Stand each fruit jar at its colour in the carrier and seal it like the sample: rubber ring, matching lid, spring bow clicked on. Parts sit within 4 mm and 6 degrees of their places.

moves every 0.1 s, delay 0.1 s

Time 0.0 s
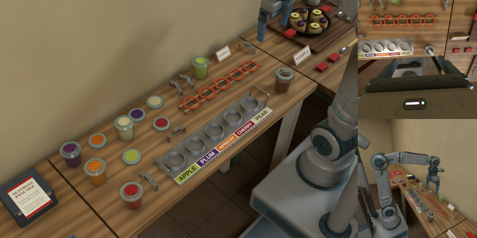C548 R572702524501600500571500571110e613639446

hold
B495500500
B481500500
B465500500
B454500500
B455500499
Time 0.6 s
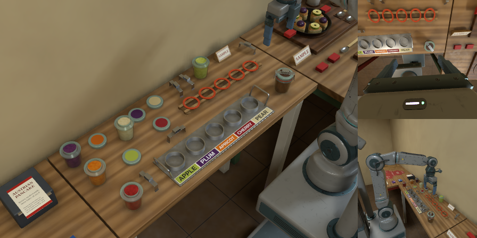C548 R578702517501600500571500571110e618639441

B466500499
B484500500
B497500508
B502500521
B501500538
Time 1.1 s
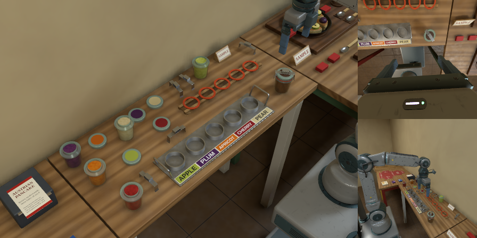C548 R585702509500600500570500571110e628639431

R500499498 B500500553
B500500565
B500500573
B500500577
R500500500 B500500579
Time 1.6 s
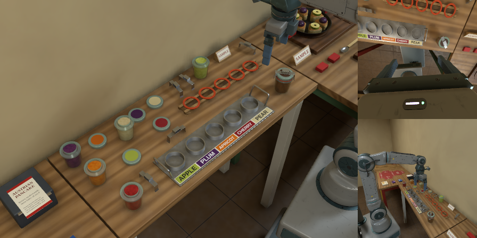C548 R568702496501600500554500584110e626639429

B500500577
B500500572
B500500563
B500500551
B500500537
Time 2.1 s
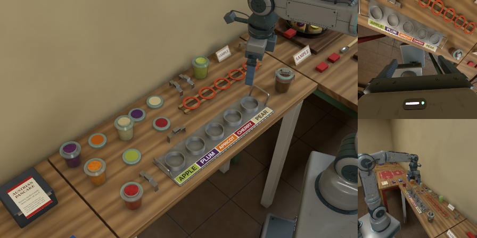C548 R551702476501600500532500595110e623639426

B500500521
R501500501 B503500507
B515500499
B531500498
R497501501 B546500498
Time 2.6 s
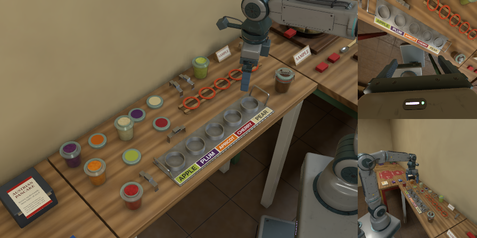C548 R546702473500600500526500596110e621639425

B553500499
B553500499
B545500500
B531500500
hold
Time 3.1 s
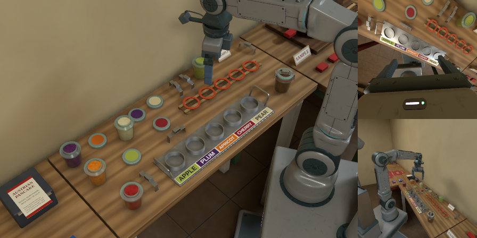C548 R521702480501600500527500596110e598639432

hold
hold
hold
hold
hold
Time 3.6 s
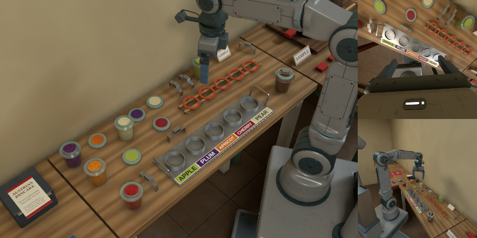C548 R520702480501600500527500596110e595639433

R498501500
R484506498
R468511497500500500474
R455516495
R450519495
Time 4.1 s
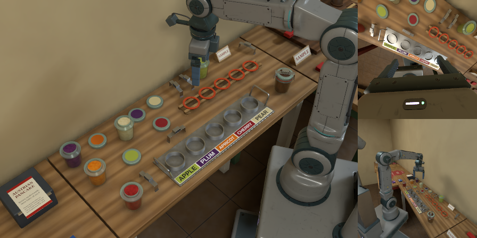C548 R512705479501600500527500596089e590639435

R449520494
R449521495
R450522495
R451523495
R451524495
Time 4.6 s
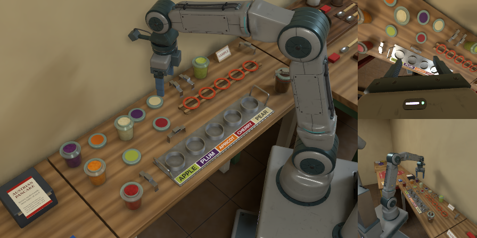C548 R486716476501600500527500596084e569643442

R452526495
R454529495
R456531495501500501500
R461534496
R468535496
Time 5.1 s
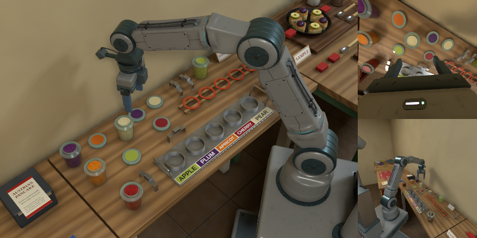C548 R463730473500600500527500596084e547653446

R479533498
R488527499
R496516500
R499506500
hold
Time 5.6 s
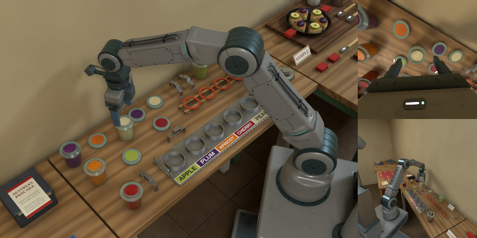C548 R455743473500600500527500596084e537660448

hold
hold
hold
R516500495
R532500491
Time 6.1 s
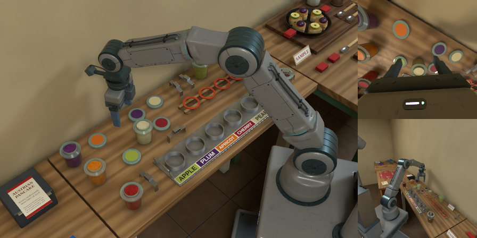C548 R455743473500600500527500596084e537660448

R538498489
R531499491
R517501495
R507500498
hold
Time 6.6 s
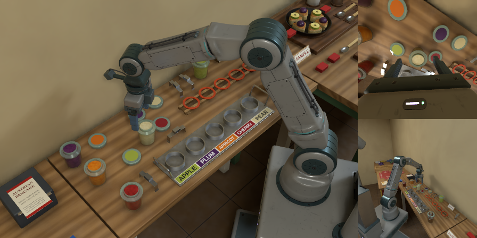C548 R470743468500600500527500596084e548652444

hold
R507500498
R513500497
R512499497
hold
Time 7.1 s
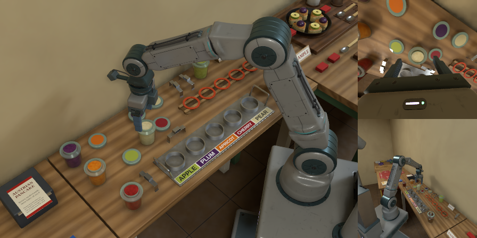C548 R473743468500600500527500596084e550650444

hold
hold
hold
R500513501
R500525501
R500529501
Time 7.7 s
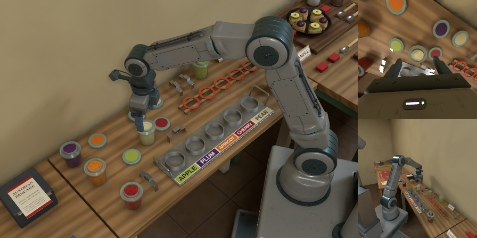C548 R473744467500600500527500596084e551650444

R500523500
R500516500
R499510500
R500505500
hold
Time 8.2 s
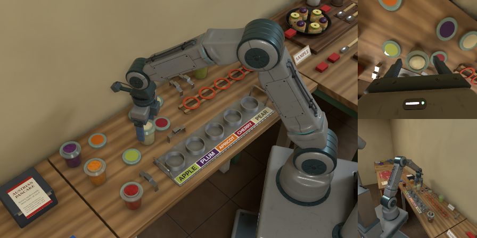C548 R473755468500600500527500596084e547653445

hold
hold
R500500500500500500471
hold
hold
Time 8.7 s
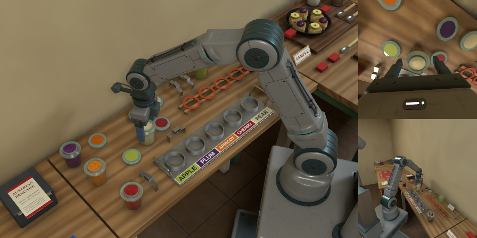C548 R473756468500600500527500596066e547653445

hold
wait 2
R504483502
R511468505
R526462511
R540470516
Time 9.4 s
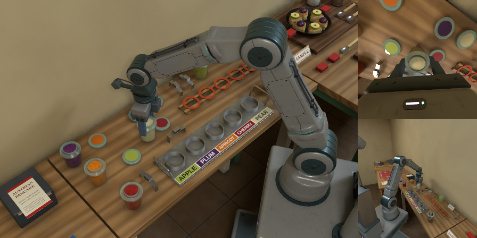C548 R475750468500600500527500596063e550651444

R548478520
R550484521
R551490521
R552493522
R552495522
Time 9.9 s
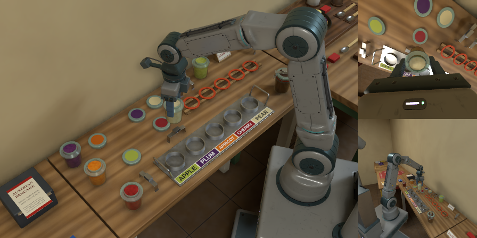C548 R498739478500600500527500596063e570643442

R552496522
R552497522
R552498522499500500500
R552498522
R552499522
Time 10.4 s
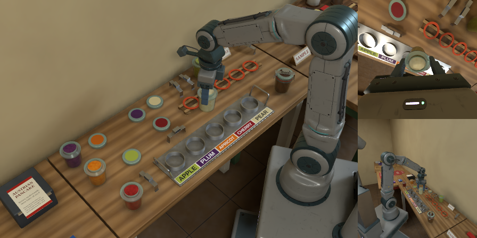C548 R524738489499600500526500596063e585639439

R552500522
R552501521
R549505521
R545509519
R533516514
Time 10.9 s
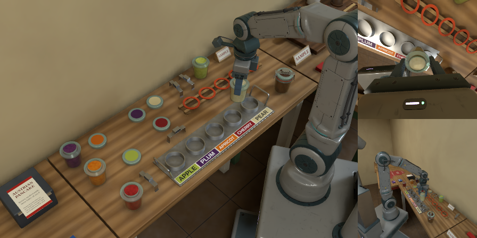C548 R550738500499600500526501596063e594639436

R521519509
R509514504
hold
hold
hold
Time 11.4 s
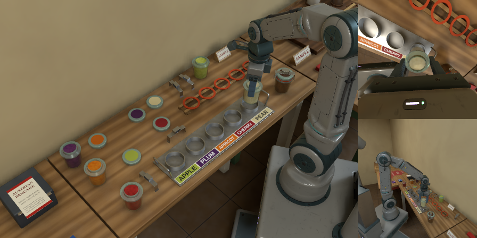C548 R560745505500600500526500596063e593639438

hold
R500508501
R500516501
R500519501
R500516500
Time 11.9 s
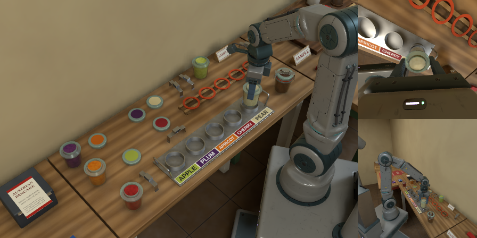C548 R560749505500600500526500596063e591639440

R500511500
R500508500
hold
R500502500500500500510
R500501500500500500509
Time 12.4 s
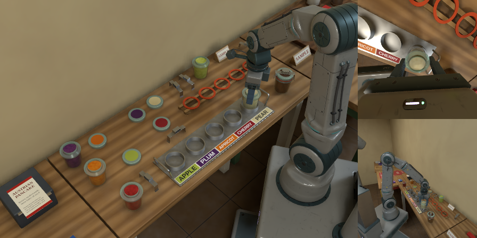C548 R560754505500600500527500596063e588639442

hold
hold
hold
hold
hold
hold
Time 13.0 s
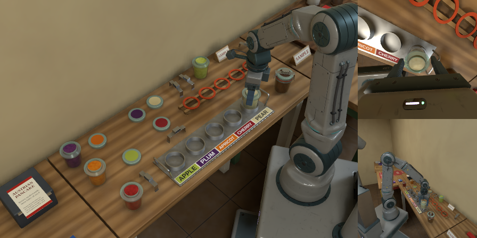C548 R560754505500600500527500596072e588640443

R499482499
R497464497500500500512
R490454490
R481459480
R470473470
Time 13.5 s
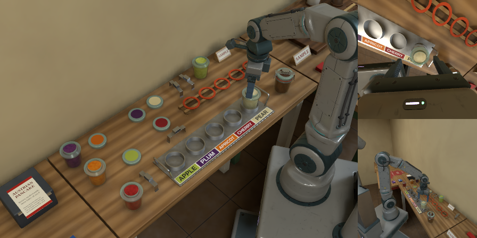C548 R557741502500600500527500596084e594639436

R464486464
R461496460
R460499460
R460500459
R460500460
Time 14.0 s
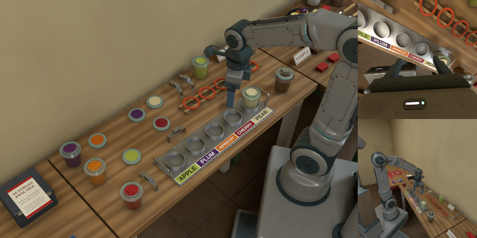C548 R539735484500600501527499596084e599639431

R460500460
R460500460
R460500459
R460500459
R460500460
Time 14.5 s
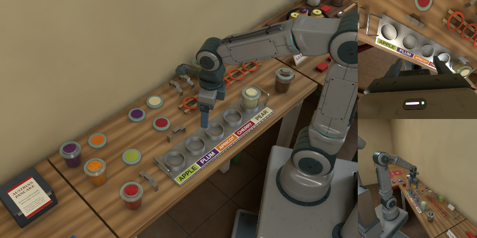C548 R519735463500600501527499596084e594639432

R460500460
R460500460
R460500460
R460500460
R460500460500500500500
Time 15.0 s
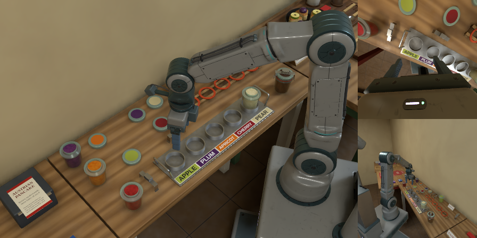C548 R499735442500600500527500596084e581640434

R460500459
R460500459
R460500460
R461501460
R462504462
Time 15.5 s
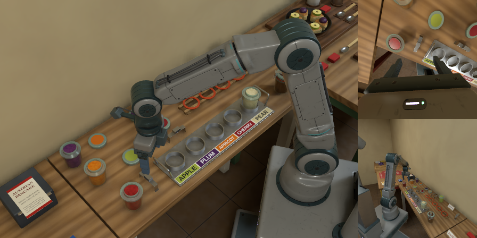C548 R479735421500600500527500596084e562644434

R466508465
R476516476
R488522487
R496516497
hold
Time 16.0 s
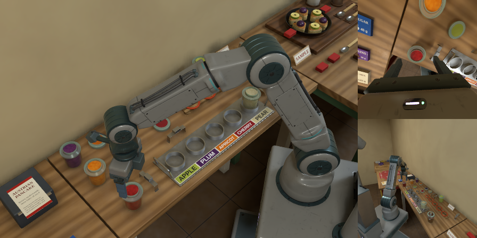C548 R466742409500600500527500596084e547652430

R500500500
hold
hold
R501512499
R502524498
R502529498
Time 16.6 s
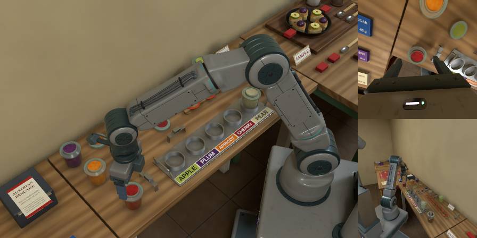C548 R466744408500600500527500596084e546652430

R501524499501500500500
R500516501
R500510501
R500505500
R500502500
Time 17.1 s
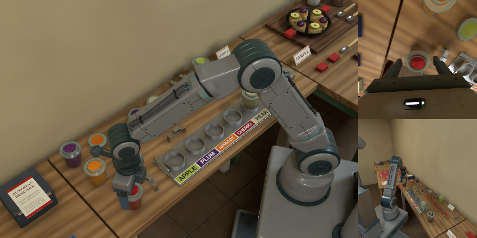C548 R467755408500600500527500596084e542655429

hold
R500500500500500500471
hold
hold
hold
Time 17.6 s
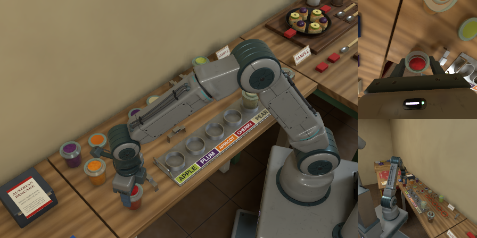C548 R467756408500600500527500596063e542655429

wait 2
R503483503500500500490
R507467507
R516459517
R526464527
R533472535
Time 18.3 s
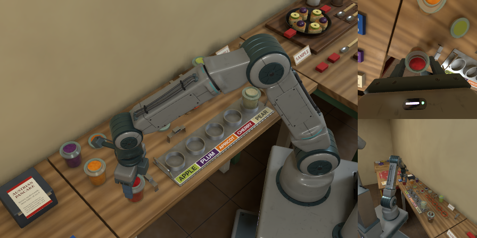C548 R470746411500600501527499596063e548651430

R537478538
R538485540
R538488540
R539490541
R539492541
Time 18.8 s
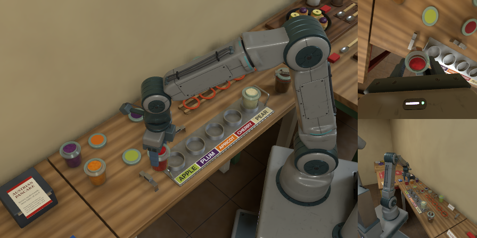C548 R487735430500600501527499596063e569642434

R539494541499500500500
R539495540
R539496540
R539497540
R539498541
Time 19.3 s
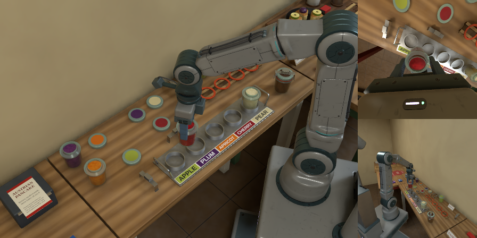C548 R507733450499600500527500596063e587639433

R539498541
R539499541
R538501541
R538504541
R538508540
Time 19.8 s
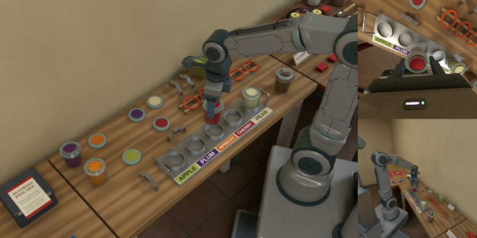C548 R527732471499600500527500596063e597639431

R535514537
R531520532
R521524522
R512524512
R504516505
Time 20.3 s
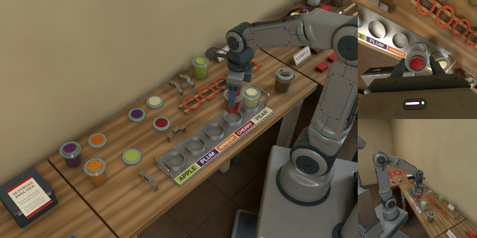C548 R543740489500600500527500596063e597639433

hold
hold
hold
hold
R500509500
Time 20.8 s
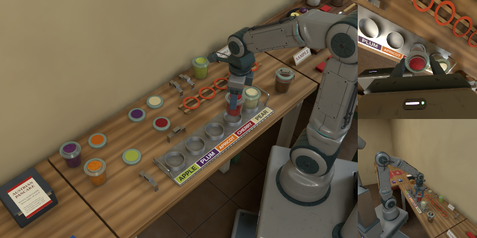C548 R544745490500600500527500596063e595639434

R500518500
R500521500
R500517500
R500512500
R500508500
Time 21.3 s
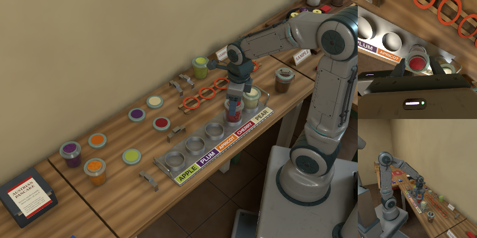C548 R544753490500600500527500596063e590639437

hold
R500501500500500500510
hold
hold
hold
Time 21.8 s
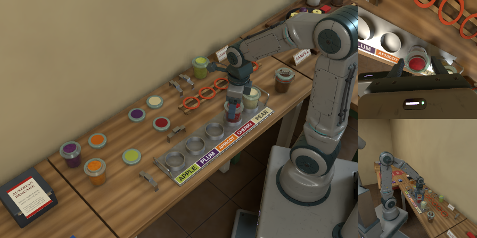C548 R544754490500600500527500596073e589639438

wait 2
R499481499
R496463497500500500511
R483457490
R468466482
R456481476
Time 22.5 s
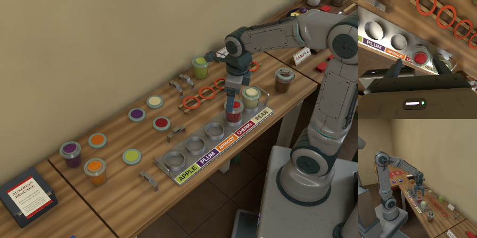C548 R540741487500600500527500596084e595639434

R451492472
R448499470
R447500470
R448500470
R448500471
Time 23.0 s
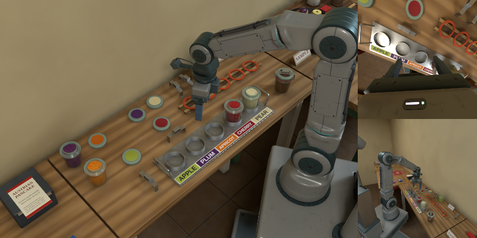C548 R514738473500600500527500596084e586639436

R448500471
R448500471
R448500470
R448500470500500500500
R448500471
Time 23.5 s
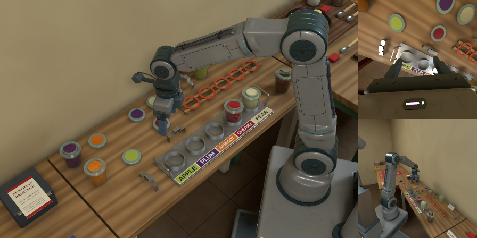C548 R488738457500600500527500596084e569643439

R448500471
R448500471
R448500470
R448500470
R448500470501499501500
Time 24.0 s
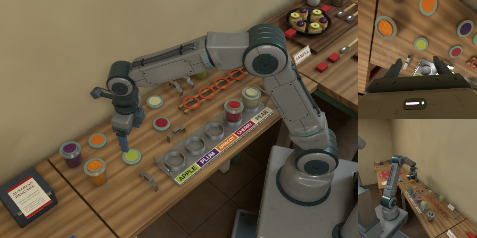C548 R462738442501600500527500596084e548651438

R449501471
R453502472
R465510480
R479516488
R491514495
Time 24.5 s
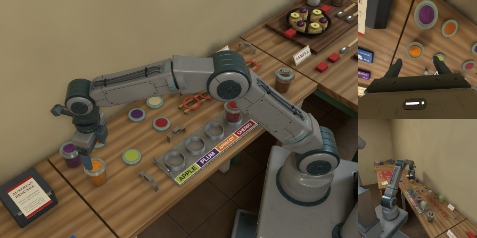C548 R440741429500600500526499596084e528666433

hold
hold
hold
hold
R500513501
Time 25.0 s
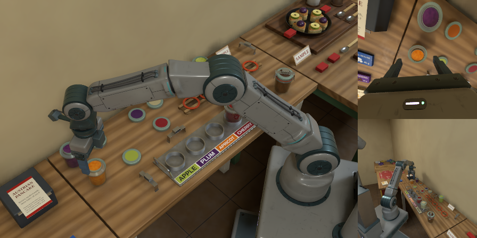C548 R438743429500600500527500596084e525668433

R500525501
R499530501
R500523501
R500516501
R500510500
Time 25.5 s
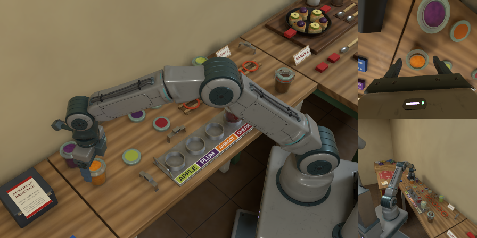C548 R438754429500600500527500596084e524670433

R500505500
hold
hold
R500499500500500500471
hold
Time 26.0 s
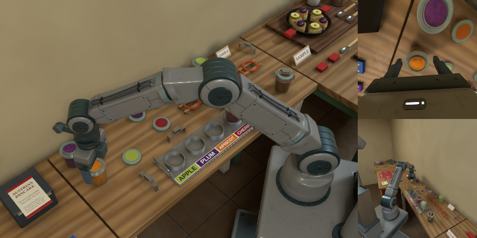C548 R438756429500600500527500596084e523671433

hold
hold
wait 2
R505482503
R512465506
R526458514
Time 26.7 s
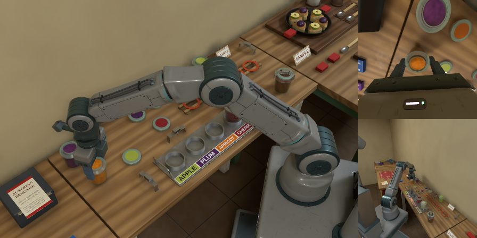C548 R439752430500600500526500596063e524670433

R540465520
R549475525
R553481526
R554488527
R554490528
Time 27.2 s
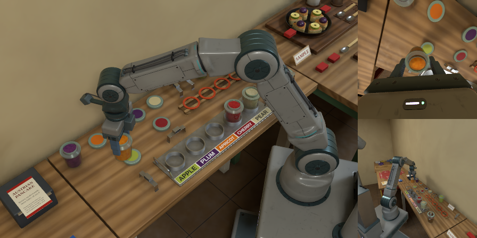C548 R461738440499600501526500596063e543654436

R554492528
R554494527499500499500
R554496527
R555497527
R555498527
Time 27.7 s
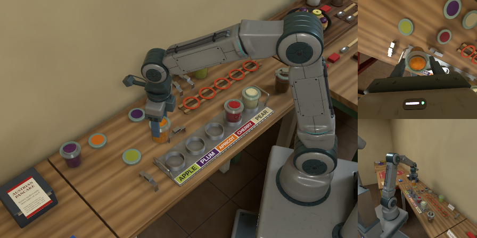C548 R488735454500600500526500597063e566643438

R555499527
R554500527
R553502527
R551508526
R547514524
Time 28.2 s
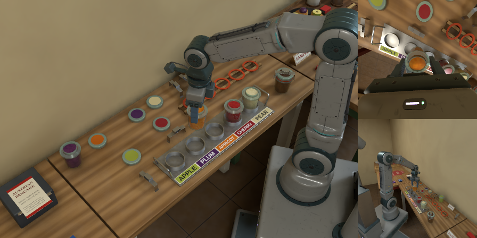C548 R515736468500600500526500597063e587639435

R534521517
R520523510
R508516504500500500500
R503506501
hold
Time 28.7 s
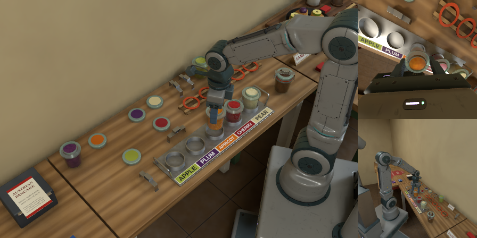C548 R528745475500600500526500597063e591639434

R500499500
hold
R500504500
R500513501
R500519501
R500519500
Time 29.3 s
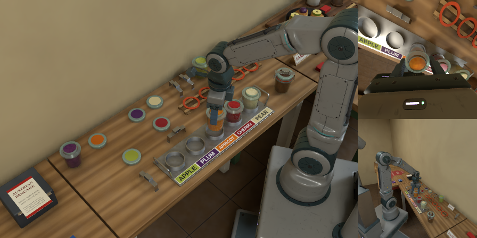C548 R528747475500600500526500597063e590639435

R500515500
R500510500
R500505500
R500502500
R500501500500500500510
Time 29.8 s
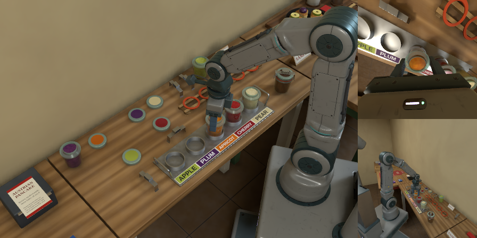C548 R528754475500600500526500597063e586639437

R500501500500500500509
hold
hold
hold
hold
R497481499
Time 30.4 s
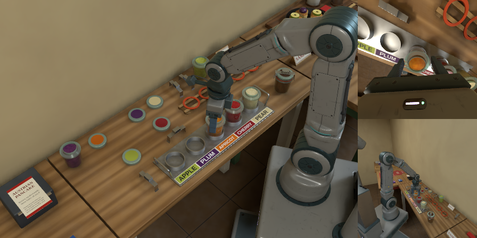C548 R528754475500600500526500597072e585639437

R492463498500500501512
R477458494501500503500
R461468490501500503500
R446481487501500503500
R442490485501500503500
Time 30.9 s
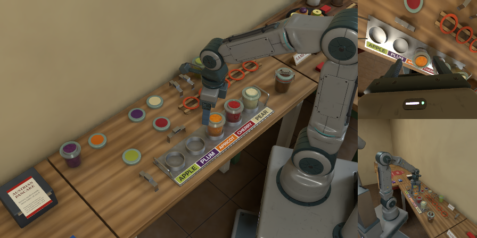C548 R520740473497600501526499596084e589639435

R441496484501499503500
R440499484501500504500
R440500485501500504500
R441500485501500504500
R441500485501500504500
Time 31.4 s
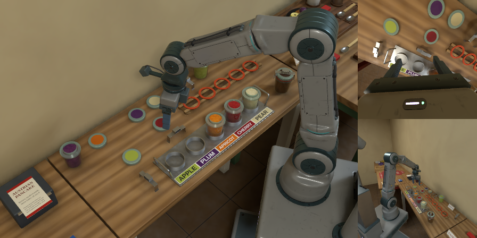C548 R490738464492600503526499597084e571642439

R440500484501500504500
R440500484501499504500
R441500485501500504500
R441500485501500504500
R441499484501500504500
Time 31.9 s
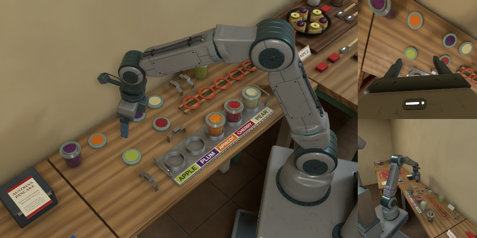C548 R460738456486599504526500597084e550650440

R441499484501499504500
R441500484502500504500
R442501484502500504500
R446503485501500504500
R458509489501499505500
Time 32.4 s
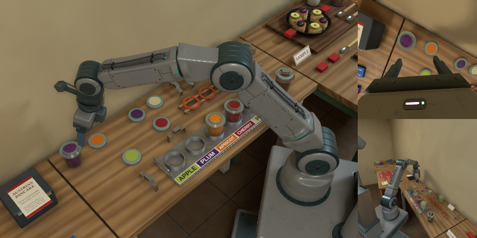C548 R430738448480598506526499596084e528666438

R472515493501500505500
R487512497
hold
R500499501
R500499500
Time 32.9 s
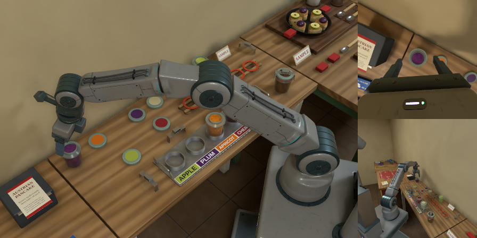C548 R417743445475597507526500596084e519676436

hold
R500507500
R500519501
R499527501
R499527501
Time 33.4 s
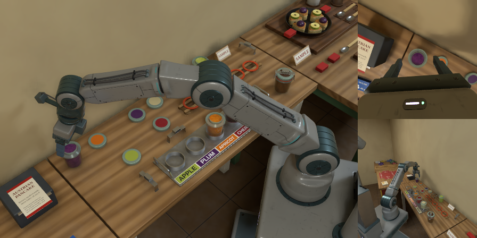C548 R417746445475597507526500596084e519676436

R500520500
R501513500
R500507500
hold
hold
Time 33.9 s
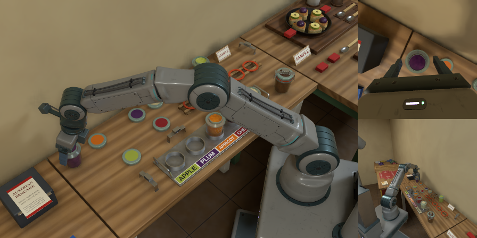C548 R417755445475597507526500596084e518678436

R500499500500500500471
hold
R500500500
hold
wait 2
R506485501
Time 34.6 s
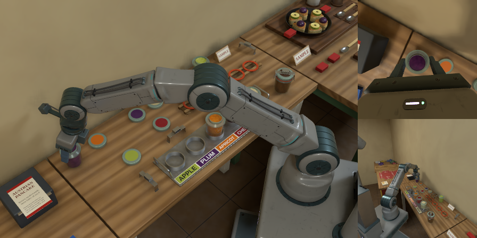C548 R417755445475597507526500596063e517678436

R514471502
R530465505
R544474507
R552484509
R555489509
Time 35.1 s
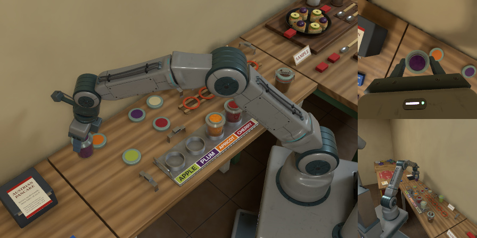C548 R430744447475596507526500597063e528666437

R555494509
R555496509
R555498508
R556499508
R556499508
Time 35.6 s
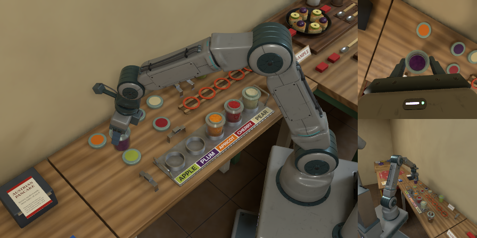C548 R458742451475596508526499597063e551650437

R555499508
R555499508499500499500
R555499508
R555499508
R554500508
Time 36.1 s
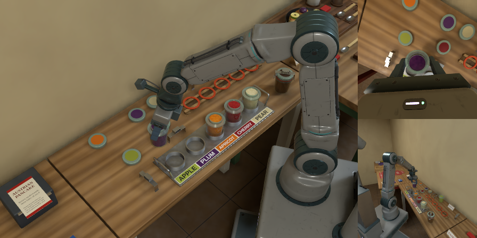C548 R486741456475597507526500597063e573641436

R552500508
R549500507
R539504505
R528508504499500500500
R514507503
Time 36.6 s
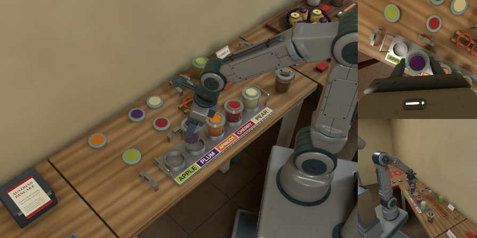C548 R509743459475597507526499597063e594639432

hold
hold
hold
R500509500
R500518500
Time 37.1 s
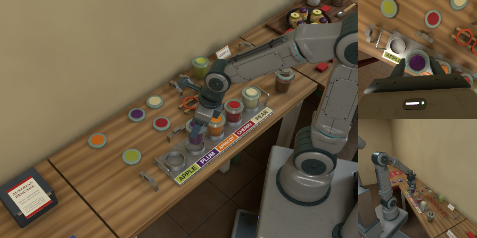C548 R512744460475597507526500597063e596639432

R499521500
R499516500
R500512500
R500508500
hold
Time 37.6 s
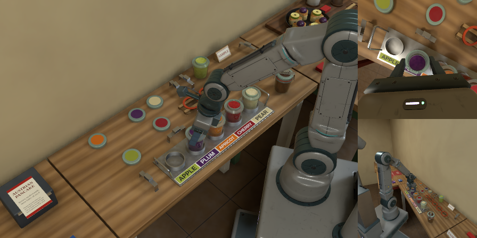C548 R511753460475597506526500597063e590639433

R501501500501500500510
R501501500500500500509
R500501500
hold
hold
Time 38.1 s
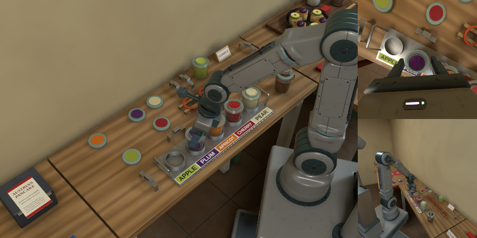C548 R511754460475597507526500597072e589639434

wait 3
R500481501500501500500
R501463503500503499512
R502452513500505499500
R503455525499507499500
R503468541499508498500
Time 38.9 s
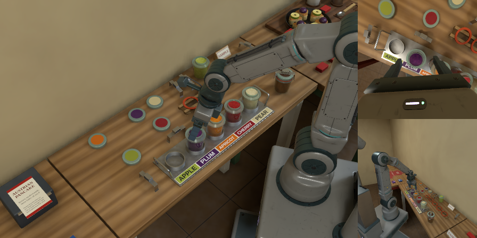C548 R512742461476597508529500596084e597639431

R505481551499508498500
R505494557499509498500
R505498558499509498500
R505500558499508498500
R504500559500508499500
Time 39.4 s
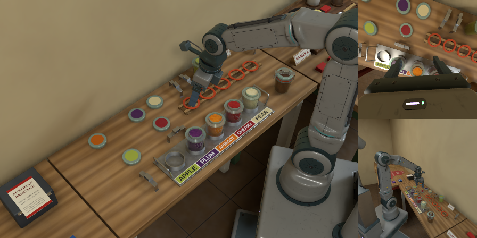C548 R514732486480598509543501590084e592639435

R505500559500509499500
R506500558500509498500
R505500558499508498500
R505500558500508498500
R505499558500508499500
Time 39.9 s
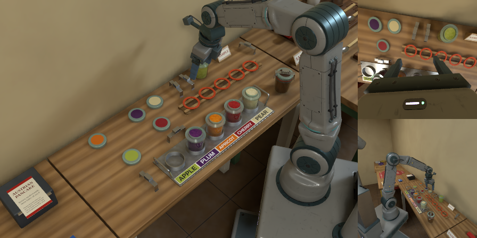C548 R516732516484598509556501583084e576642446

R505500557500509499500
R504507554500508498500
R504516547500508498500
R503523531499508498500
R502525515499508499500
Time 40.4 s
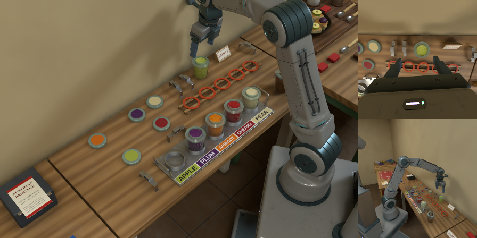C548 R518735544489599510567500574084e563650463

R500517504500505499500
R500507500
hold
R500500500
hold
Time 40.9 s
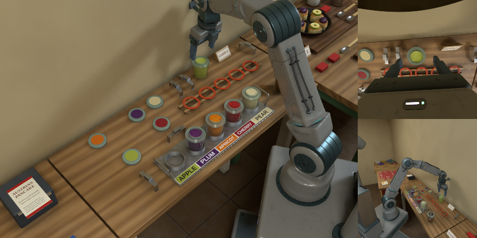C548 R519743548491599510572500569084e559653467

R499507500
R498519499
R498528498
R498527499
R500521500
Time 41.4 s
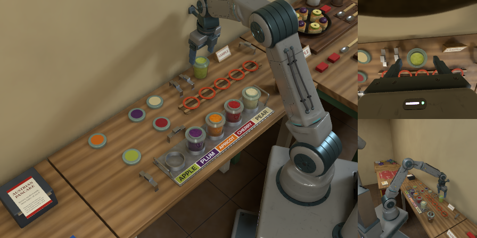C548 R518749547491599510572500569084e558654468

R500513500
R501507500
R500503500
hold
R500500500
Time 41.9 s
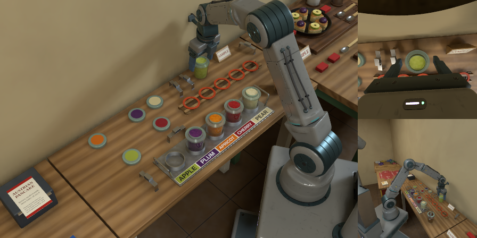C548 R518756547491599510572500569084e556656470

R500500500500501500471
hold
R500500500500500500500
hold
hold
R500500500500500500490
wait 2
R500482498
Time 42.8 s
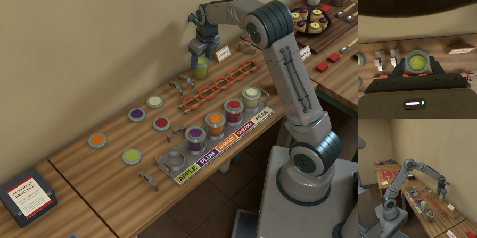C548 R518756547491599510573500569063e556656470

R499464494
R497451483
R494453472
R491460461
R490468454
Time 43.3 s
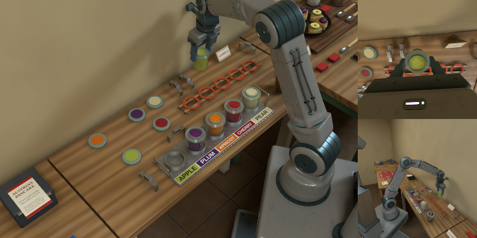C548 R517740541491599510573499569063e561650462

R490476449
R489481447
R488486446
R488489445499500500500
R488492445
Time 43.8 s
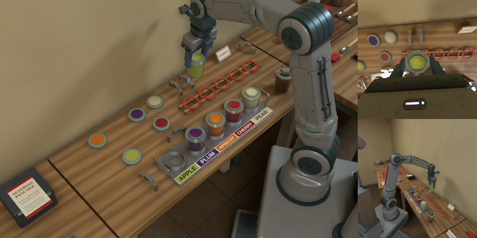C548 R511727516491599511573499569063e572642446

R488493444
R487495444
R488496444
R488498444
R488499444
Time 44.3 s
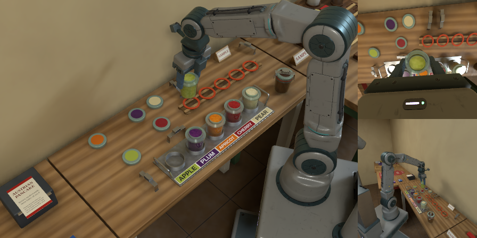C548 R505724488491599511573499569063e583640437

R487502444
R487505445
R488511446
R489518449
R490528456
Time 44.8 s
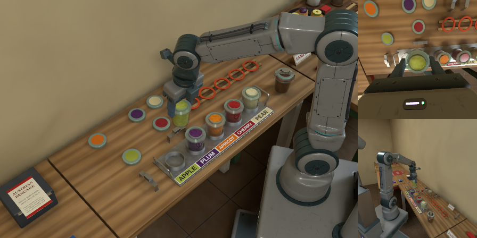C548 R499727460491599511573499569063e586639434

R492535466
R495536480
R498530491
R500517497
hold
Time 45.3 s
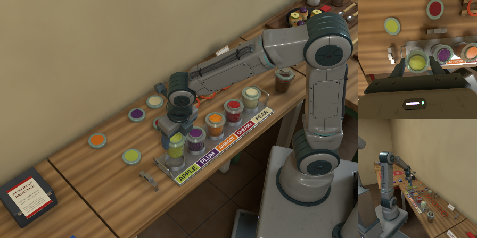C548 R496743445491599510573499569063e578640432

R500499500
hold
hold
R500508500
R500517500
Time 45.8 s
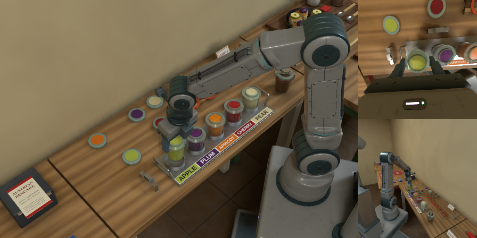C548 R496744444491599510573499569063e577640432

R500521500
R500517501
R500512501
R500508500
R500504500
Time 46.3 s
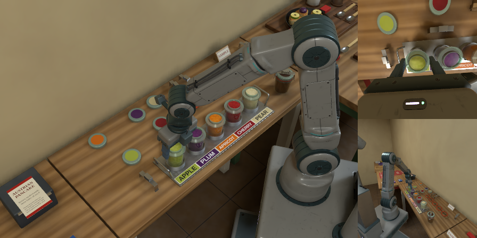C548 R496753444491599510573499569063e572641433

R501502500500500500510
R501500500500500501509
R500500500
R500500500500500500500
hold
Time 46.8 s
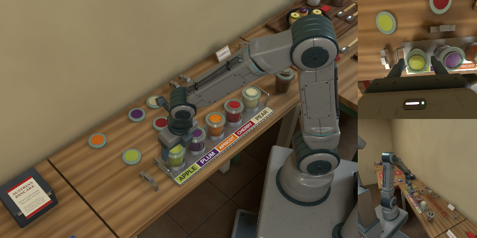C548 R496754444490599510573500569072e572641433

R500500500
hold
hold
hold
R500481501
R502462504500500499460
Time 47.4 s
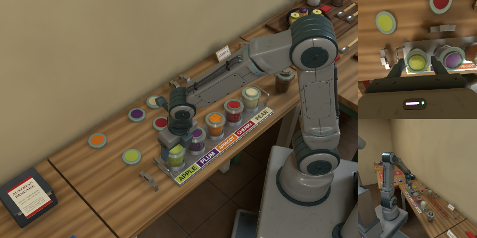C548 R496754444491599510573500569072e571642433

R505451515499500499460
R509455527498500498460
R511465541498500498479
R514476549498500498500
R515488555
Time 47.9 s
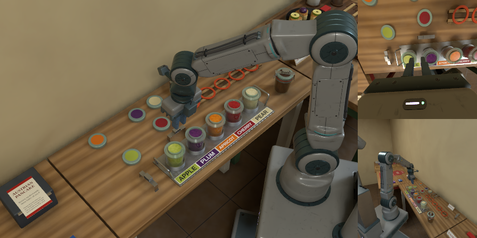C548 R500733457493599508572499569018e582639434

R515495557498500499500
R515500557498500498500
R515504557
R515510556499500498500
R515514555
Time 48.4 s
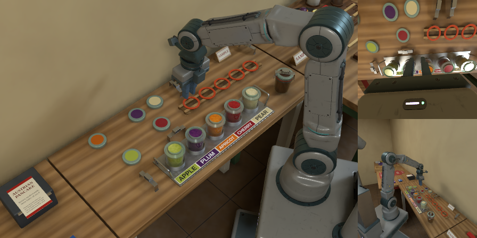C548 R507732486496600505572500569018e580640438

R514522552499500498500
R513530547499500498500
R510539537499500498500
R507544527499500499500
R504542515499500499500
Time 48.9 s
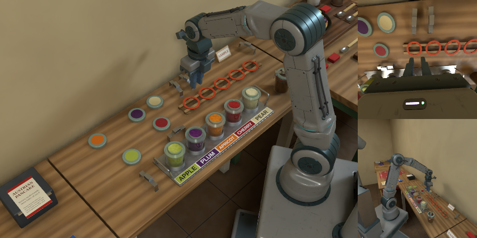C548 R513746509499600502572500569018e567644449

R503534507499500498500
R501519502
hold
R500500500
hold
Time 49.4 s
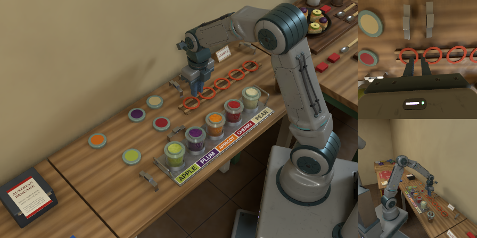C548 R514758512501600500572499569018e560649455

hold
R500507500
R499513499
R499516499
R500513499
R501510500
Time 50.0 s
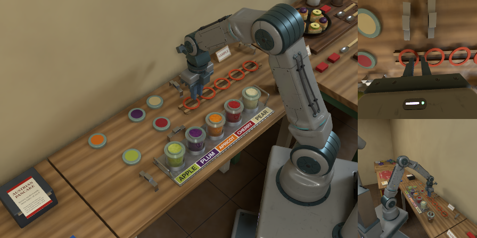C548 R514762511501600500572499569018e558650456

R500507500
R499504500
R500502500
hold
hold
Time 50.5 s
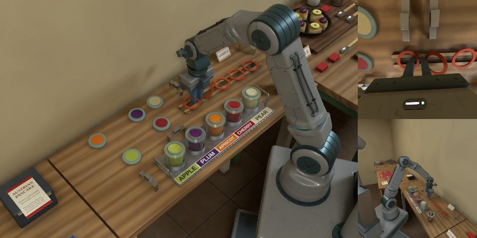C548 R514766511501600500572499569018e556651457

R500500500500500500489
hold
hold
hold
hold
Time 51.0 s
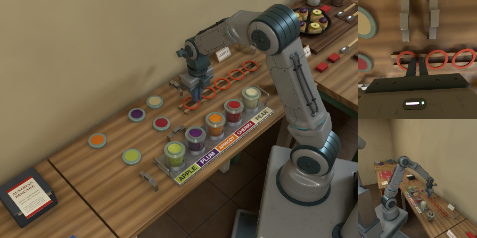C548 R514766511500600500572499569008e556651457

R500500500500500500497
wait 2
R500481496
R498463491501500499500
R495455477502500498500
R493462462502500497500
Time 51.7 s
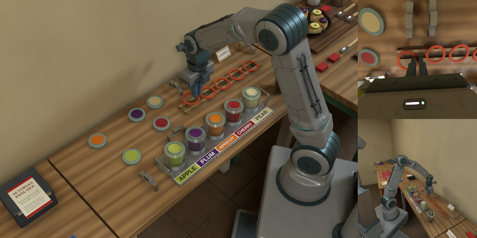C548 R514756509501600501572498569008e560648454

R490471451502500497500
R489478446502500498500
R488485444502500498500
R488489443502500497500
R488492442502500497500
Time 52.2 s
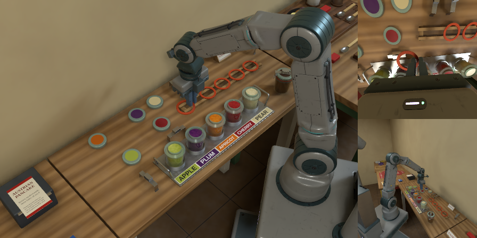C548 R508744483505600506572492569008e571642441

R487495443502500497500
R487497444
R488498447501500498500
R490498455502501498500
R493499465502501497500
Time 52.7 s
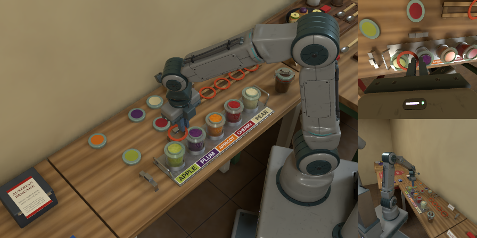C548 R503741455510599510572486568008e573641434

R496500481
R498500493
hold
hold
hold
R499507501
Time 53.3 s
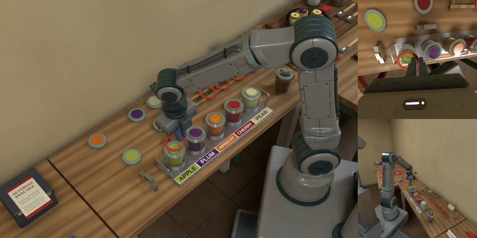C548 R501741448512599511572484568008e572641432

R498513500
R498515500
R500511500
R501508501
R501505502
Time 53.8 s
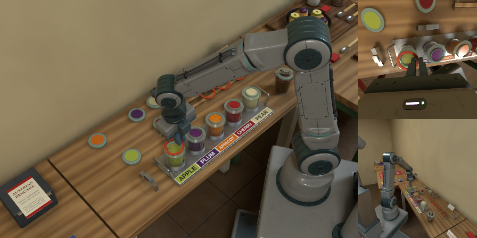C548 R501747448512599511572484568008e569642432

R501503501
R501502501500500500508
hold
hold
hold
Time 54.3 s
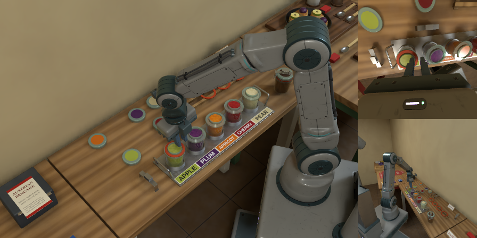C548 R501748449512599511572484568015e568642432

R504492510
R509484523499500501500
R514484538498500502503
R518492546498500502500
R518498550498500502500
R519500550
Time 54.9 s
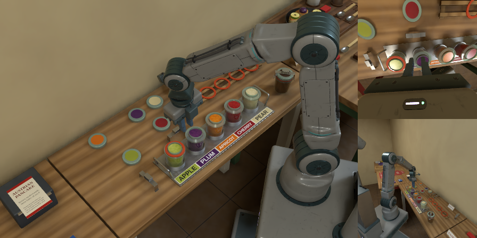C548 R506743462510599509572487568019e574641435

R519500550499500502500
R519500550499500502500
R519500551499500502500
R519501551499500502500
R518502550499500502500
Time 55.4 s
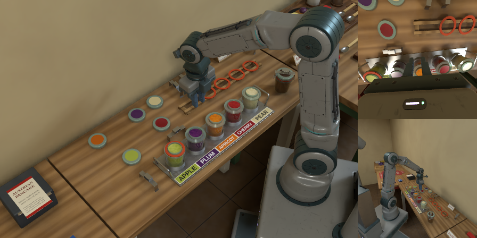C548 R515743487507600506572491568019e575641440

R519504550498500502500
R518508550
R518513548499500501500
R516519543499500502500
R514525536499500502500
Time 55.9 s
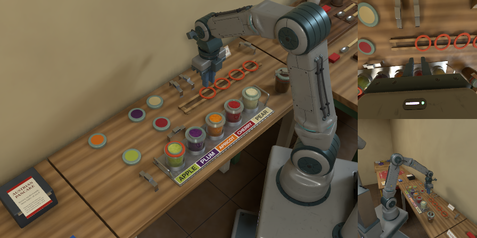C548 R524746513504600503573495569019e569644450

R509528524499500502500
R504525513499500502500
R501515504
R500506501
hold
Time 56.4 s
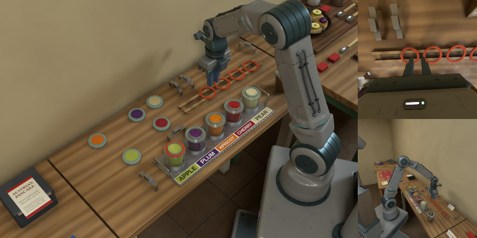C548 R528758524500600500573500569019e563649459

hold
R501507500
R501513501
R501516501
R500514501
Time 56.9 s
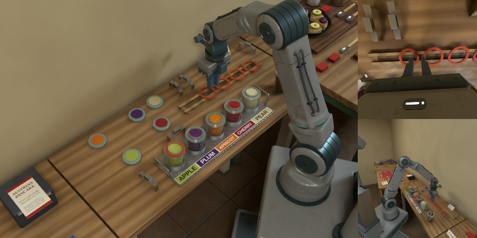C548 R529761524500600500573500568019e562649461

R500510500
R500507500
hold
R500502499
hold
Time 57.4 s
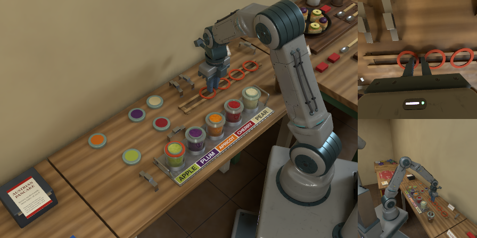C548 R529765524500600500573500568019e560651462

R500502499500500500488
hold
hold
hold
hold
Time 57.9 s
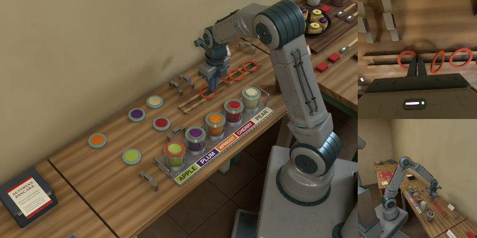C548 R529765524500600501573499568004e560651462

hold
R500501500499500500514
R500500500
hold
hold
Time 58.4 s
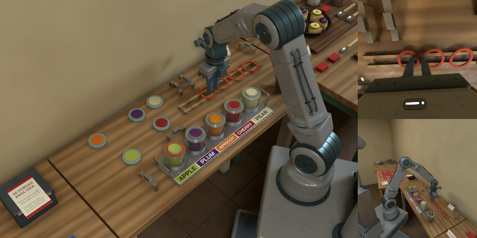C548 R529765524500600500573500568018e560651462

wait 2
R500492500
R500485500
R500482499
R500485499
R500491500
hold
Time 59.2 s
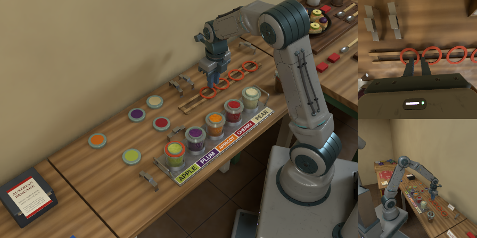C548 R529759524500600500573500568018e562649460

hold
R500500500
hold
R500504500
R501510501
R501515501
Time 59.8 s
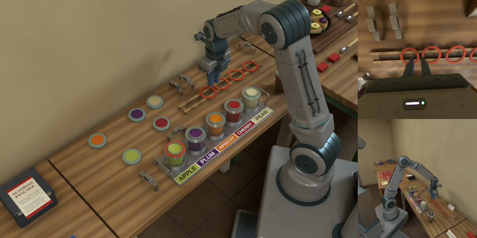C548 R529759524500600500573500568018e563649460

R501515501
R500512500
R500508500
R500505500
R500503500
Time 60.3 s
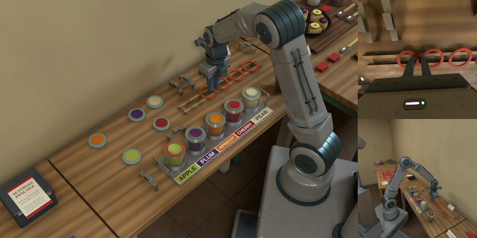C548 R529765524500600500573500568018e560651462

R500502500500500500489
hold
hold
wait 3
R500501500500500500514
R500500500
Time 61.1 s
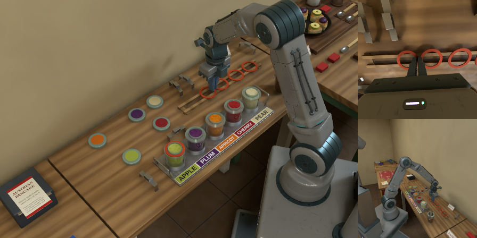C548 R529765524500600500573500568004e560651463

hold
hold
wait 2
R500492500
R500485500
R500481500
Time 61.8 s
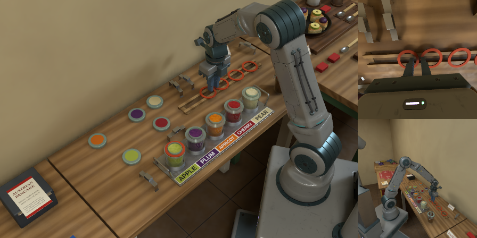C548 R529763525500600500573500568018e560651462

R500485499
R500491499
hold
hold
hold
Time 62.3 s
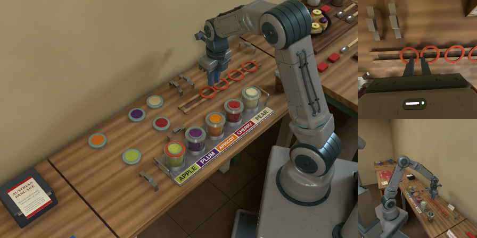C548 R529758524500600500573500568018e563649460

R500507501
R500514501
R500517501
R500514500
R500510500
R500507500
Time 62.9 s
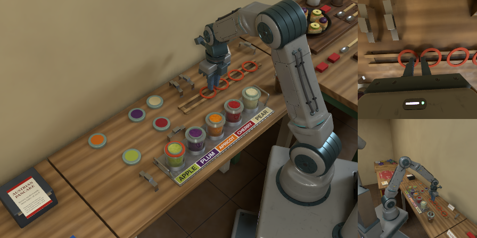C548 R529764525500600500573500568018e561650462

hold
R500502500
R500502500500500500489
hold
hold
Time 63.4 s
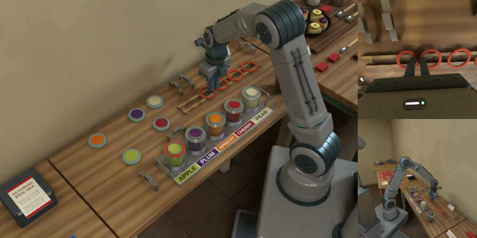C548 R529765525500600500573500568003e560651463

hold
hold
hold
R500501500500500500515
R500500500
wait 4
R500492500
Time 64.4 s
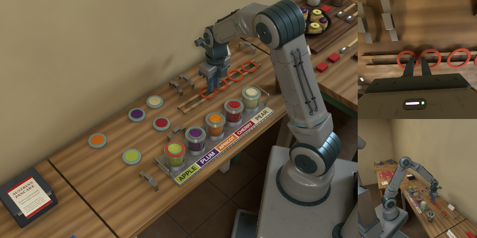C548 R529765525500600500573500568018e560651463

R500485500
R500481500
R500485499
R500491500
hold
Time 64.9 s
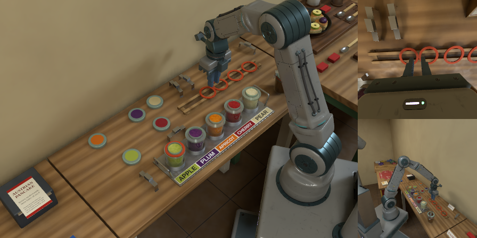C548 R529758524500600500573500568018e563649460

hold
hold
R500507500
R499514500
R499517500
R500514500
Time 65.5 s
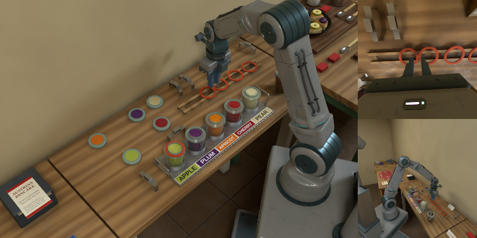C548 R529761525500600500573500568018e562649461

R500510499
R500507500
R500504500
hold
R500502500500500500489
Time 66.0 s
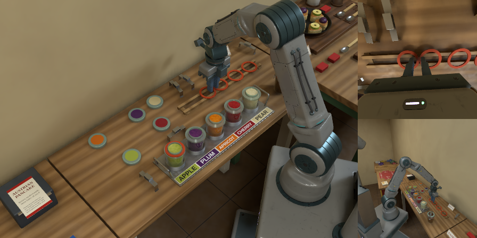C548 R529765524500600500573500568018e560651463

hold
hold
hold
hold
hold
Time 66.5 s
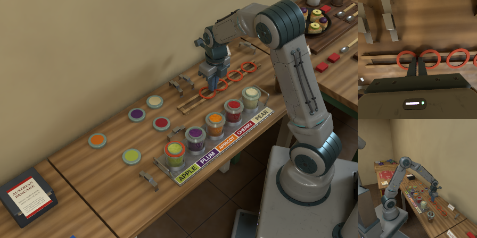C548 R529765524500600500573500568005e560651463

R500501500500500499513
R500500500
hold
hold
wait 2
R500492500
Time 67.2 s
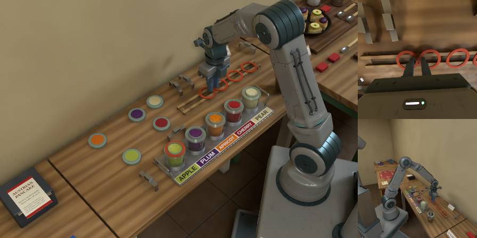C548 R529765525501600500573499568018e560651463

R500485500
R501482500
R501485500
R500491500
R500496500
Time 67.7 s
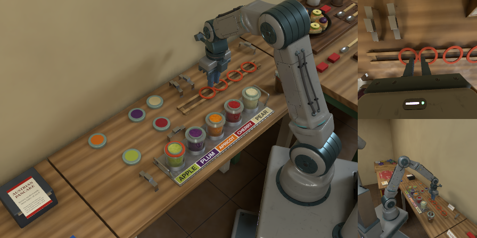C548 R529758525501600500573499569018e562649460

hold
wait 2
R499507499
R499514499
R499517499
R500514500
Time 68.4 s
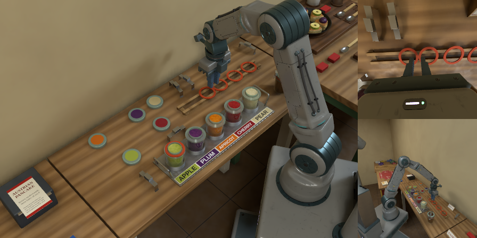C548 R529761524501600500573499568018e562649461

R500510500
R499507500
hold
R500502499
R500502500500500501489
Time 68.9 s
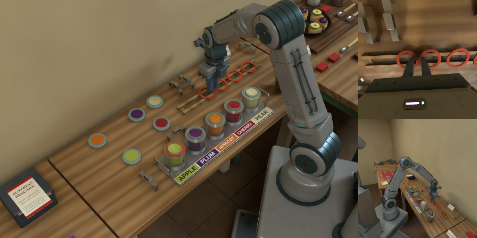C548 R529765524501600500573499568018e560651463

hold
hold
hold
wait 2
R500501500500500500514
R500500500
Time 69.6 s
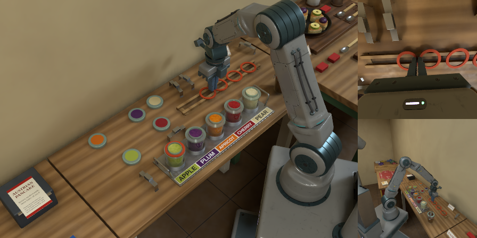C548 R529765524500600501573500568004e560651463

hold
hold
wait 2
R497489497
R493480493
R485480486
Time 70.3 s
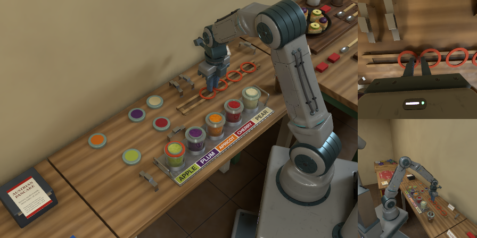C548 R528762524500600501573500568018e561650462

R480490480
R480496480
R484499483
R491500491
R496500497
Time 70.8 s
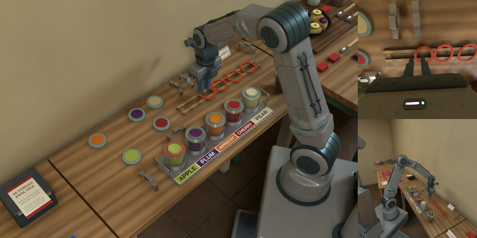C548 R520758515500600501573499569018e561648456

hold
hold
hold
R501507500
R501514499
R501516499
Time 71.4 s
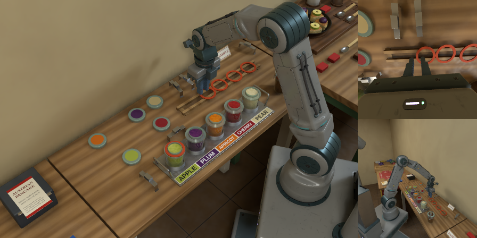C548 R520760515500600501573500568018e561648456

R500513500
R500509500
R500507500
R500504500
R500502500
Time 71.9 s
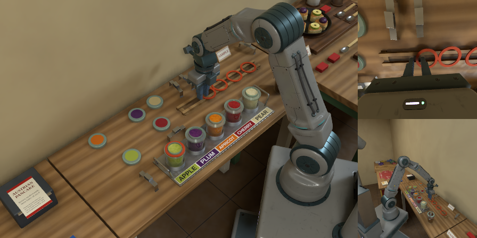C548 R520765515500600501573500568018e558650458

hold
R500500500500500500489
hold
hold
hold
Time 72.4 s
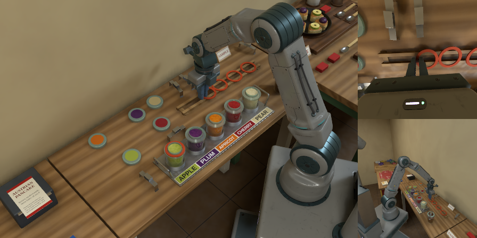C548 R520766515500600500573500568008e558650458

hold
R500500500500500500497
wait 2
R499482497499500500500
R499465492499500501500
R496457479499500502500
R494462465498500502500
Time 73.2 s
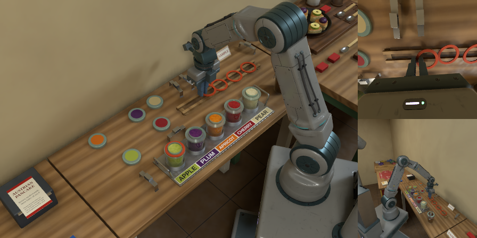C548 R519759513500600500573500569008e561648455

R490470454497500502500
R490478449497500503500
R489485446497500503500
R489489445497500502500
R488492444497500502500
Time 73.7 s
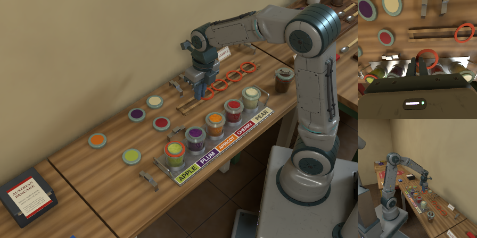C548 R515745491495600496573506568008e575641443

R488494444497500503500
R489496446497500503500
R490497449497500503500
R491498457497500502500
R493499467497500502500
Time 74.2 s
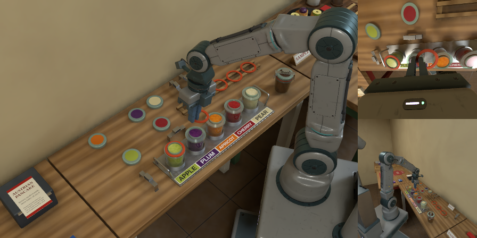C548 R509742464491599492572512568008e585639436

R495500482
R498500494
hold
hold
R501506501
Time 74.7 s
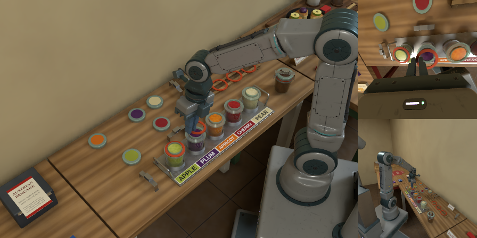C548 R508741455489599490572515568008e586639435

R501512502
R500514501
R499511501
R499508499
R499506499
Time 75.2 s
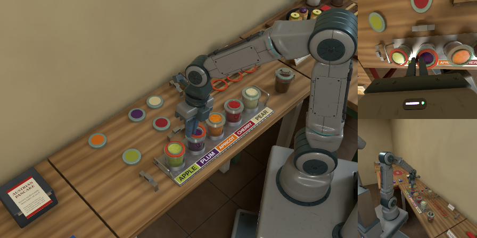C548 R508746455489599490572515568008e583639435

hold
R500502500500499500508
hold
R500500500500500500500
hold
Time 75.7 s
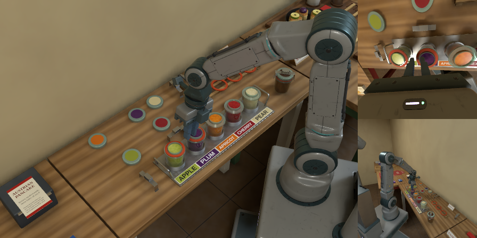C548 R507748455489599489572515568016e582640436

hold
hold
R505495513501500499500
R510491528501500499503
R514492542502500498500
R516497549502500498500
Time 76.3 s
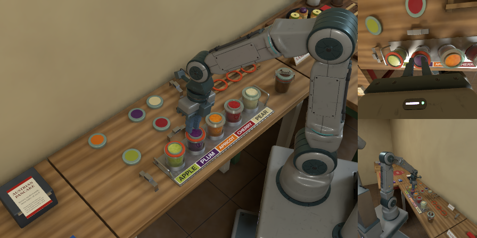C548 R510745462490599491572514568019e583639436

R517500553502500498500
R518500554502500498500
R518500553502500498500
R518500553503500498500
R518501553503500497500
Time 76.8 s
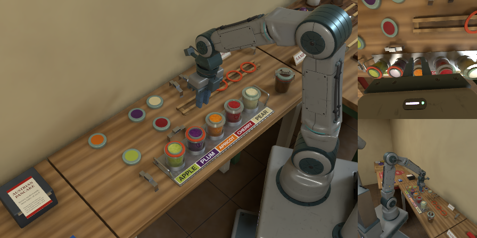C548 R518745488494600493572509568019e579640441

R518502553
R517505552502500498500
R518509552503500498500
R516515547503500498500
R513521541503500498500
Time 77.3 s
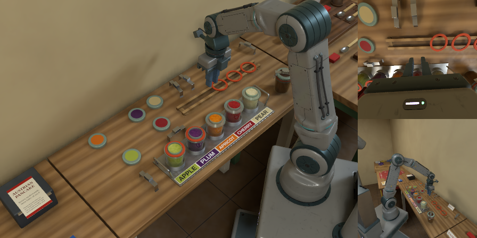C548 R527748515497600497572504569019e571644451

R509525529502500497500
R505524516502500498500
R502516506
R501506501
R500500500501500500500
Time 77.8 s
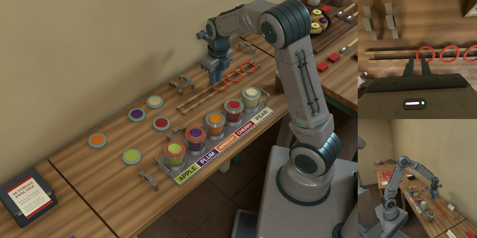C548 R531758525500600500572500569019e563649460

hold
hold
R500507500
R500514500e490505503
R500516500e489506504
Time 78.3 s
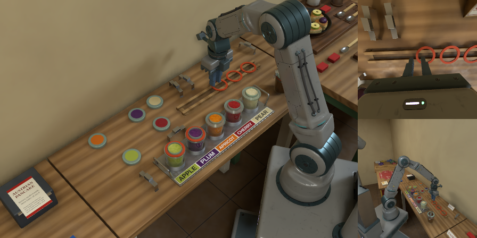C548 R531760525500600500572500569019e563649460

R499513500e492505504
R500510500e496503505
R500507500e498502504
R500504500
hold
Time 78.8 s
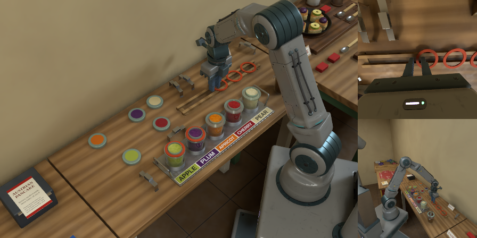C548 R530765525500600500572500569019e559651462

hold
R500500500500500499488
hold
R500500500500500500500
hold
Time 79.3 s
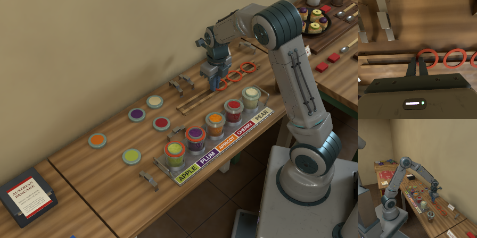C548 R530766525501600500572499569008e559651462

R500500500500500500497
hold
hold
hold
R500484498
R499468493499500501500
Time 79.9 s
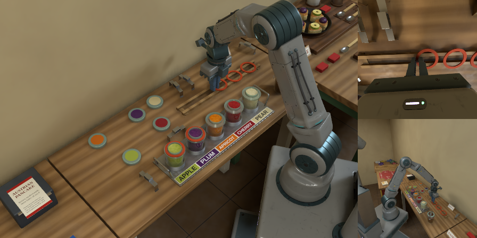C548 R530766525501600500572499569008e559651462

R498458482498500502500
R496461470497500502500
R495469459497500503500
R494476453497500503500
R494483449497500503500
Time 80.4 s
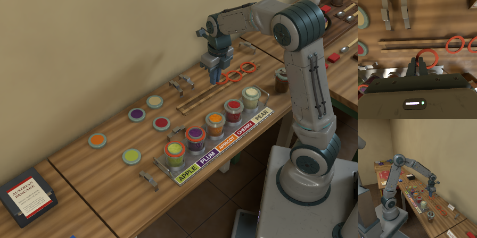C548 R529748515498600498572503569008e570644451

R493488448497500502500
R493492447497500502500
R493494448497500502500
R494496449497500503500
R494497452497500503500
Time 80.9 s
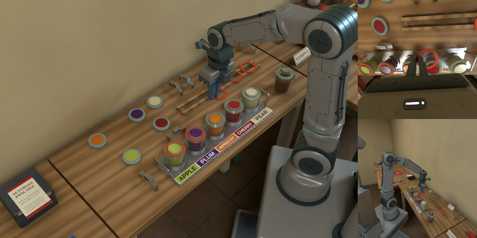C548 R526742488493600494572509569008e585639439

R495498460497500503500
R495499470497500502500
R497500483
R499500494499500501500
hold
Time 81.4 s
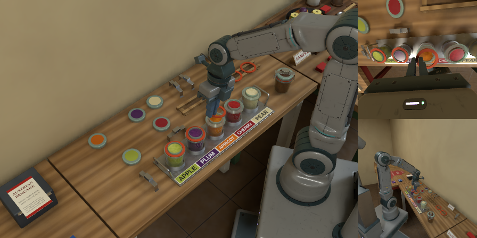C548 R524741470490599490572515568008e594639434

hold
R500500500
R500503500
R501509501
R502513501
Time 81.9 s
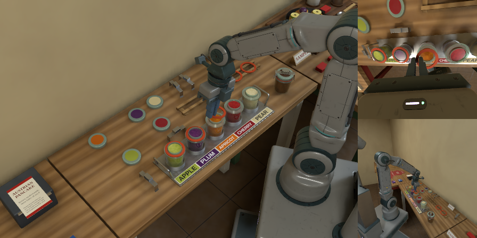C548 R524741470489599490572515568008e594639434

R501513501
R500509500
R499506499
R499504499
R499503499
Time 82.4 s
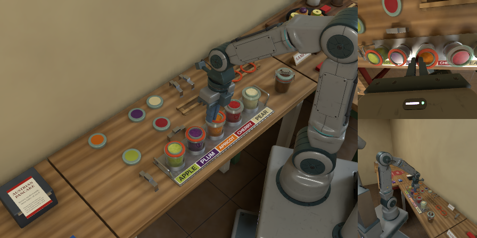C548 R524747470489599489572515568008e591639435

R499501500500500500508
hold
hold
hold
hold
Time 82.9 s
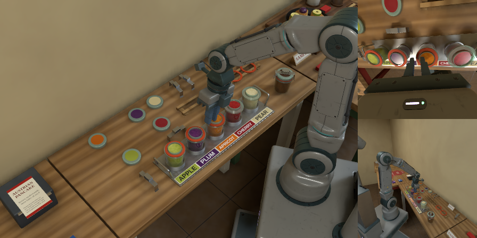C548 R524747470489599489572515568016e590639436

hold
R505495515501500499500
R511491532502500498503
R516492548502500498500
R518497554502500498500
R519500558502500497500
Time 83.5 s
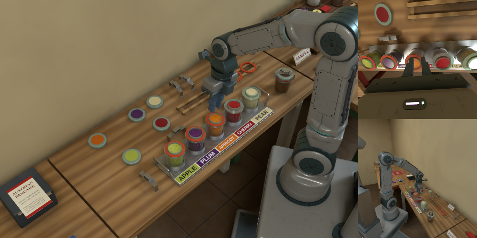C548 R528745484491599491572512568019e589639437

R519500558503500497500
R519501559503500497500
R519501558503500498500
R519504558503500498500
R518507557503500497500
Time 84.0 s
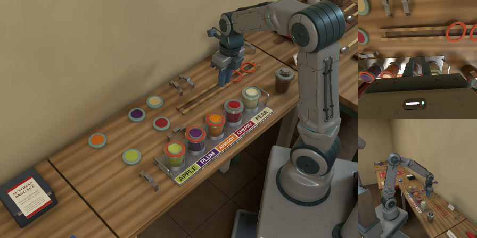C548 R537745513495600495572507569019e577642447

R517514554503500497500
R515521548503500497500
R512526534503500498500
R506526520503500498500
R502517508
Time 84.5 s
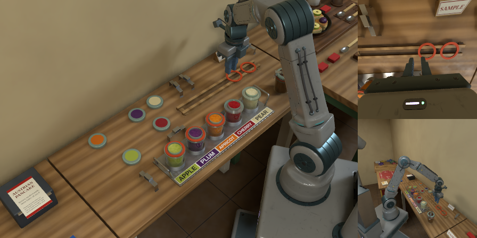C548 R545755536499600499572501569019e566649463

R500507502
hold
R500500499
hold
R500504499
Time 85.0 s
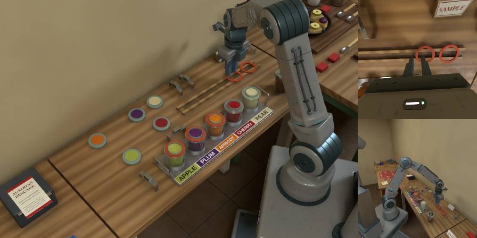C548 R545758538500600500572500569019e564651466

R499511500
R499515500
R499515500
R500512500
R500509500
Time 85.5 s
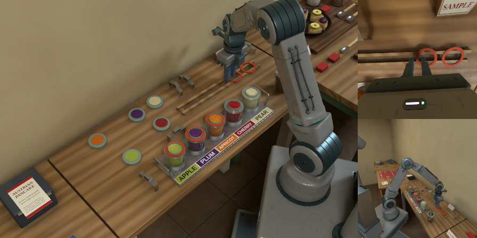C548 R545764537500600500572500569019e562652468

R500505500
R500502500
hold
R500500500500500500488
hold
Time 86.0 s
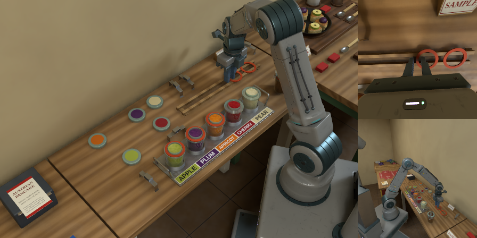C548 R545766538500600500572500569018e561653469

hold
hold
R500500500500500500497
R500500500500500500505
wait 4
R500481497
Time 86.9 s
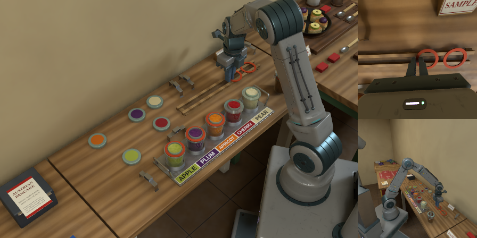C548 R545766537500600500572500569008e561653469

R499463491499500501500
R498454477498500503500
R496460463497500503500
R495469452497500503500
R494477445496500503500
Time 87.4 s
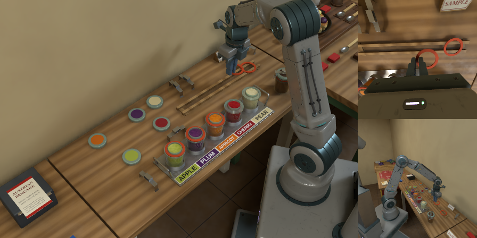C548 R544750529497600498572503569008e570646458

R494484442496500503500
R494489441496500503500
R494493441496500503500
R494496444496500503500
R494498453497500503500
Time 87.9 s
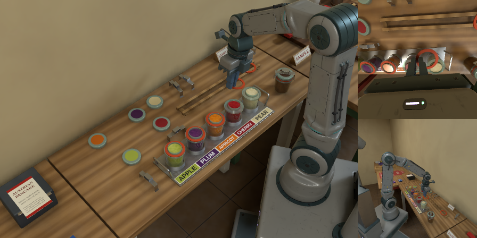C548 R541742501492599493572510568008e588639440

R495500464497500503500
R497500480
hold
hold
hold
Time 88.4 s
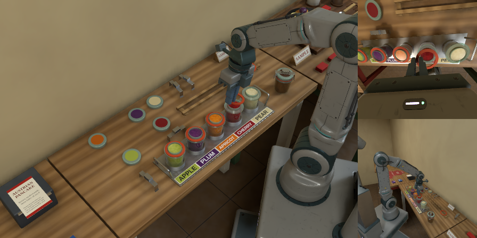C548 R539741485489599490572515568008e597639434

hold
R501506501
R501512501
R501514501
R500511500
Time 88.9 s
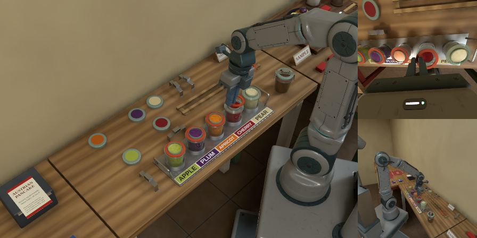C548 R540744485489599490572515568008e596639435

R500508499
R499506499
hold
R499502499500500500510
R499501500500500500508
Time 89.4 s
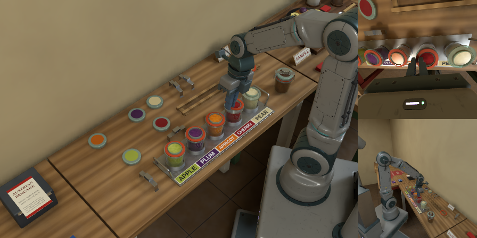C548 R539747485489599490572515568009e593639436

R500500500
hold
hold
hold
hold
R505495515501500499500
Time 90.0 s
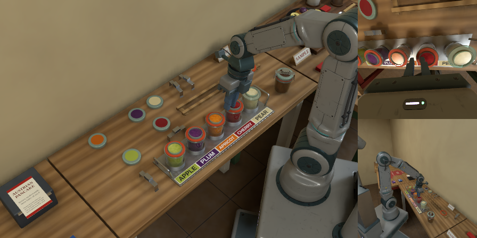C548 R539748485489599490572515568016e593639436

R510491530502500498503
R514492545502500498500
R516497552502500498500
R518499557502500497500
R518500557503500497500
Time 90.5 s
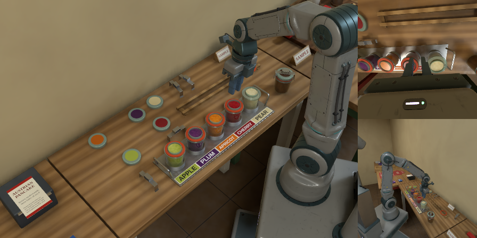C548 R545745504492599492572511568019e587639441

R518500557503500497500
R518501556503500498500
R517504557503500498500
R517508556503500497500
R516515552503500497500
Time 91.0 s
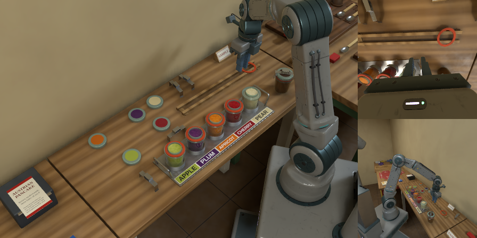C548 R554746533496600496572506569019e574644457

R514521545503500497500
R510526531503500498500
R505526518502500498500
R502517507
R501506502501500499500
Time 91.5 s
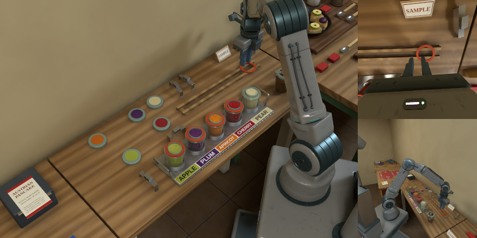C548 R559758550500600499572501569019e566653473

hold
hold
hold
R499507500
R498514499
R499517500
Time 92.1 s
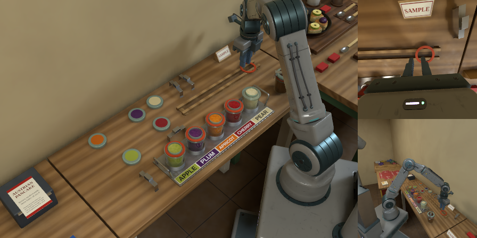C548 R559759550500600500572500569019e565654474

R500514500e493505504
R500510500
R499507500
R500504500
hold
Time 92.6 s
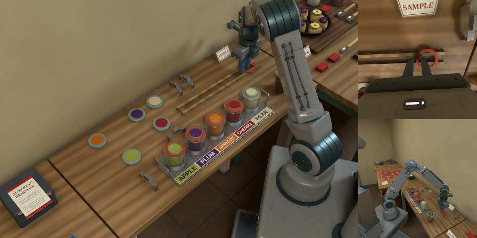C548 R559765550500600500572500569019e563656477

hold
R500500500500500500488
hold
hold
hold
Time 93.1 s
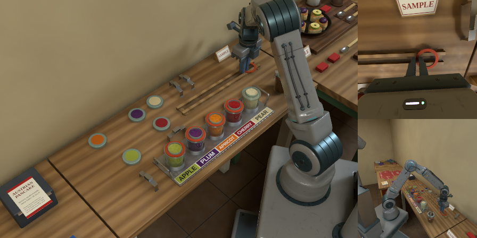C548 R559766550500600500572500569008e563657477

R500500500500500500497
hold
hold
R499482497
R499464492499500501500
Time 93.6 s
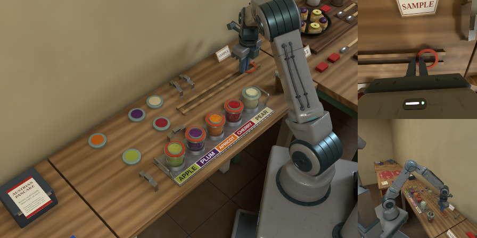C548 R559766550500600500572500569008e563657477

R499455480498500503500
R498459467497500503500
R496468455497500503500
R496475448497500503500
R496484444496500503500
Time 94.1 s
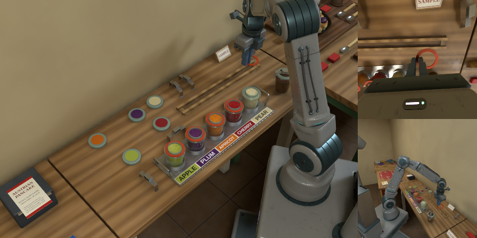C548 R558747538497600497572504569008e571647462

R496489443496500503500
R495494444497500503500
R496496447497500503500
R496498455496500503500
R497499465496500503500
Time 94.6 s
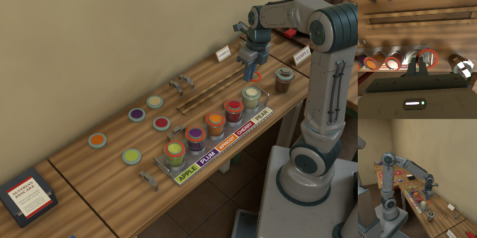C548 R556742510492599493572511569008e588639442

R498500481
R499500493
hold
R500500500
hold
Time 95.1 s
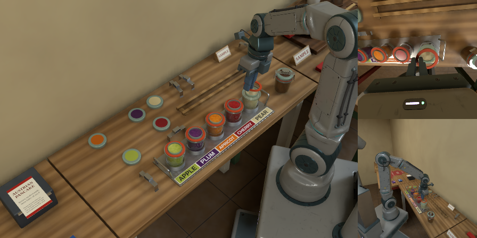C548 R555741500489599489572515568008e594639437

hold
R501506501
R501512502
R501514502
R500511501
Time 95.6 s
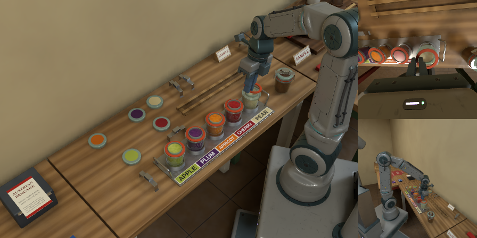C548 R556744501489599489572515568008e593639439

R500508499
R499506499
R499503499
R499501499500500500508
hold
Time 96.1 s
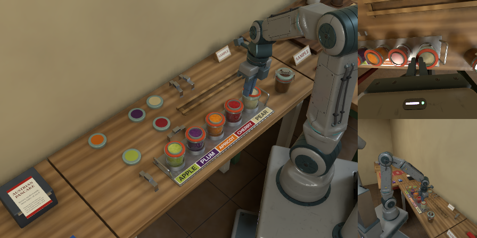C548 R555748500489599489572515568008e591639440

R500500500
hold
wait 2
R486491502502500500500
R471483504504500501540
R455485505505500501540
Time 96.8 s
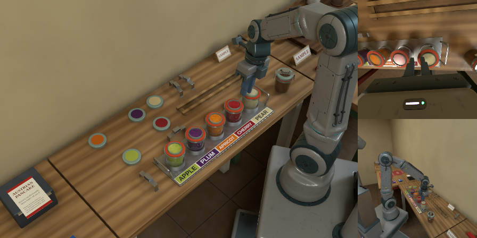C548 R552745501489599491572514568016e591639440

R447493507505500501540
R440498508505500501515
R439499508505500501500
R441500507506501502500
R441501508506501502500
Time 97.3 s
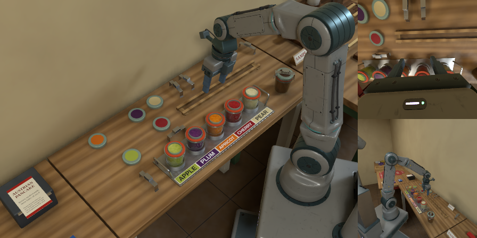C548 R524742504488599499572509569069e581640443

R440502507506500502500
R440504508506500502500
R441507507506500502500
R443511507506500502500
R447520507506500501500
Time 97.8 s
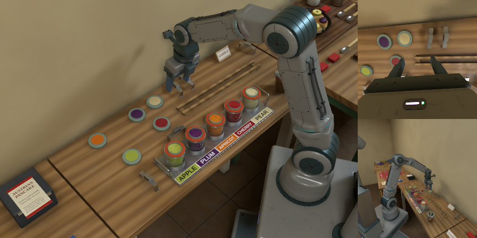C548 R494745508485598509572505569069e563646448

R455527507506501501500
R470530505506501502500
R484527503505500502500
R495517502
R499507501
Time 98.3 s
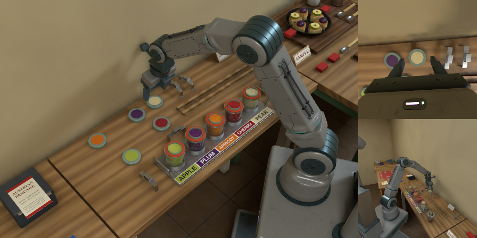C548 R477758510483597518572500569069e546654451

R501501501501500501500
hold
hold
hold
R500508499
R499516498
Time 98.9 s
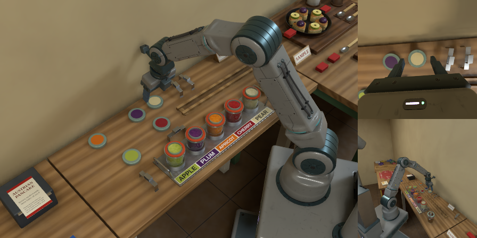C548 R477759510482597519572500569069e545655451

R499520499
R500516500
R501512501
R500508500
R500504500
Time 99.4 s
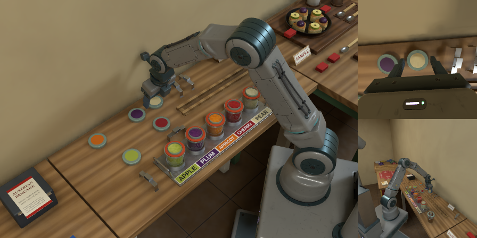C548 R477766510482597519572500569069e542657452

hold
R500501500
R500501500500500500485
hold
hold
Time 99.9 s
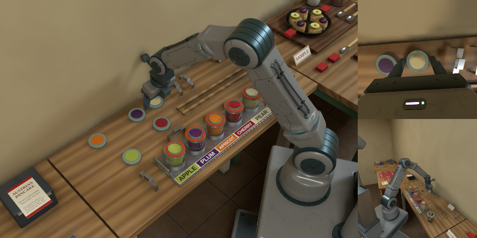C548 R477768510482597519572500569064e542658453

hold
hold
R500499500500500500494
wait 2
R500500500
hold
R502491500
R505474499
R515461499
R528459498
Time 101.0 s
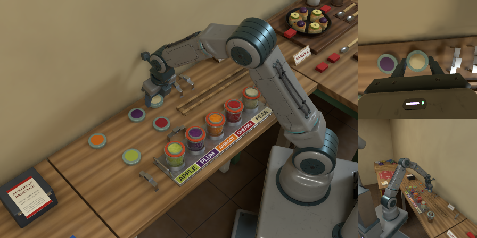C548 R478764510482597519572500569059e544656452

R541466498
R549473497
R553480497
R554485497
R555489496
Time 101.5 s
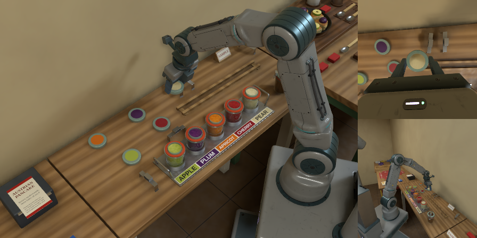C548 R498747509482596520572500569059e564645446

R556492496
R556493496
R556495497499500499500
R556496497
R556497497
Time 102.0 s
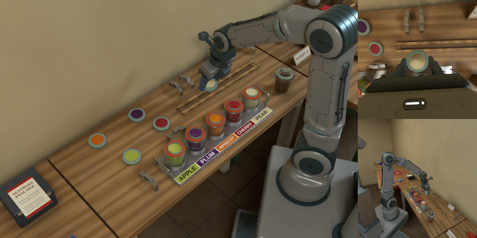C548 R526743507482596520572499569059e587639439

R555498496
R554499496
R547499497499501500500
R538499498e527503489
R525500499
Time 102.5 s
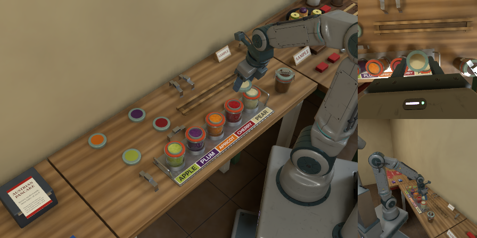C548 R553741505482597519572500569059e605639431

R512501499
hold
hold
hold
R499506501
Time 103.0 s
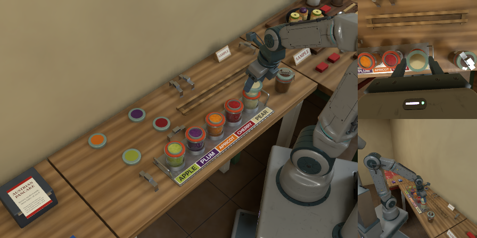C548 R560741505483597519573500569059e610640429

R498512501
R498514501
R499512500
R500510500
R500508500
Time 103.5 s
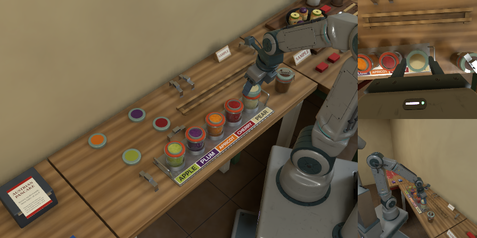C548 R559746505483597519573500569059e606639432

hold
R500502500500500500510
hold
hold
hold
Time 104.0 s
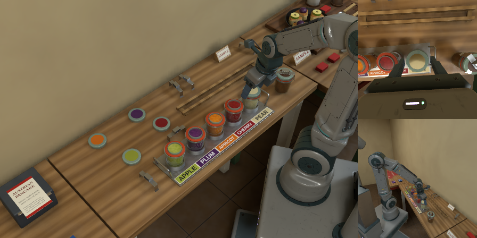C548 R559749505483597519573500569069e605639433

hold
hold
R496481499500500499500
R490464497499500498509
R475460493498500498500
R460469489497500497500
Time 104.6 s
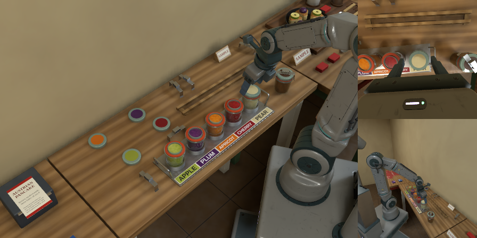C548 R558742505484597518573499569078e608640430

R447481486496500497500
R443489484496500497500
R442496484497500497500
R442500485497499497500
R442504485497499498500
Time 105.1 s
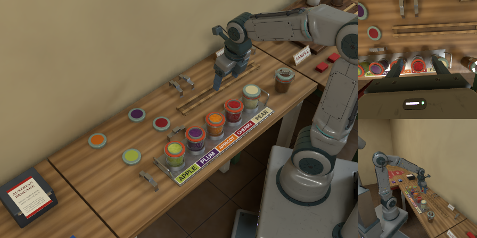C548 R533732498489599513573499569078e598639434

R442506485497500498500
R443510484497500498500
R444514485497500497500
R446521486497500497500
R450527487497500498500
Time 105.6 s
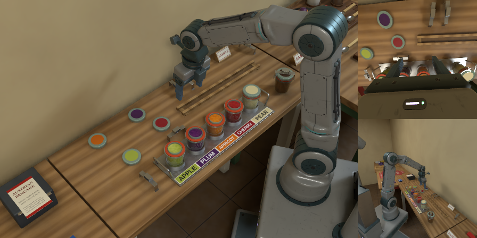C548 R504736490494600507572499569078e574641441

R458535488497500498500
R468541491497500498500
R480541495497500498500
R491534498497500498500
R498519499
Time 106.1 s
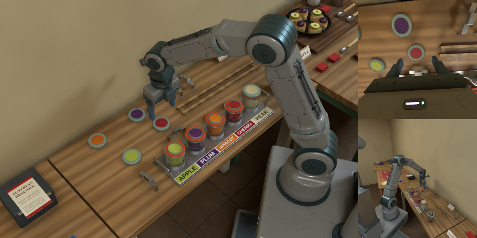C548 R485754484499600502573499569078e551650445

hold
R501500500
hold
hold
R500499500
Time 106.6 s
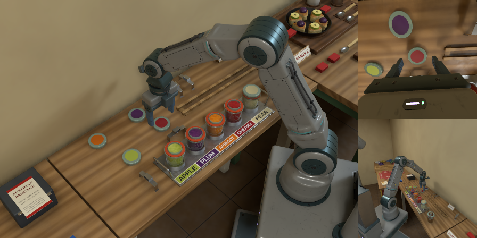C548 R484760484500600500573500569078e548652447

hold
R500499500
hold
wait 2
R500508500
R500516500
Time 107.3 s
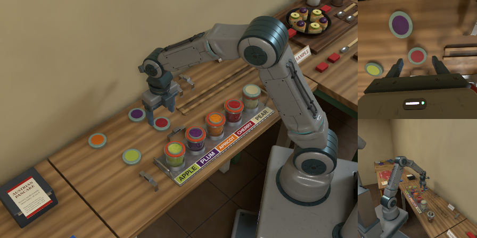C548 R484759484500600500573500569078e548652447

R501519500
R501516500
R500512499
R499508500
R500505500
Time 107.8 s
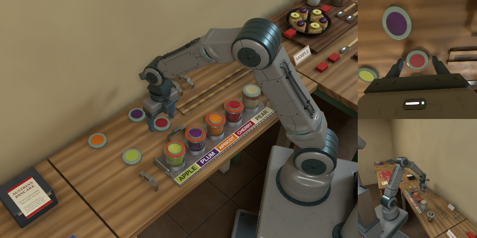C548 R484767484500600500573500569078e545654448

hold
hold
hold
R500500500500500500476
hold
hold
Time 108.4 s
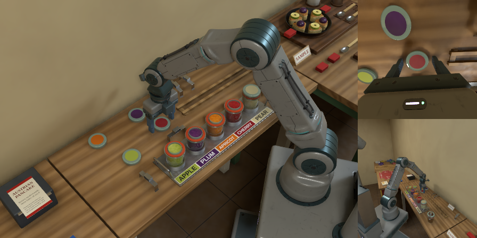C548 R484768484500600500573500569076e545655448

hold
hold
R500500500500500500494
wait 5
R500501500
hold
hold
R503483500
R507465501
R520454502
R533458503
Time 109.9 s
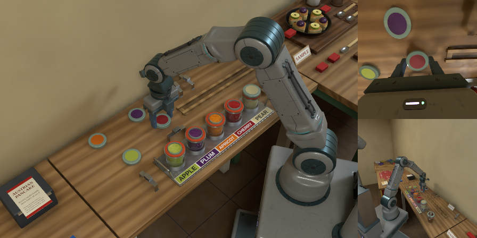C548 R485762484500600500573500569059e548652447

R544466504
R551474504
R554482505
R556487505
R557491505
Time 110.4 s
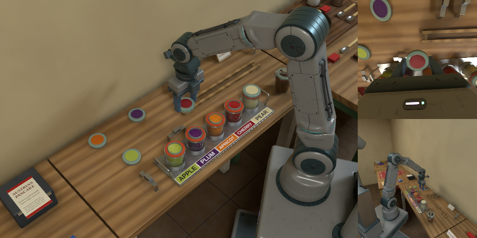C548 R507746486500600501572500569059e570642442

R556493505
R555495505499500499500
R552497505
R544499504
R533500503500500500500
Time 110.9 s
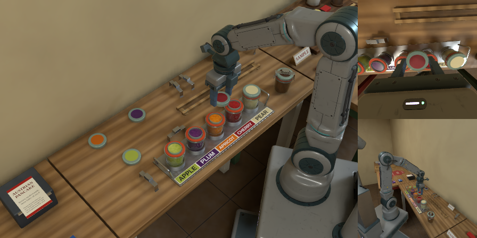C548 R535742489500600500572500569059e591639437

R518500501
R507500500
hold
hold
R499506501
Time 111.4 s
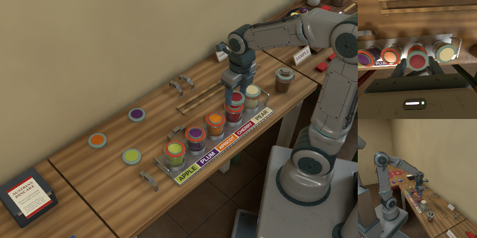C548 R544742490500600500572500569059e597639434

R499512501
R499515501
R500512500
R500509500
R500507500
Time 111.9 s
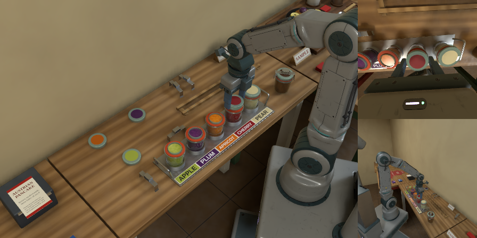C548 R544747490500600500572500569059e593639436

R500505500
R500502500500500500510
hold
hold
hold
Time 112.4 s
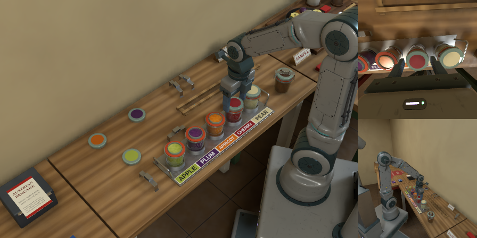C548 R544749490500600500572500569069e592639437

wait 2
R497481500
R491464498501500500509
R475462495501500501500
R459474491501500501500
R446487489501500501500
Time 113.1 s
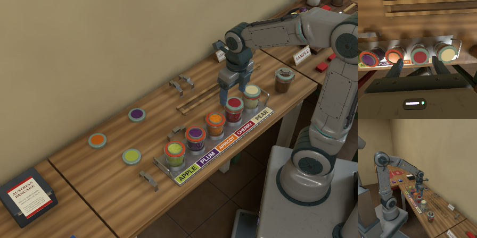C548 R540738489499600501572500569078e596639434

R442495487
R441499487501500501500
R440500488502499502500
R440500488
R441500488501500502500
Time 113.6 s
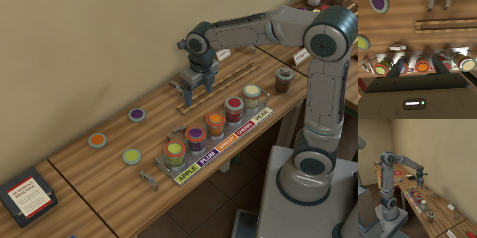C548 R511735483498600503572499569078e581640438

R441500488501500502500
R441499488502500502500
R441499487
R441500487501500501500
R441500487501500502500
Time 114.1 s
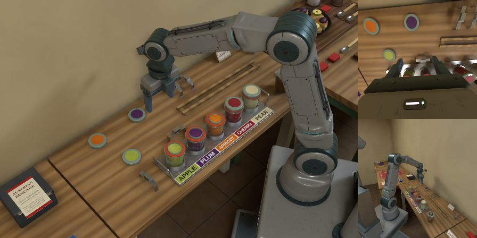C548 R481735476496600505572499569078e560646441

R441500488502500502500
R441502487502500502500
R442505488
R445514488502500502500
R450525490
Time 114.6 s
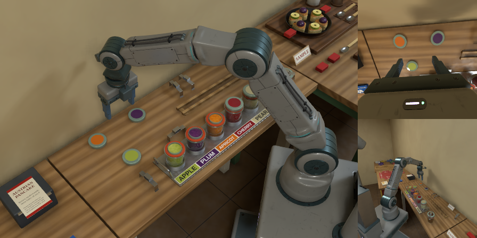C548 R451736469494600507572500569078e538658442

R461538491502499502500
R472545495
R485543498501500502500
R493535499501500502500
R499519500
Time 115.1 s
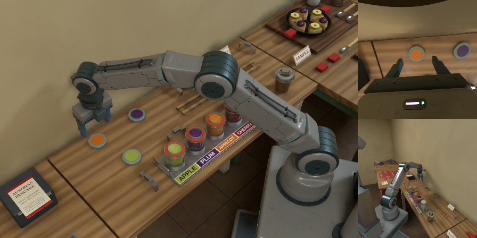C548 R433754466492599509572499569078e522673441

R500506500
hold
hold
R501509500
R501517501
R500520501
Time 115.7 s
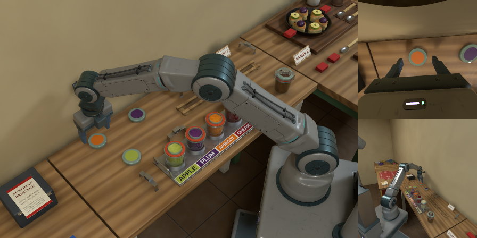C548 R433760466491599510572500569078e521675441

R500516500
R500512500
R500509500
hold
hold
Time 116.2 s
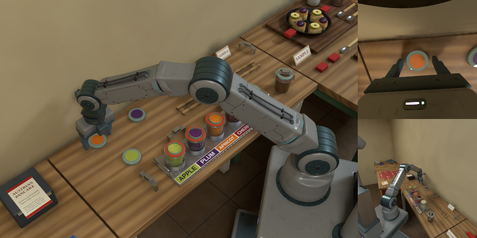C548 R433768466491599510572500569078e519677441

R500500500
R500500500500500500476
hold
hold
hold
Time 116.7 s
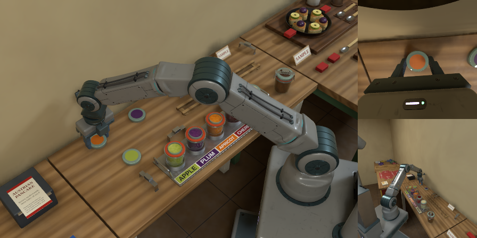C548 R433768466491599510572500569058e519677441

R500500500500500500494
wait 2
R504483500
R510466501
R523457503
R537463504
R547470505
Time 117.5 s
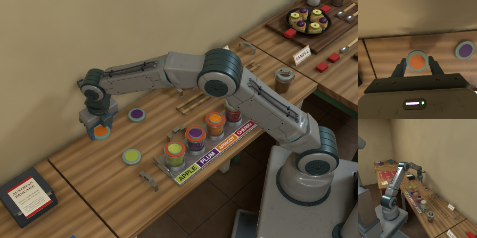C548 R439756466490599510572500570058e524670441

R552476505
R555483505
R555487505
R556490505
R556492506
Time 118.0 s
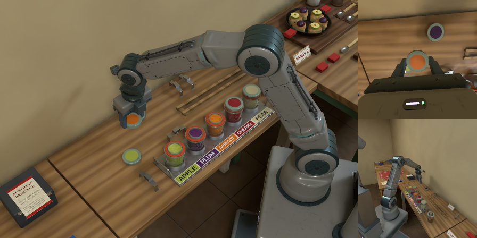C548 R465746469490599510572500570058e546652439

R557493506499501499500
R557494505
R557496505
R556497505
R557497505
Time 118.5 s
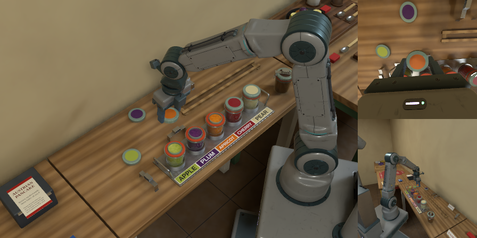C548 R494743472490599510572500569058e570642438

R557498505
R555499505
R551499504
R542499504
R533500502500500500500
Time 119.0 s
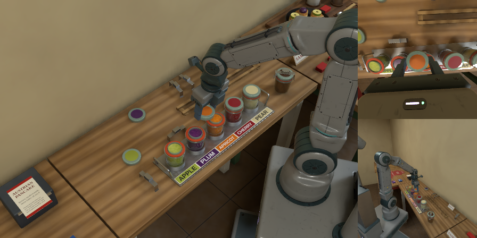C548 R522742474491599510572500569058e593639434

R518500501
hold
hold
hold
R500500500
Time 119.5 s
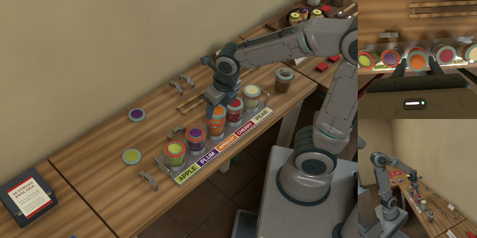C548 R528742475491599511572499569058e601639432

R500504500
R499510501
R498514501
R499514501
R500511500
R500508500
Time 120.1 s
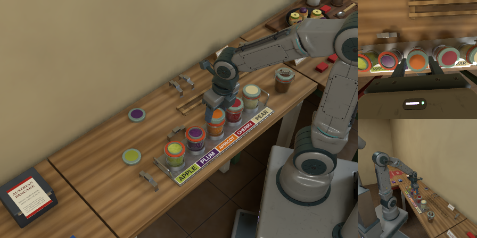C548 R528747475491599510572499569058e597639433

R500506500
hold
R500501500500500500510
hold
hold
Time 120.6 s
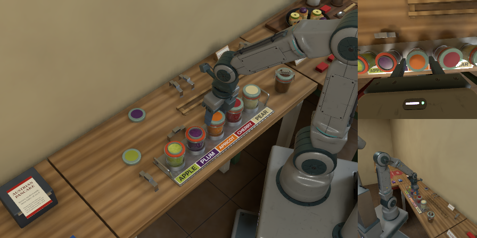C548 R528749475491599511572499569068e595639434

hold
hold
hold
R494485502
R485472505500500500510
R470474509
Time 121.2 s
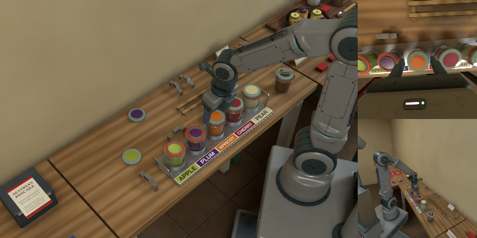C548 R526746476491599511572499569068e596639434

R456486513
R447496516
R446499517
R446500517
R446501517
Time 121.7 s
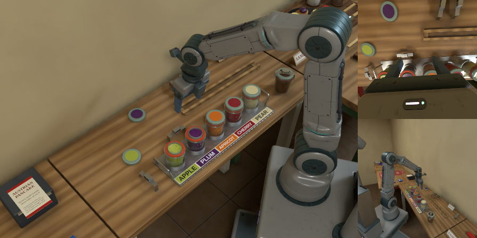C548 R503740482491599510572499569078e579640438

R446503516
R447506516
R447511516501499500500
R450517515
R456525513
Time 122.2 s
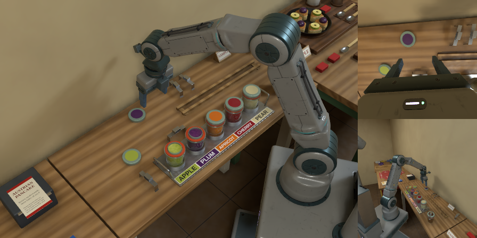C548 R476744490492599510572499570078e554649445

R465531510e463525508
R478533507
R489529503
R497517502
hold
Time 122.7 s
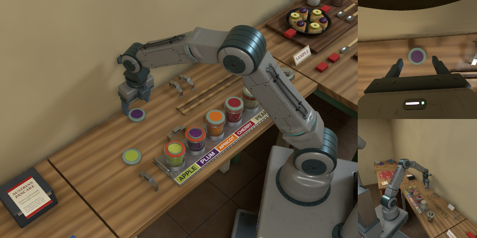C548 R463759494491599510572499570078e537660449

hold
hold
hold
R500508499
R500516499
R499520500
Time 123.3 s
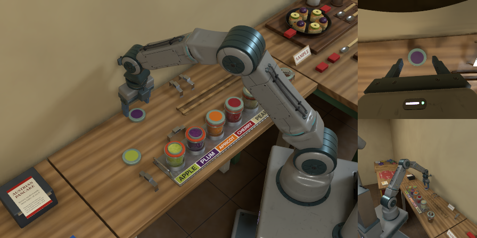C548 R463760494491599510572500570078e537661449

R500517500
R500512500
R500508500
hold
R500502500
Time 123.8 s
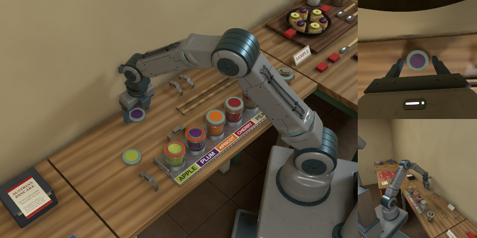C548 R463768494491599510572500570078e534663450

hold
R500500500500500500476
hold
hold
hold
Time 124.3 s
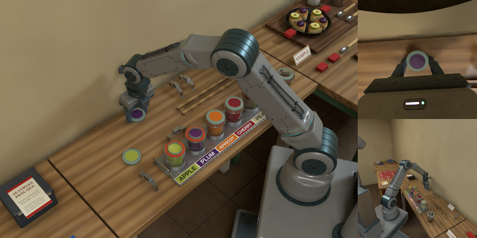C548 R463768494491599510572500569059e534663451

hold
R500500500500500500494
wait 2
R502482498
R506464495
R517454488
R528458481
R536467475
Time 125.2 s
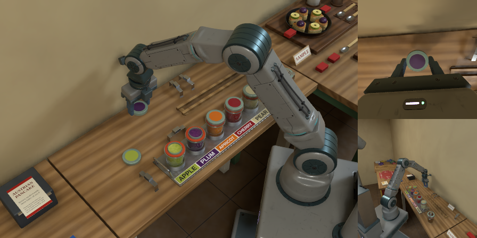C548 R467755491491599510572500570059e540658448

R541474471
R545482468
R546487467
R547491467499500500500
R547494467
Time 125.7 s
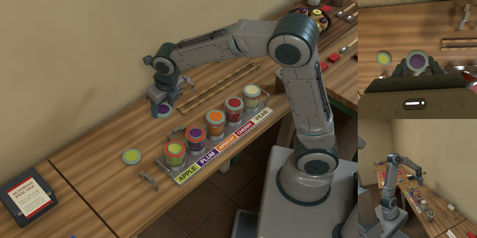C548 R488744476491599511572499570059e563644439

R546496468
R543498469
R535499474
R527499480
R515500489
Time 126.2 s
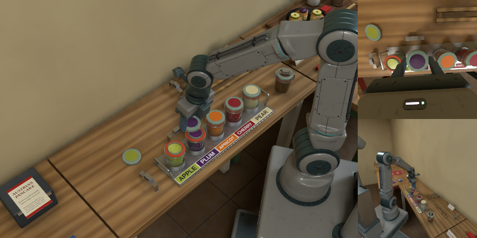C548 R509742461490599511572500570059e587639434

R506500496
hold
hold
R499506500500501500500
R499513501
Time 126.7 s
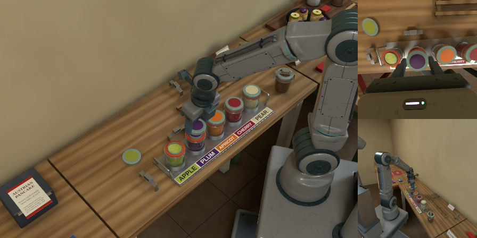C548 R512742459491599510572499570059e591639434

R499516500
R499513500
R500509500
R500507500
R500504500
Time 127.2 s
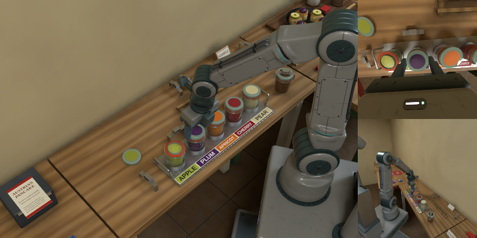C548 R512748459491599510572499569059e587639434

R500502500500500500510
hold
hold
hold
hold
hold
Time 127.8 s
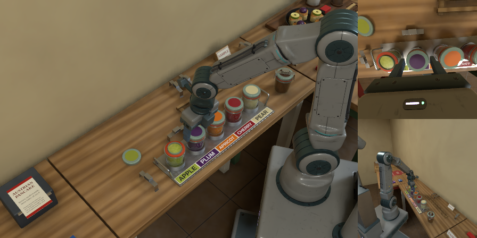C548 R512749459491599510572499569069e586639434

hold
hold
R496484500
R489469498499500499509
R474468495498500498500
R459479492498500497500
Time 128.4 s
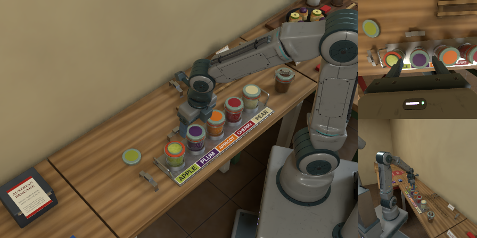C548 R509741459492599510572499569078e588639434

R448492490498499497500
R446499490498499498500
R446505490498500499500
R447509490498500499500
R449515490498500499500
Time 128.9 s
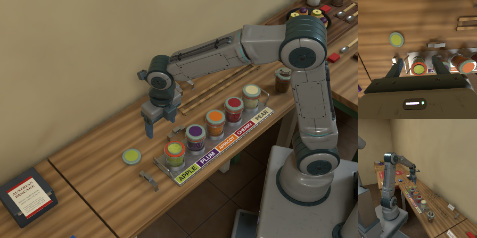C548 R483739454496600506572499569078e567643434

R453522491498500499500
R461531493498500498500
R470537494498500498500
R482536496498500499500
R492529498498500499500
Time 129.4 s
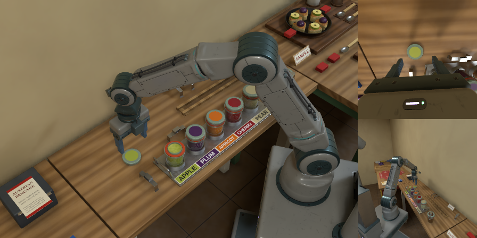C548 R463753449500600502572499569078e543654434

R499516500
R500506501
hold
hold
R500500500
R500504500
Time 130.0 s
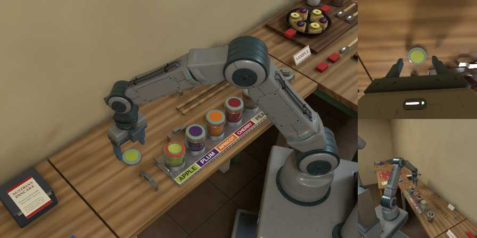C548 R462759449500600500572499569078e538657435

R500512499
R500518499
R500518500
R500514500
R500510500
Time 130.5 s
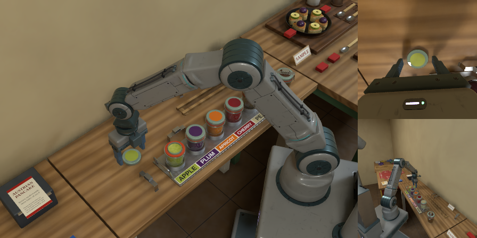C548 R462766449500600500572499569078e536659435

R500506500
R500503500
hold
hold
R500500500500500500476
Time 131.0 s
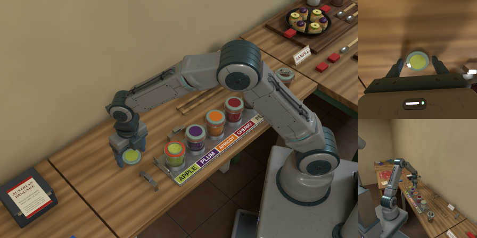C548 R462768449500600500572499569078e534660435

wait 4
R501499500500500500494
hold
hold
hold
R500484500
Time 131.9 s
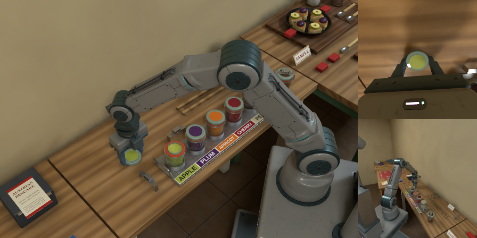C548 R462768449501600500572499569058e535660435

R503468499
R509456498
R516455498
R525458497
R535464495
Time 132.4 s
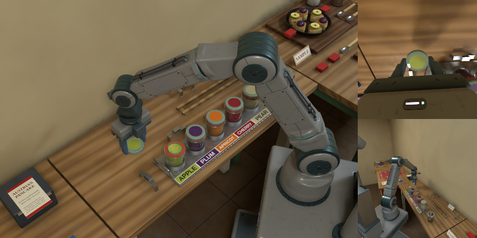C548 R466751448500600501572500570058e543654435

R542474494
R546482493
R546490493499500499500
R543495493
R534502495
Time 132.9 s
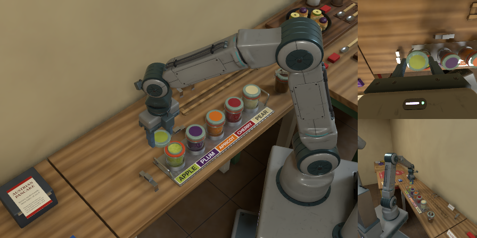C548 R488740445500600500572500570058e565643433

R523507496
R511507498
hold
hold
hold
R500507501
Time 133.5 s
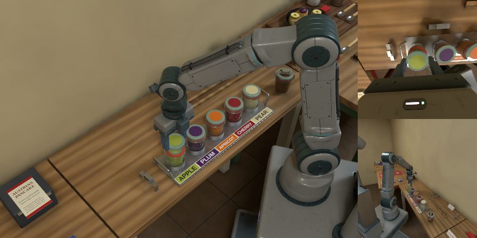C548 R496742444501600500572499570058e573641433

R500513501
R500515501
R500512501
R500510500500500501500
R500508500
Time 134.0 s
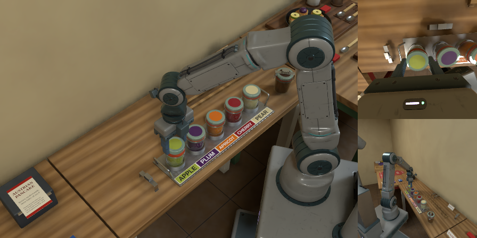C548 R496747444501600500572499570058e570642433

hold
R500501500500500500510
hold
hold
hold
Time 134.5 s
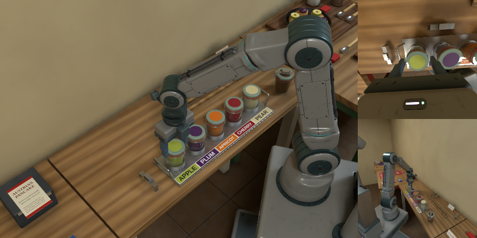C548 R496750444500600500572500570068e569642433

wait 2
R500485501500495500500
R500470501500489500500
R501459502500484500500
R501458503500481499467
R500458506500480500500
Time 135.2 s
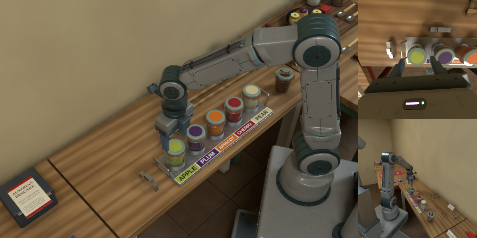C548 R496740445500600500562500578068e574641433

R500458508500480500500
R501460513500480500500
R501463518500479500500
R501470527500479500500
R501479533500480500500
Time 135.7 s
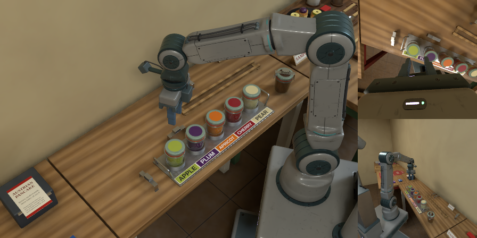C548 R496719450500600500531500595035e581640434

R501496536500480499500
R501511535501479499500
R501526529501479500500
R501535520500480500500
R500540513500480500500
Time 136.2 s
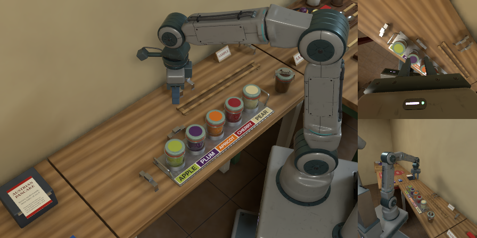C548 R497719467500600501495499600035e578640436

R500542509501479500500
R500542506501479501500
R500541504500480500500
R499538502500480500500
R499535501500480500500
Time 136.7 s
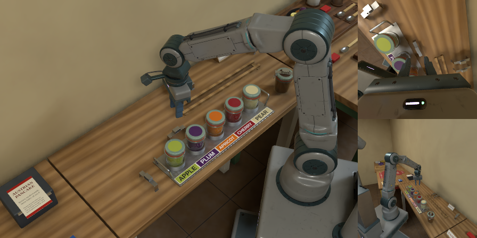C548 R497740471500600500460500592035e570642439

R500528501500479500500
R501521501500481500500
R500512500500488500500
R500504500500495501500
R500500500
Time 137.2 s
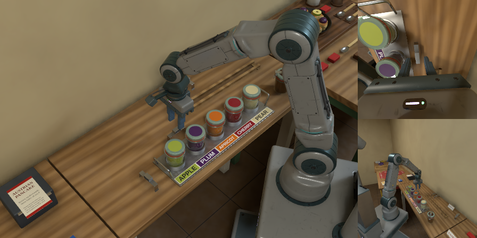C548 R497753471500600500433500574035e564644442

hold
hold
R500508500
R501516501
R501519501
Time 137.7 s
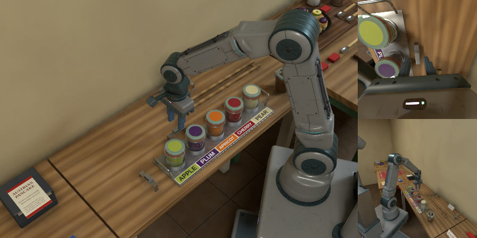C548 R497754471499600500433500574035e564644442

R500516500
R500512500
R500508500
R500504500
hold
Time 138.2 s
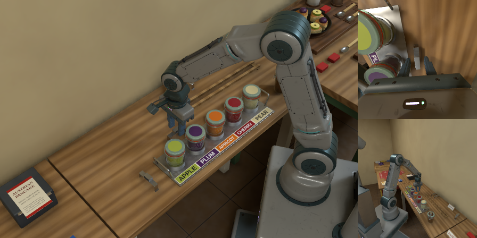C548 R497761472500600500433500574035e560646443

hold
R500500500501500500465
hold
hold
hold
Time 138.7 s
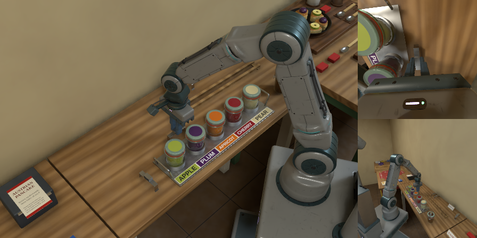C548 R497762471500600501433499574013e559646443

hold
hold
R502481501
R505463503
R515451508
R526454513500499500500
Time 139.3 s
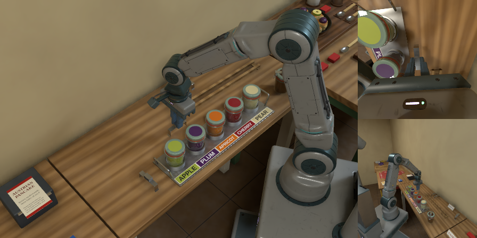C548 R498752472499600501433499574013e564644442

R537461519
R545470523
R549480525
R550485526
R552490527499500499500
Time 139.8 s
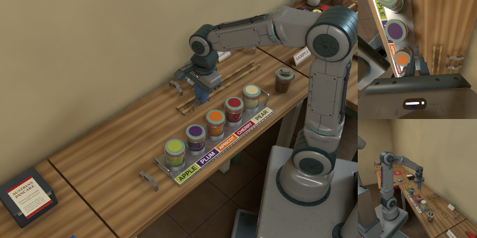C548 R519736483499600501432498573013e584639438

R552494527
R552497528
R552499527
R551499527500499500500
R548501525
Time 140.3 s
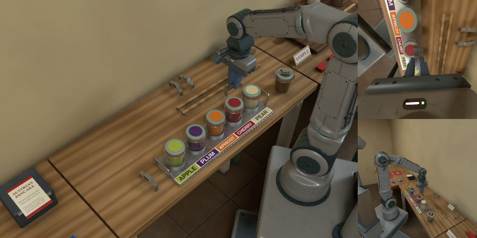C548 R545733497499600500432499573013e596639434

R538505520
R527509514
R514507508
hold
hold
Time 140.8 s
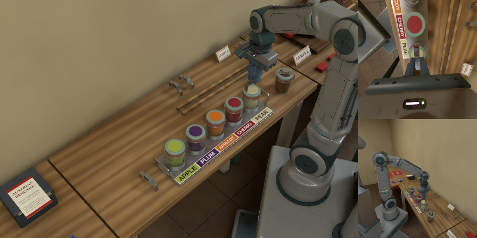C548 R560736505499600500431500573013e598639435

hold
R500500500
R500501500
R500506500
R500513501
R500517501500499500500
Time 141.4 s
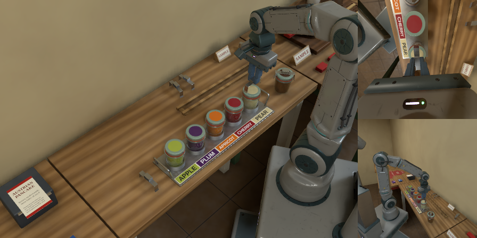C548 R560737505500600500431499573013e597639435

R500518501
R500517500
R501515500
R500512500
R500510500
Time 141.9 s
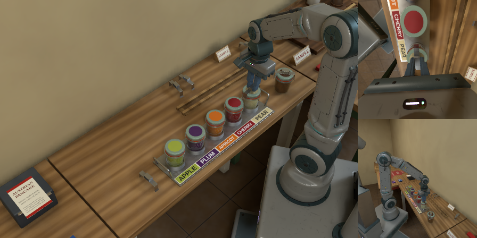C548 R560746505499600500431500572013e593639438

R500510499
R500511500
R500511500
hold
R500506500
R500501499
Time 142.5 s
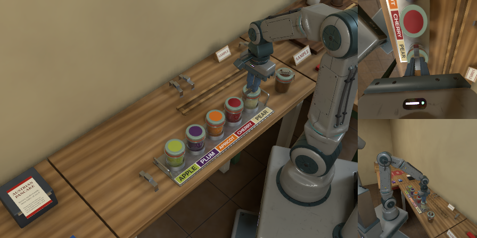C548 R560746505499600501431499572013e592639439

R500496499
R500492499500500499500
R500492500
hold
R500498500
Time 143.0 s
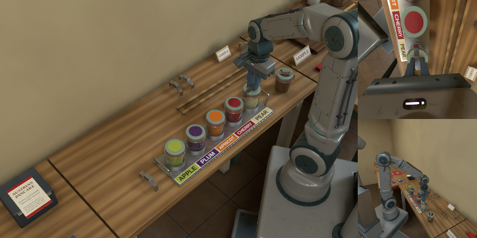C548 R560744505500600501431500572013e594639438

hold
hold
hold
R500503500
R500506500
R500506500
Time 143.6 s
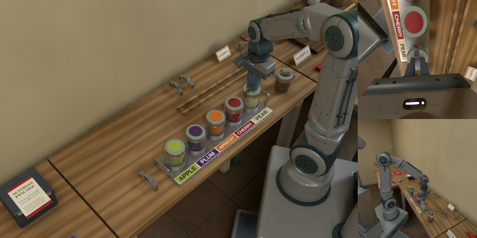C548 R560745505500600501431500572013e593639438

R500502500500500500513
hold
hold
hold
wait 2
R498490500500504501500
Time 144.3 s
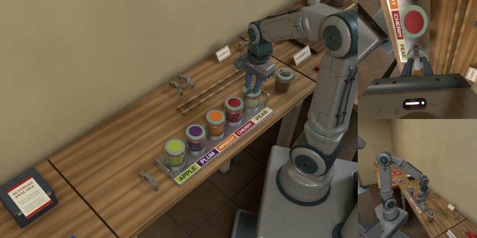C548 R560746505500600501431500572026e593639438

R493480500500509501500
R484481502500514501500
R475490506500517501510
R470497509500519502500
R469499510500519502500
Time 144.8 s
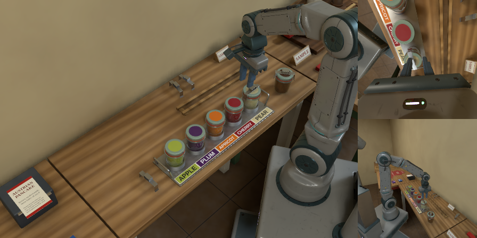C548 R552740507499600501447498585036e593639438

R470500512500519502500
R470500514500519502500
R471500515501519502500
R472500514501519503500
R472502515500519503500
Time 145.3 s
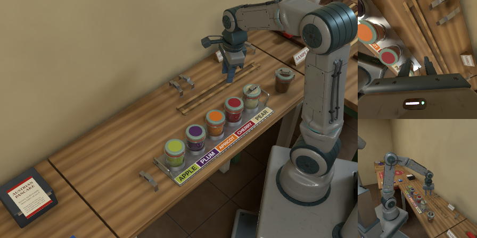C548 R537740513496600502478497598036e583640444

R473502516500519502500
R473503517500519502500
R473504517500519502500
R474505518500519502500e473509510
R474506518500519502500
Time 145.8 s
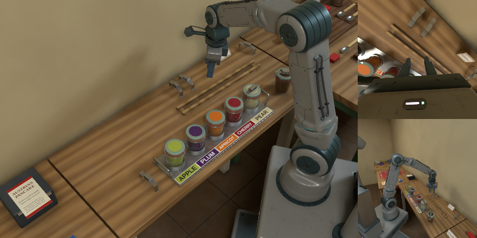C548 R523741521493600504512497599036e571644451

R474507517501519502500
R475509517501519502500
R477511516500519503500
R479512515500519503500
R484513513500519502500
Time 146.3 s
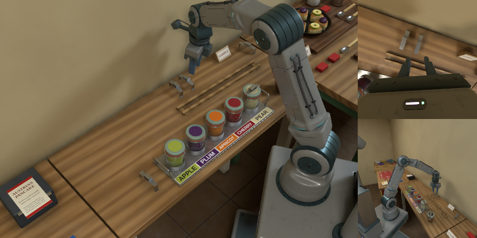C548 R511746530491599507545498589036e558649456

R487513511501519502500
R491513508501519502500
R493511506500518502500
R496507503500511502500
R499503502500504501500
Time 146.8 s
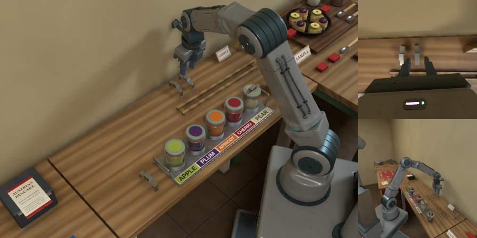C548 R505752534491599510571499570036e550654459

R501499500
hold
hold
R500509499500501500500
R500517499
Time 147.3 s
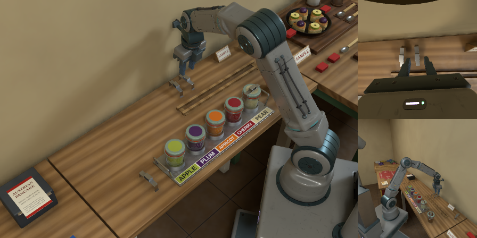C548 R505753534491599510572500570036e549655459

R500520499
R500516500
R500512500
R500508500
R500504500
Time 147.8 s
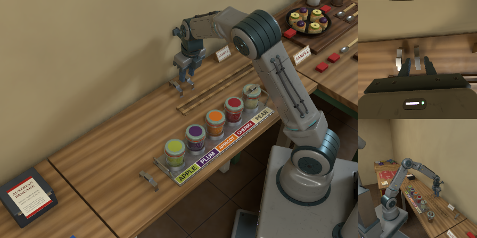C548 R505761534491599510572500569036e547657461

hold
R500501500
R500500500500500500464
hold
hold
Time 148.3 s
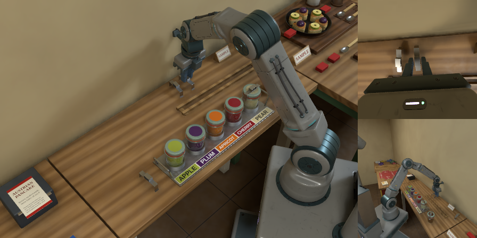C548 R505762534491599510573500569013e546657461

R500500500
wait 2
R501482498
R504464496
R510452488500499500500
R517457482500497500500
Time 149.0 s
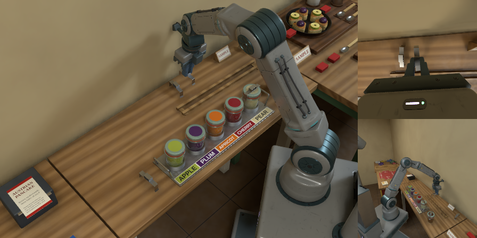C548 R506752533491599510572500569013e549655459

R518468480499491500500
R517478481499484499500
R515486482500480499500
R516489481500480500500
R517491481500480500500
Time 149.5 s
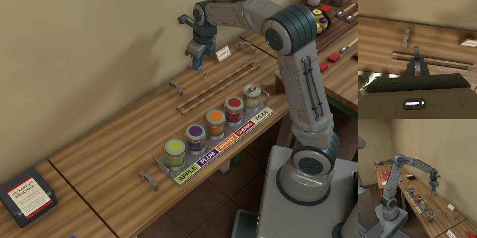C548 R514739523489599508555499584013e564646451

R517492481499480500500
R516493480499480500500
R517494479500480500500
R518495480500480500500
R517496480500481500500
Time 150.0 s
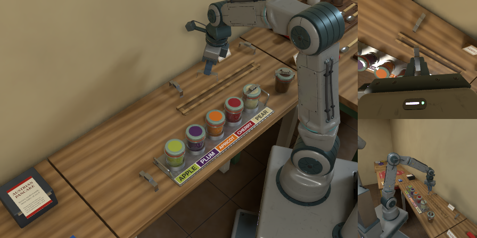C548 R523735513487599504522499598013e576641445

R517497479500481500500
R517497479500480500500
R518498479500480499500
R518499480500480499500
R518499479499480500500
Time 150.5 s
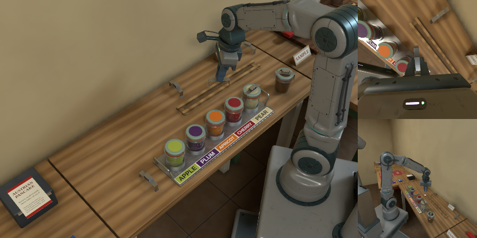C548 R532734503487599499488499599013e588639440

R518499480499480500500
R516499481500480500500
R514500482500480500500
R513501484500480500500
R512503488500480500500
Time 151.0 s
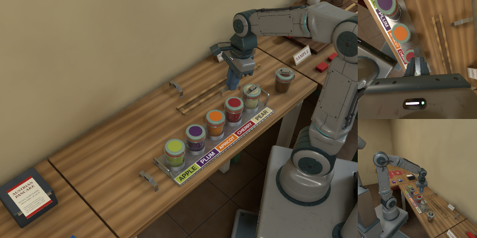C548 R540733493488599494454499589013e598639434

R509506491500481500500
R505507494500482500500
R502506497500488500500
hold
R500500500
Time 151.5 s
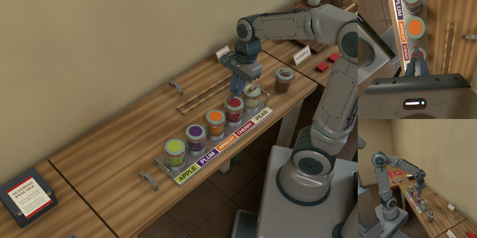C548 R544736490490599491431499572013e601639434

hold
hold
R500506500501500499500
R500512500502499499500
R499517500
R500518501501500500500
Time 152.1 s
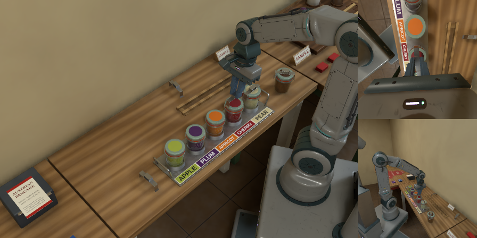C548 R544739490491599492430499572013e600639434

R500517501
R500514500
R500512500
R500510500
R500510500
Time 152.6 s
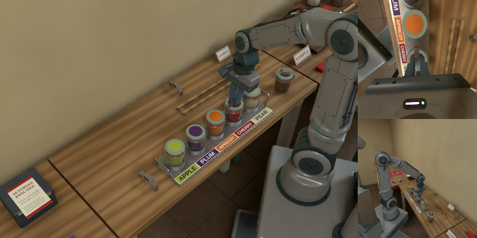C548 R544746490490599493431498572013e595639436

R500512500
hold
R500511500
R500506500
R500501500
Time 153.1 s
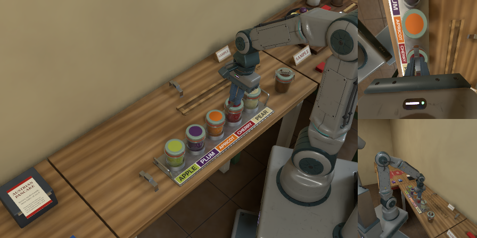C548 R544746490490599493431498572013e595639436

R500496500
R500492500
R500491500
R500495500
hold
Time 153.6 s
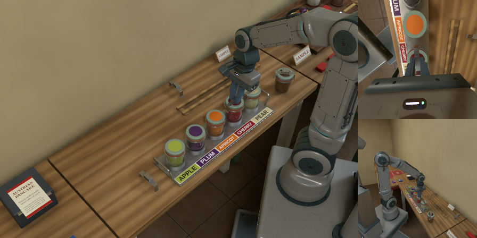C548 R544744490491599493431499572013e596639436

hold
R500503500
R500506500
R500506500
R500502500501500500513
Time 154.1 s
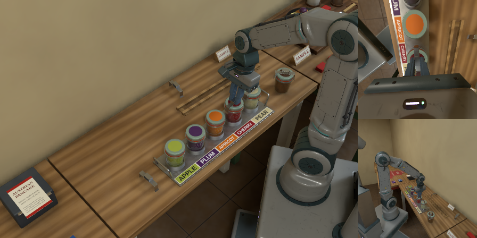C548 R544746490491599493431499572013e596639436

hold
R500500500500500500500
hold
hold
hold
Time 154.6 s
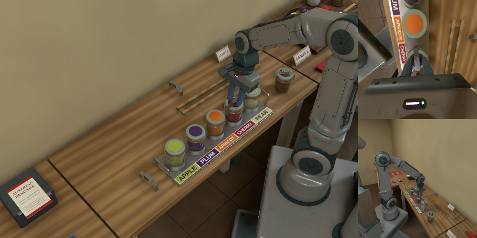C548 R544746490490599493431498572026e595639436

R499488501500504500500
R497477502500509501500
R490475507500514502500
R483483512500517502510
R476492517500519501500
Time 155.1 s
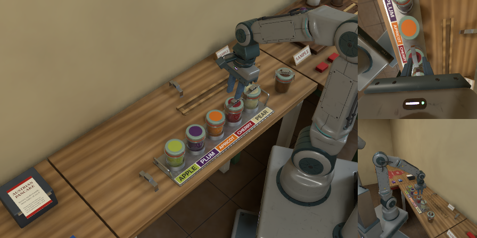C548 R541738492488599495442497581026e599639434

R475497518500520502500
R475499518500520502500
R474500519500519502500
R474500519500519502500
R474500518500519502500
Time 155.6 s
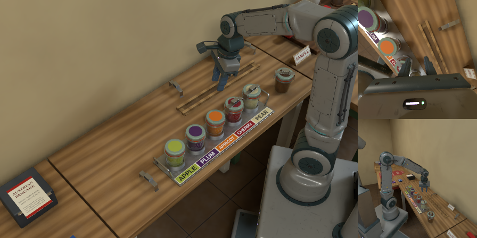C548 R528737501484599500472496596036e589639439

R475499518501519502500
R475499518501519502500
R475500519500519502500
R475500519500519502500
R475500519500520502500
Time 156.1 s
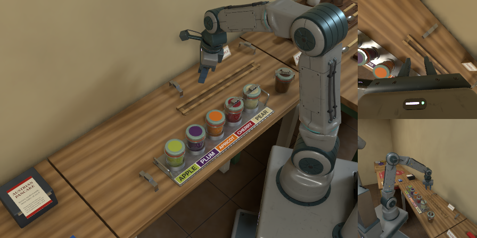C548 R516737510482598505506496600036e577641444

R475499518500520502500e475507505
R475501519500519502500
R475504518501519502500
R478509518501519502500
R480513516501519503500
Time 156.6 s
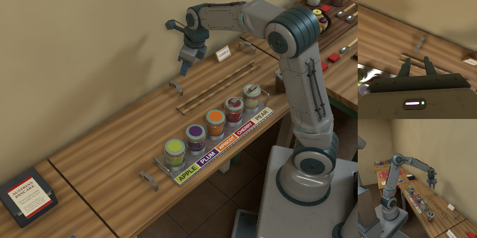C548 R503738519482598512540496592036e564645447

R483518513500519503500
R487521509500519502500
R493521506500519502500
R496520504500520502500
R499516502500520502500
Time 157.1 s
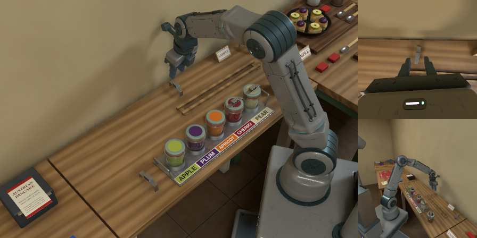C548 R496748524484597518568498573036e553650450

R500514502500518502500
R500508501500511502500
hold
hold
hold
hold
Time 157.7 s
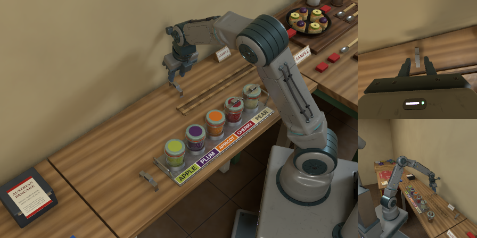C548 R496752525485597521582500557036e548652449

R500508499
R500516499500501500500
R500520499
R500517500
R500512500
R500508500
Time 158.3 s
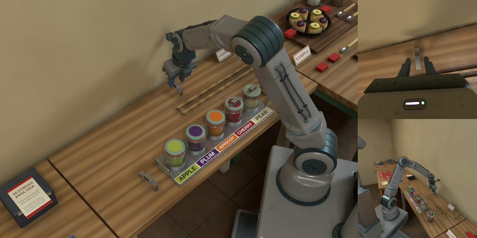C548 R496759525485597521582500557036e546654450

R500504500
hold
hold
R500500500500500499464
hold
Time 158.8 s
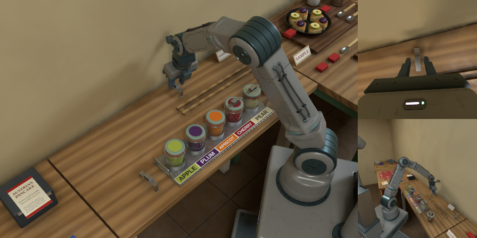C548 R496761525485597521582500557036e545655451

hold
hold
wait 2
R501486499500505500500
R502471497500510500500
R505462492500516500500
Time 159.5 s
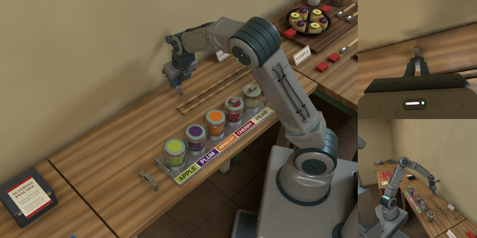C548 R496760525487597521584499555013e545655450

R509464487500519500500e509491474
R512468482500521500500
R515472476499521500500
R518478473499521500500
R520483470499521500500
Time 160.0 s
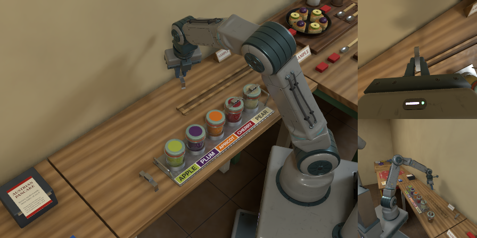C548 R501742518494597525597500526013e551649437

R520487468500521499500
R521489467500521499500
R521492466500521499500
R521493466499521500500
R521495465499521500500
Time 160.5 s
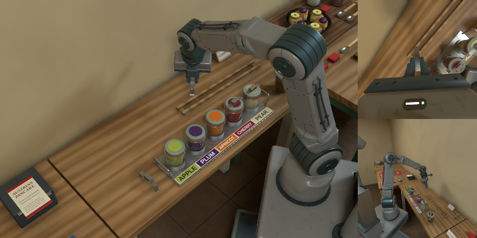C548 R511735501503597526599499489013e565644427

R521496466499521500500
R521498466499521499500
R520500467499520499500e550494546
R519502470500520499500e547498556
R518501474500520500500e535502543
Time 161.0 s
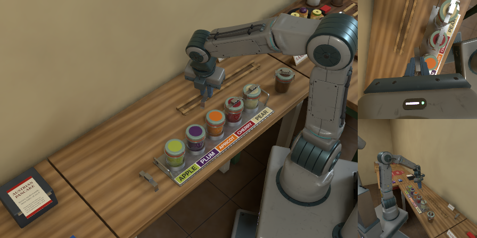C548 R522733484512597522589499455013e585639435

R513503478500521500500e514502514
R509507482500521500500e499500496
R505507491500515499500e493499491
Re496499495
hold
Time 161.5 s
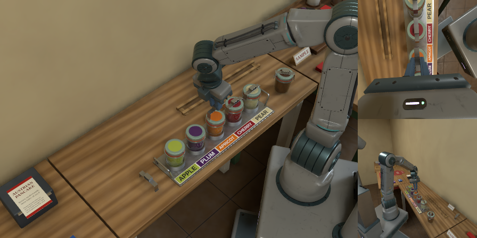C548 R528735475519597518570500428013e593639444

hold
hold
R499504501499500502500
R500509501499500503500
R500514501
R500517501500500501500
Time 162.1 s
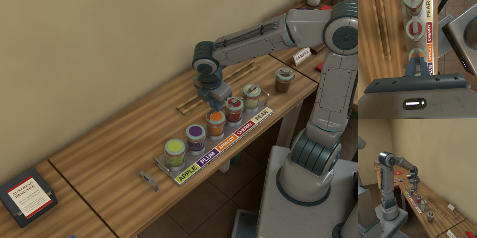C548 R528737475517597516569500428013e593639444

R499517500
R499514500
R500511500
R500510500
R500509500500500501500
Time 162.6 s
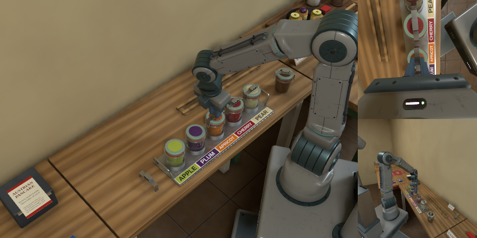C548 R528745475517597516569500428013e584639433

R500510500
R500511500
R500509500
R500504500
R501499500
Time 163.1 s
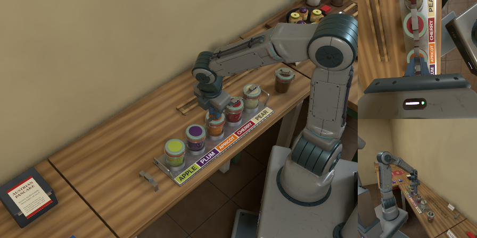C548 R528745475516597517569501428013e582639431

R501494500
R501490500
hold
R499496500
hold
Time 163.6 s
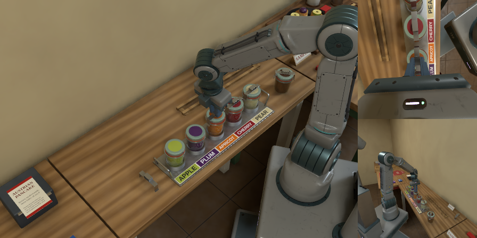C548 R528743475516597516569501428013e589639439

hold
hold
R500503500
R500506500
R500505500
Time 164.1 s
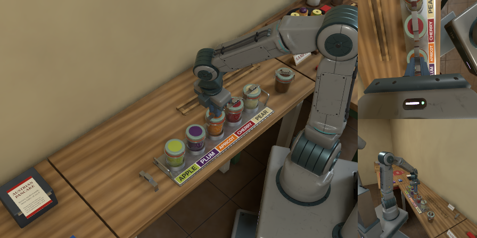C548 R528743475516597516569501428013e588639437

R500502500500500500513
hold
hold
hold
hold
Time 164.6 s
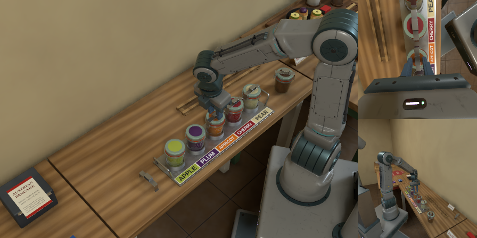C548 R528745475516597516569501428026e585639434

hold
R495493495499495500500
R490486490498490500500e514500521
R483488484497485500500e504500507
R477495479497483500510
R473499475497481500500
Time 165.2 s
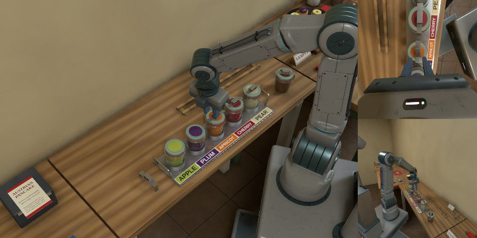C548 R523741471513598516579499439026e588639439

R473499475497481500500
R475499477497481501500
R474500476497481501500
R474500475497480500500
R474500476497480500500
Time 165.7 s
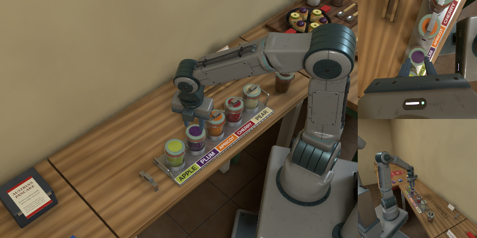C548 R510741458508599514595496469036e578640423

R474499475496481500500
R474499476496481501500
R474500476497481500500
R474500475497481500500
R475501475497481500500
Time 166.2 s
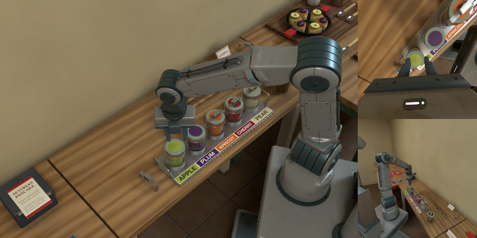C548 R497741445505599511600495503036e570643416

R475503476497480501500
R475505476497480501500
R475506476497481500500
R476509477497481500500
R478512479497481500500
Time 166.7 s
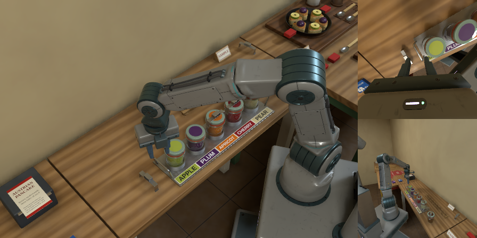C548 R484743433502600507593496537036e562647411

R482515483497481500500
R487517488496481500500
R492517492496481501500
R496515496497482501500e492504501
R499509498498488500500
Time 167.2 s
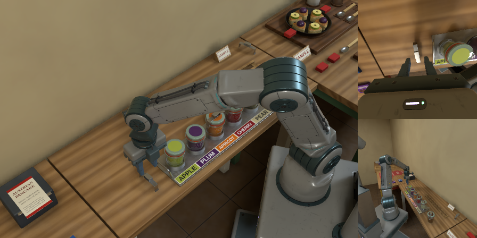C548 R477751426501600501576499566036e554651409

hold
hold
hold
hold
R501508500
R501516500
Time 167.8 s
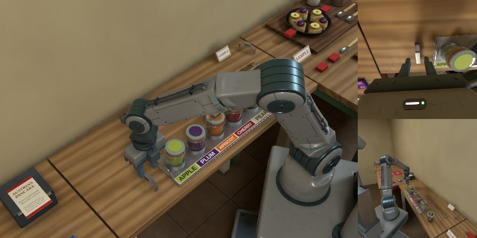C548 R477753425501600500571500571036e552651409

R501520500
R501517501
R501512501
R500508500
hold
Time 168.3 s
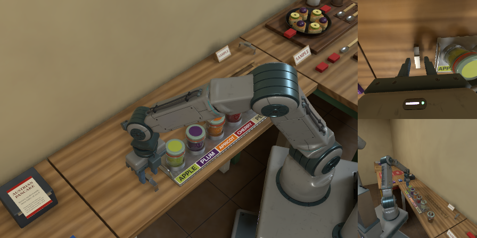C548 R477761426501600500571500571036e549653409

R500502500
hold
R500500500500500500464
hold
hold
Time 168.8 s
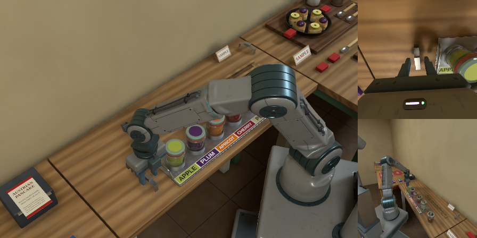C548 R477762425501600500571500571031e548654408

hold
hold
hold
R501487501500495500500
R501473501500489500500
R503464503500484500500
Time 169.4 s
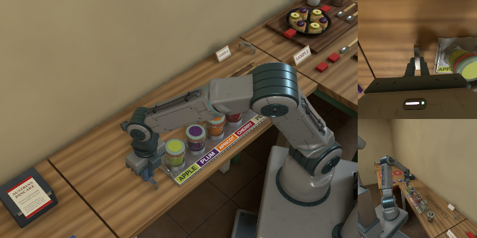C548 R477759426501600500568500574013e549653409

R505465505500481499500
R509467508500480499500
R512469511500480500500
R515471514500480500500
R517474517500479500500
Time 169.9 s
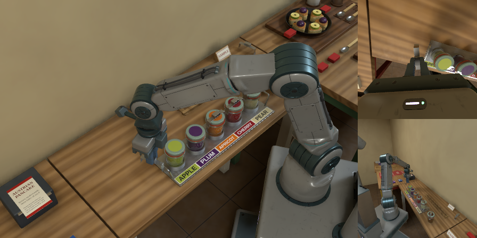C548 R481742429501600500540500592013e559647416

R520479519500479500500
R522482521500480500500
R524486523500480500500
R524488524500480500500
R525491524500479500500
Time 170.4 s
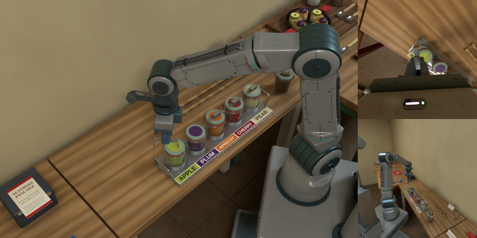C548 R492732439500600500504500600013e572642425

R525493524500479499500
R526496524501480499500
R526498525500480500500
R526500524500480500500
R524502523500479500500
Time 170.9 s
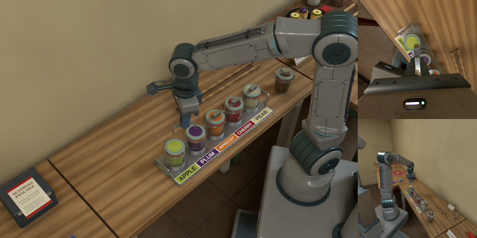C548 R505729452500600500468500595013e584639433

R518508518500479500500
R513514513500480500500
R507517507500480500500
R503516503501481500500
R501510501501487500500
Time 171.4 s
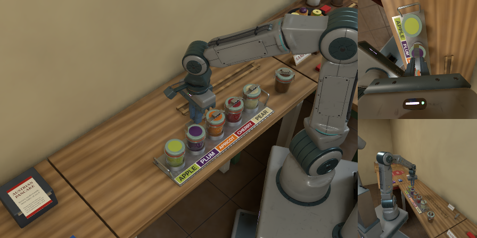C548 R512735459500600500437500578013e589639435

hold
hold
hold
R500506500
R501512500
R500517501
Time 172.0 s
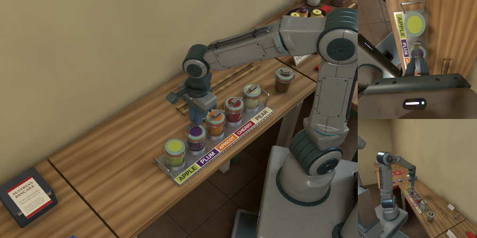C548 R512737459500600501431500572013e587639435

R500517501
R500517500
R500515500
R500511500
R500509500
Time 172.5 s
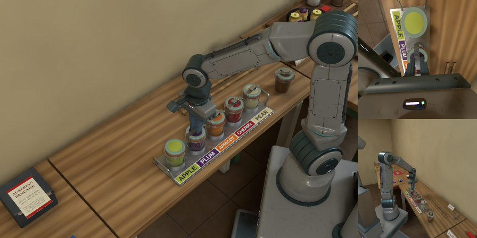C548 R512745459500600501431500572013e582640433

R499510500
R499512499
R500513499
R500512499
R500507499
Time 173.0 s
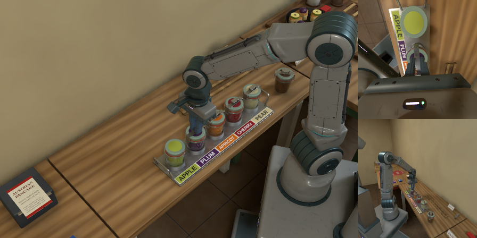C548 R512746459500600501431499573013e581640433

R500502499
R500497500
R500494500
R500493500
hold
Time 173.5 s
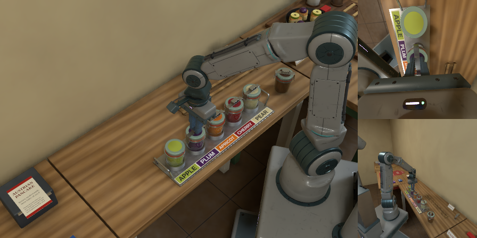C548 R512745459500600501431500572013e582640433

hold
hold
R500502500
R500506500
R500506500
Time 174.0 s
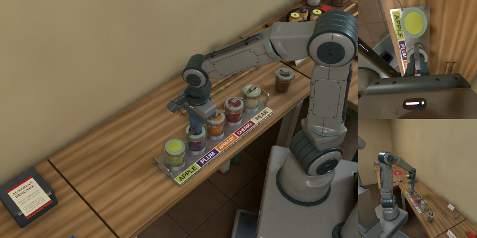C548 R512745459500600501431500572013e583640433

R500502500500500500513
R500501500
hold
hold
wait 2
R503484507500503500500
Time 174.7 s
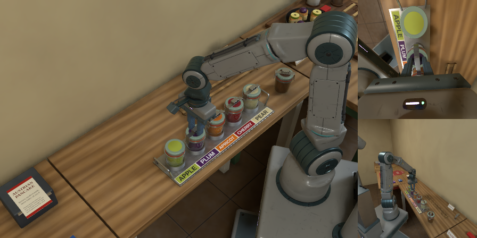C548 R512746459500600501431500572026e582640433

R507469516500507500510
R515466532500512500500
R521477545500514500500
R523486553500515500500
R525491555500515500500
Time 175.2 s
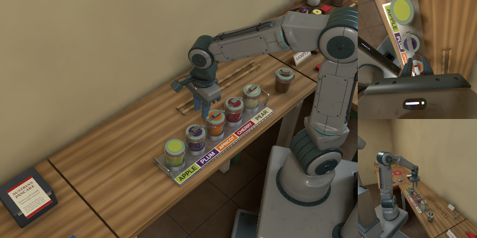C548 R517735471500600501442499581026e590639436

R525495555500516500500
R525498555500515500500
R524499556501515500500e471503500
R524499556501515499500e463505501
R524498555501515499500e458507505
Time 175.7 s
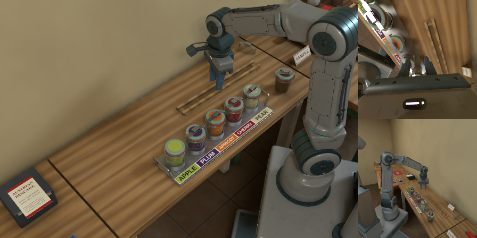C548 R529732499500600500466500594036e583640438

R525499556501516500500e458510514
R525499556501515500500e459513521
R524500555501515500500e462517528
R524500555500515500500e466519534
R524500555501515500500e471521539
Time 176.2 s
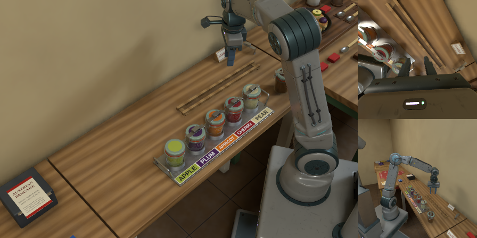C548 R542732527501600500492500600036e563645446

R524500556501515500500
R524502555501515500500
R524505555500515500500
R524508555500515500500
R523513554501515500500e495533551
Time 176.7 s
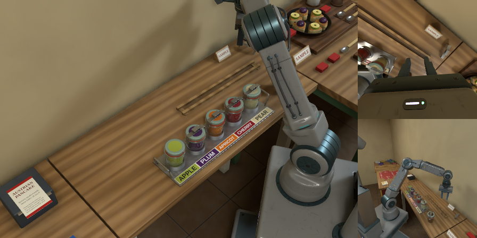C548 R554733555500600500519500598036e552657468

R522518552501516500500
R519526546501516500500
R516533539501515500500
R511534526501515500500
R505531514501514500500
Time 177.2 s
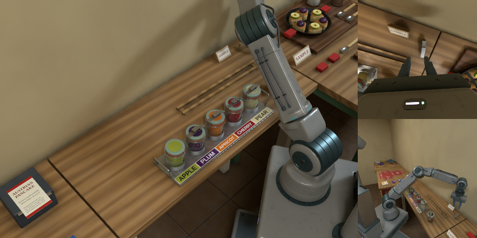C548 R565744580500600500545500589036e552675493

R502519504501509500500
hold
hold
R500499500500500500500
hold
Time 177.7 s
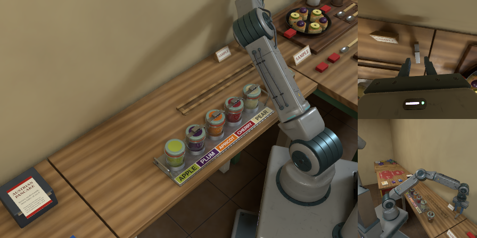C548 R566753583500600500556499583036e552679497

hold
R500508500
R500517500500501500500e495508503
R500520500e494509503
R500516500
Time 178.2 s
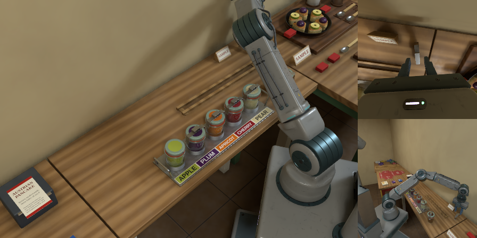C548 R566756583500600500557500582036e551681498

R501512500
R501509500
R500505500
hold
hold
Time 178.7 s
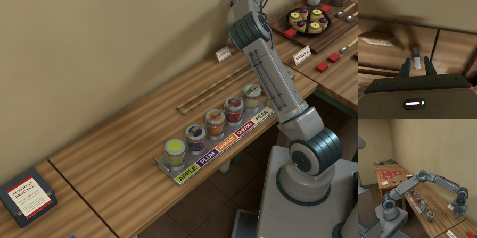C548 R567762583500600500557500582036e550683499

R500499500500500500464
hold
hold
R500500500
hold
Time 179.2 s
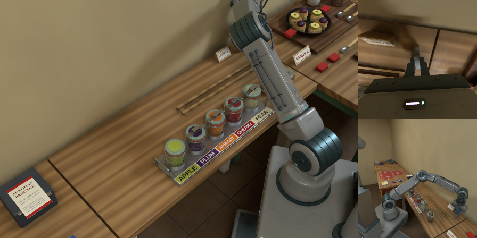C548 R567762583500600500557500582013e550683499

hold
R498482497500497500500
R496464492500493500500
R491454479500490500500
R485459467500488500500e494469465
R478467458500487500500
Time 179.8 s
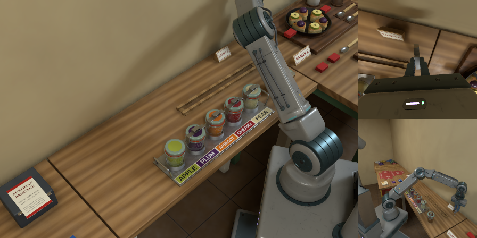C548 R564749578500600500549500587013e551676494

R476474453499487500500
R476481450499487500500
R476485449499487500500
R474487448499487500500e503473452
R474489449499487500500e506476453
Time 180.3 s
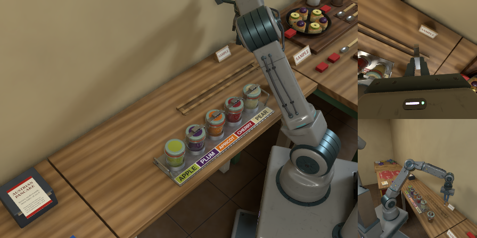C548 R552737554500600501527499596013e550659470

R474492449499487500500
R474493448499487500500
R474494448500487500500
R473496447500486500500
R473497448499487500500e528485469
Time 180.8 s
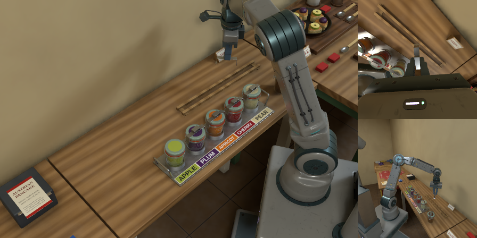C548 R538733528500600501504499600013e557648447

R474497448499487500500e529488475
R473498448499487500500
R473498447499487500500
R473498448499487500500
R473499448499487500500
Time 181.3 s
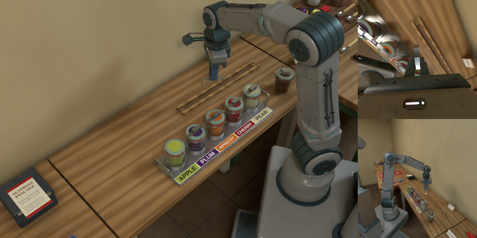C548 R525731501500600501481500598013e573641436

R474500448500487500500
R473500448500487500500
R473500447499486500500
R472500447499486500500
R473500447500487500500
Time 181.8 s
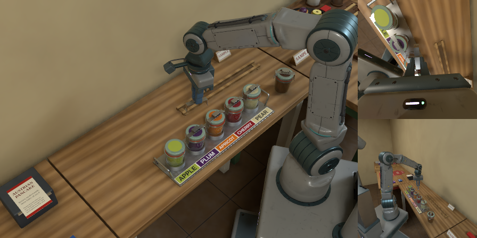C548 R511731474500600500458500591013e583639434

R473500448500487500500
R474501450499487500500
R476504453499487500500
R481510463500487501500
R487514475500487501500e486503486
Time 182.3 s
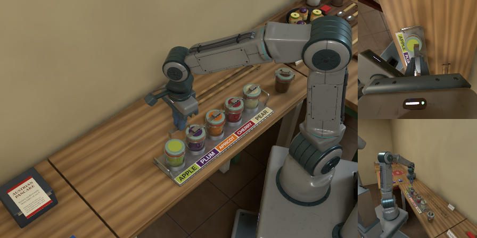C548 R499732449501600500438500579013e578640429

R494511489
R498505496
R500501501500500500500
hold
hold
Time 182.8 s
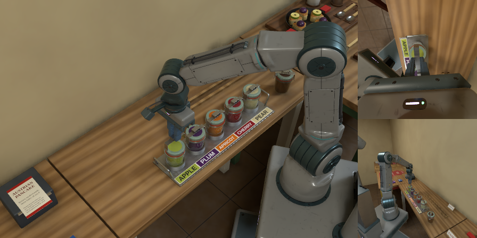C548 R496736444500600500431500573013e575641425

R501505501
R501511502
R500516501500499500500
R500518500
R500517500
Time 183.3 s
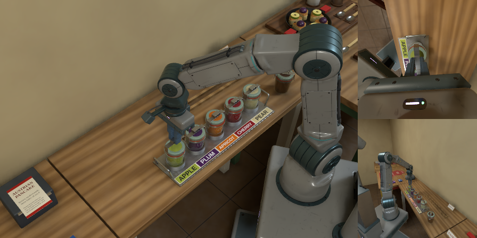C548 R496741445500600500431500572013e573641424

R500514500
R500511500
R500510500
R500511501
R500513501
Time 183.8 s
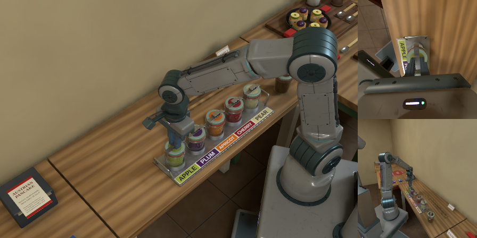C548 R496746444500600500431500572013e569642423

hold
R500512501
R500507501
R500502501
R500497501
R501493501
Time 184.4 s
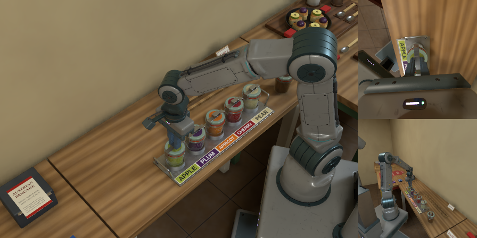C548 R496746444500600500431500572013e570642423

hold
R500495500
hold
hold
hold
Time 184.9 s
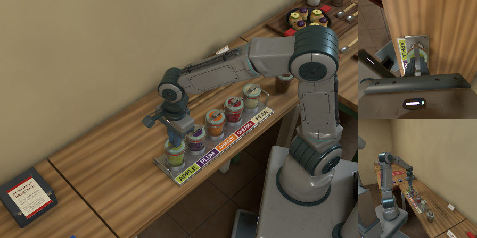C548 R496744445500600500431500572013e571642424

R500503500
R500507499
hold
R500502500500500500513
hold
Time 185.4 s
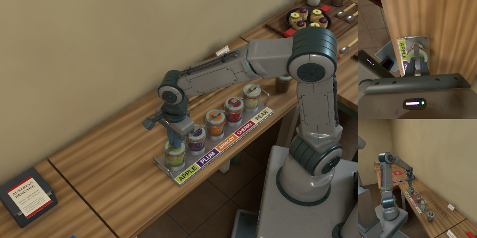C548 R496746444500600500431500572013e570642423

hold
hold
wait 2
R501484500
R503467500500500500540
R506454500500500500540
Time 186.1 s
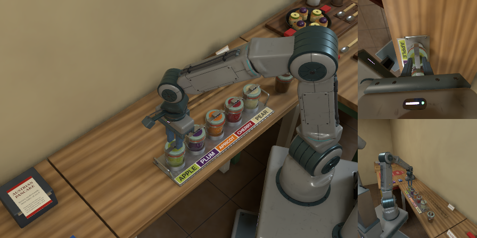C548 R496742444500600500431500572026e571642424

R509452499500500500540
R511453498500500500540
R513457499499500500540
R513465499499500500515
R511474498500500499500
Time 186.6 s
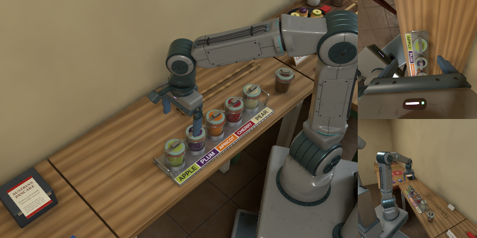C548 R502719444499600500431500572110e586639433

R507485499
hold
hold
hold
hold
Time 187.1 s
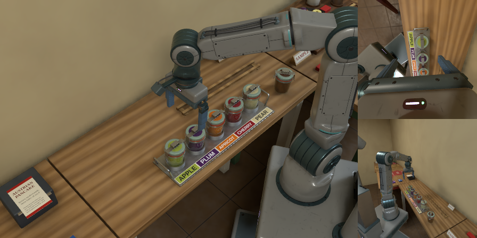C548 R504714444500600500431500572110e590639436

hold
hold
hold
hold
hold
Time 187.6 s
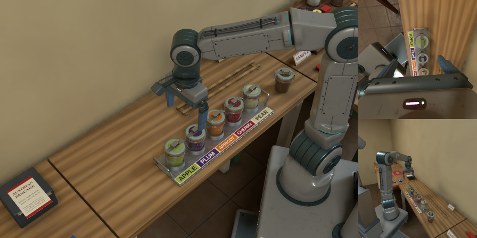C548 R504714444500600500431500572110e590639436

done
